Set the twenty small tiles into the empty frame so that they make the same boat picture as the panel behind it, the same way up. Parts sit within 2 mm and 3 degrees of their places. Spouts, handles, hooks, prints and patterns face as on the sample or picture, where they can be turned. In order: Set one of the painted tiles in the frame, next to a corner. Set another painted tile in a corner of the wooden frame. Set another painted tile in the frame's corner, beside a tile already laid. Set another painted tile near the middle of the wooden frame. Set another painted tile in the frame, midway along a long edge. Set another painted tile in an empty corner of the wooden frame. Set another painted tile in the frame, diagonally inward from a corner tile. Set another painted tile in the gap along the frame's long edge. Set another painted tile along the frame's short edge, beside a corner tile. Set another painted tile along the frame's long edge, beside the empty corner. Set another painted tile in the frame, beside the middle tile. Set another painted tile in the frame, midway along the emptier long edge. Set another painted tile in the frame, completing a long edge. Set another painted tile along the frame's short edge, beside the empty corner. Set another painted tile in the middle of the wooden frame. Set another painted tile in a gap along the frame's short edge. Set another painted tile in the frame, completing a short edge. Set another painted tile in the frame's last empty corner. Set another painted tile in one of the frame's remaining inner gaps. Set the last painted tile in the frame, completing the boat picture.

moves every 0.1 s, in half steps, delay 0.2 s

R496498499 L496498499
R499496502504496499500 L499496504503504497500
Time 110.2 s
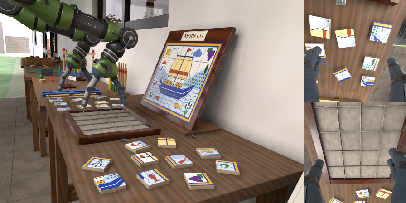C512 R461550464500600500585500552126t500425646i512574647m488574647e406463431 L416550529500600500415500448126t500575645i512426647m488426647e354464511

R502494508510492497500 L505490511508508492500
R506486515523480492500 L516478527517520479500
R507476519535468484500 L522460544529534467500
R501464510542454478500 L507442558540550462500
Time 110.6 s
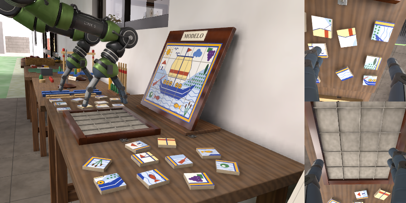C512 R461549465500600503584498555126t500425646i512574647m488574647e406464430 L417549530502600502413503450126t500575645i512426647m488426647e353465511

R490452492542442470500 L479424568548560462500
R475450459526434466500 L434426563547566473500
R462458421505430464500 L388444555540568487500
R448462392482428465500 L353478531528572503500
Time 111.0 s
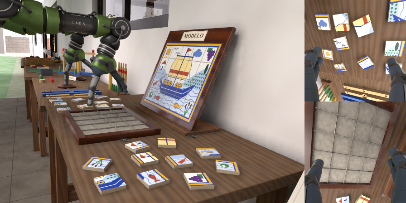C512 R462544467509596527565474572126t500425646i512574647m488574647e395474423 L418539540526594520407530480126t500575645i512426647m488426647e340476506

R438460376465428470500 L335510501515578517500
R423452376457430480500 L332526467504586524500
R407446384458430489500 L336526438497594526500
R393450394465432499500 L339508433494596524500
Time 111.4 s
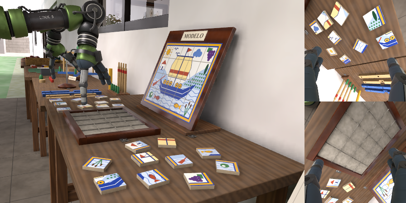C512 R453537449516596524524472593126t500425646i512574647m488574647e376486411 L395536544535592520408529526126t500575645i512426647m488426647e315487499

R380460400472434505500 L337486447497590526500
R374474399478438510500 L329468473501574529500
R372488400480442512500 L328460499504554532500
R378496402482448511500 L334460514505536534500
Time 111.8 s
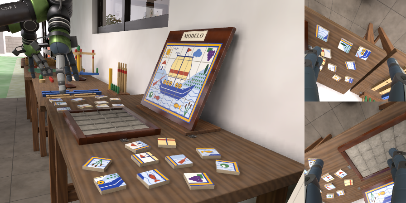C512 R436529431510599511485491598126t500425646i512574647m488574647e357490400 L368537534526596500431519570126t500575645i512426647m488426647e289490489

R391500411484454510500 L350464520505522534500
R412500428488464507500 L376470517504514530500
R438498448491474506500 L410478512504508522500
R463498469495484503500 L446486506502504514500
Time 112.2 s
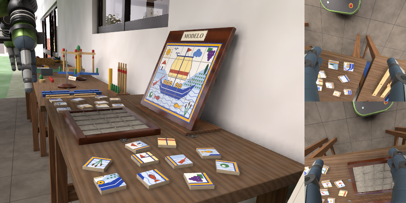C512 R415528415502600503456498590126t500425646i512574647m488574647e336489388 L340530536508600499446505584126t500575645i512426647m488426647e273488479

hold
hold
hold
L500500500
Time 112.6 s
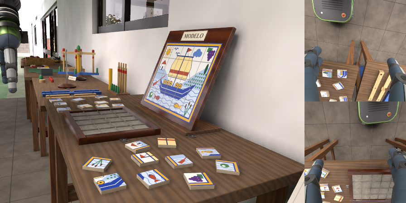C512 R409528409500600500448500585126t500425646i512574647m488574647e326486383 L330528537500600500448500585126t500575645i512426647m488426647e269486475

hold
R498500499
hold
hold
L498500499
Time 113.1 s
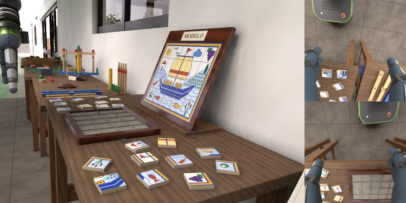C512 R409528409500600500448500585126t500425646i512574647m488574647e326486383 L330528537500600500448500585126t500575645i512426647m488426647e269486475

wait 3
R500496500 L500496500
R500488500e502490501 L500488500e500490500
R500482500e502482499 L500482500e500482500
R500484500e500482500 L498484499e498482501
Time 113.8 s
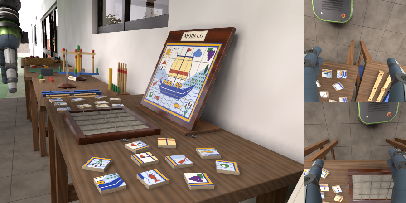C512 R409528409500600500448500585126t500425646i512574647m488574647e326486383 L330528537500600500448500585126t500575645i512426647m488426647e269486475

L498492499
R498498499
hold
hold
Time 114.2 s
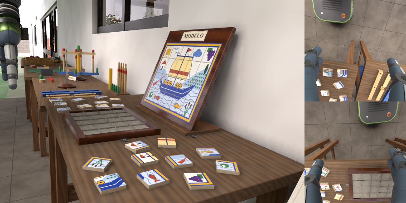C512 R409525409500600500448500585126t500425646i512574647m488574647e326484383 L330525537500600500448500585126t500575645i512426647m488426647e269484475

hold
B501499500
B507496500
B518490499
B530483499
B540477498
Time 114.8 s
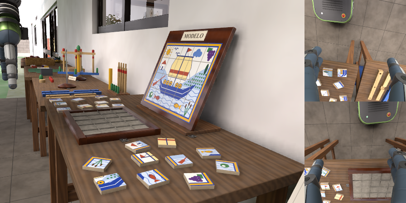C512 R409525409500600500448500585126t500425646i512574647m488574647e327484383 L331525537500600500448500585126t500575645i512426647m488426647e270484475

B548472498
B554469497
B557467498
B558466498
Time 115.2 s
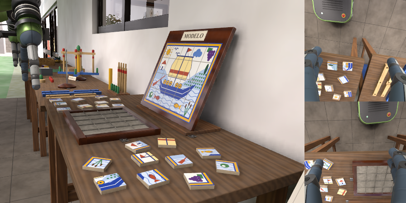C512 R427525409500600500448500586126t500425646i512574647m488574647e344484383 L348525537500600500448500585126t500575645i512426647m488426647e288484476

B557467498
B553469497
B547473497
B539477498
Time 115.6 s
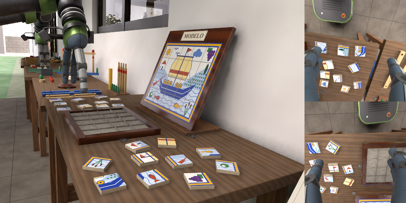C512 R452525409500600500449500586126t500425646i512574647m488574647e371484383 L374525538500600500448500586126t500575645i512426647m488426647e315484476

B530483499
B518489500
B507496500
hold
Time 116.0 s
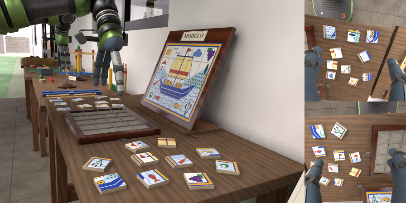C512 R475526408499600500449500586126t500425646i512574647m488574647e390484383 L399525538499600500449500586126t500575645i512426647m488426647e335484476

hold
hold
hold
hold
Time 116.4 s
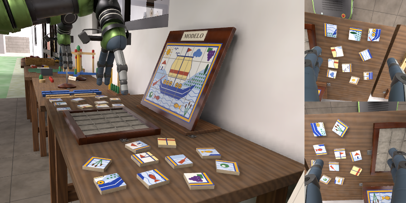C512 R475525408500600500449500586126t500425646i512574647m488574647e392484383 L399525537500600500449500586126t500575645i512426647m488426647e337484476

hold
hold
hold
hold
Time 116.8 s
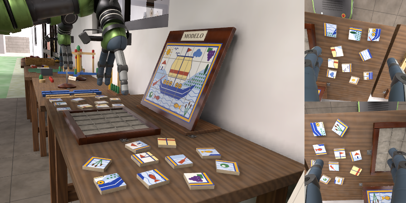C512 R476525409500600500449500586126t500425646i512574647m488574647e392484383 L400525538500600500449500586126t500575645i512426647m488426647e337484477

hold
hold
R502502499t500501500i500499500m500499500 L502502499t500499500i500501500m500501500
R503512495500506500500t500509500i500491500m500491500 L511508503t500491500i500509500m500509500
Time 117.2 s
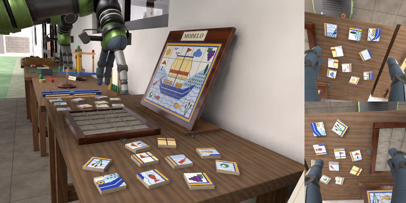C512 R476525408500600500449500586126t500425646i512574647m488574647e392484383 L399525538500600500449500586126t500575645i512426647m488426647e337484477

R506528490500516500500t500512500i500488500m500488500 L522520506500498500500t500488500i500512500m500512500
R509558479500532500500t500511500i500489500m500489500 L545542515t500489500i500511500m500511500
R510586466500548500500t500511499i500490499m500490499 L568566523500496500500t500489500i500511500m500511500
R501616450500562500500t500511500i500489500m500489500 L591588531500494500500t500489500i500511500m500511500
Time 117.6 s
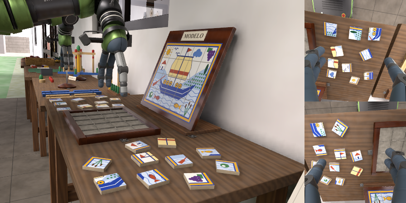C512 R476527408500600500452500588115t500433646i512565647m488565647e392484384 L401527538500600500449500586116t500567646i512435647m488435647e338484477

R489634435500572500500t500511500i500489500m500489500 L607600537500492500500t500489500i500511500m500511500
R472634425500572500500t500512500i500488500m500488500 L616608539500492500500t500489500i500511500m500511500
R461620424500564500500t500511500i500489500m500489500 L618608539501492498500t500489500i500511500m500511500
R460590436500548500500t500511500i500489500m500489500 L609600535501494498500t500489500i500511500m500511500
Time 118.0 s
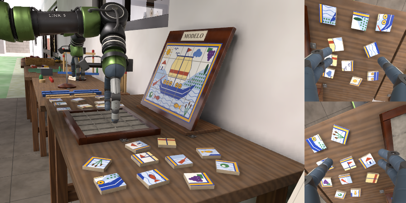C512 R477544401500600500482500598088t500447646i512552647m488552647e393485388 L414540543499600499446500584089t500553646i512448647m488448647e350487485

R467560455498534499500t500512500i500488500m500488500 L593588531501494498500t500489500i500511500m500511500
R479532475t500512500i500488500m500488500 L568566523t500489500i500512500m500512500
Rt500503499i500497499m500497499 L545546515500496500500t500498499i500502499m500502499
R497502497500502500500t500503500i500497500m500497500 L525524508t500493499i500505499m500505499
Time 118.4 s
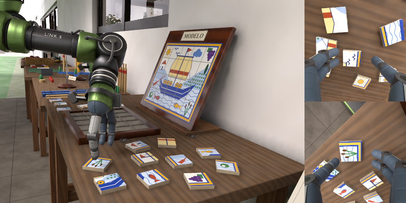C512 R471562390500600501514499599060t500461646i512538647m488538647e392485392 L434557549500600500443500582062t500540646i512461647m488461647e368488496

Rt500503500i500498500m500498500 Lt500499500i500501500m500501500
Rt500508499i500494500m500494500 Lt500495500i500504500m500504500
Rt500502500i500499500m500499500 Lt500498500
Ri500499500m500499500 Lt500496500
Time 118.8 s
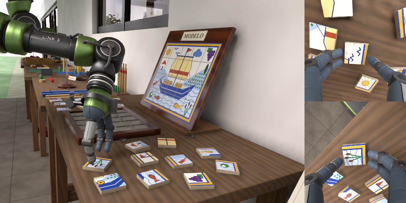C512 R470564388500600500518500598048t500467646i512532647m488532647e391485392 L440564552499600500441500581048t500533645i512467646m488467646e376486499

Lt500499500i500500501m500500501
R498502499 L498502501t500501500i500501500m500501500
R498508499t500499500 L496506501501500498500t500501500
R498512499500502500500 L496512499
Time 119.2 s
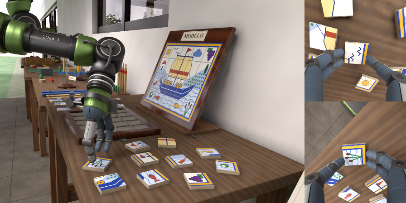C512 R470564388500600500518500598043t500470646i512530647m488530647e391485392 L440564551500600500441500581044t500530645i512469647m488469647e376486499

R498516501 L496516499
R498514501 L498516499
R498512501 L500512500
R498508501
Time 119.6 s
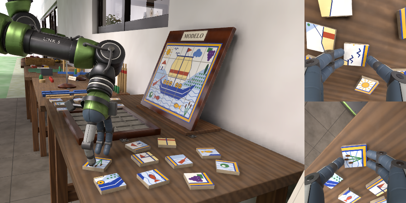C512 R470566388500600500519500598044t500469646i512530647m488530647e392485393 L440566552500600500441500581044t500531645i512470646m488470646e375487499

hold
L498500499
R499500498
hold
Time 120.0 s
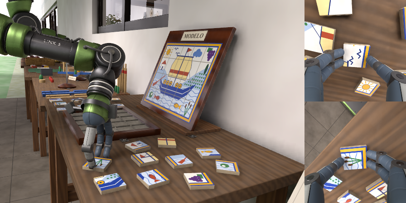C512 R470567389500600500519500598044t500469646i512530647m488530647e392485393 L440567552500600500441500581044t500531645i512470646m488470646e376486500

hold
Rt500504500i500496500m500496500 Lt500496500i500504500m500504500
R498502499t500512500i500488500m500488500 L498502501t500488500i500512500m500512500
Rt500504499i500497499m500497499 Lt500498500i500501500m500501500
R498500499t500508498i500493499m500493499 L498500499t500495498i500504499m500504499
R498486499t500511496i500491497m500491497 L498486499t500491497i500507498m500507498
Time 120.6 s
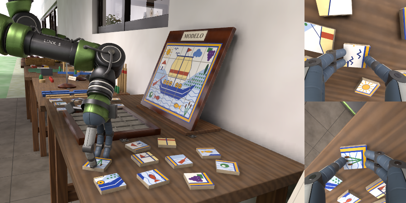C512 R470567388500600500519500598035t500473646i512526647m488526647e393485393 L440567552501600500441500581036t500526646i512474647m488474647e376486500

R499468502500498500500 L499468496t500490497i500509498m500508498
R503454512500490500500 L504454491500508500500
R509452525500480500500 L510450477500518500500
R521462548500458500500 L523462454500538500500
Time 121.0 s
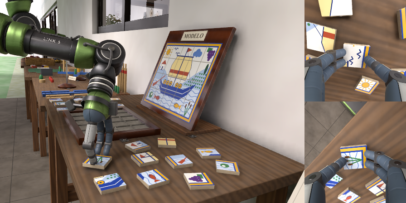C512 R471564389500600500518500598036t500474645i512526647m488526647e392485393 L440564551500600500441500581036t500526645i512474647m488474647e375487499

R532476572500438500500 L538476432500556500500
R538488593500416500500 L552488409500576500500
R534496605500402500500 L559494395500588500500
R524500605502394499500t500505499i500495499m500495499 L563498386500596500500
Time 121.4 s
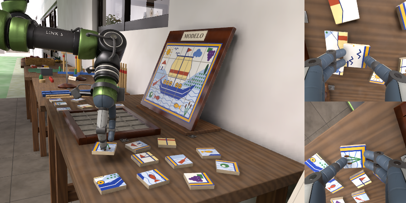C512 R474558397500600500493500600025t500480644i512521645m488522645e392485389 L444558544500600500462500592036t500526645i512474647m488474647e372487497

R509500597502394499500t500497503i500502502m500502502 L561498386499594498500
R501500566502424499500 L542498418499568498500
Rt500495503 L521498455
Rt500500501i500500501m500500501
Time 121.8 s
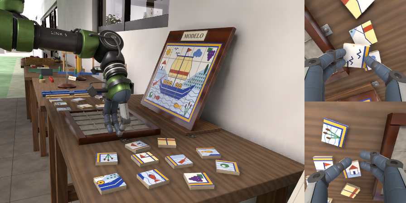C512 R478558413500600499443500582015t500484643i512517645m488517645e396485384 L454558527500600501508499600036t500526645i512474647m488474647e369488493

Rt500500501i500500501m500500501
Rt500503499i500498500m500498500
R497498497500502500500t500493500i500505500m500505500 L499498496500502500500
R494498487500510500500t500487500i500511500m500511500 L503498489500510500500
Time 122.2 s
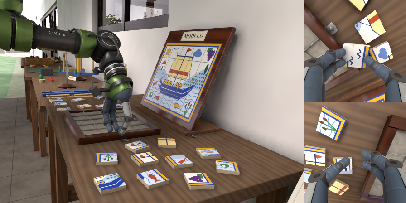C512 R478558417500600500430500571021t500481646i512519647m488519647e396485383 L457558522501600500524500597036t500526645i512474647m488474647e368488493

R492500471500522500500t500488500 L512498474500522500500
R487506445500544500500 L526500452500540500500
R484512426500562500500 L540500427500560500500
R481520412499572498500 L552502407500578500500
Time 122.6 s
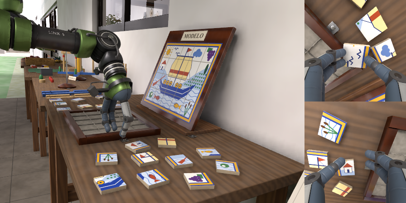C512 R478558414500600500435500576041t500470645i512529647m488529647e395485383 L458558519500600500531500595036t500526645i512474647m488474647e368488493

R479524413499570498500 L557502398500586500500
R483522430500556500500 L557504398500586500500
R488516454498540501500 L550504410498576499500
R494508477 L536504432498556499500
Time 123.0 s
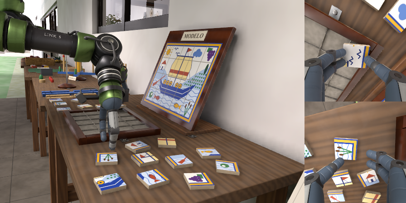C512 R475562400500600500470500595044t500469645i512530647m488530647e392484386 L467559504500600501568500573036t500526645i512474647m488474647e370488492

L524502458498536499500
L509500479
L502500491499508498500
hold
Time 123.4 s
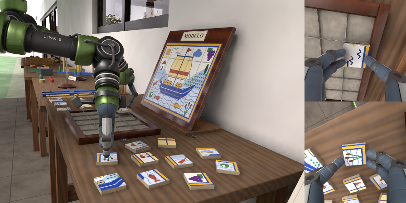C512 R474563396500600500482500598044t500469645i512530647m488530647e392484389 L473560493500600500588500548036t500526645i512474647m488474647e373487491

hold
L498498501
hold
hold
hold
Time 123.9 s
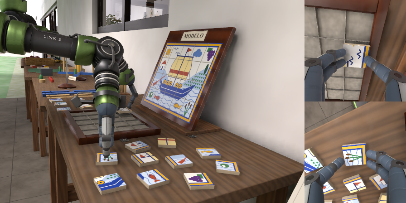C512 R474563396500600500482500598044t500469645i512530647m488530647e392484389 L474560493500600500589500546036t500526645i512474647m488474647e373487491

R496498499
hold
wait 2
R498504501502500499500 L499502502
R501510502502498499500 L499506502
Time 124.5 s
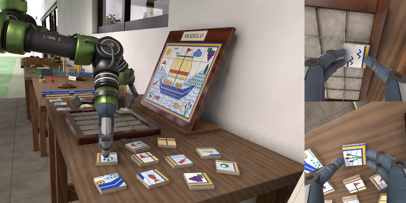C512 R474563396500600500482500598044t500469645i512530647m488530647e392484389 L474560493500600500589500546036t500526645i512474647m488474647e373487491

R501516502 L497512503
R498518501 L496516501501500502500
R498516501 L496518501
R498510501 L498516501
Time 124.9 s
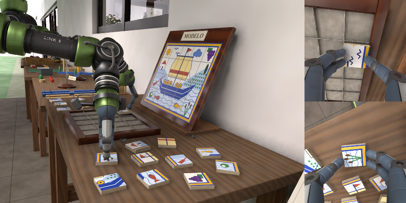C512 R474565396500600500481500598044t500469645i512530647m488530647e392485389 L474561493500600500589500546036t500526645i512474647m488474647e373487491

R498506501
hold
hold
hold
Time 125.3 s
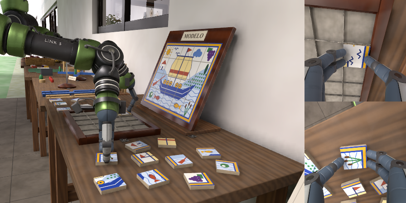C512 R474567396500600500481500598044t500469645i512530647m488530647e393485389 L474564493499600500589500546036t500526645i512474647m488474647e374487491

Rt500504500i500495500m500495500 Li500508498
R498500499t500512500i500488500m500488500 L498496501t500493498i500505499m500505499
Rt500509500i500492500m500492500 L498488501t500499500i500500499m500500499
R498500499t500504499i500496499m500496499 L496478501t500504500i500497500m500497500
R498486499t500508497i500494497m500494497 L495472512499494498500t500505500i500496500m500496500
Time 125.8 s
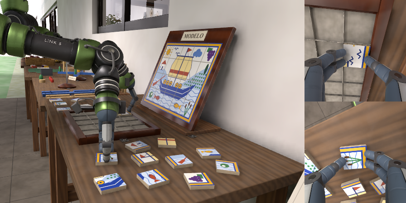C512 R474567396500600500481500598035t500473646i512526647m488526647e392485389 L474563493500600500589500546036t500527645i512474647m488474647e374487491

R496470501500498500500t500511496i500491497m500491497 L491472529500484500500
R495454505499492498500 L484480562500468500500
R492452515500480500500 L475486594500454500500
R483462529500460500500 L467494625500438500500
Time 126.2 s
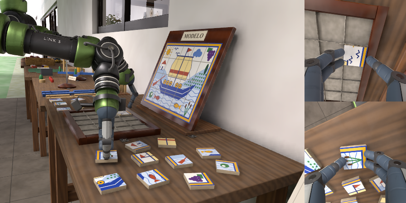C512 R474564396500600501481499598035t500473645i512526647m488526647e392485389 L473559496500600500586500550044t500531645i512470646m488470646e373487491

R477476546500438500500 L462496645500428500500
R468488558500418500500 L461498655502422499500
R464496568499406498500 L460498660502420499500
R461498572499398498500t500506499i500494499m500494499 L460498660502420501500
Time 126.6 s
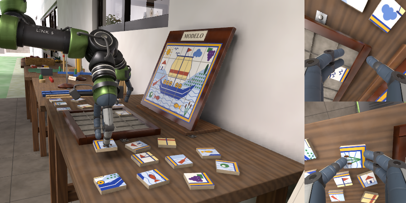C512 R472559402500600500457500590025t500479644i512521646m488521646e388483385 L468558517500600499564501577044t500531645i512470646m488470646e372487493

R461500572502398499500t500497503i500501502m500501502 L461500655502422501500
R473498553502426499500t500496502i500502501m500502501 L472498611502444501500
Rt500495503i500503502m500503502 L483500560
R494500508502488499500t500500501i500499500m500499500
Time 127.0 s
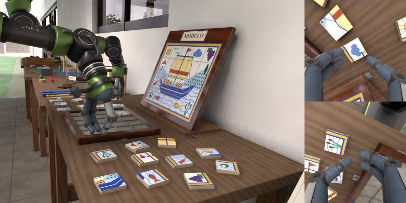C512 R466558414500600500415500552016t500483644i512517646m488517646e385480373 L461558543500600499523501597044t500532645i512470646m488470646e377486497

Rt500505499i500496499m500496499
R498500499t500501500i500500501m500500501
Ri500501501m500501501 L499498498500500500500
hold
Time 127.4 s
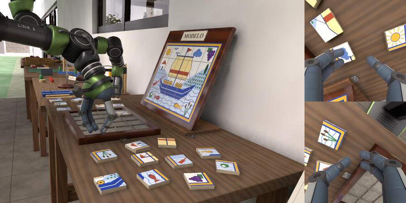C512 R465558416500600500410500543016t500483645i512516646m488516646e385479370 L460558548500600500515500599044t500532645i512470646m488470646e379486499

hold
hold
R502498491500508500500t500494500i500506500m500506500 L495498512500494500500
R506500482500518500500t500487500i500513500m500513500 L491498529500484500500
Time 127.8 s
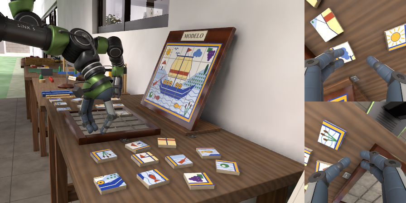C512 R465558416500600500410500543019t500482645i512517647m488517647e385479370 L460558548500600500515500599044t500532645i512470646m488470646e379486499

R514504461500538500500 L483502560500468500500
R521510447500554500500 L476510589500454500500
R526518435498566501500 L471518609502446499500
R526522433498568501500 L470522614502444499500
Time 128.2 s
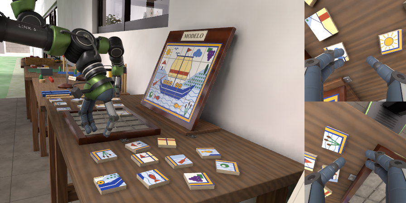C512 R466559412500600501416500554041t500470645i512528647m488529647e384479372 L459559554500600500504501600044t500532645i512470646m488470646e381485501

R522522444498556501500 L475522594502454499500
R514518459498540501500 L482516565500468500500
R506512478498522499500 L488510532500482500500
R501506487
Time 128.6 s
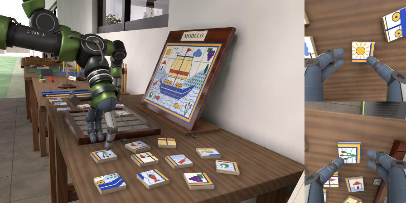C512 R471562402500600500441499581044t500469645i512530647m488530647e384481382 L455563572500600500474501597044t500532645i512470646m488470646e389482509

hold
R499498498500500500500
hold
hold
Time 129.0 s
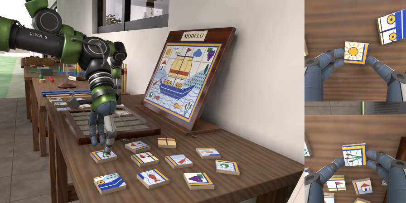C512 R471563400500600500447500585044t500469645i512530647m488530647e385482384 L454563574500600499469501595044t500532645i512470646m488470646e391481512

hold
R498506501
R498510501502500499500
R498516501 L498498499
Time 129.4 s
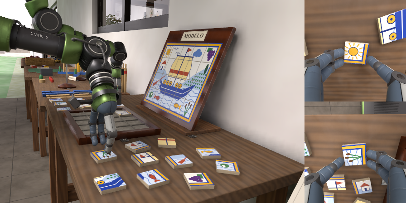C512 R472563400500600500446500584044t500469645i512530647m488530647e386482384 L454564574500600500469500595044t500532645i512470646m488470646e391481512

R498516499
R499514498
R499512498
hold
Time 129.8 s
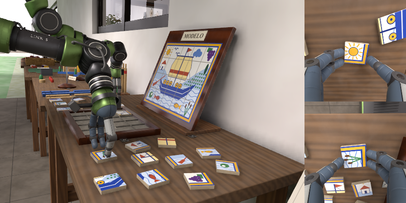C512 R471566400500600500447500584044t500469645i512530647m488530647e386482384 L454563574500600500469500595044t500532645i512470646m488470646e391481512

hold
hold
R498500501t500504500i500495500m500495500
R498502501t500512500i500488500m500488500
Rt500506500i500495500m500495500
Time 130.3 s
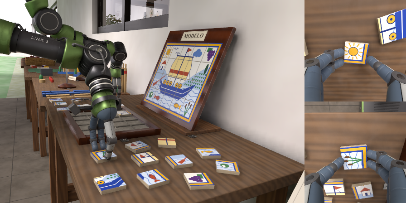C512 R472567400500600500446500584044t500469645i512530647m488530647e386482384 L454563574500600500469500595044t500532645i512470646m488470646e391481512

R498500499t500504499i500495499m500495499
R498486499t500508497i500494498m500494498
R498470499t500511496i500492497m500492497
R495454505500492500500
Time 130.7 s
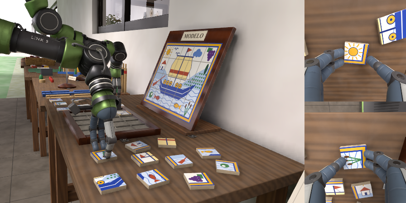C512 R471567400500600501446500584035t500473646i512525647m488525647e387482384 L454564574500600500469500595044t500532645i512470646m488470646e391481512

R491452513500480500500
R483462529500460500500
R475478546500442500500
R470490564500422500500
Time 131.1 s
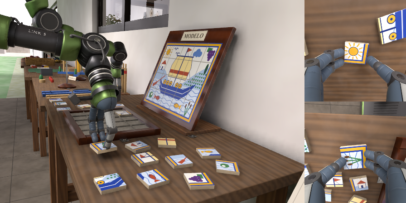C512 R471560402500600500441500581036t500473645i512526647m488526647e384481383 L454564574500600500469500595044t500532645i512470646m488470646e391481512

R464496574500410500500
R461498579500402500500
R460498581502400499500
R460500581502398499500
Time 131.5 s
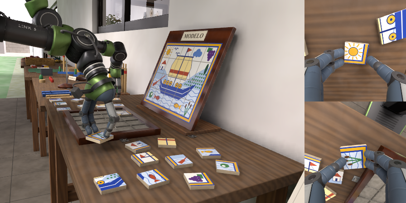C512 R466558412500600499412500547036t500473645i512526647m488526647e383479374 L454564574500600500469500595044t500532645i512470646m488470646e391481512

R459502579502400499500
R464504574502406499500
R468506567502418499500
R476506550502438501500
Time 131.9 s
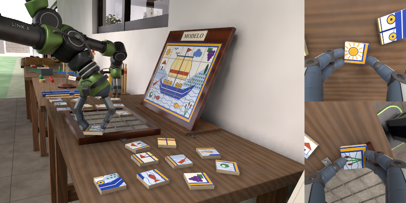C512 R459558426500600499400500490036t500473645i512526647m488526647e386477364 L454563574500600500469500595044t500532645i512470646m488470646e391481512

R483504536502458501500
R488502518502478501500
R494500508502490499500
hold
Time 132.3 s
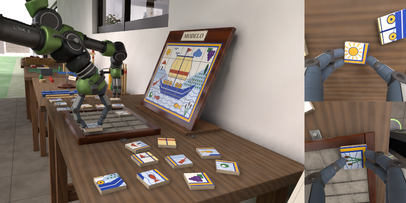C512 R456560434500600500410500456036t500473645i512526647m488526647e390477361 L454564574500600500469500595044t500532645i512470646m488470646e391481512

hold
R499502498 L498504499502500499500
R499506498 L498510501
R499512498 L499514498
R500516500 L500516500
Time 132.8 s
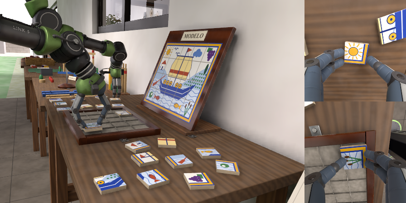C512 R455560435500600500411500454036t500473645i512526647m488526647e390477361 L454564574500600500469500595044t500532645i512470646m488470646e391481512

R500518500 L500512500
R498516499 L498510499
R498510499
L498502499
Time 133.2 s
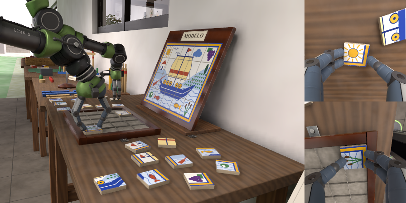C512 R455562435500600500411500454036t500473645i512526647m488526647e390478362 L454566574500600500469500595044t500532645i512470646m488470646e392480513

hold
hold
hold
hold
L498500499t500496500i500504500m500504500
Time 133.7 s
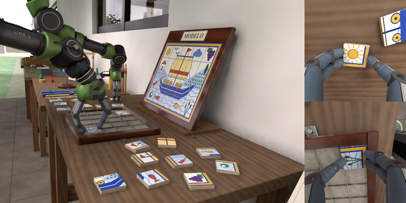C512 R455564435500600500411500454036t500473645i512526647m488526647e390478362 L454567574500600500469500595044t500532645i512470646m488470646e392480513

R500496500t500507498i500494498m500494498 L498502499t500488500i500512500m500512500
R500488500t500501500i500500499m500500499
R501478498t500496500i500504500m500504500 L498498499t500497499i500503499m500503499
R511474493500508500500 L498486499t500493497i500505498m500505498
R527472484500518500500 L498470499t500489496i500508497m500508497
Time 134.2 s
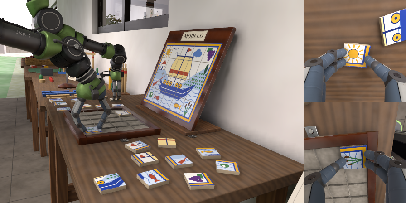C512 R455563435500600500411500454036t500473645i512526646m488526646e390478362 L454567574500600500469500595035t500527646i512475647m488475647e392480513

R555480467500536500500 L503454487
R585486448500552500500 L504452468500498500500
R613494428500570500500 L511462435500496500500
R628498414500582500500 L517476402500494500500
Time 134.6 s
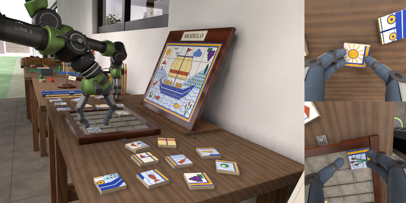C512 R461559432500600501406500466043t500469645i512529646m488529647e387478365 L454562574500600500469500595036t500527645i512474647m488474647e391481512

R636498405498590501500 L526488373500492500500
R636500399498592499500 L528496352500490500500
R634500398498594499500 L532498340500490500500
R629500395498594499500 L531500336498488501500
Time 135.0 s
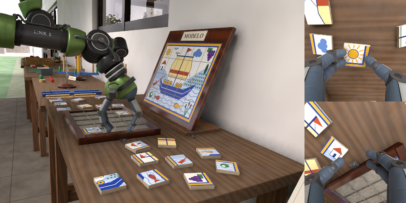C512 R482558418499600501401499512043t500469645i512529646m488529647e388482382 L457558557500600501465499594036t500527645i512474647m488474647e387483505

R622498393498594499500 L530500335498488501500
R620498391498592501500 L529504337498488501500
R615502388498592501500 L527506348498490501500
R611508389498592501500 L524506367498492501500
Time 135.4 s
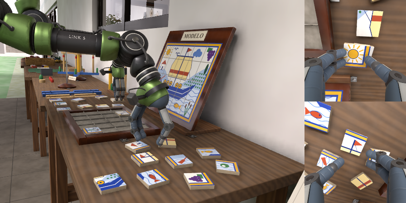C512 R504559401500600501421499562043t500469645i512529646m488529647e404487394 L463558530500600501459499591036t500527645i512474647m488474647e387484498

R598516395496586499500 L519506400498494501500
R585522407496576499500 L512504430
R561520428496558499500 L505502464
R538516450498540501500
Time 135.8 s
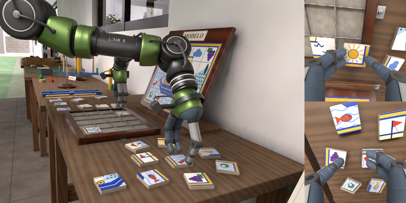C512 R523561382500600501462499593043t500469645i512529646m488529647e428487397 L467560509500600501455499589036t500527645i512474647m488474647e391483492

R518508474
hold
R499498498499502498500
hold
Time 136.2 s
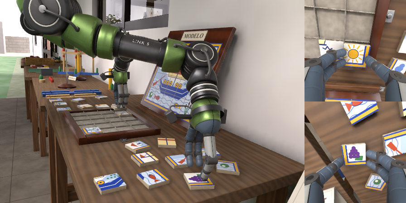C512 R530564374500600501484499599043t500469645i512529646m488529647e444484395 L468560505500600501455499589036t500527645i512474647m488474647e392483491

hold
hold
R496504501 L498502501500498500500
R494508502 L498508499
R494514502 L498512499
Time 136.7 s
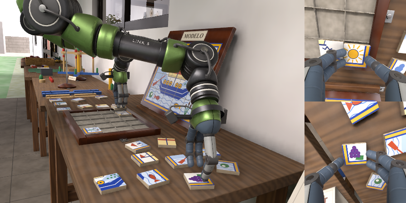C512 R530564374500600500485500599043t500469645i512529646m488529647e444484395 L468560505500600500455500589036t500527645i512474647m488474647e392483491

R496514501 L498514501
R498512501 L498514501
R498508501 L496514501
R498504501 L496510501
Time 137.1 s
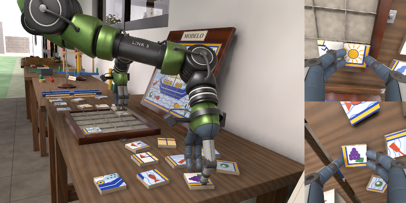C512 R530566374500600500485500599043t500469645i512529646m488529647e444484395 L468562505500600500454500589036t500527645i512474647m488474647e393482491

hold
hold
hold
Rt500508500i500492500m500492500 Lt500490497i500507498m500507498
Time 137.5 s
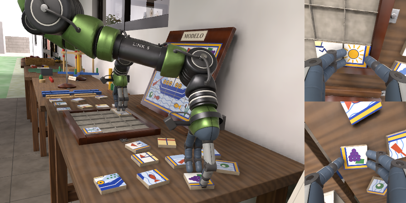C512 R530567374500600500484500599043t500469645i512529646m488529647e445484395 L468564505500600500454500589036t500527645i512475647m488475647e393482491

R498500501t500511500i500489500m500489500 L498498501t500496499i500502499m500502499
Rt500502500i500499500m500499500 L498490501t500502500i500497500m500497500
R496500501t500504499i500496499m500496499 L496480501t500504500i500496500m500496500
R496486501t500508497i500493498m500493498 L487472506500498500500i500496500m500496500
R497468503t500510497i500491498m500491498 L474472511500496500500
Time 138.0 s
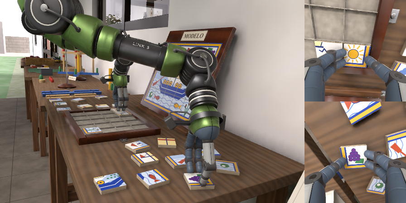C512 R530567374500600501484500599035t500473646i512526647m488526647e445484395 L468563505500600500454500589036t500527645i512474646m488474646e393482491

R493452512 L449478526500490500500
R486450526498498501500 L424486539500486500500
R471462553498494501500 L399494554500480500500
R462474581500490500500 L384498562500478500500
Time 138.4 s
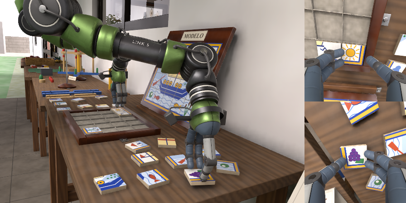C512 R530563374500600501485500599035t500473645i512526647m488526647e443484395 L465559507500600500452500588044t500531645i512470646m488470646e389484492

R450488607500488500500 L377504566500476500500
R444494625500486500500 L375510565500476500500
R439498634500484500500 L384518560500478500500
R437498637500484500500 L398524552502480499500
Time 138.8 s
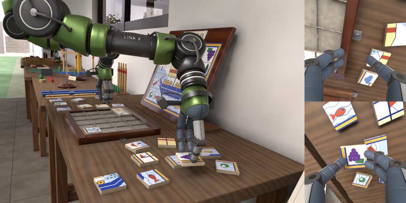C512 R525559384500600500481500598035t500473645i512526647m488526647e436486398 L449558515500600500443500582044t500531645i512470646m488470646e372487493

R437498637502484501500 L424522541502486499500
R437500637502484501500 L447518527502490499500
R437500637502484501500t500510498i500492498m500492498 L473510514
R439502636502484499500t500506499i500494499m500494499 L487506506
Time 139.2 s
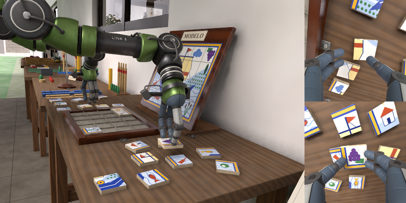C512 R514558409501600499471501596031t500476645i512524646m488524646e428487400 L429562526500600500432500574044t500531645i512470646m488470646e359488491

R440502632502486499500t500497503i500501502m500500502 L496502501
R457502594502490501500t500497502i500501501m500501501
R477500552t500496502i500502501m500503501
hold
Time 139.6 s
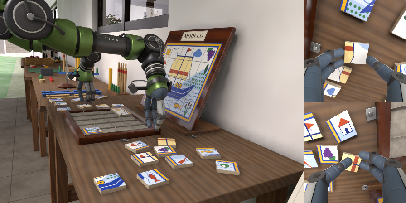C512 R505558429501600499463501593013t500485643i512515645m488515645e425487402 L426563528500600500431500572044t500531645i512470646m488470646e357488491

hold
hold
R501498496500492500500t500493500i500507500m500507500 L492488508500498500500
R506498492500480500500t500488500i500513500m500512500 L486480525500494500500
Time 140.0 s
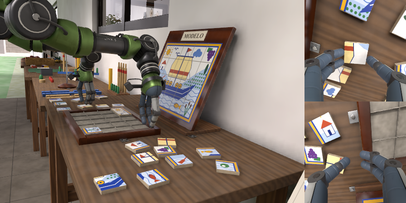C512 R501558438500600500460500592020t500481645i512517646m488518646e426487404 L426564528500600500431500572044t500531645i512470646m488470646e357488491

R513498486500460500500 L472472551500486500500
R522498482500442500500 L458472575500478500500
R529498476499424498500 L444482598500470500500
R533498470499410498500 L437496612500466500500
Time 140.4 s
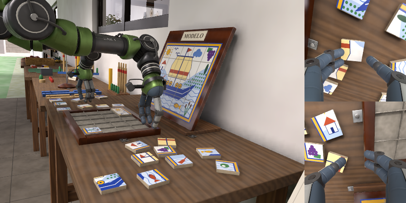C512 R502558437500600500452500588039t500471645i512528646m488528646e425487403 L424561531500600500429500570044t500531645i512470646m488470646e357488490

R535504468499402498500 L437512612501466502500
R537510467499400498500 L445520602501470502500
R535518470501408498500 L457522578502478501500
R532522473501418498500 L471518553502486501500
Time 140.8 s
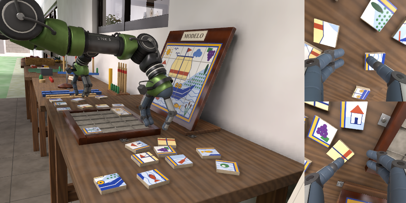C512 R508558433499600500416499555044t500469645i512530646m488530646e420488399 L414560549501600499417501556044t500531645i512470646m488470646e359488491

R525520479501438498500 L483512527502492501500
R517516485499458498500
R508510490499478498500
hold
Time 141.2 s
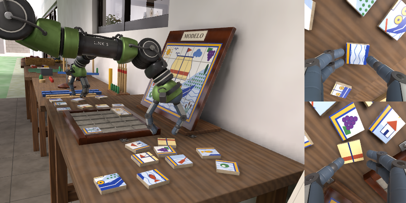C512 R513562429499600500400499508044t500469645i512530646m488530646e418488397 L409563560500600500412500547044t500531645i512470646m488470646e363488494

hold
hold
hold
R498504501
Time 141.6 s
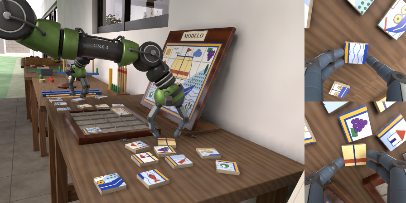C512 R515563428500600500400500499044t500469645i512530646m488530646e418488397 L408563560500600500411500546044t500531645i512470646m488470646e363488494

R498510501
R498516501
R498516499
R499514498500498500500
R499510498
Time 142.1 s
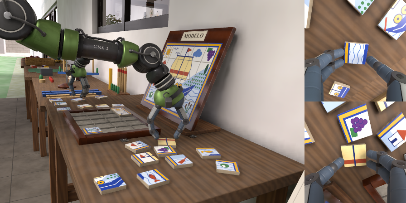C512 R514565428500600500400500499044t500469645i512530646m488530646e419488397 L408563560500600500411500546044t500531645i512470646m488470646e363488494

hold
hold
hold
R498500501t500504500i500497500m500496500
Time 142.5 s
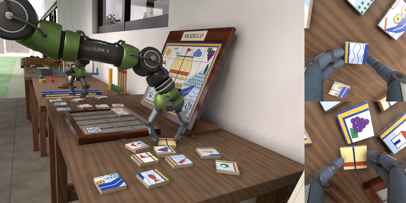C512 R515567428500600500400500498044t500469645i512530646m488530646e419488398 L408563560500600500411500546044t500531645i512470646m488470646e363488494

R498502501t500511500i500489500m500489500
Rt500511500m500489500
R498498499t500501500i500500501m500499500
R498484499501500498500t500505498i500498499m500497499
R498468499502502493500t500509497i500495498m500494498
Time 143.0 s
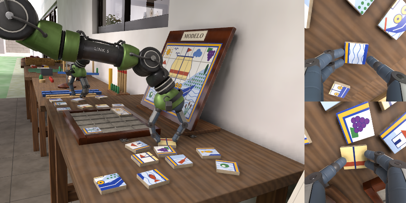C512 R515567428500600500400500498035t500473646i512526647m488526647e419488398 L408563560500600500411500546044t500531645i512470646m488470646e363488494

R494452502504510491500t500510497i500493498m500492498
R489448505506520490500t500510497
R481458513508540492500
R475472521508560492500
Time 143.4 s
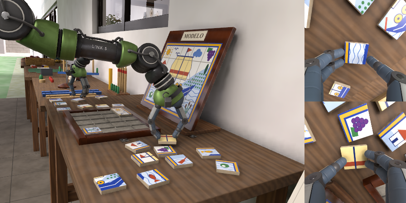C512 R515563428503600501400503499035t500474645i512527647m488526647e417488397 L409563560500600500411499546044t500531645i512470646m488470646e363488494

R467486530511580493500
R463492533513592494500
R462494537517600495500
R462494537518602497500
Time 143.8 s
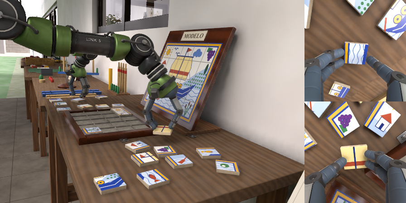C512 R511558431508600504405507529035t500474645i512527647m488526647e414488395 L408563560500600500411500546044t500531645i512470646m488470646e363488494

R460496538520602499500
R458496538521602501500
R458496536523602502500
R458494536525602501500
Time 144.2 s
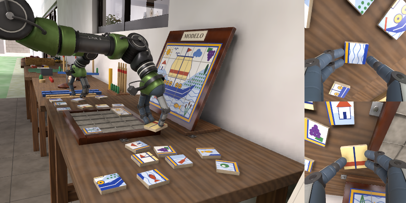C512 R505557438514599508437503577035t500474645i512527647m488526647e417488397 L408563560500600500411499546044t500531645i512470646m488470646e363488494

R460494536526602503500
R458496536528602505500
R460496536529600509500
R458496536532600510500
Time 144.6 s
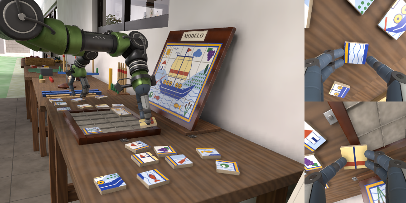C512 R498556444520597512491490599035t500474645i512527647m488526647e420488399 L408563560500600500411500546044t500531645i512470646m488470646e363488494

R460496538534598510500
R458496536534598512500
R460498536529598517500
R460500538525600524500
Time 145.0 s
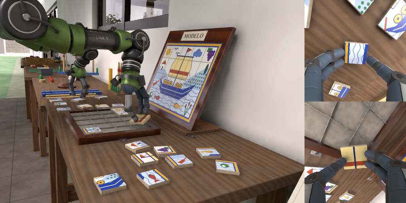C512 R491556451524596516547474584035t500474645i512527647m488526647e421488400 L408563560500600500411500546044t500531645i512470646m488470646e363488494

R463502539520600530500
R463502539517600531500
R462502537515600531500
R460502538512600530500
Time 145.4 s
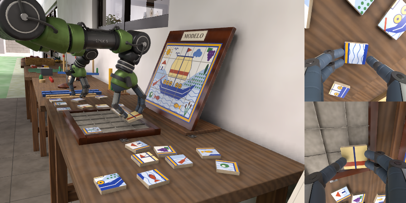C512 R484556457523596517588473540035t500474645i512527647m488526647e421488400 L408563560500600500411500546044t500531645i512470646m488470646e363488494

R460504536507602527500
R460504536505602526500
R460504538502602524500
R460504538502602522500
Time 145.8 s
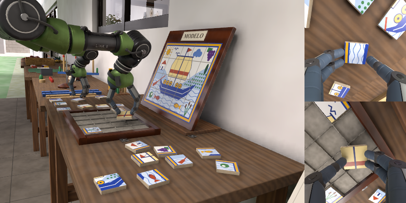C512 R478557464514598512598488482035t500474645i512527647m488526647e420488400 L408563560500600500411500546044t500531645i512470646m488470646e363488494

R462508535499594519500
R467510530496584516500
R475510523493564514500
R483508515493544512500
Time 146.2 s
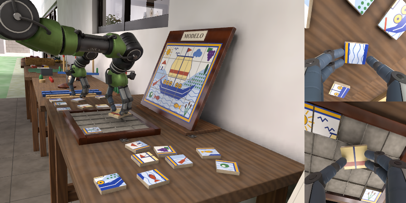C512 R471558470507600506572499430035t500474645i512527647m488526647e417488397 L408563560500600500411500546044t500531645i512470646m488470646e363488494

R492504508496524507500
hold
R498500499
hold
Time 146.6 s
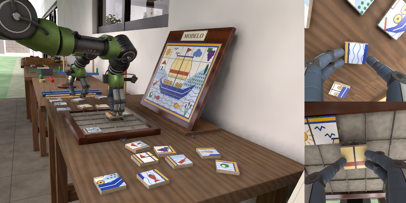C512 R468559473500600500547500412035t500474645i512527647m488526647e417488397 L408563560500600500411500546044t500531645i512470646m488470646e363488494

hold
hold
hold
hold
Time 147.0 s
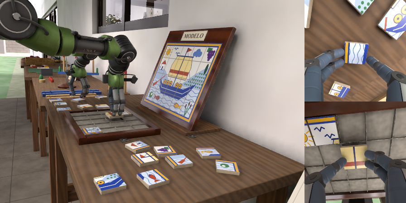C512 R468560473500600500546500411035t500474645i512527647m488526647e417488397 L408563560500600500411500546044t500531645i512470646m488470646e363488494

hold
R499498496
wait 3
R500502500 L499504498499500498500
R502508501 L499510498
R502512501 L499516498
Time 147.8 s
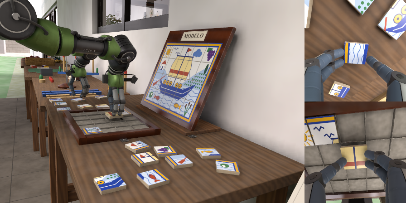C512 R468559473500600500546500411035t500474645i512527647m488526647e416488396 L408563560500600500411500546044t500531645i512470646m488470646e363488494

R502516499 L498516499
R500518500 L498514499
R499516498 L498510499
R498510499 L499506498
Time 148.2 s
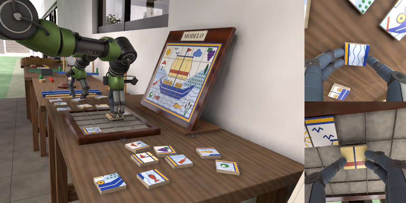C512 R468561473500600500546500411035t500474645i512527647m488526647e417488397 L408566560500600500411500546044t500531645i512470646m488470646e363488494

hold
hold
hold
Ri500493498 L499500498t500496500i500504500m500504500
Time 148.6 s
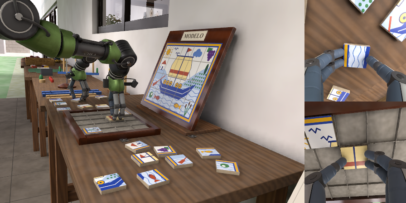C512 R468563473500600500546500411035t500474645i512527647m488526647e417488397 L408567560500600500411500546044t500531645i512470646m488470646e363488494

R499498498t500506498i500495498m500495498 Lt500488500i500512500m500512500
R499488498503500497500t500500499i500500499m500500499 L498502499t500497500i500501500m500501500
R499476496507498494500t500496500i500503500m500503500 L498498499t500496499i500503499m500503499
R502468491510490489500t500495500i500504500m500504500 L498486499t500492497i500506498m500506498
R507468481511478487500 L499468496500502500500t500490497i500508498m500508498
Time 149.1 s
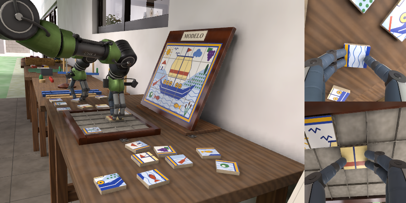C512 R468563473500600501546500411036t500474645i512527646m488526646e417488397 L408567560500600500411500546036t500527646i512474647m488474647e363488495

R520474468508458485500 L503454487500508500500
R532482450506438484500 L509452471500518500500
R543490435501416481500 L517462441500536500500
R550494424496402478500 L529476414500554500500
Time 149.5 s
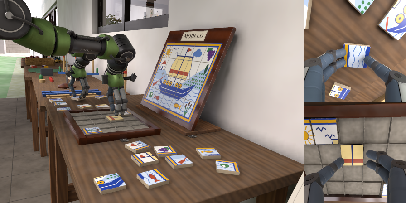C512 R470558471507600507556502417044t500469645i512530646m488530646e414488394 L408563560500600500412500547036t500526645i512474646m488474646e362488493

R553494420493394475500 L537488384500572500500
R554494417489392474500 L543494366500582500500
R555494419486394473500 L544498356499590498500
R555494419483394469500 L545498351499592498500
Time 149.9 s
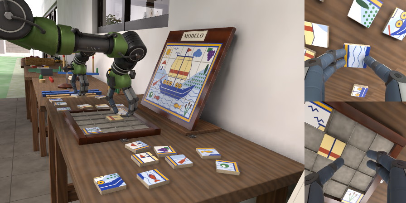C512 R478557460514598512590493456044t500469645i512530646m488530646e416488396 L413558547500600500428500569036t500526645i512474646m488474646e355488488

R555494419479394468500 L547500351499594498500
R557494418475394469500 L549500350498594499500
R557498418469394477500 L547500351498594499500
R559502418465394487500 L549498350498592499500
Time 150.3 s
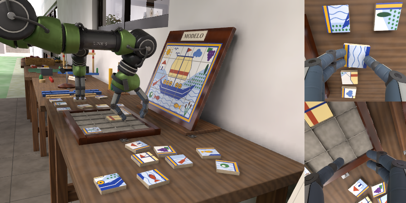C512 R488556446522596517595475517045t500469645i512530646m488530646e418488397 L421558523500600501473499596036t500526645i512474646m488474646e343486488

R559504418462394496500 L547498351498592499500
R561506419461394502500 L549500350498594499500
R561510419464392504500 L548502348498594501500
R559516420467392507500 L549502350498592501500
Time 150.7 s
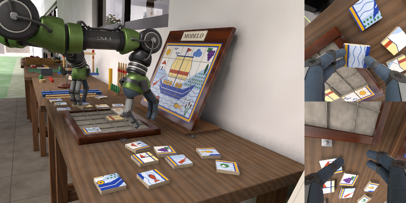C512 R498556433522597514564475573045t500469645i512530646m488530646e420488398 L429558498500600501526499596036t500526645i512474646m488474646e341486495

R554524423472398510500 L545504359498586499500
R548528433476410513500 L540504378498576499500
R538528450483432515500 L529506407498558499500
R527524468488452516500 L520504437498540499500
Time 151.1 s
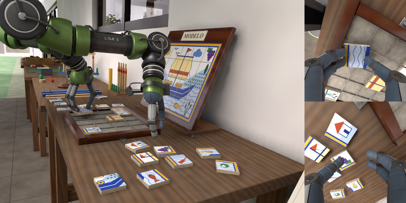C512 R507559419511599507510492599045t500469645i512530646m488530646e425488400 L438558474500600501572500569036t500526645i512474646m488474646e348487497

R516514483492474510500 L510502466
hold
hold
hold
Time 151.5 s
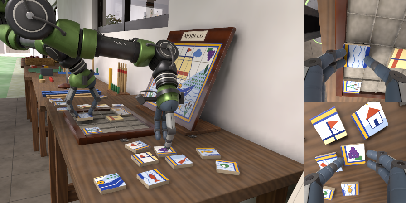C512 R513563412500600500477500597045t500469645i512530646m488530646e429487401 L442559461500600500588500547036t500526645i512474646m488474646e353488496

hold
hold
R499500502 L498500501500502500500
hold
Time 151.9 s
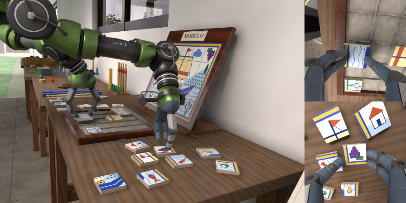C512 R513563412500600500476500597045t500469645i512530646m488530646e430487401 L442559460500600500589500546036t500526645i512474646m488474646e353488496

R497498503
hold
hold
hold
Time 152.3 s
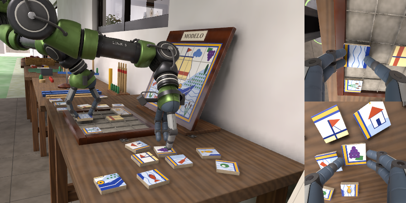C512 R513564412500600500476500597045t500469645i512530646m488530646e430487401 L442560460500600500589500546036t500526645i512474646m488474646e353488496

R498504499 L498502501
R499510498 L499506502
R499516498 L499512502
R499516498 L499516502
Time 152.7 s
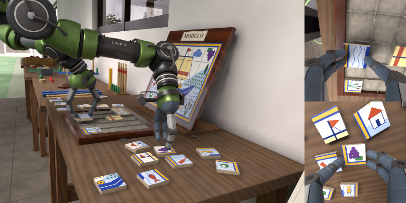C512 R513564412500600500476500597045t500469645i512530646m488530646e429487401 L442560460500600500589500546036t500526645i512474646m488474646e353488496

R498514499 L498516501
R498510501 L498516501
hold
hold
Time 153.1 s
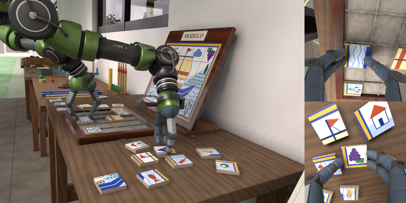C512 R513567412500600500476500597045t500469645i512530646m488530646e430487401 L442562461500600500589500546036t500527645i512474646m488474646e353488496

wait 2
R498500499t500508500i500492500m500492500 Lt500491497i500507498m500507498
Rt500511500i500488500m500488500 L498496501t500496499i500503499m500503499
Rt500508500i500492500m500493500 L498488501t500502500i500498500m500498500
R496500499t500503499i500498499m500498499 L497478503t500505500i500496500m500496500
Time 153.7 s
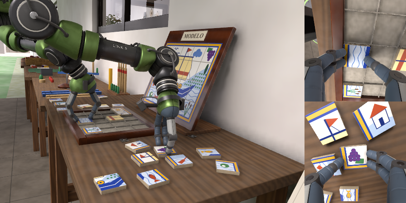C512 R513567412500600500476500597041t500470645i512529646m488529647e431487402 L442563461500600500589500546036t500526645i512474646m488474646e354488496

R496486499t500507497i500495498m500495498 L495474512500498500500
R496468501t500510496i500493497m500492497 L491474529500496500500
R495454512500498500500 L483480560500492500500
R488450526500496500500 L473486592500488500500
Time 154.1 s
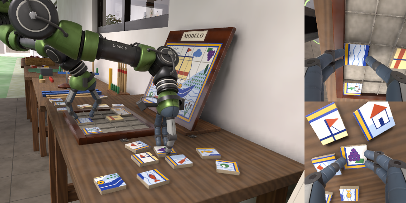C512 R513567412500600500476500597036t500473645i512526647m488526647e430487401 L442561461500600500589500546042t500530645i512471646m488471646e353488496

R476462550500492500500i500492498 L465494623500484500500
R464474574500488500500 L462496643500482500500
R454488599500484500500 L459498656502480499500
R448494615500482500500 L458500658502480499500
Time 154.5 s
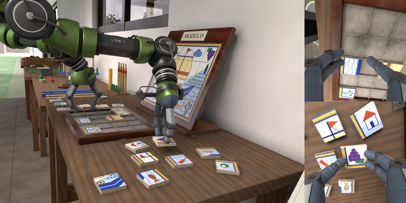C512 R511560416500600500474500597036t500473645i512526646m488526647e428487401 L439558474500600499586500551044t500531645i512470646m488470646e345487498

R444500625500480500500 L458506658502480499500
R443502625502480499500 L459510656502480499500
R446504616502482501500 L462518645502482499500
R453506602502484501500 L466522629504484499500
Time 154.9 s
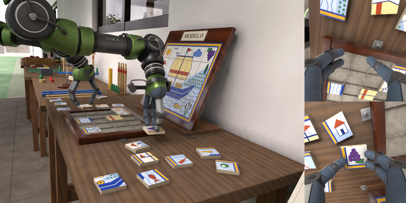C512 R503558434500600499465501594036t500473645i512526646m488526647e426487403 L432558501500600499580501560044t500531645i512470646m488470646e333484492

R464504576501488502500 L475522598504488499500
R475504552 L483520567
R484502527500496500500 L491512536502496499500
hold
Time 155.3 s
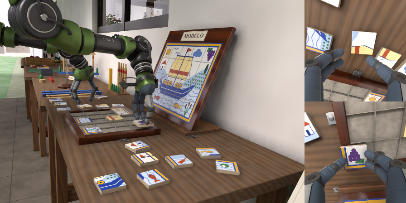C512 R496559450500600500456500590036t500473645i512526646m488526647e428487408 L426561521500600499574501567044t500531645i512470646m488470646e335484482

hold
R499498498502500501500 L498498499
hold
hold
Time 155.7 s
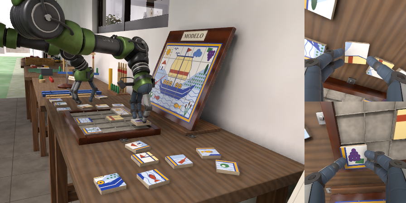C512 R493560455500600499454501589036t500473645i512526646m488526647e428487409 L425563528500600500572500569044t500531645i512470646m488470646e336484481

hold
hold
hold
R499498496
hold
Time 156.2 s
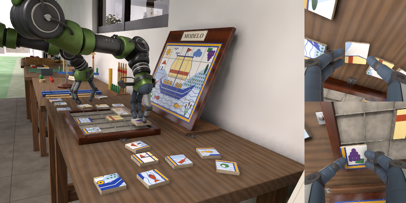C512 R494560455499600500454500589036t500473645i512526646m488526647e428487409 L425563528500600500572500569044t500531645i512470646m488470646e336484481

hold
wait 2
R499502498 L500504500
R499508498 L500510500
R499514498 L500516500
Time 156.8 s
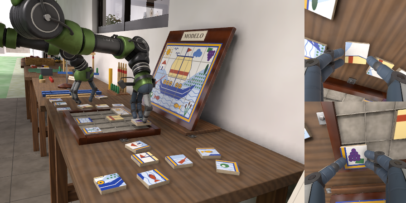C512 R494560455499600500454500589036t500473645i512526646m488526647e428487409 L425563528500600500572500569044t500531645i512470646m488470646e336484481

R498516501 L500518500
R498516501 L498516501
R498516501 L498510499
L498506499
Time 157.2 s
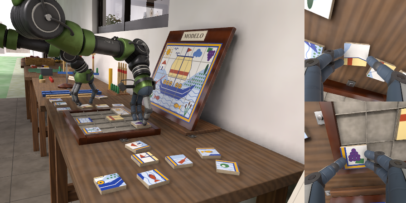C512 R494562455499600500454500589036t500473645i512526646m488526647e428486409 L425566528500600500572500569044t500531645i512470646m488470646e337485481

hold
hold
hold
Rm500492498 Lt500497500i500504500m500504500
R499498498t500507499i500495499m500495499 L499502498t500489500i500512500m500512500
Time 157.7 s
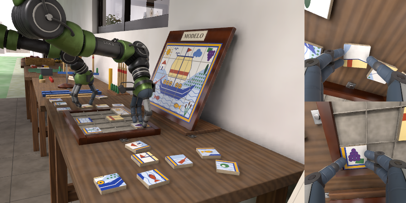C512 R494564455500600500454499589036t500473645i512526646m488526646e429486410 L425567528500600500572500569044t500531645i512470646m488470646e338485481

R499488498t500501500i500500499m500500499 Lt500489500
R499478496t500496500i500503500m500503500 L498498499t500498500i500501500m500501500
R508472490500502500500t500495500i500504500m500504500 L498486499t500494497i500503498m500503498
R521472480500504500500 L499470498t500490496i500506497m500506497
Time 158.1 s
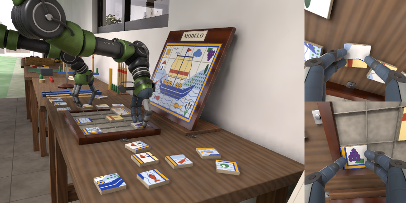C512 R494563455499600500454499589036t500473645i512526646m488526646e429486410 L425567528500600500572500569035t500528646i512475647m488475647e338485481

R545478461500508500500 L508454490500502500500t500490497i500507498m500508498
R569486442500512500500 L518452474500504500500m500508498
R591492422499518498500 L540462450500510500500
R606496409499520498500 L561476426500514500500
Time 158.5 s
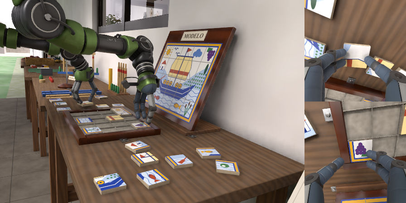C512 R498559451499600500456499590044t500469645i512530646m488530646e429486409 L426562527500600500572500569036t500527645i512474646m488474647e337484481

R614498401499522498500 L584488403500520500500
R618500398498522499500 L594496388500522500500
R618504398498522499500 L602498379500524500500
R616508400499522498500 L602500377498524501500
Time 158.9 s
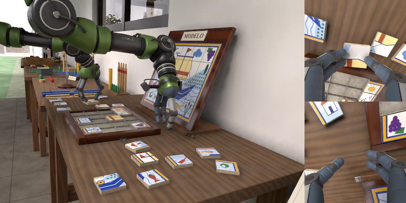C512 R516558436500600501467499594044t500469645i512530646m488530646e437485409 L436558515500600500578500562036t500527645i512474647m488474647e338485486

R606516407499520498500 L596502385498522501500
R594520417499518498500 L584504397498520501500
R568520436499514498500 L562506423498514499500
R546516456499510498500 L542504447498510499500
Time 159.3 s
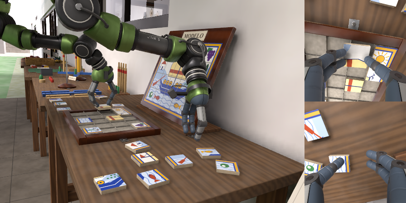C512 R536560420500600500479500598044t500469645i512530646m488530646e452480410 L454559495499600501586500551036t500527645i512474647m488474647e352488492

R521508478 L520502474
hold
hold
hold
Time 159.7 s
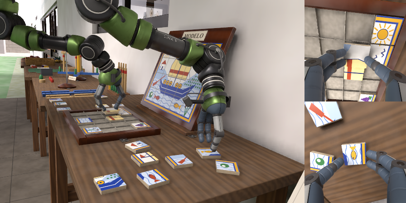C512 R544563413500600500485500599044t500469645i512530646m488530646e464474409 L461560486500600500589500546036t500527645i512474647m488474647e361488491

R498498501
hold
hold
R498504501 L498502501
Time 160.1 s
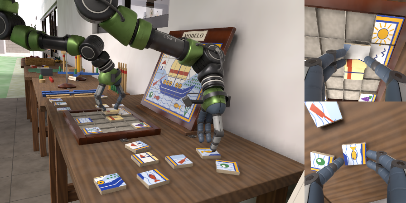C512 R544563413500600500485500599044t500469645i512530646m488530646e464474409 L461560486500600500589500546036t500527645i512474647m488474647e361488491

R496508501500502500500 L497506503
R496514501 L497512503
R496514501 L499516502
R496514501 L498516501
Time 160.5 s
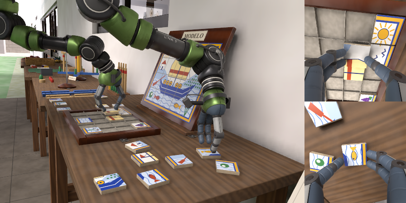C512 R544565413500600500485500599044t500469645i512530646m488530646e464474409 L461560486500600500589500546036t500527645i512474647m488474647e361488491

R498510501 L498516501
hold
hold
hold
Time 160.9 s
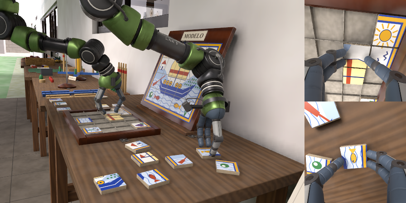C512 R544567413500600500486500599044t500469645i512530646m488530646e466473410 L461563487500600500589500546036t500527645i512474647m488474647e362488491

hold
hold
hold
R496496501
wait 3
R496500501t500503500i500496500m500496500
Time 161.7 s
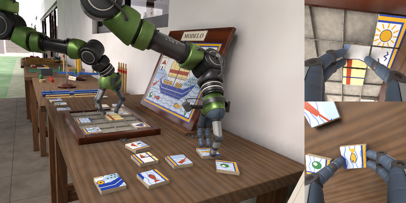C512 R544567413500600500486500599044t500469645i512530646m488530646e466473410 L461564487500600500589500546036t500527645i512474647m488474647e362488491

Rt500511500i500489500m500489500 L498496501t500494499i500505499m500505499
Rt500511500i500489500m500489500 L498488501t500499500i500500499m500500499
R498496499t500502500i500499500m500498500 L496478501t500504500i500496500m500496500
R496484499t500506498i500496499m500496499 L485472504t500505500
R494466500500498500500t500510496i500493497m500493497 L468472513
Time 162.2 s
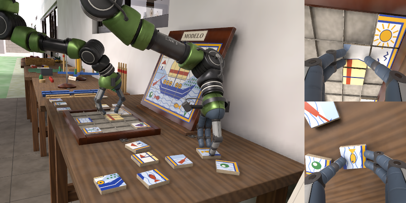C512 R544567413500600500486500599035t500473646i512525647m488525647e466473410 L461563487500600500589500546036t500527645i512474646m488474646e362488491

R485452506500492500500 L436480525t500502500
R466450511500482500500t500510497 L405486538
R434462524500464500500 L371494551
R402474535500446500500 L351498561
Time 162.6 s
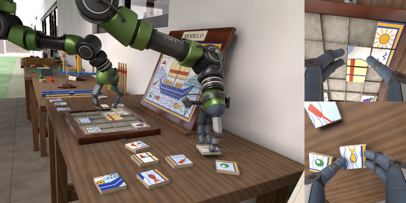C512 R544563413500600500484500599036t500473645i512526647m488526647e463475409 L457559488500600500589500546044t500531645i512471646m488471647e357488492

R370488547498430501500 L342504565
R351494553500418500500 L342510565
R341498557500410500500 L353518560502500499500
R339498558500408500500 L369524554
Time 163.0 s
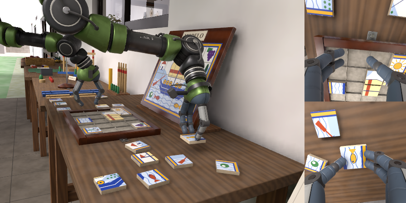C512 R530558418500600500459500591036t500473645i512526646m488526647e443484406 L434558498500600499589500546044t500531645i512470646m488470647e334484492

R339500558500408500500 L403524539
R341500557502408499500 L434518526
R341502557502408501500 L464512514
R339502558502408501500
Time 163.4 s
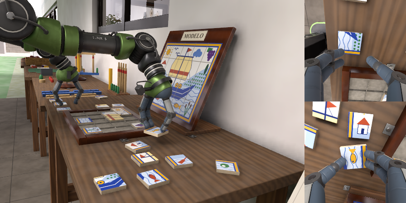C512 R503558428500600499418501558036t500473645i512526646m488526647e415488396 L411562507500600500589500546044t500531645i512470646m488470647e316477482

R340502560501406502500
R340504560501408502500
R353506554502414501500
R368508548503426503500
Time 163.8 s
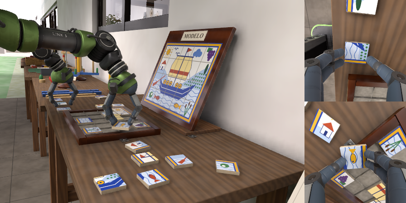C512 R476558438501600499400501507036t500473645i512526646m488526647e399485379 L407563509500600500589500546044t500531645i512470646m488470647e315475478

R400508537503444503500
R433508526501462504500
R465506516501480502500
hold
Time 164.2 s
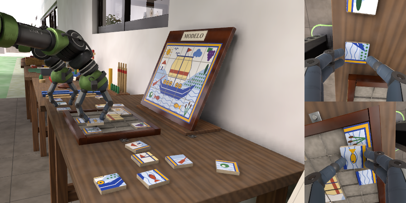C512 R453559446501600499407501462036t500473645i512526646m488526647e402481364 L407563509500600500589500546044t500531645i512470646m488470647e315475478

hold
R498500501502500501500
hold
hold
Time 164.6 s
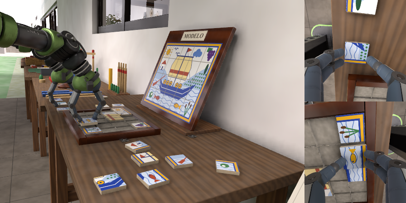C512 R449559448501600499411500454036t500473645i512526646m488526647e404481362 L407563509500600500589500546044t500531645i512470646m488470647e315475478

hold
R500504500 L500504500500502500500
R499508498 L501510502
R501512498 L501516502
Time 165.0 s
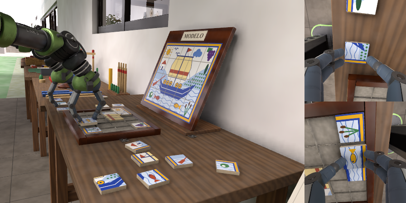C512 R448559448500600500411500454036t500473645i512526646m488526647e403481362 L407563509500600500589500546044t500531645i512470646m488470647e315475478

R501516498 L500518500
R500518500 L500516500
R501518502 L500512500
hold
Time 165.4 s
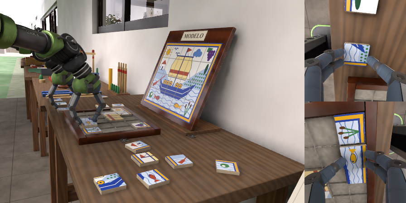C512 R449562447500600500411500454036t500473645i512526646m488526647e403481362 L407566509500600500589500545044t500531645i512470646m488470647e316476478

R500506500
hold
hold
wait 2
R502502499 L502500499
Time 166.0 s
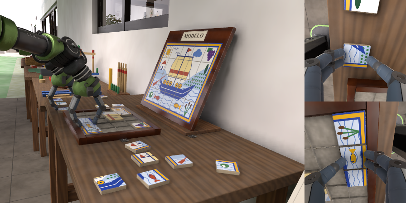C512 R449564448500600500411500454036t500473645i512526646m488526646e404481363 L407567509500600500589500545044t500531645i512470646m488470647e316476478

hold
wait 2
Rt500509497i500493498m500493498 Lt500492500i500508500m500508500
R502498499t500504499i500497499m500497499 L500502500t500489500i500512500m500512500
R500490500t500498500i500502500m500502500 Lt500492500i500507500m500507500
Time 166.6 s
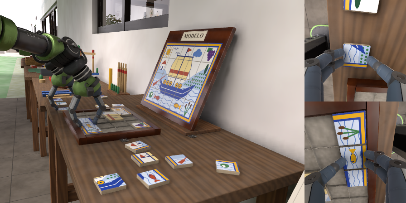C512 R449564448500600500411500454036t500473645i512526646m488526646e403481363 L407567509500600500589500546044t500531645i512471646m488471647e316476478

R501482498t500496500i500504500m500504500 L500500500t500497499i500502499m500502499
R510474491499506498500t500495500 L500486500t500493497i500505498m500505498
R523474479498514501500 L502470499t500490496i500508497m500507497
R547480458500528500500 L508454492
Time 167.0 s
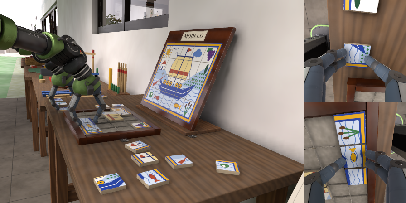C512 R449562447500600500411500454040t500471645i512528646m488528646e403481363 L407567509500600500589500545036t500527646i512475647m488475647e316476478

R568488436500542500500t500500501 L519452478i500508498
R588494412499556498500 L538464455m500508498
R599496399499566498500 L558478433
R604498387499570498500 L580490412
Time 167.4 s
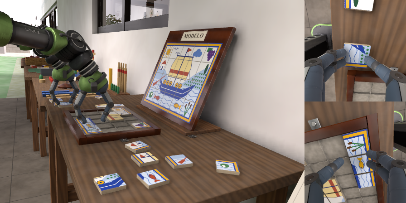C512 R457559440500600500404500470044t500468645i512530646m488530646e398480364 L409560507500600500589500545036t500527645i512474647m488474646e314475480

R605500383498572501500 L595496398
R602500379498572501500 L602498388
R599500376498574499500 L603498383
R594500371498574499500 L603498381
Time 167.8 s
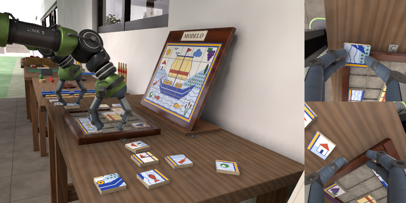C512 R474558422499600501401499510044t500469646i512530646m488530646e388481375 L422558493500600501589500545036t500527645i512474647m488474647e322480496

R589500368498574499500 L603498381
R584504366498574499500 L601498382
R578510367498572499500 L601498384
R570516374498568499500 L599500384
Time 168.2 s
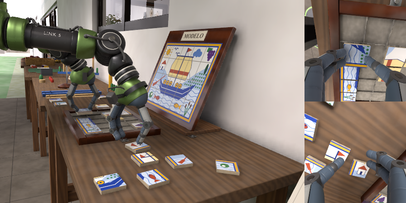C512 R490559401499600501414499551044t500469646i512530646m488530646e391484390 L440558473500600501589500546036t500527645i512474647m488474647e343486498

R559522387498560499500 L600500386
R543522414498546499500 L592502395
R528518441498530499500 L581504408
R513510470498516501500 L560504430
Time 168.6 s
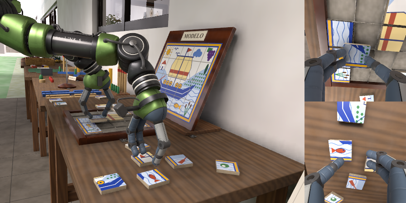C512 R502562380500600501439499579044t500469646i512530646m488530646e405487397 L457559454500600501589500546036t500527645i512474647m488474647e365488489

R503502487 L539502452
L519500476
hold
hold
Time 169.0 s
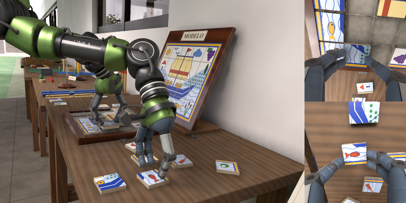C512 R505564374499600500447500585044t500469646i512530646m488530646e411488397 L468560442500600501589500546036t500527645i512474647m488474647e380485479

hold
hold
hold
hold
L496498501
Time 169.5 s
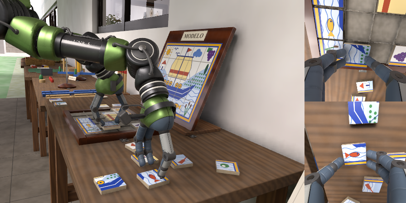C512 R504564374500600500447500585044t500469646i512530646m488530646e411488397 L468560441500600500589500545036t500527645i512474647m488474647e381485478

R496496501 L494498502
hold
hold
hold
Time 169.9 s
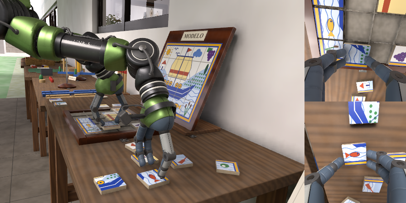C512 R504564374500600500447500585044t500469646i512530646m488530646e411488397 L468560441500600500589500546036t500527645i512474647m488474647e381485478

R496504501 L496502501
R496508501499500498500 L496506501500498500500
R496514501 L496512501
R496516501 L498516501
R498514501 L498518501
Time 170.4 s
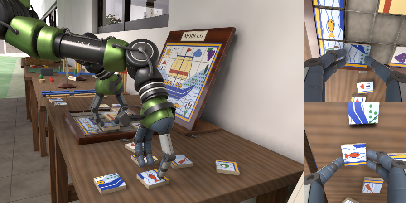C512 R504564374500600500447500585044t500469646i512530646m488530646e411488397 L468560441500600500589500546036t500527645i512474647m488474647e381485478

R498510501 L498516501
hold
hold
hold
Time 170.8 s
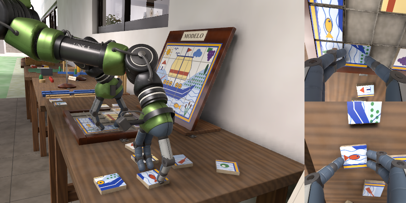C512 R504567374500600500447500585044t500469646i512530646m488530646e412488397 L468563441500600500589500546036t500527645i512474647m488474647e382485478

Rt500505499i500496500m500496500
R498500501t500512499i500489500m500488500 L498496501t500493499i500505499m500505499
Rt500506500i500495501m500495501 L498488501t500499500i500500499m500500499
R498498501t500504499i500498499m500498499 L497478503t500503501i500496500m500496500
R496484499501502496500t500508497i500495498m500495498 L493472514500494500500t500504500i500495500m500495500
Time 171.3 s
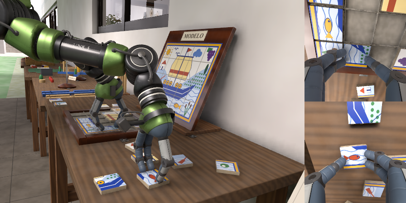C512 R504567374500600500447500585036t500473646i512526647m488526647e412488397 L468563441500600500589500546036t500527645i512474647m488474646e382485478

R494466502500502492500t500511496i500493497m500493497 L489472530500486500500
R488450509499510488500i500492498m500492498 L483480560500472500500t500502500i500498500m500498500
R480446524500520485500 L474486590500456500500
R465456547504542484500 L466494621500442500500
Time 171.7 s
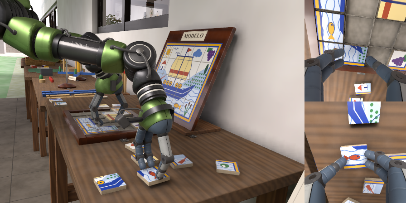C512 R504564374503600500448501585036t500474645i512527646m488527647e410488397 L467559444500600500586500550044t500531645i512470647m488470646e380485479

R450470569508562485500 L461496639500432500500
R436484592513584488500 L459500650500426500500
R427492605518598489500 L460500652502424499500
R419496613523606492500 L460500654502424499500
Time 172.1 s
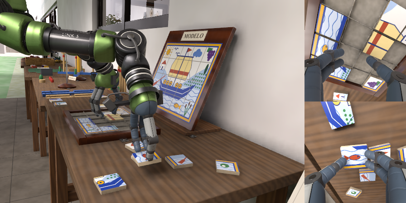C512 R498557383512599501472503596036t500474645i512527647m488527647e403487396 L462558464500600499565501576044t500531645i512470647m488470646e374487485

R417496615527608493500 L460498654502424499500
R415496616532606496500 L459498654502424501500
R415496616537606498500 L458500652502424501500
R415496616540606504500 L458504652502424501500
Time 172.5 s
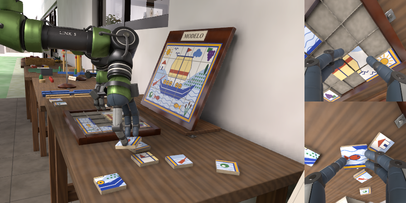C512 R487557399519598503524492597036t500474645i512527647m488527647e399486392 L456558487500600499531501595044t500531645i512470647m488470646e368488490

R415496616541606508500 L458510652502426499500
R415498616538606517500 L461518641502432499500
R418500617531606525500 L467524625502440499500
R418502619525606533500 L475524594501454502500
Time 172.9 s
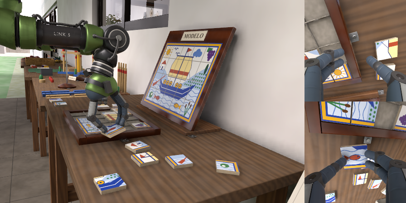C512 R472556421525596511579473555036t500474645i512527647m488527647e396485387 L449559516500600499482501598044t500531645i512470647m488470646e367488492

R420504619521606534500 L484518564501468502500
R418504619517606533500 L490510534502482501500
R418504619513608532500 L495504514502492499500
R416504620510610528500 L497500503
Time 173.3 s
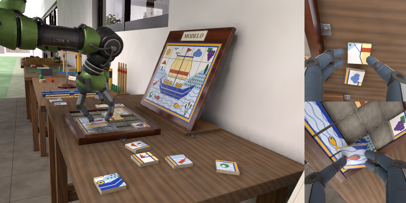C512 R459557441517598511599484495036t500474645i512527647m488527647e398485383 L445563531500600499457501590044t500531645i512470647m488470646e371487494

R418506617505608526500
R422508610502602522500
R431510599499590519500
R448510578495570514500
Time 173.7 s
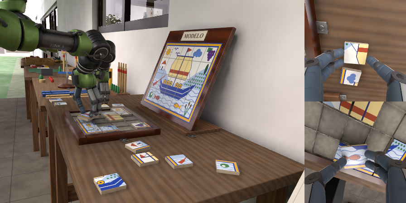C512 R445558460508600506578498438036t500474645i512527647m488527647e402485379 L444563532500600500455500589044t500531645i512470647m488470646e371487495

R466508557494548510500
R482504532495526505500
hold
hold
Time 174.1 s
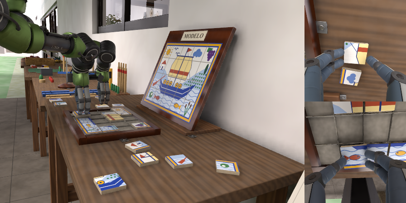C512 R437560471502600501550500414036t500474645i512527647m488527647e408486380 L444563532500600500455500590044t500531645i512470647m488470646e371487495

hold
hold
hold
hold
R499500498 L499500498
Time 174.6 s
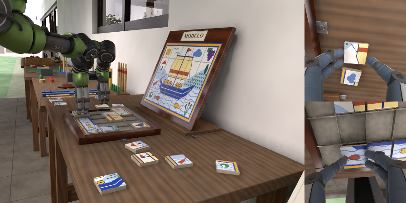C512 R436560473501600500546500411036t500474645i512527647m488527647e409486381 L444563532500600500456500590044t500531645i512470647m488470646e371487495

hold
hold
L499498498
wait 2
R498504501 L499504498
R498508501500502500500 L499510498
R498512501 L499514498
R498514499 L498516501
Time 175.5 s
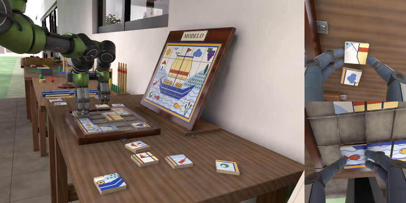C512 R436560473501600500546500411036t500474645i512527647m488527647e409486380 L445564532500600500455500590044t500531645i512470647m488470646e371487495

R498516499 L498514499
R498516499 L498510499
hold
hold
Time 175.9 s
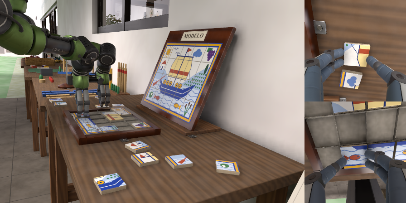C512 R436563473500600500545500411036t500474645i512527647m488527647e409487381 L445566532500600500455500590044t500531645i512470647m488470646e372487495

L498500501
hold
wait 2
Rt500509498i500493498m500493498 L498500499t500492500i500508500m500508500
R499498498t500503499i500497499m500497499 L499502498t500488500i500512500m500512500
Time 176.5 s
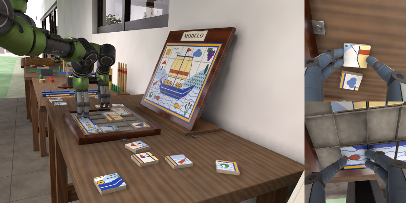C512 R436564473500600500545499411036t500474645i512527647m488527647e410487381 L445567532500600500456500590044t500531645i512470647m488470646e372487495

R499490498t500497500i500501500m500501500 Lt500495500i500504500m500504500
R501480498t500495500i500503500m500503500 L498500499t500496499i500503499m500502499
R508474490t500494501i500504500m500504500 L498486499t500492497i500506498m500505498
R518472474t500497500i500503500m500503500 L499468498t500489496i500508497m500508497
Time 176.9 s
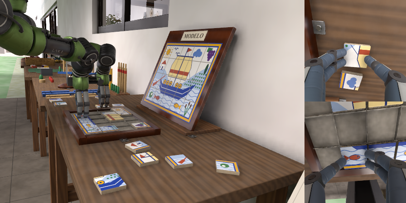C512 R436563473501600500545500411037t500473645i512527646m488527646e410487381 L445567532500600500455500590036t500527646i512475647m488474647e372487495

R538480448500498500500t500499500i500501500m500501500 L503454487m500508498
R558486424 L509452473
R581494400 L522462442
R595496383 L533474416i500509498
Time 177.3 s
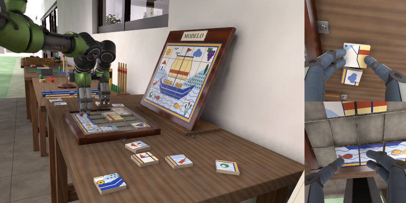C512 R440559468500600500546500411044t500469645i512530646m488530646e407486379 L445562531500600500456500590036t500527645i512474647m488474647e371487494

R603498373 L547488390
R604500371498498499500 L553496374
R604500371 L556500363500498500500
R606500370498496499500 L557498358
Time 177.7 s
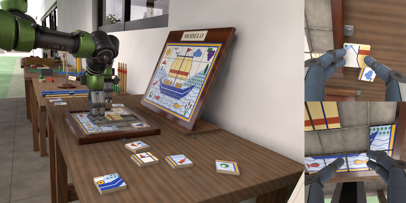C512 R456558449500600501546501411044t500469645i512530646m488530646e398485381 L451558517500600500456500590036t500526645i512474647m488474647e373487493

R606500370 L557498358
R605500368 L557498358
R605504368498498501500 L557500358
R604510371 L555502359
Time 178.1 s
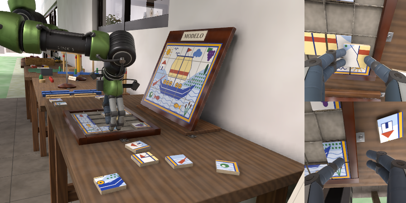C512 R474559428500600501548501412044t500469645i512530646m488530646e399486392 L461558494500600501455499589036t500526645i512474647m488474647e384485489

R598516380 L552502370
R585522394 L546504384498498501500
R565520418 L533504415
R543516445498498499500 L520502443
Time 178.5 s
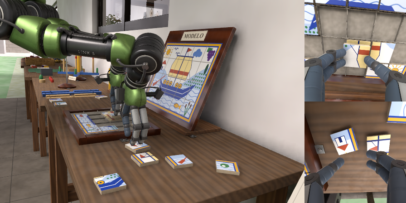C512 R491561407500600501548501412044t500469645i512530646m488530646e413488397 L471559470500600501455499589036t500526645i512474647m488474647e398480480

R519508472 L507500471
hold
L498498499
R498498501
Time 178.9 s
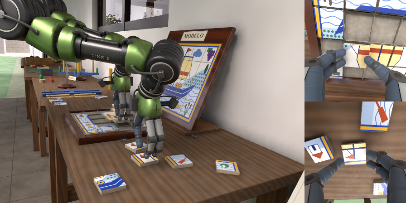C512 R499564397500600501549501413044t500469645i512530646m488530646e424488395 L475560460500600501454499589036t500526645i512474647m488474647e407474474

hold
R500500500
R500502500 L498500501
R499506502 L498504501
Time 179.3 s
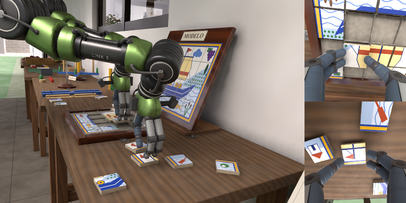C512 R499564397500600500549500413044t500469645i512530646m488530646e424488395 L475560460500600500454500589036t500526645i512474647m488474647e407474474

R497512503 L496510501
R497516503 L496514501
R499516502 L496516501
R498512501 L496516501
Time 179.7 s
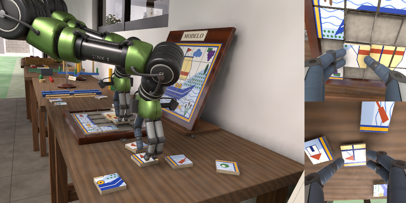C512 R499565397500600500549500413044t500469645i512530646m488530646e425488395 L475561460500600500454500589036t500526645i512474647m488474647e408473473

R498508501 L498512501
hold
L498502501
hold
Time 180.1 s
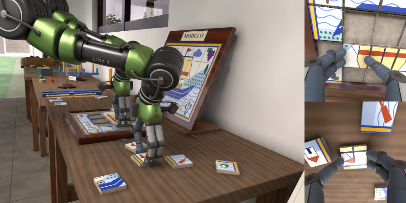C512 R499567398500600500549500413044t500469645i512530646m488530646e426488395 L475564461500600500454500589036t500527645i512474647m488474647e409472473

hold
hold
Rt500500501
hold
R496498501
hold
R496500501
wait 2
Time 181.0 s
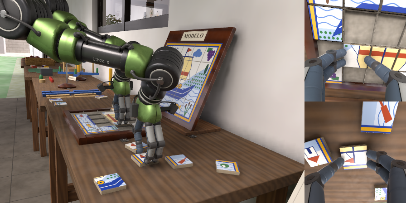C512 R499567398500600500549500413044t500469646i512530646m488530646e426488395 L475564460500600500454500589036t500527645i512474647m488474647e409472473

Rt500509500i500492500m500492500 L498500501t500490497i500507498m500507498
R498502501t500512499i500488500m500488500 L498496501t500496499i500503499m500503499
Rt500503499i500499500m500499500 L498488501499500496500t500502500i500498500m500498500
R496502501t500507498i500496499m500496499 L497476503498500492500t500504500i500496500m500496500
R496486501498500494500t500511496i500493498m500493498 L493470514497494488500t500505500i500495500
R495466503497498490500t500513496i500491498m500491498 L490468532495486489500t500503500i500497500
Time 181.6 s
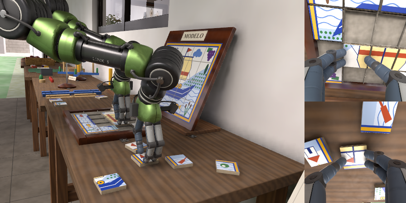C512 R499567398500600500549500413035t500473646i512526647m488526647e426488395 L475563460500600500454500589036t500527645i512474646m488474646e409472473

R494448510498492484500 L486476562495468489500
R491444519498480484500 L481482592495452489500
R486456539495460483500 L477490622495438489500
R485470558493440483500 L476494641494428487500
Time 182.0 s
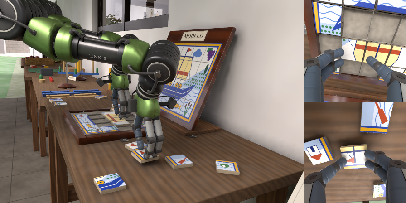C512 R499563398505600499550497413035t500474645i512527647m488527647e421488396 L474558465507600498448505585044t500531645i512470647m488470646e401478478

R481484577491418484500 L476496651494422487500
R478490589491406484500 L475496654494420487500
R474494596490398484500 L475496654494420487500
R474494596489396482500 L473496654494420487500
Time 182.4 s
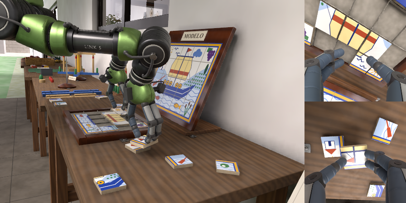C512 R497557406515599499573488432035t500474645i512527647m488527647e416488396 L471557487515599498420513558044t500531645i512470647m488470646e393482488

R474494596488396480500 L473502654494420493500
R474494596488396480500 L475510652494420500500
R475494598489398482500 L478522643490426511500
R476496597488398487500 L484528626490434517500
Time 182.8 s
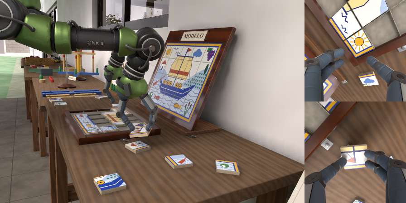C512 R494556422525597504596476486035t500474645i512527647m488527647e414488396 L467557513521598503403520515044t500531645i512470647m488470646e388484496

R478498597485398490500 L491532596488450526500
R478500597482396494500 L492528564487466530500
R478500597481396497500 L495516535490482525500
R478502597479398499500
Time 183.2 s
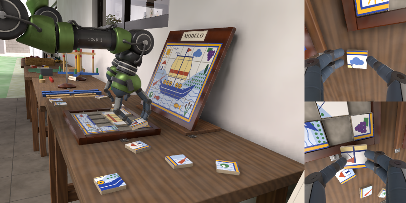C512 R490556439528595513584469545035t500474645i512527647m488527647e415488396 L464561535511599504404512475044t500531645i512470647m488470646e398479507

R476502596478398502500
R476504596476396504500
R476504597475396507500
R478508597477398506500
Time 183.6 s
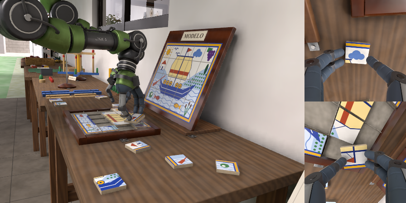C512 R486557456520597516542477588035t500474645i512527647m488527647e422488402 L463564540500600500406500467044t500531645i512470647m488470646e408473513

R481510592477404508500
R482512579479414508500
R485510560480434510500
R488508540482456509500
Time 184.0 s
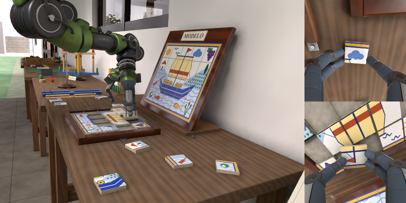C512 R482558472508599510485491598035t500474645i512527647m488527647e428486413 L463564540500600500406500467044t500531645i512470647m488470646e408473513

R493504520488476507500 L497498497
hold
hold
hold
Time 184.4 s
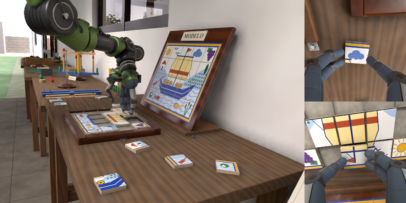C512 R480560481501600500455500589035t500474645i512527647m488527647e431483423 L463564540500600500406500467044t500531645i512470647m488470646e408473513

hold
hold
R499498498
hold
R501498498
L497496497
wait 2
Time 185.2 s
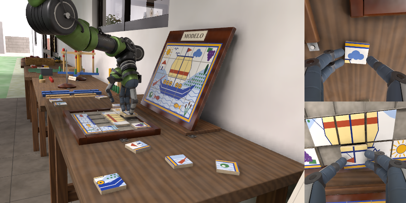C512 R481560481500600500454500589035t500474645i512527647m488527647e431483423 L463564540500600500406500467044t500531645i512470647m488470646e408473513

hold
R498502499 L498504499
R497508497500502500500 L498510499
R497512497 L498514499
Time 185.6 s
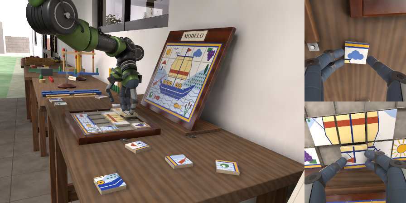C512 R481560481500600500454500589035t500474645i512527647m488527647e431483423 L463563539500600500406500467044t500531645i512470647m488470646e407473512

R499514496 L499516498
R499516498 L499514498
R499514498 L499510498
R498510499
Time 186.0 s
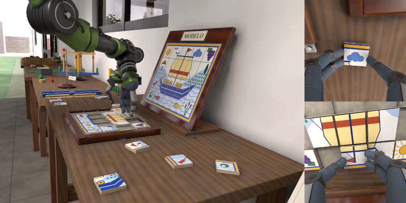C512 R481562480500600500455500589035t500474645i512527647m488527647e432483424 L463566539500600500406500467044t500531645i512470647m488470646e408472513

R498504499
hold
hold
Rt500512497i500491498 L498500499t500497500i500504500m500504500
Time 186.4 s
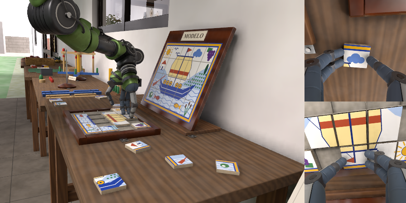C512 R481563481500600500455500589035t500474645i512527647m488527647e432483424 L463567539500600500406500467044t500531645i512470647m488470646e410471514

R498498499t500508498i500494498m500494498 Lt500489500i500512500m500512500
R498490499t500501499i500499499m500499499 L498500499t500489500m500511500
R499480496t500496500i500503500m500503500 L498498499501500498500t500498500i500503500m500502500
R503472487t500495500i500504500m500504500 L495484497505500488500t500493498i500504498m500504498
R510472475 L495464495509498479500t500489496i500507497m500507497
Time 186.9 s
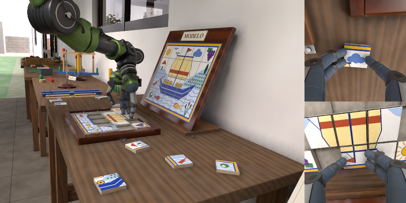C512 R481563481500600500455500589036t500474645i512527647m488527647e432483424 L463567539500600500406500467035t500528646i512475647m488475647e410471514

R523478446500502500500i500502500m500502500 L496446486511492470500
R536486418 L500440471512484468500
R549492389500504500500 L510452445503466474500
R559496372499504498500 L523470417492448486500
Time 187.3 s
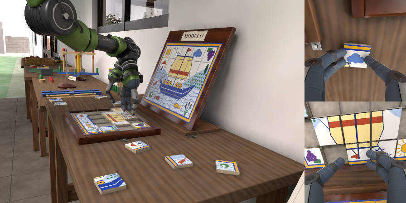C512 R482559477500600500455500589044t500469645i512530647m488530647e431484421 L463563539510599504407510466036t500527645i512474647m488474647e399478509

R566498360499506498500 L537488393482428496500
R567500358 L543498375478416502500
R567500358499506498500 L546502363476408504500
R565500358 L545502359476404504500
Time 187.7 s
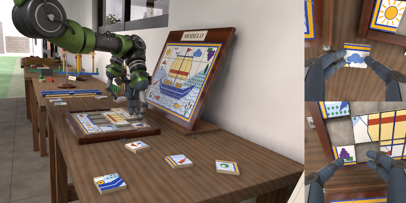C512 R492558457500600500457500590044t500469645i512530647m488530647e428486410 L467556527519598507420520443036t500527645i512474647m488474647e391482503

R563498359499506498500 L543502358477404506500
R563498359 L543502358479404508500
R565502358498506499500 L545502358481402507500
R566510360 L547504359486402508500
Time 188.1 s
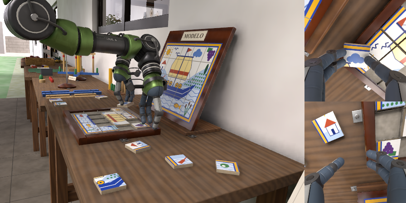C512 R503558434500600501460499591044t500469645i512530647m488530647e425488402 L475557505513599504461509408036t500527645i512474647m488474647e392482499

R562518369498506499500 L543508368488408509500
R554522384 L539508382492420508500
R543522412499504498500 L529508409494438508500
R527518439 L520506437498456507500
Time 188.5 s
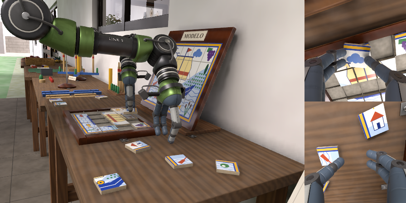C512 R514560410499600500462500593044t500469645i512530647m488530647e427487400 L483558481506600501516500401036t500527645i512474647m488474647e392483493

R514510467 L510504466500476506500
R505504486
R499500498
hold
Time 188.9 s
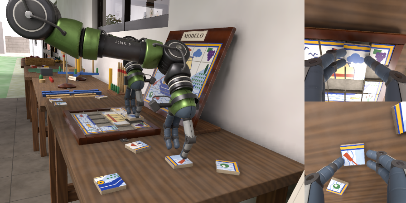C512 R521563397500600500464499593044t500469645i512530647m488530647e431487399 L487559468501600500545500411036t500527645i512474647m488474647e395481489

hold
hold
hold
hold
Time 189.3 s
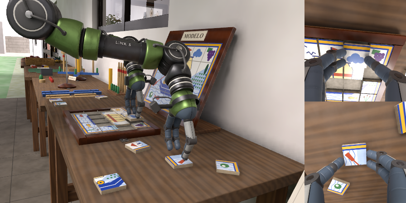C512 R521564397500600500464500593044t500469645i512530647m488530647e432487399 L487559468500600500546500411036t500527645i512474647m488474647e396481489

R497498503 L497500503
hold
hold
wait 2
R496502499 L498502501
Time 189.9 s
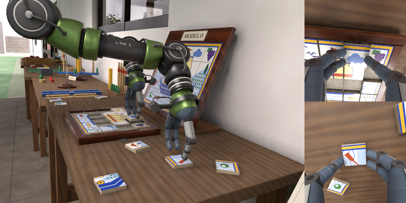C512 R521564397500600500464500593044t500469645i512530647m488530647e432487399 L487560468500600500546500411036t500527645i512474647m488474647e395481489

R496508499 L501506502
R496514499 L501512502
R498516501 L499514502
R500512500 L498516501
R500508500 L498514501
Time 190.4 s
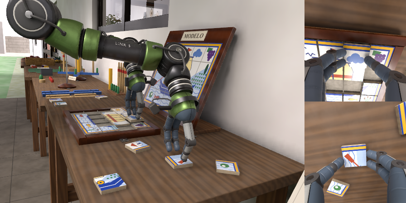C512 R521565397500600500464500593044t500469645i512530647m488530647e432487399 L487561468500600500546500411036t500527645i512474647m488474647e396481489

R498504501 L498510501
hold
L498500501
hold
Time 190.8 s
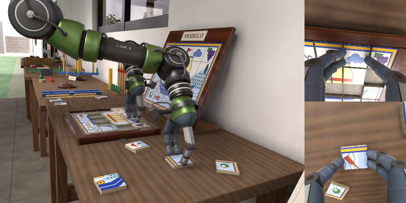C512 R521567397500600500464500593044t500469645i512530647m488530647e432487399 L487563468500600501546501411036t500527645i512474647m488474647e397481489

hold
Rt500508500i500492500m500492500 Lt500491497i500507498m500507498
R498500501t500512500i500488500m500488500 L496496501t500496499i500503499m500503499
Rt500501500i500499500m500499500 L496488501t500502500i500498500m500498500
R496498501t500505499i500496499m500496499 L497478503500498500500t500504501i500496500m500496500
R496484501501500496500t500509497i500493498m500493498 L493472512500494500500t500505501
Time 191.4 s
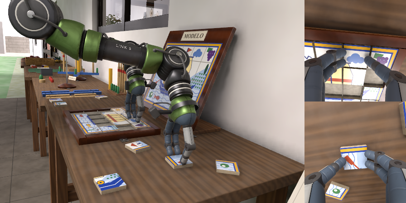C512 R521567397500600500464500593035t500473646i512526647m488526647e433487399 L487564468500600501546500411036t500527645i512474647m488474647e397481489

R494464502502502491500t500511497i500491498m500492498 L485472529500486500500t500503500
R488450509503504487500 L469480560500474500500
R475446523503510487500 L454486591499460498500
R455456549505520486500 L440494622499446498500
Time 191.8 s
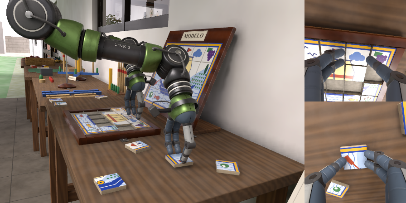C512 R521565397502600501464500593035t500473646i512526647m488526647e431487399 L487560470500600501548501412043t500531646i512471647m488471647e394482490

R435470575507532488500 L430498641499438498500
R417484599512542491500 L427500652500434500500
R404492613514550492500 L426500655500432500500
R398496621519552493500 L428500654501430502500
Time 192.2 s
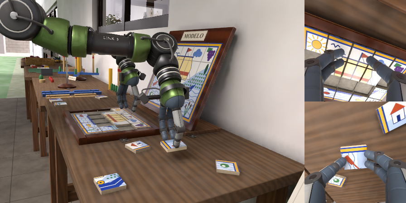C512 R515558404510599502474500596035t500473646i512526647m488526647e422488398 L478558488501600500570500429044t500531645i512470647m488470647e381486493

R394496624521554494500 L428500654501430502500
R394496624524554498500 L428500654502430501500
R395496626525554501500 L426500655502432499500
R393496626526552503500 L426500655502432499500
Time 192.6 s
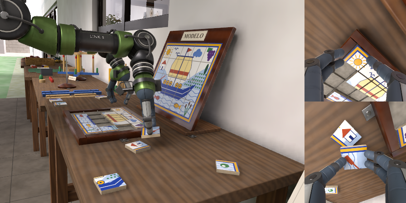C512 R499557424517598508502492600035t500473646i512526647m488526647e415488396 L466558514500600499593499462044t500531645i512470647m488470647e369488494

R393496626529552507500 L426500657502432499500
R394496624529552509500 L428500654502430501500
R394496624530552513500 L428502654502430501500
R395498626526552518500 L428506654501430502500
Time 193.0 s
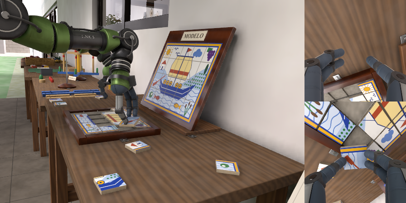C512 R482556445521597515532478592035t500473646i512526647m488526647e413488394 L454558540501600499600499501044t500531645i512470647m488470647e364488494

R396500627519552524500 L428510654501432502500
R398504629506552529500 L433518644501436502500
R399510626495552535500 L441524628502444501500
R406512621486548533500 L456524597502458501500
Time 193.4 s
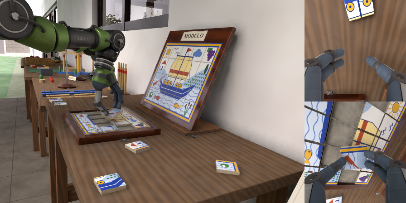C512 R464556466520595523560470574035t500473646i512526647m488526647e416488395 L441559566501600499591500541044t500531645i512470647m488470647e366488498

R417514607481544530500 L470518566502472501500
R435514582475534523500 L484510533502484501500
R457512555474524519500 L491504513
R477508529481514513500
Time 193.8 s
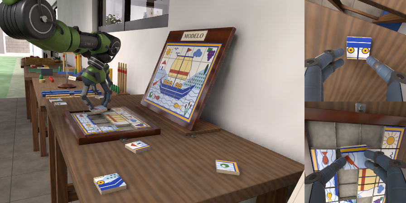C512 R448558486508599513583486555035t500473646i512526647m488526647e423487411 L433563584501600499576500564044t500531645i512470647m488470647e370487505

hold
R496500501
hold
hold
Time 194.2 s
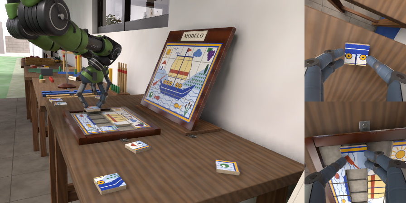C512 R442560493500600499589500546035t500473646i512526647m488526647e427484423 L432564586500600500574500567044t500531645i512470647m488470647e370486506

hold
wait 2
R501498496 L501496496
R503498495 L503496495
hold
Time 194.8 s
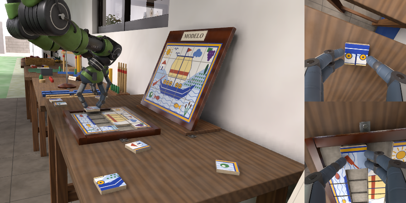C512 R442560493500600500589500546035t500473646i512526647m488526647e427484423 L432564586500600500574500567044t500531645i512470647m488470647e370486506

L501498496
hold
hold
R498502499 L499504498
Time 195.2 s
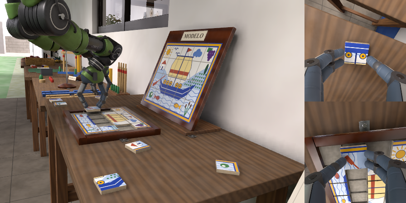C512 R442560493500600500589500546035t500473646i512526647m488526647e427484423 L432564586500600500574500567044t500531645i512470647m488470647e370486506

R496506499 L499508498
R496512499 L499512498
R498516499 L499514498
R499516498 L499512498
R499516496 L499510498
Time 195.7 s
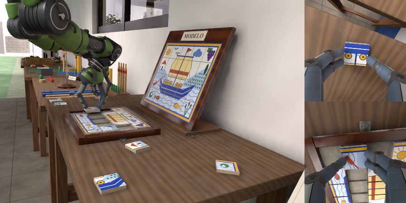C512 R442561493500600500589500546035t500473646i512526647m488526647e427484423 L433565586500600500574500567044t500531645i512470647m488470647e371486506

hold
R497508497500498500500
hold
hold
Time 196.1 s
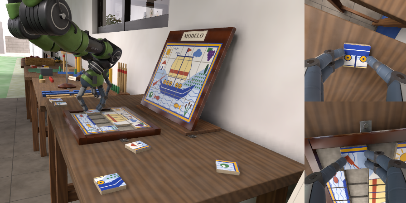C512 R442563493500600500589500546035t500474646i512526647m488526647e427483424 L433567586500600500574500567044t500531645i512470647m488470647e371486507

hold
R499500498t500509497i500492498m500492498 L499500496t500492500i500508500m500508500
R499498498t500504499i500497499m500497499 Lt500488500i500512500m500512500
R499490498t500498500i500502500m500502500 Lt500497500i500501500m500501500
R501480496500500500500t500495500i500504500m500504500 L497500497t500496499i500504499m500504499
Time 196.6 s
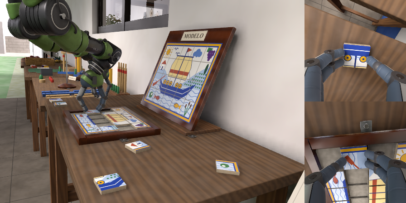C512 R442563493500600500589500546035t500474645i512526647m488526647e427483424 L433567586500600500574500567041t500530645i512471647m488471647e371486507

R507472488500506500500t500494500 L498486499501500498500t500491497i500507498m500507498
R516472473500512500500t500497500 L499468496503502497500t500489497i500509498m500509498
R532478448500526500500 L501452489507510496500
R549486421500538500500 L503448479507520496500
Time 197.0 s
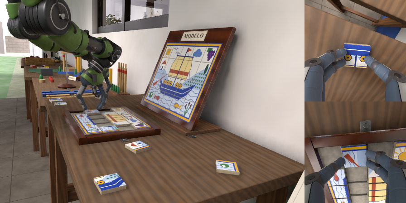C512 R442561493500600500589500546042t500470645i512529647m488529647e427484423 L432567586500600500574500567036t500527646i512474647m488474647e371486506

R567494395500550500500 L504458462507540496500
R577498380500558500500 L508472446507560496500
R584498372500564500500 L512484428510582497500
R586498371499566498500 L514492420510596497500
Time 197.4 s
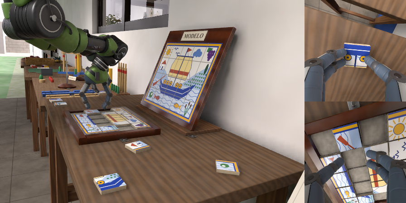C512 R448558484500600500595500532044t500469645i512530647m488530647e425486413 L433560584502600503579496561036t500527646i512474647m488474647e368487502

R585498369499566498500 L514496413510602499500
R585500369499564498500 L516496413510606499500
R585500369499564498500 L515496411512606499500
R585500369499564498500 L515494411512606499500
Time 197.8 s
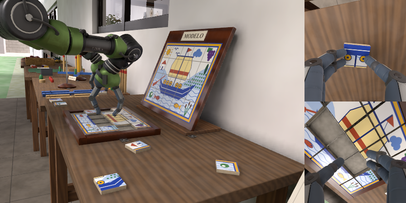C512 R464558461500600500600501491044t500469645i512530647m488530647e420488400 L435558571506600507599493511035t500527646i512474647m488474647e364488497

R585504369498566499500 L515496411512606499500
R584512372498564499500 L513496411512606499500
R578520382498560499500 L513496411512606499500
R571524394498552499500 L513496411513604501500
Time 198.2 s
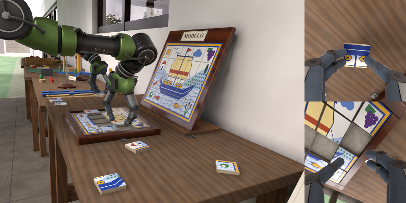C512 R479558439500600501589501454044t500469645i512530647m488530647e417488397 L438557556511599509587495451035t500527646i512474647m488474647e362488494

R553522420498540499500 L514498413515604500500
R537518445498528499500 L514498413516604500500
R519512470 L514496413516604500500
L513496411516604500500
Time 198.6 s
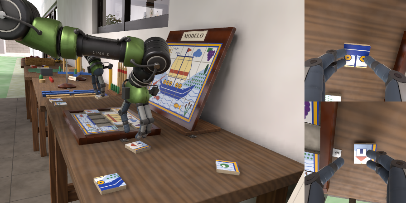C512 R491562421499600501570501429044t500469645i512530647m488530647e420488397 L441557541517598509543501410035t500527646i512474647m488474647e362488493

R501500496499502498500 L513496411518604497500
L513496411518604497500
L513496411520602497500
L514496413520602497500
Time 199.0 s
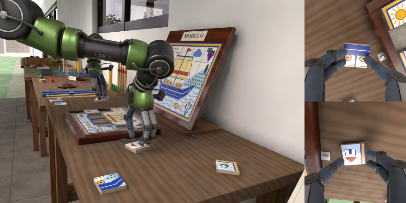C512 R494563417500600500565500424044t500469645i512530647m488530647e421488397 L444556526522597507483511402035t500527646i512474647m488474647e363488493

L514496413519602495500
L513496411521602494500
L513496411521602494500
L513498411523602494500
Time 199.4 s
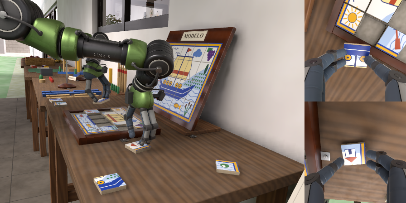C512 R494563417500600500565500424044t500469645i512530647m488530647e421488397 L447556511527596504431522431035t500527646i512474647m488474647e363488492

L514498413522602498500
L516500413523602500500
L516500413522602504500
L516502413523602508500
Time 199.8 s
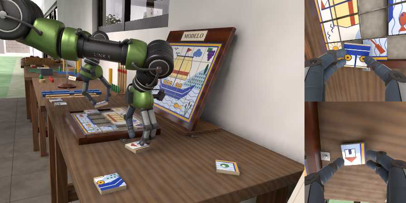C512 R494563417500600500565500424044t500469645i512530647m488530647e421488397 L449556496531595499406531485035t500527646i512474647m488474647e363488492

L515504411522602513500
L516506413521602517500
L515510417520596521500
L514512428517584524500
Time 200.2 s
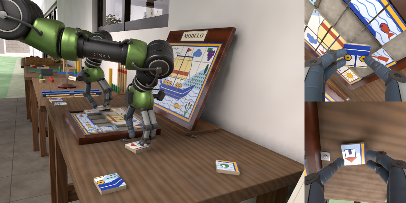C512 R494563417500600500565500424044t500469645i512530647m488530647e421488397 L452556483527596495411526538035t500527646i512474647m488474647e369488490

L510514445516564527500
L507512463511544526500
L503506481509524518500
L500502492
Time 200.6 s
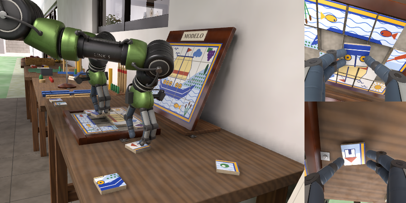C512 R494563417500600500565500424044t500469645i512530647m488530647e421488397 L455558470511599496442510581035t500527646i512474647m488474647e380486485

hold
hold
hold
hold
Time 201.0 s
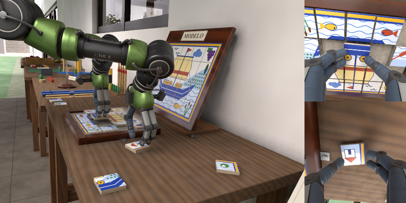C512 R494564417500600500565500424044t500469645i512530647m488530647e421488397 L455559466500600500454500589035t500527646i512474647m488474647e385484482

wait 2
R497498503 L497500503
hold
R497498503 L497500503
hold
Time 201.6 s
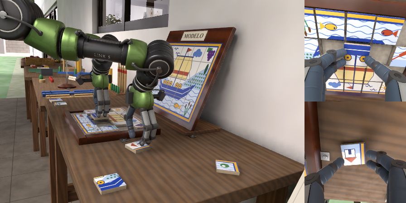C512 R494563417500600500565500424044t500469645i512530647m488530647e421488397 L455559466501600500454500589035t500527646i512474647m488474647e385484482

hold
R498504501 L498502501
R496510501 L498508501
R497514503 L498512501
R497516503 L496516501
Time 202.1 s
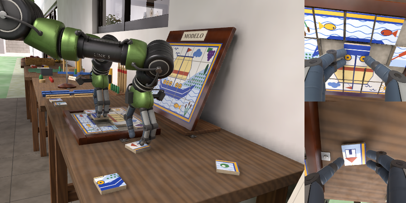C512 R494564417500600500565500424044t500469645i512530647m488530647e421488397 L455560467501600500454500589035t500527646i512474647m488474647e385484482

R498514501 L496516501
R498510501 L496516501
L498510501
hold
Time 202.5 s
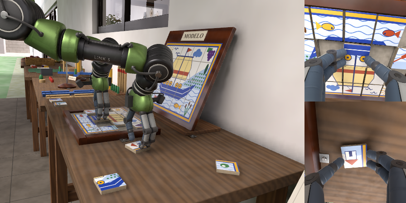C512 R493566417500600500565500424044t500469645i512530647m488530647e422488397 L455562467500600500454500589035t500527646i512474647m488474647e385484482

hold
hold
R498500501t500508500i500491500m500491500 Lt500491497i500507498m500508498
R498502501t500501500i500498500m500498500 L498498501t500496499i500503499m500503499
Rt500505499i500495499m500495499 L496488501496500493500t500502500i500498500m500498500
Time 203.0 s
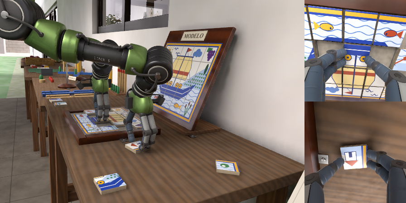C512 R493567417500600500565500424043t500469645i512530647m488530647e422488397 L455564467501600500454500589035t500527646i512474647m488474647e386484482

R496500501t500509498i500492498m500492498 L494476502494498485500t500504500i500496500m500496500
R496482501501500496500t500512497i500490498m500490498 L488466507492490479500t500505500i500495500m500495500
R494464502501500489500i500491498 L482464517492480477500t500503500i500497500m500497500
R490448509502492485500 L468470534490460478500
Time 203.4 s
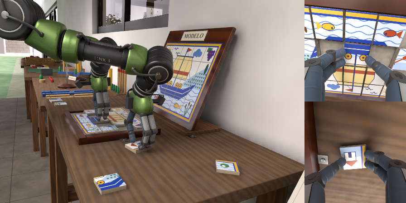C512 R494567417500600500565500424036t500473645i512526647m488526647e422488397 L455561467505600498454504588040t500529645i512472647m488472647e383485483

R485446521500480485500 L453480548488440478500
R477458544500458484500 L438488562486418479500
R465472563498436484500 L430492573484406479500
R456484584497416482500 L426494578483398484500
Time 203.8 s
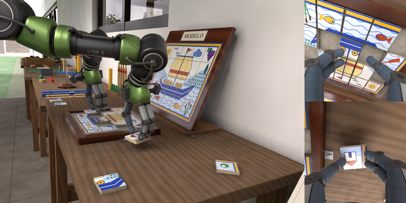C512 R492559419508600501570495428035t500473645i512526647m488526647e416488396 L450557472519598495435517574044t500531645i512470647m488470647e371487488

R449490596495402483500 L426496578485396490500
R448492605495394483500 L426498578484396494500
R446494606495390483500 L426498578485396498500
R448494605495390481500 L426500578484396502500
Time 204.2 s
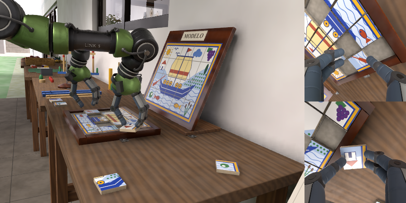C512 R486557433517598505594485469035t500473645i512526647m488526647e413488395 L438556485530595501407529523044t500531645i512470647m488470647e355488493

R448494605495392481500 L428502577483394507500
R448496605495392481500 L428504577484394509500
R446496606493392483500 L430504579484394509500
R446498606492392486500 L430504579483396507500
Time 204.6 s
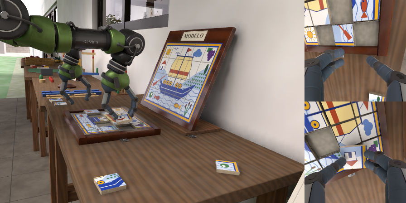C512 R477556452522596515591474532035t500473645i512526647m488526647e414488395 L426556499525596509411527463044t500531645i512470647m488470647e344487490

R448498607490394486500 L428504579483396507500
R448500607488394487500 L428502577483396505500
R450500607485394490500 L428504577485394506500
R448504607480392493500 L428508579485394506500
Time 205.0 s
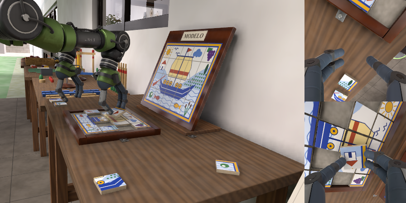C512 R468556470519595523552470580035t500473645i512526647m488526647e418488399 L414557512515598511449517416044t500531645i512470647m488470647e340485482

R450506607473392499500 L430514579487396506500
R452510600469400502500 L435522573487402506500
R460512589468412504500 L443528565487414506500
R469514568469432506500 L455528549487434506500
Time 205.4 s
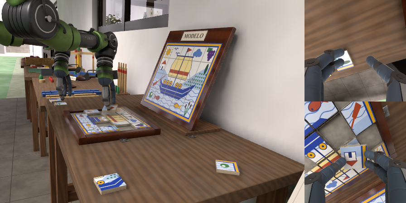C512 R460557488509598519493481598035t500473645i512526647m488526647e423487412 L402559526506600507507507401044t500531645i512470647m488470647e344485473

R478512547471454506500 L470522533489456505500
R488506524480476503500 L481514515493476504500
R494502508490490503500
hold
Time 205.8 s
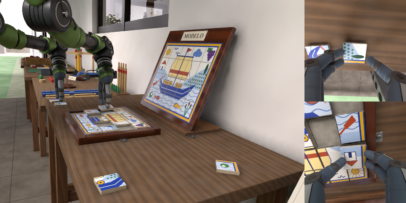C512 R455559499501600502456498590035t500473645i512526647m488526647e426481431 L395563534501600501543500410044t500531645i512470647m488470647e352486473

hold
hold
hold
hold
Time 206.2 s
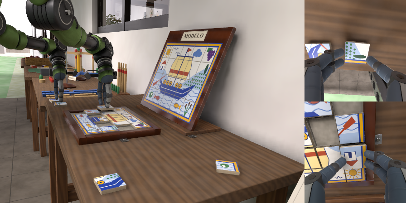C512 R454560500500600500454500589035t500473645i512526647m488526647e426479435 L394564534500600500546500411044t500531645i512470647m488470647e352486473

R499498498
R501498496 L501498498
hold
hold
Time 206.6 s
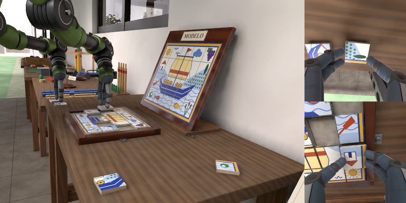C512 R454560500500600500454500589035t500473645i512526647m488526647e426479435 L394564534500600500546500411044t500531645i512470647m488470647e352486473

L499498496
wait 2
R498502499 L499504498
R499506496500498500500 L499510498
R499512496 L499514498
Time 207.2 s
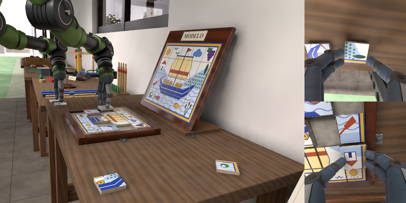C512 R454560500500600500454500589035t500473645i512526647m488526647e426479435 L394564534500600500546500411044t500531645i512470647m488470647e352486473

R499516496 L499514498
R499518498 L499512498
R499516498 L499510498
R499510498
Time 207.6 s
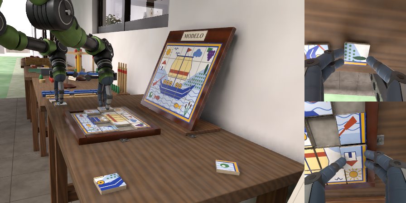C512 R454561500500600500453500588035t500473645i512526647m488526647e426479435 L394566534500600500546500411044t500531645i512470647m488470647e353486474

hold
hold
hold
Rt500510498i500492498m500492498 L499500498t500492500i500509500m500509500
R499498496t500504499i500497499m500497499 L499502498t500499500i500502500m500502500
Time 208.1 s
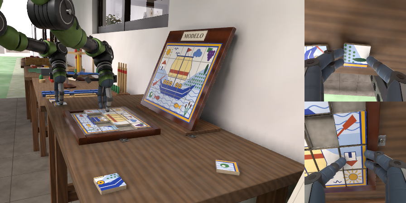C512 R454564500500600500453500588035t500473645i512526647m488526647e426479436 L394567534500600500546500411044t500531645i512470647m488470647e353486474

R499490496t500498500i500502500m500502500 Lt500495499i500504499m500505499
R499480496t500496500i500504500m500504500 L499500496t500491498i500508498m500508498
R507472488500498500500t500495500i500504500m500505500 L499482496504500499500t500488497i500510498m500510498
R520470474500494500500t500497500m500503500 L500464494508502498500m500509498
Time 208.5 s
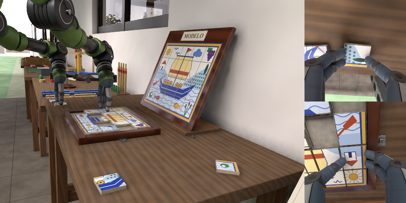C512 R454563500500600500453500588037t500473645i512526647m488526647e426479436 L394567534500600500546500411037t500528645i512474646m488474647e353486474

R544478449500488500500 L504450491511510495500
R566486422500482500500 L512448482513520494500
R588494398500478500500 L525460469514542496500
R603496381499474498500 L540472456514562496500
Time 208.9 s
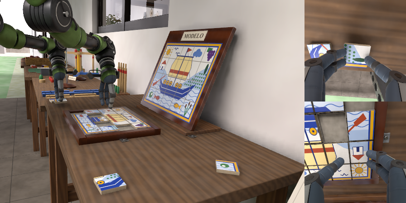C512 R459559495500600500450500586044t500469645i512530647m488530647e426481431 L395562534502600504543503410036t500527645i512475647m488474647e351485472

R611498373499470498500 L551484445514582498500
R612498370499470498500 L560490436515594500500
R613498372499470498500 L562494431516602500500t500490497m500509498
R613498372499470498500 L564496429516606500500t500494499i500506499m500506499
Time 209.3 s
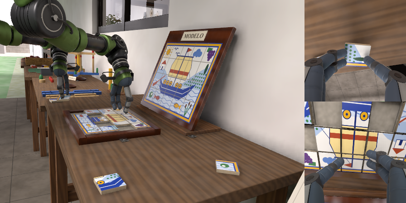C512 R476558476499600500437499578044t500469645i512530647m488530647e426486416 L402557527506599511508511401025t500521644i512479646m488479646e345485471

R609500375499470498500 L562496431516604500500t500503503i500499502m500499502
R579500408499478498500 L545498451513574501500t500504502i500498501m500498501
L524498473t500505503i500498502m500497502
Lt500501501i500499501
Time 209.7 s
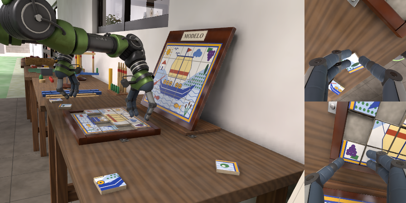C512 R495558454499600500425499566044t500469645i512530647m488530647e424487405 L413557516514598515450520416016t500517644i512484646m488484646e340485479

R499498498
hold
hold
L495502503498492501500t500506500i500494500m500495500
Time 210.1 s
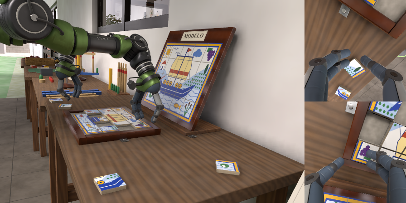C512 R498558451499600500422500563044t500469645i512530647m488530647e423488403 L415556514515598516442522421020t500519645i512482647m488482647e340485482

L492504508494482502500t500512500i500488500m500489500
L482508517488464501500
L472510528484446502500
L462512537479426506500
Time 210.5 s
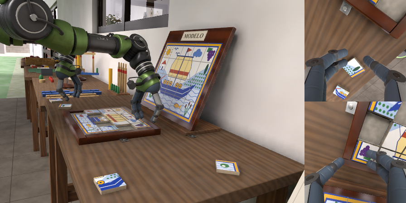C512 R498558451500600500423500563044t500469645i512530647m488530647e423488403 L414557515514598514447520418035t500527645i512475647m488475647e340485481

L458514542477414508500
L458520542480414510500
L463524539484422509500
L470522529488442507500
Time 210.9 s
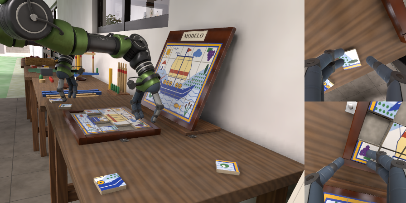C512 R498558451500600500423500563044t500469645i512530647m488530647e423488403 L408559521506600506485507401044t500531645i512470647m488471647e344486478

L480518520491460506500
L488510509
L495506503499490502500
hold
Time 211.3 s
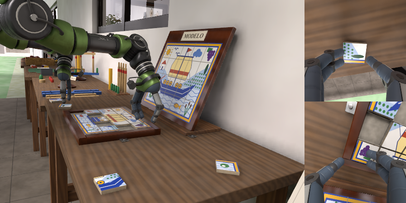C512 R498558451500600500423500563044t500469645i512530647m488530647e423488403 L403563525501600500519500402044t500531645i512470647m488471647e348486476

hold
hold
L498504501502502499500
L498508501
L500514500
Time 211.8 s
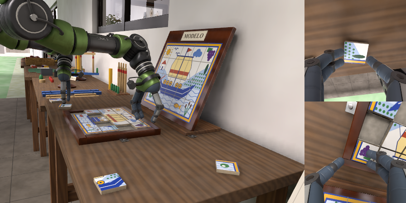C512 R498558451500600500423500563044t500469645i512530647m488530647e423488403 L403564526500600500521500402044t500531645i512470647m488471647e349486476

L500516500
L499514498
L498510499
hold
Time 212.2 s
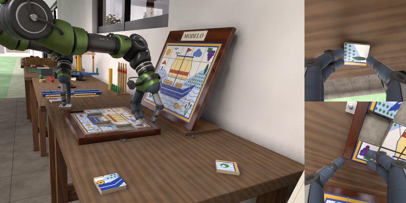C512 R498558451500600500423500563044t500469645i512530647m488530647e423488403 L403566526500600500520500402044t500531645i512470647m488471647e349486477

hold
hold
R507500488500498500500 L500502500t500496500i500505500m500505500
R519500476500494500500 Lt500488500i500512500m500511500
R539500452500490500500 Lt500497499i500503499m500503499
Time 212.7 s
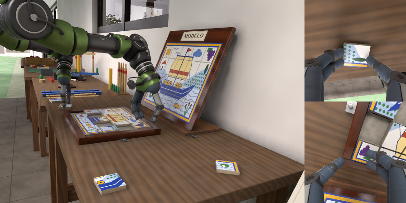C512 R498558451500600500423500563044t500469645i512530647m488530647e423488403 L403567526500600500520500402044t500531645i512470647m488471647e349486477

R558500431500484500500 L497498497t500493498i500506498m500506498
R579498408500478500500 L497484497503500497500t500489496i500508497m500508497
R592498395500474500500 L499464496509502494500m500509498
R599498384499474498500 L504450491512508493500
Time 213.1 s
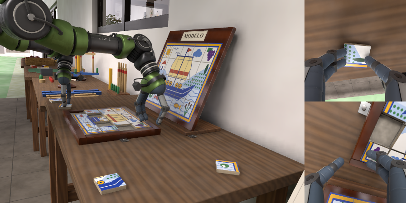C512 R504558445499600500419500559044t500469645i512530647m488530647e423488402 L403567526500600500520500402036t500527645i512475647m488475647e349486477

R601498382499474498500 L510448483514520492500
R601498382499474498500 L521458471514542492500
R603498381499472498500 L535472460515562494500
R603504381499472498500 L548484448515584496500
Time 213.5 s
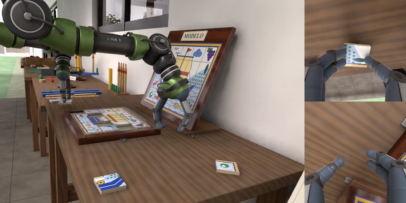C512 R520558426499600500411499547044t500469645i512530647m488530647e427487401 L404560525504600506516505402036t500527645i512474647m488474647e346485473

R601510384499472496500 L556492439518596497500
R593516392499474496500 L561494434518604497500
R582520403499478498500 L562496431520606499500
R561520426499484498500 L560496432520606499500
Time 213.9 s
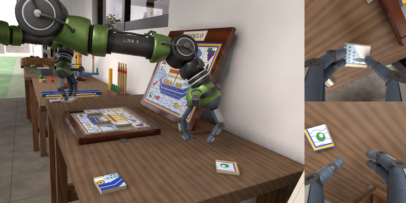C512 R538559407499600500405499531044t500469645i512530647m488530647e438486400 L411557518511599513474515405036t500527645i512474647m488474647e341485477

R540516450499490498500 L560496432522606498500
R518510474499494498500 L561494434522604498500
L561494434524604498500
L561496434524604498500
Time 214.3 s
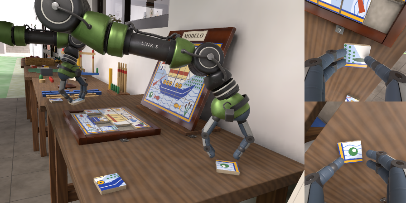C512 R549562394499600500402499522044t500469645i512530647m488530647e450482397 L421556508519597515429524434036t500527645i512474647m488474647e341486487

R498498501 L561498434523604502500
L561498436520604507500
L563500435518604514500
L563502435517604516500
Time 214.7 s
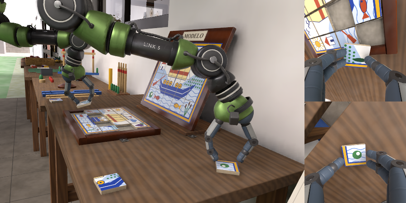C512 R551563392500600500402500520044t500469645i512530647m488530647e451482396 L433556495530594513405530499036t500527645i512474647m488474647e348487492

L563502435517604518500
L563502435517604516500
L561502436517606516500
L561502434516606514500
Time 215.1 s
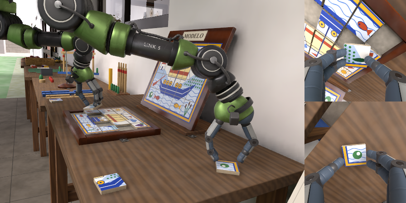C512 R551564392500600500402500520044t500469645i512530647m488530647e451482396 L445556484528596506420520557036t500527645i512474647m488474647e360488492

L561502434516606512500
L563502433515606510500
L563502435513608511500
L563502435513608511500
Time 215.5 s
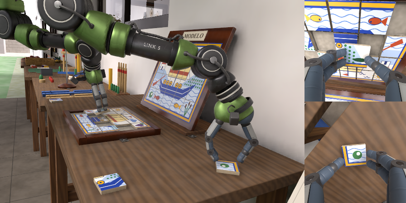C512 R551564392500600500402500520044t500469645i512530647m488530647e451482396 L456557473520598500467507594036t500527645i512474647m488474647e371487487

L563502435513608511500
L563504435513608509500
L561506436511606510500
L557506441508598508500
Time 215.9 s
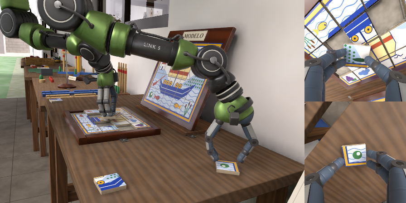C512 R551564392500600500402500520044t500469645i512530647m488530647e451482396 L467558461512599498529499596036t500527645i512474647m488474647e378486483

L552508447506586509500
L539508461505566509500
L526506474505546509500
L511504487
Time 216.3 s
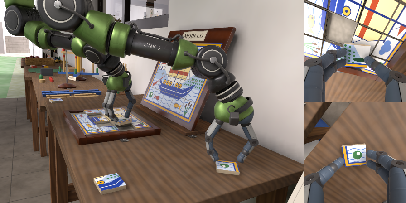C512 R551564392500600500402500520044t500469645i512530647m488530647e451482396 L477559451505600499577497563036t500527645i512474647m488474647e386484479

L503500495501510504500
hold
hold
hold
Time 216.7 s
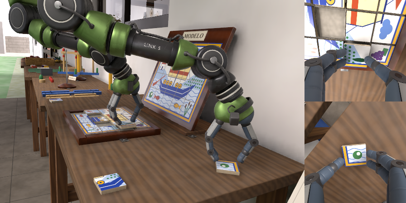C512 R551564392500600500402500520044t500469645i512530647m488530647e451482396 L481560448500600501589500546036t500527645i512474647m488474647e390482477

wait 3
R497496503 L496498501
L494498502
hold
hold
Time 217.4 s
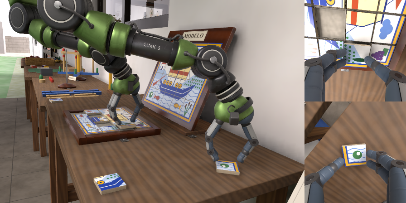C512 R551564392500600500402500520044t500469645i512530647m488530647e451482396 L481560448500600500589500546036t500527645i512474647m488474647e390482477

hold
R498502501 L499502502
R498508501 L499506502
R498512501 L499510502
R498514501500498500500 L499514502
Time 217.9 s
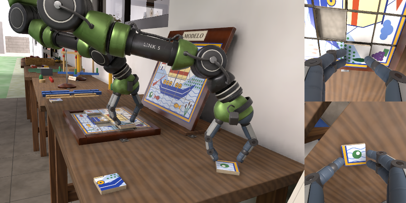C512 R551564392500600500402500520044t500469645i512530647m488530647e451482396 L480560448500600500589500546036t500527645i512474647m488474647e390482477

R496514501 L499514502
R498510501 L498514501
hold
hold
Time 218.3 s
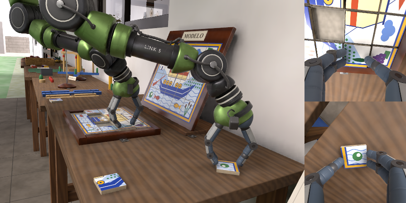C512 R551566392500600500402500519044t500469645i512530647m488530647e452481396 L481563448500600500589500546036t500527645i512474647m488474647e391482477

hold
R496498501t500504500i500495500m500495500 L496500501
R496500501t500512500i500488500m500488500 L496496501t500492498i500505498m500506498
Rt500506500i500495500m500495500 L496488501499500496500t500499499i500500499m500500499
R496498501t500503499i500497499m500497499 L496478501498500492500t500503500i500496500m500496500
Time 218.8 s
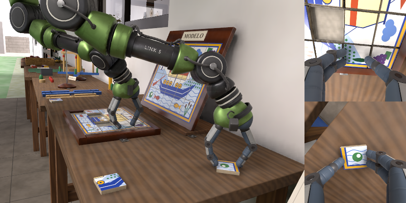C512 R551567392500600500402500519039t500471645i512528647m488528647e452481396 L481564448500600500589500546036t500527645i512474647m488475647e391482476

R496484501501500496500t500507497i500494498m500494498 L489470507497492490500t500504500i500495500m500495500
R494464502500502492500t500511496i500492497m500492497 L482468517495480491500t500504501
R488448507501510487500 L466474534493458489500i500498500m500498500
R476446517501520487500 L451482550493436489500
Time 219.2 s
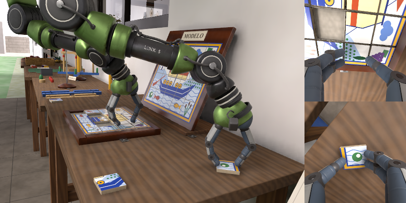C512 R551566392501600500402501519035t500473645i512525647m488525647e452481396 L480560449503600499588497548042t500530645i512471646m488471646e388483478

R451458534503540489500 L435490565491416490500
R431472552508560490500 L427492576491402490500
R410486568512582491500 L422496581491394490500
R399492577514596492500 L421496583491392490500
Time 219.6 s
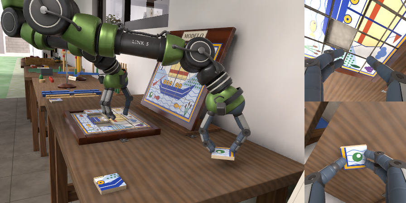C512 R546558395507600501406507533036t500473645i512526647m488526647e443484397 L472557457510599497564496577044t500532646i512470646m488470646e380486482

R392494583519602493500 L420496581489390490500
R390494583521604492500 L418496582487390491500
R388494584524606496500 L420496581487392489500
R388496584527606499500 L420496581489392489500
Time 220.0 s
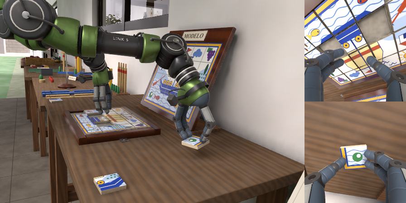C512 R530557408514599504437506577036t500473645i512526647m488526647e429487399 L459557471518598499506500600044t500532646i512470646m488470646e371487487

R387496586530604502500 L420496581488392487500
R387496586532604504500 L420496581488392487500
R384496585533602508500 L420496581486392485500
R386496584536602511500 L420496580486394485500
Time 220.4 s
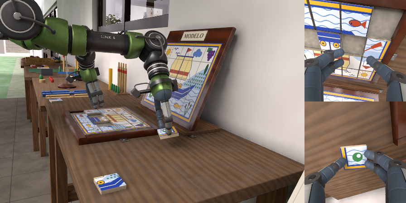C512 R511556422520598509493493599036t500473645i512526647m488526647e422488399 L446556484524597505446509584044t500532646i512470646m488470646e362488491

R386496584537602515500 L420498580486394485500
R387496586540602516500 L422498579488394485500
R387498586537600521500 L422498581486392485500
R387500586536600526500 L422498581484394488500
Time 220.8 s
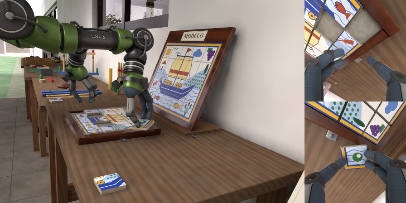C512 R493556437523596515550475583036t500473645i512526647m488526647e417488397 L433556498527595513409521535044t500532646i512470646m488470646e350488493

R387502586530600533500 L422500581483394490500
R387502588522602537500 L424500580481394493500
R387502588517602539500 L424502580481394493500
R388502590512602538500 L424502580481394493500
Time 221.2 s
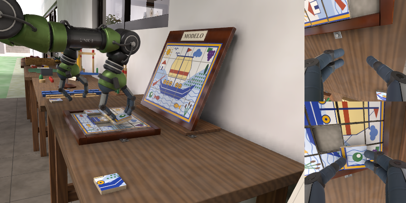C512 R474556451521596519589473536036t500473645i512526647m488526647e412488393 L420556512524595520408528473044t500532646i512470646m488470646e340486488

R388504590510604537500 L422502581481392493500
R388504590505604536500 L422502581482392494500
R388504590502606531500 L422502581482392494500
R389506588499604527500 L423504583482392494500
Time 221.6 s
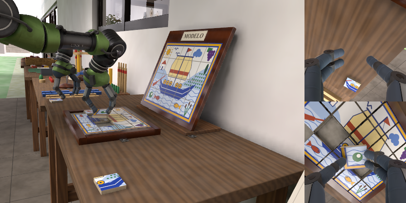C512 R455557465512598514597491477036t500473645i512526647m488526647e410488389 L407556526515597520444525421044t500532646i512470646m488470646e340485478

R396508582496598522500 L423508583480392495500
R406510575494588518500 L423516583481394497500
R429510560493568512500 L430524577479400499500
R450508545492546510500 L438528569480412501500
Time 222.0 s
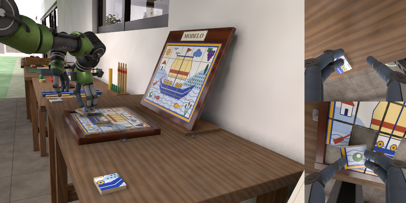C512 R437558479505600506568501427036t500473645i512526647m488526647e411487386 L394557540506599515503515401044t500532646i512470646m488470646e349486473

R473506524493526506500 L452528552480432501500
L466524536482454503500
L482514517488476501500
R498498499 L493506504494490502500
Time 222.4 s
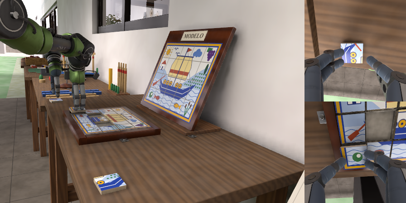C512 R429559486501600500547500411036t500473645i512526647m488526647e414488388 L384562551501600504550503413044t500532646i512470646m488470646e358487480

L498500499
hold
hold
hold
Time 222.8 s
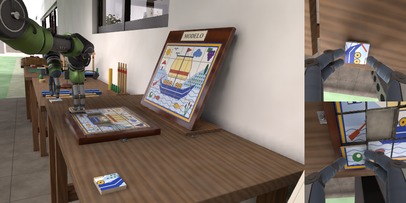C512 R429559486500600500546500411036t500473645i512526647m488526647e414488388 L382563552500600500556500417044t500532646i512470646m488470646e359488484

hold
R499500496
R501502496 L501500496
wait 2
R499498498
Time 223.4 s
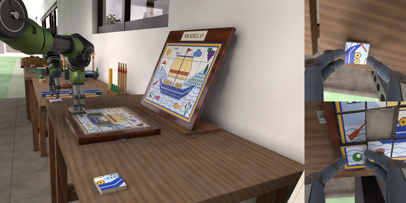C512 R429560486500600500546500411036t500473645i512526647m488526647e414488388 L382563552500600500556500417044t500532646i512470646m488470646e359488484

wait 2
R501502498 L498504499500502500500
R501508498500498500500 L498508499
R501512498 L499514498
R502516499 L499516498
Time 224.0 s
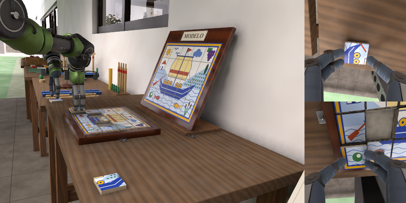C512 R429560486500600500546500411036t500473645i512526647m488526647e414488388 L382564552500600500555500417044t500532646i512470646m488470646e359488484

R500516500 L499514498
R499516498 L500510500
hold
R499504498 L499502498
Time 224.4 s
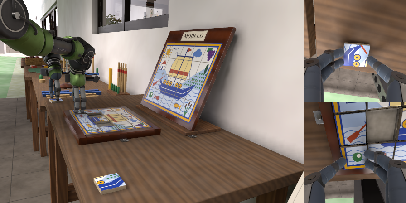C512 R430563486500600500547500411036t500473645i512526647m488526647e414488389 L382566552500600500555500416044t500532646i512470646m488470646e359488484

hold
hold
hold
Rt500510497i500492498 Lt500495500i500504500m500504500
R499498498t500507499i500495499m500495499 L500502500t500488500i500511500m500512500
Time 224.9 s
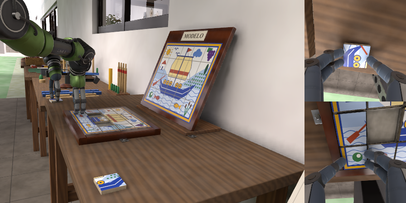C512 R430564486500600500547500412036t500473645i512526647m488526646e414488389 L383567552500600500555500416044t500532646i512470646m488470646e359488485

R498488499504500499500t500501500i500500499m500500499 Li500511500
R499476496508500498500t500496500i500504500m500504500 L499498498t500497499i500502500m500502500
R507468488510496497500 L499484496506500498500t500493497i500504498m500505498
R519468472510488497500t500496500 L499466496512502499500t500489495i500507497m500508497
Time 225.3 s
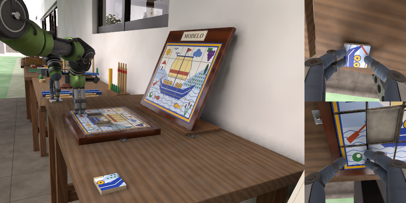C512 R430563486501600501547500412036t500473645i512526646m488526646e414488389 L382567552500600500555500416035t500527647i512474647m488475648e359488485

R541476445509476495500 L502450491518510497500t500489496m500508497
R561484417508466492500 L508446485518520497500
R581492391505454488500 L519456472518542499500
R588494373502446485500 L529470463519562501500
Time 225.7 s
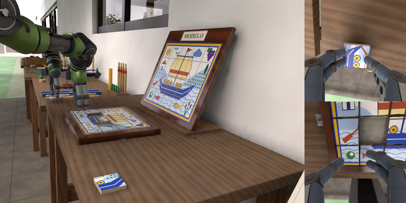C512 R434558481502600506554504416043t500469645i512529646m488529646e412487384 L383562552501600507552505415036t500526645i512473647m488473647e358487481

R589496362500442484500 L538484450522584504500
R588496358497440482500 L544490447522598504500
R583498353495440481500 L547494442520606507500
R580498350490440480500 L548496441519606507500
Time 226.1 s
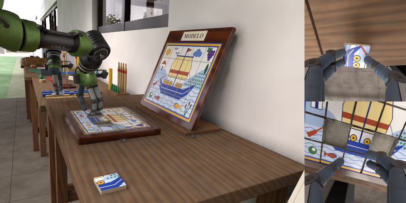C512 R449557460508599511577501436043t500469645i512529646m488529646e403486380 L388557546505598518518517403036t500526645i512473647m488473647e355486474

R572498346488442478500 L548496441515606510500
R570496344484442479500 L549498443512606513500
R563498340480442480500 L549498443510606514500
R560498339476442481500 L548500441510606514500
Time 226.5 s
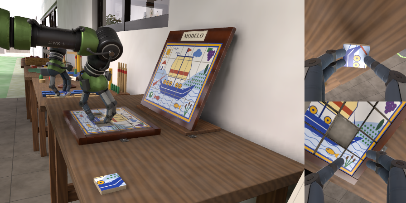C512 R463557435516598512593489466043t500469645i512530646m488529646e395485385 L397556536513597523457526413036t500526645i512473647m488473647e346485471

R555498334473442483500 L550500441510606514500
R550498331469444486500 L550500441512606513500
R545504328468442496500 L551500443510606514500
R543514327469444508500 L549500443509606516500
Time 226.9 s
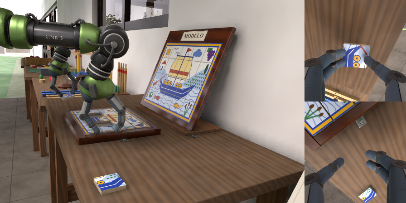C512 R473556408523597508597477501043t500469645i512530646m488529646e392485393 L405556527518597519413524457036t500526645i512473647m488473647e339485477

R537524337474446519500 L551500445509608516500
R531532353481452528500 L551502445509608516500
R523532386490462532500 L553502442508608514500
R517528419496474532500 L551502443508606514500
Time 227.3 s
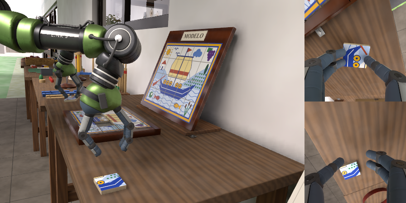C512 R479559380517598501592483535044t500469645i512530646m488529646e400487398 L414556517519597513403516518036t500526645i512473647m488473647e338485485

R510518454498486523500 L551502443507608512500
L549502443509608512500
L547502444509608510500
L547500444509608510500
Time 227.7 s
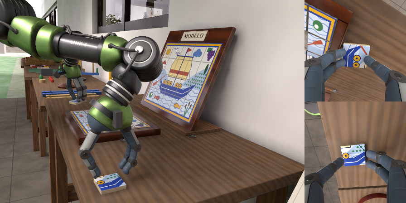C512 R482564367501600501588499548044t500469645i512530646m488529646e415488397 L423557507516598506432507573036t500526645i512473647m488473647e341486491

L549500443507608511500
R498498501500500500500 L551500443506608509500
L551502443506608509500
L549502443506608509500
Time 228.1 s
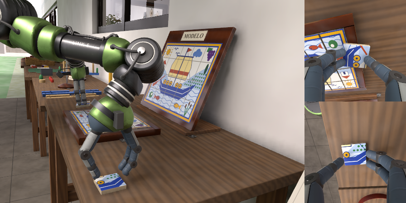C512 R482564367500600500587500549044t500469645i512530646m488529646e416488397 L432557498512599502489499599036t500526645i512473647m488473647e343486495

L549502443506608509500
L549504445506608507500
L546506448504600507500
L539508454503590505500
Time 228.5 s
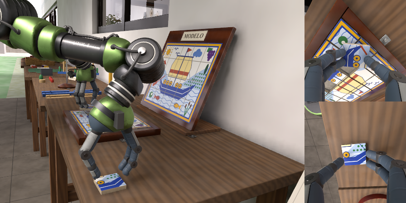C512 R482564367500600500587500549044t500469645i512530646m488529646e416488397 L441558488507600500550497587036t500526645i512473647m488473647e346487496

L530506465502568506500
L519506478502546506500
L510504489501524504500
hold
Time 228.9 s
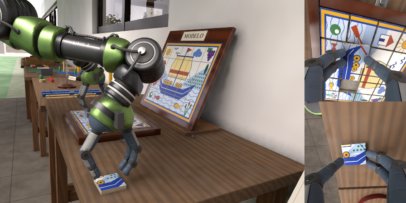C512 R482564367500600500587500549044t500469645i512530646m488529646e416488397 L447559480502600500585498552036t500526645i512473647m488473647e349487495

hold
L498498501500500500500
hold
hold
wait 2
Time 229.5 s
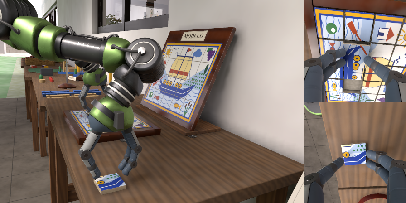C512 R482564367500600500587500549044t500469645i512530646m488529646e416488397 L448560480500600500589500546036t500526645i512473647m488473647e351488494

R496498501 L496498501
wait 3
R498504501 L496502501
R498510501 L499506502
R498514501 L499512502
R498516501 L498516501
R498514501 L498518501
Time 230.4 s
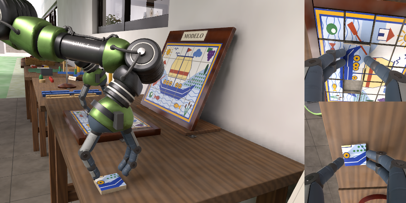C512 R482564367500600500587500549044t500469645i512530646m488529646e416488397 L448560480500600500589500546036t500526645i512473647m488473647e350488494

R496510501 L498516499
L498510501
hold
R498500501 L496502501
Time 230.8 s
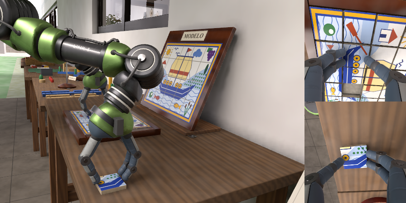C512 R482567367500600500587500549044t500469645i512530646m488529646e417488396 L448563480500600500589500546036t500526645i512473647m488473647e351488494

hold
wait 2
Rt500508500i500492500m500492500 Lt500492498i500505499m500506499
R498500501t500511500i500489500m500489500 L498496501t500504500i500495500m500495500
Rt500505500i500496500m500496500 L498488501t500518501i500483501m500483501
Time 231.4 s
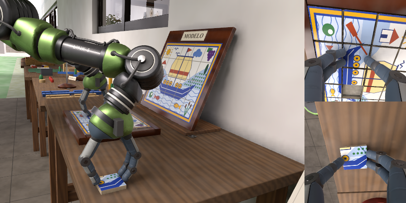C512 R482567367500600500587500549043t500469645i512529647m488529646e417488396 L448564480500600500589500546036t500526645i512474646m488474646e351488494

R496500499499500498500t500503499i500498499m500498499 L496478501t500523500i500479500m500479500
R496484499498500492500t500508497i500495498m500495498 L490474509t500518500i500482500m500482500
R494464502496500485500t500510497i500492498m500492498 L483472523500498500500i500491499m500491499
R493446512496506478500t500510497 L468480550500494500500
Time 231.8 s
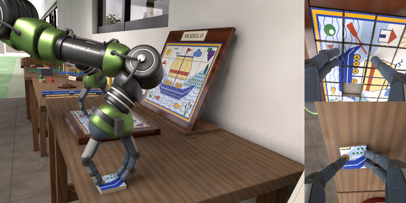C512 R482567367500600500587500549036t500473646i512525647m488525647e417488396 L448562480500600500589500546063t500541646i512461647m488461647e351488494

R487444528497514474500 L454482576500490500500i500499500
R480454557501530473500 L438474602500486500500
R476468587507544473500 L430456618500484500500
R470482614517558477500 L426444625500482500500
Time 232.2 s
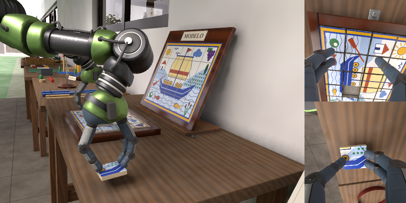C512 R481559370513599498589490545035t500473645i512526647m488526647e408488398 L443558489500600500587500549080t500549645i512452647m488452646e345487495

R467490631524568483500 L426440625502482499500
R465496640529572492500 L430444616502484501500
R464500644530574502500 L437450604502486501500
R467502646530576511500 L453460579
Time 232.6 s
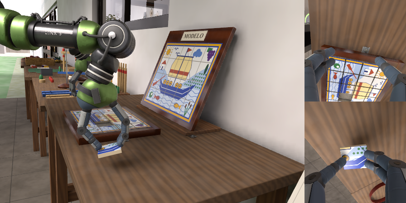C512 R477556389525597499596475512035t500473645i512526647m488526647e396486399 L431549510501600499582500558080t500549645i512452647m488452646e333484489

R467504648527576517500 L469474554502494501500
R467504648524576520500 L485486529
R467504648520576521500 L493494512
R467506648516576523500 L497498503500498500500
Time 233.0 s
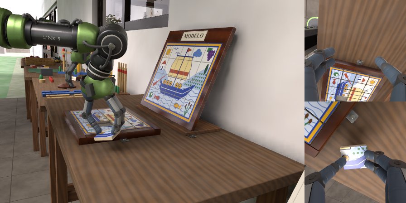C512 R471556413521598503592482466035t500473645i512526647m488526647e392485394 L423543523500600500578500562080t500549645i512452647m488452646e330482479

R467508648512576522500
R468510637508572521500
R473510623503564518500
R479510593500550516500
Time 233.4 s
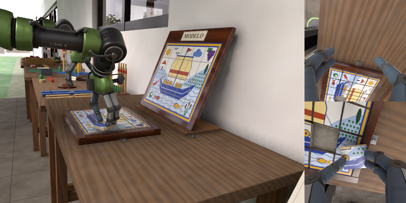C512 R465557438510599504570495429035t500473645i512526647m488526647e395485387 L423542524500600500578500563080t500549645i512452647m488452646e330482478

R489508565497534513500
R493506535498518509500
R498502517499508504500
hold
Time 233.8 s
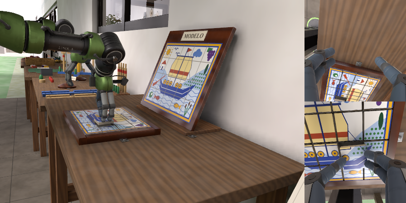C512 R462559453502600500548500412035t500473645i512526647m488526647e402486385 L423543524500600500578500563080t500549645i512452647m488452646e330482478

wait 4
R499500498
hold
hold
R501504498
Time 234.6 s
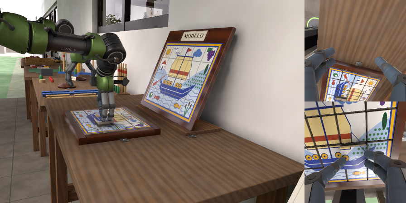C512 R462559454500600500546500411035t500473645i512526647m488526647e403487386 L423543524500600500578500563080t500549645i512452647m488452646e330482478

R501508498
R501514498
R499516498
R500518500
R500516500
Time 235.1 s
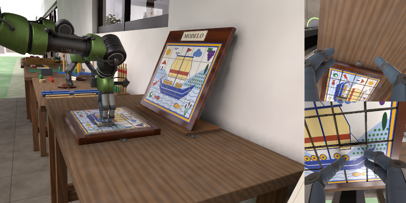C512 R462561454500600500546500411035t500473645i512526647m488526647e403487386 L423543524500600500578500563080t500549645i512452647m488452646e330482478

R500512500
hold
hold
hold
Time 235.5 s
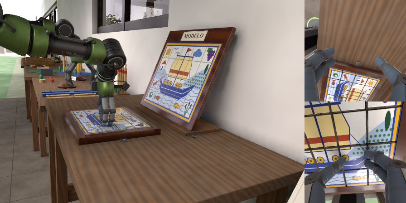C512 R462564454500600500546500411036t500473645i512526647m488526647e404487387 L423543524500600500578500563080t500549645i512452647m488452646e330482478

Rt500507498i500495498m500495498
R499498498t500496500i500506500m500506500
R499490498t500483500i500518500m500518500
R501480498500502500500t500478500i500522500m500522500
R510474489500510500500i500520500m500521500
R521472480500520500500i500510500m500510500
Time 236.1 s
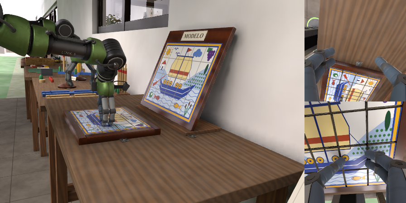C512 R462563454500600500546500411045t500468645i512530646m488530646e404487387 L423543524500600500578500563080t500549645i512452647m488452646e330482478

R547478460500540500500t500497500i500503500m500503500
R571484440500558500500
R597474420500578500500
R612458408500592500500
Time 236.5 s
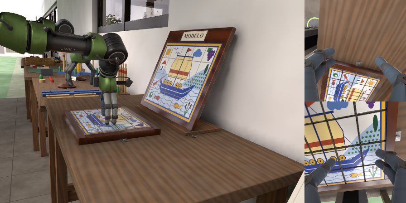C512 R466559451500600500537500407080t500451645i512548647m488548647e402487387 L423543524500600500578500563080t500549645i512452647m488452646e330482479

R622444401500600500500
R622438399498602501500
R615442405498594499500
R601448415498584499500
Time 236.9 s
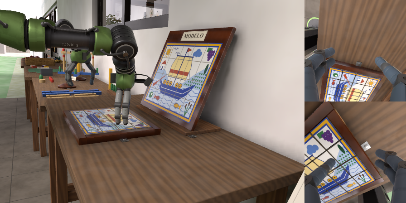C512 R483553437500600501488501401080t500451645i512548647m488548647e401487391 L423543524500600500578500563080t500549645i512452647m488452646e330482478

R578460436498564499500
R553470457499544498500
R527484478
R510492489499510498500
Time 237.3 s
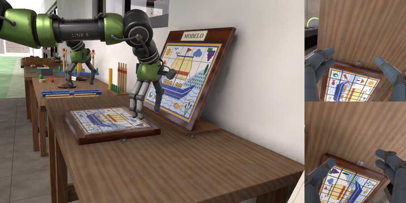C512 R501545422499600500442500419080t500451645i512548647m488548647e406487395 L423543524500600500578500563080t500549645i512452647m488452646e330482478

hold
hold
hold
R500498500
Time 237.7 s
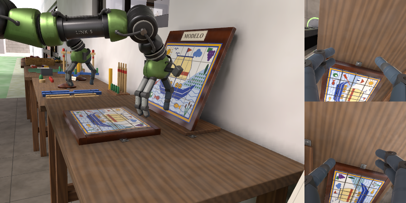C512 R505543419500600500434500425080t500451645i512548647m488548647e407488395 L423543524500600500578500563080t500549645i512452647m488452646e330482478

hold
hold
hold
hold
hold
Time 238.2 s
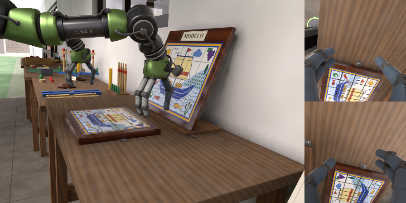C512 R505543419500600500434500425080t500451645i512548647m488548647e407488395 L423543524500600500578500563080t500549645i512452647m488452646e330482478

hold
hold
hold
hold
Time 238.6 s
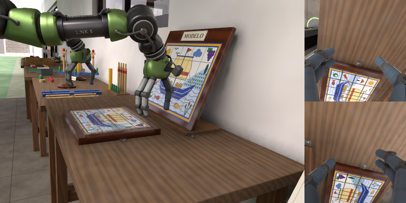C512 R505543419500600500434500425080t500451645i512548647m488548647e408488395 L423543524500600500578500563080t500549645i512452647m488452646e330482478

hold
hold
hold
hold
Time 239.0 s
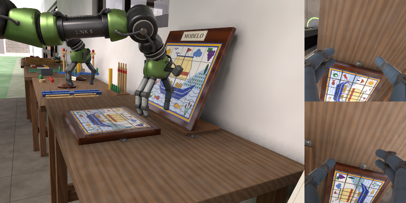C512 R505543419500600500434500425080t500451645i512548647m488548647e408488395 L423543524500600500578500563080t500549645i512452647m488452646e330482478

done
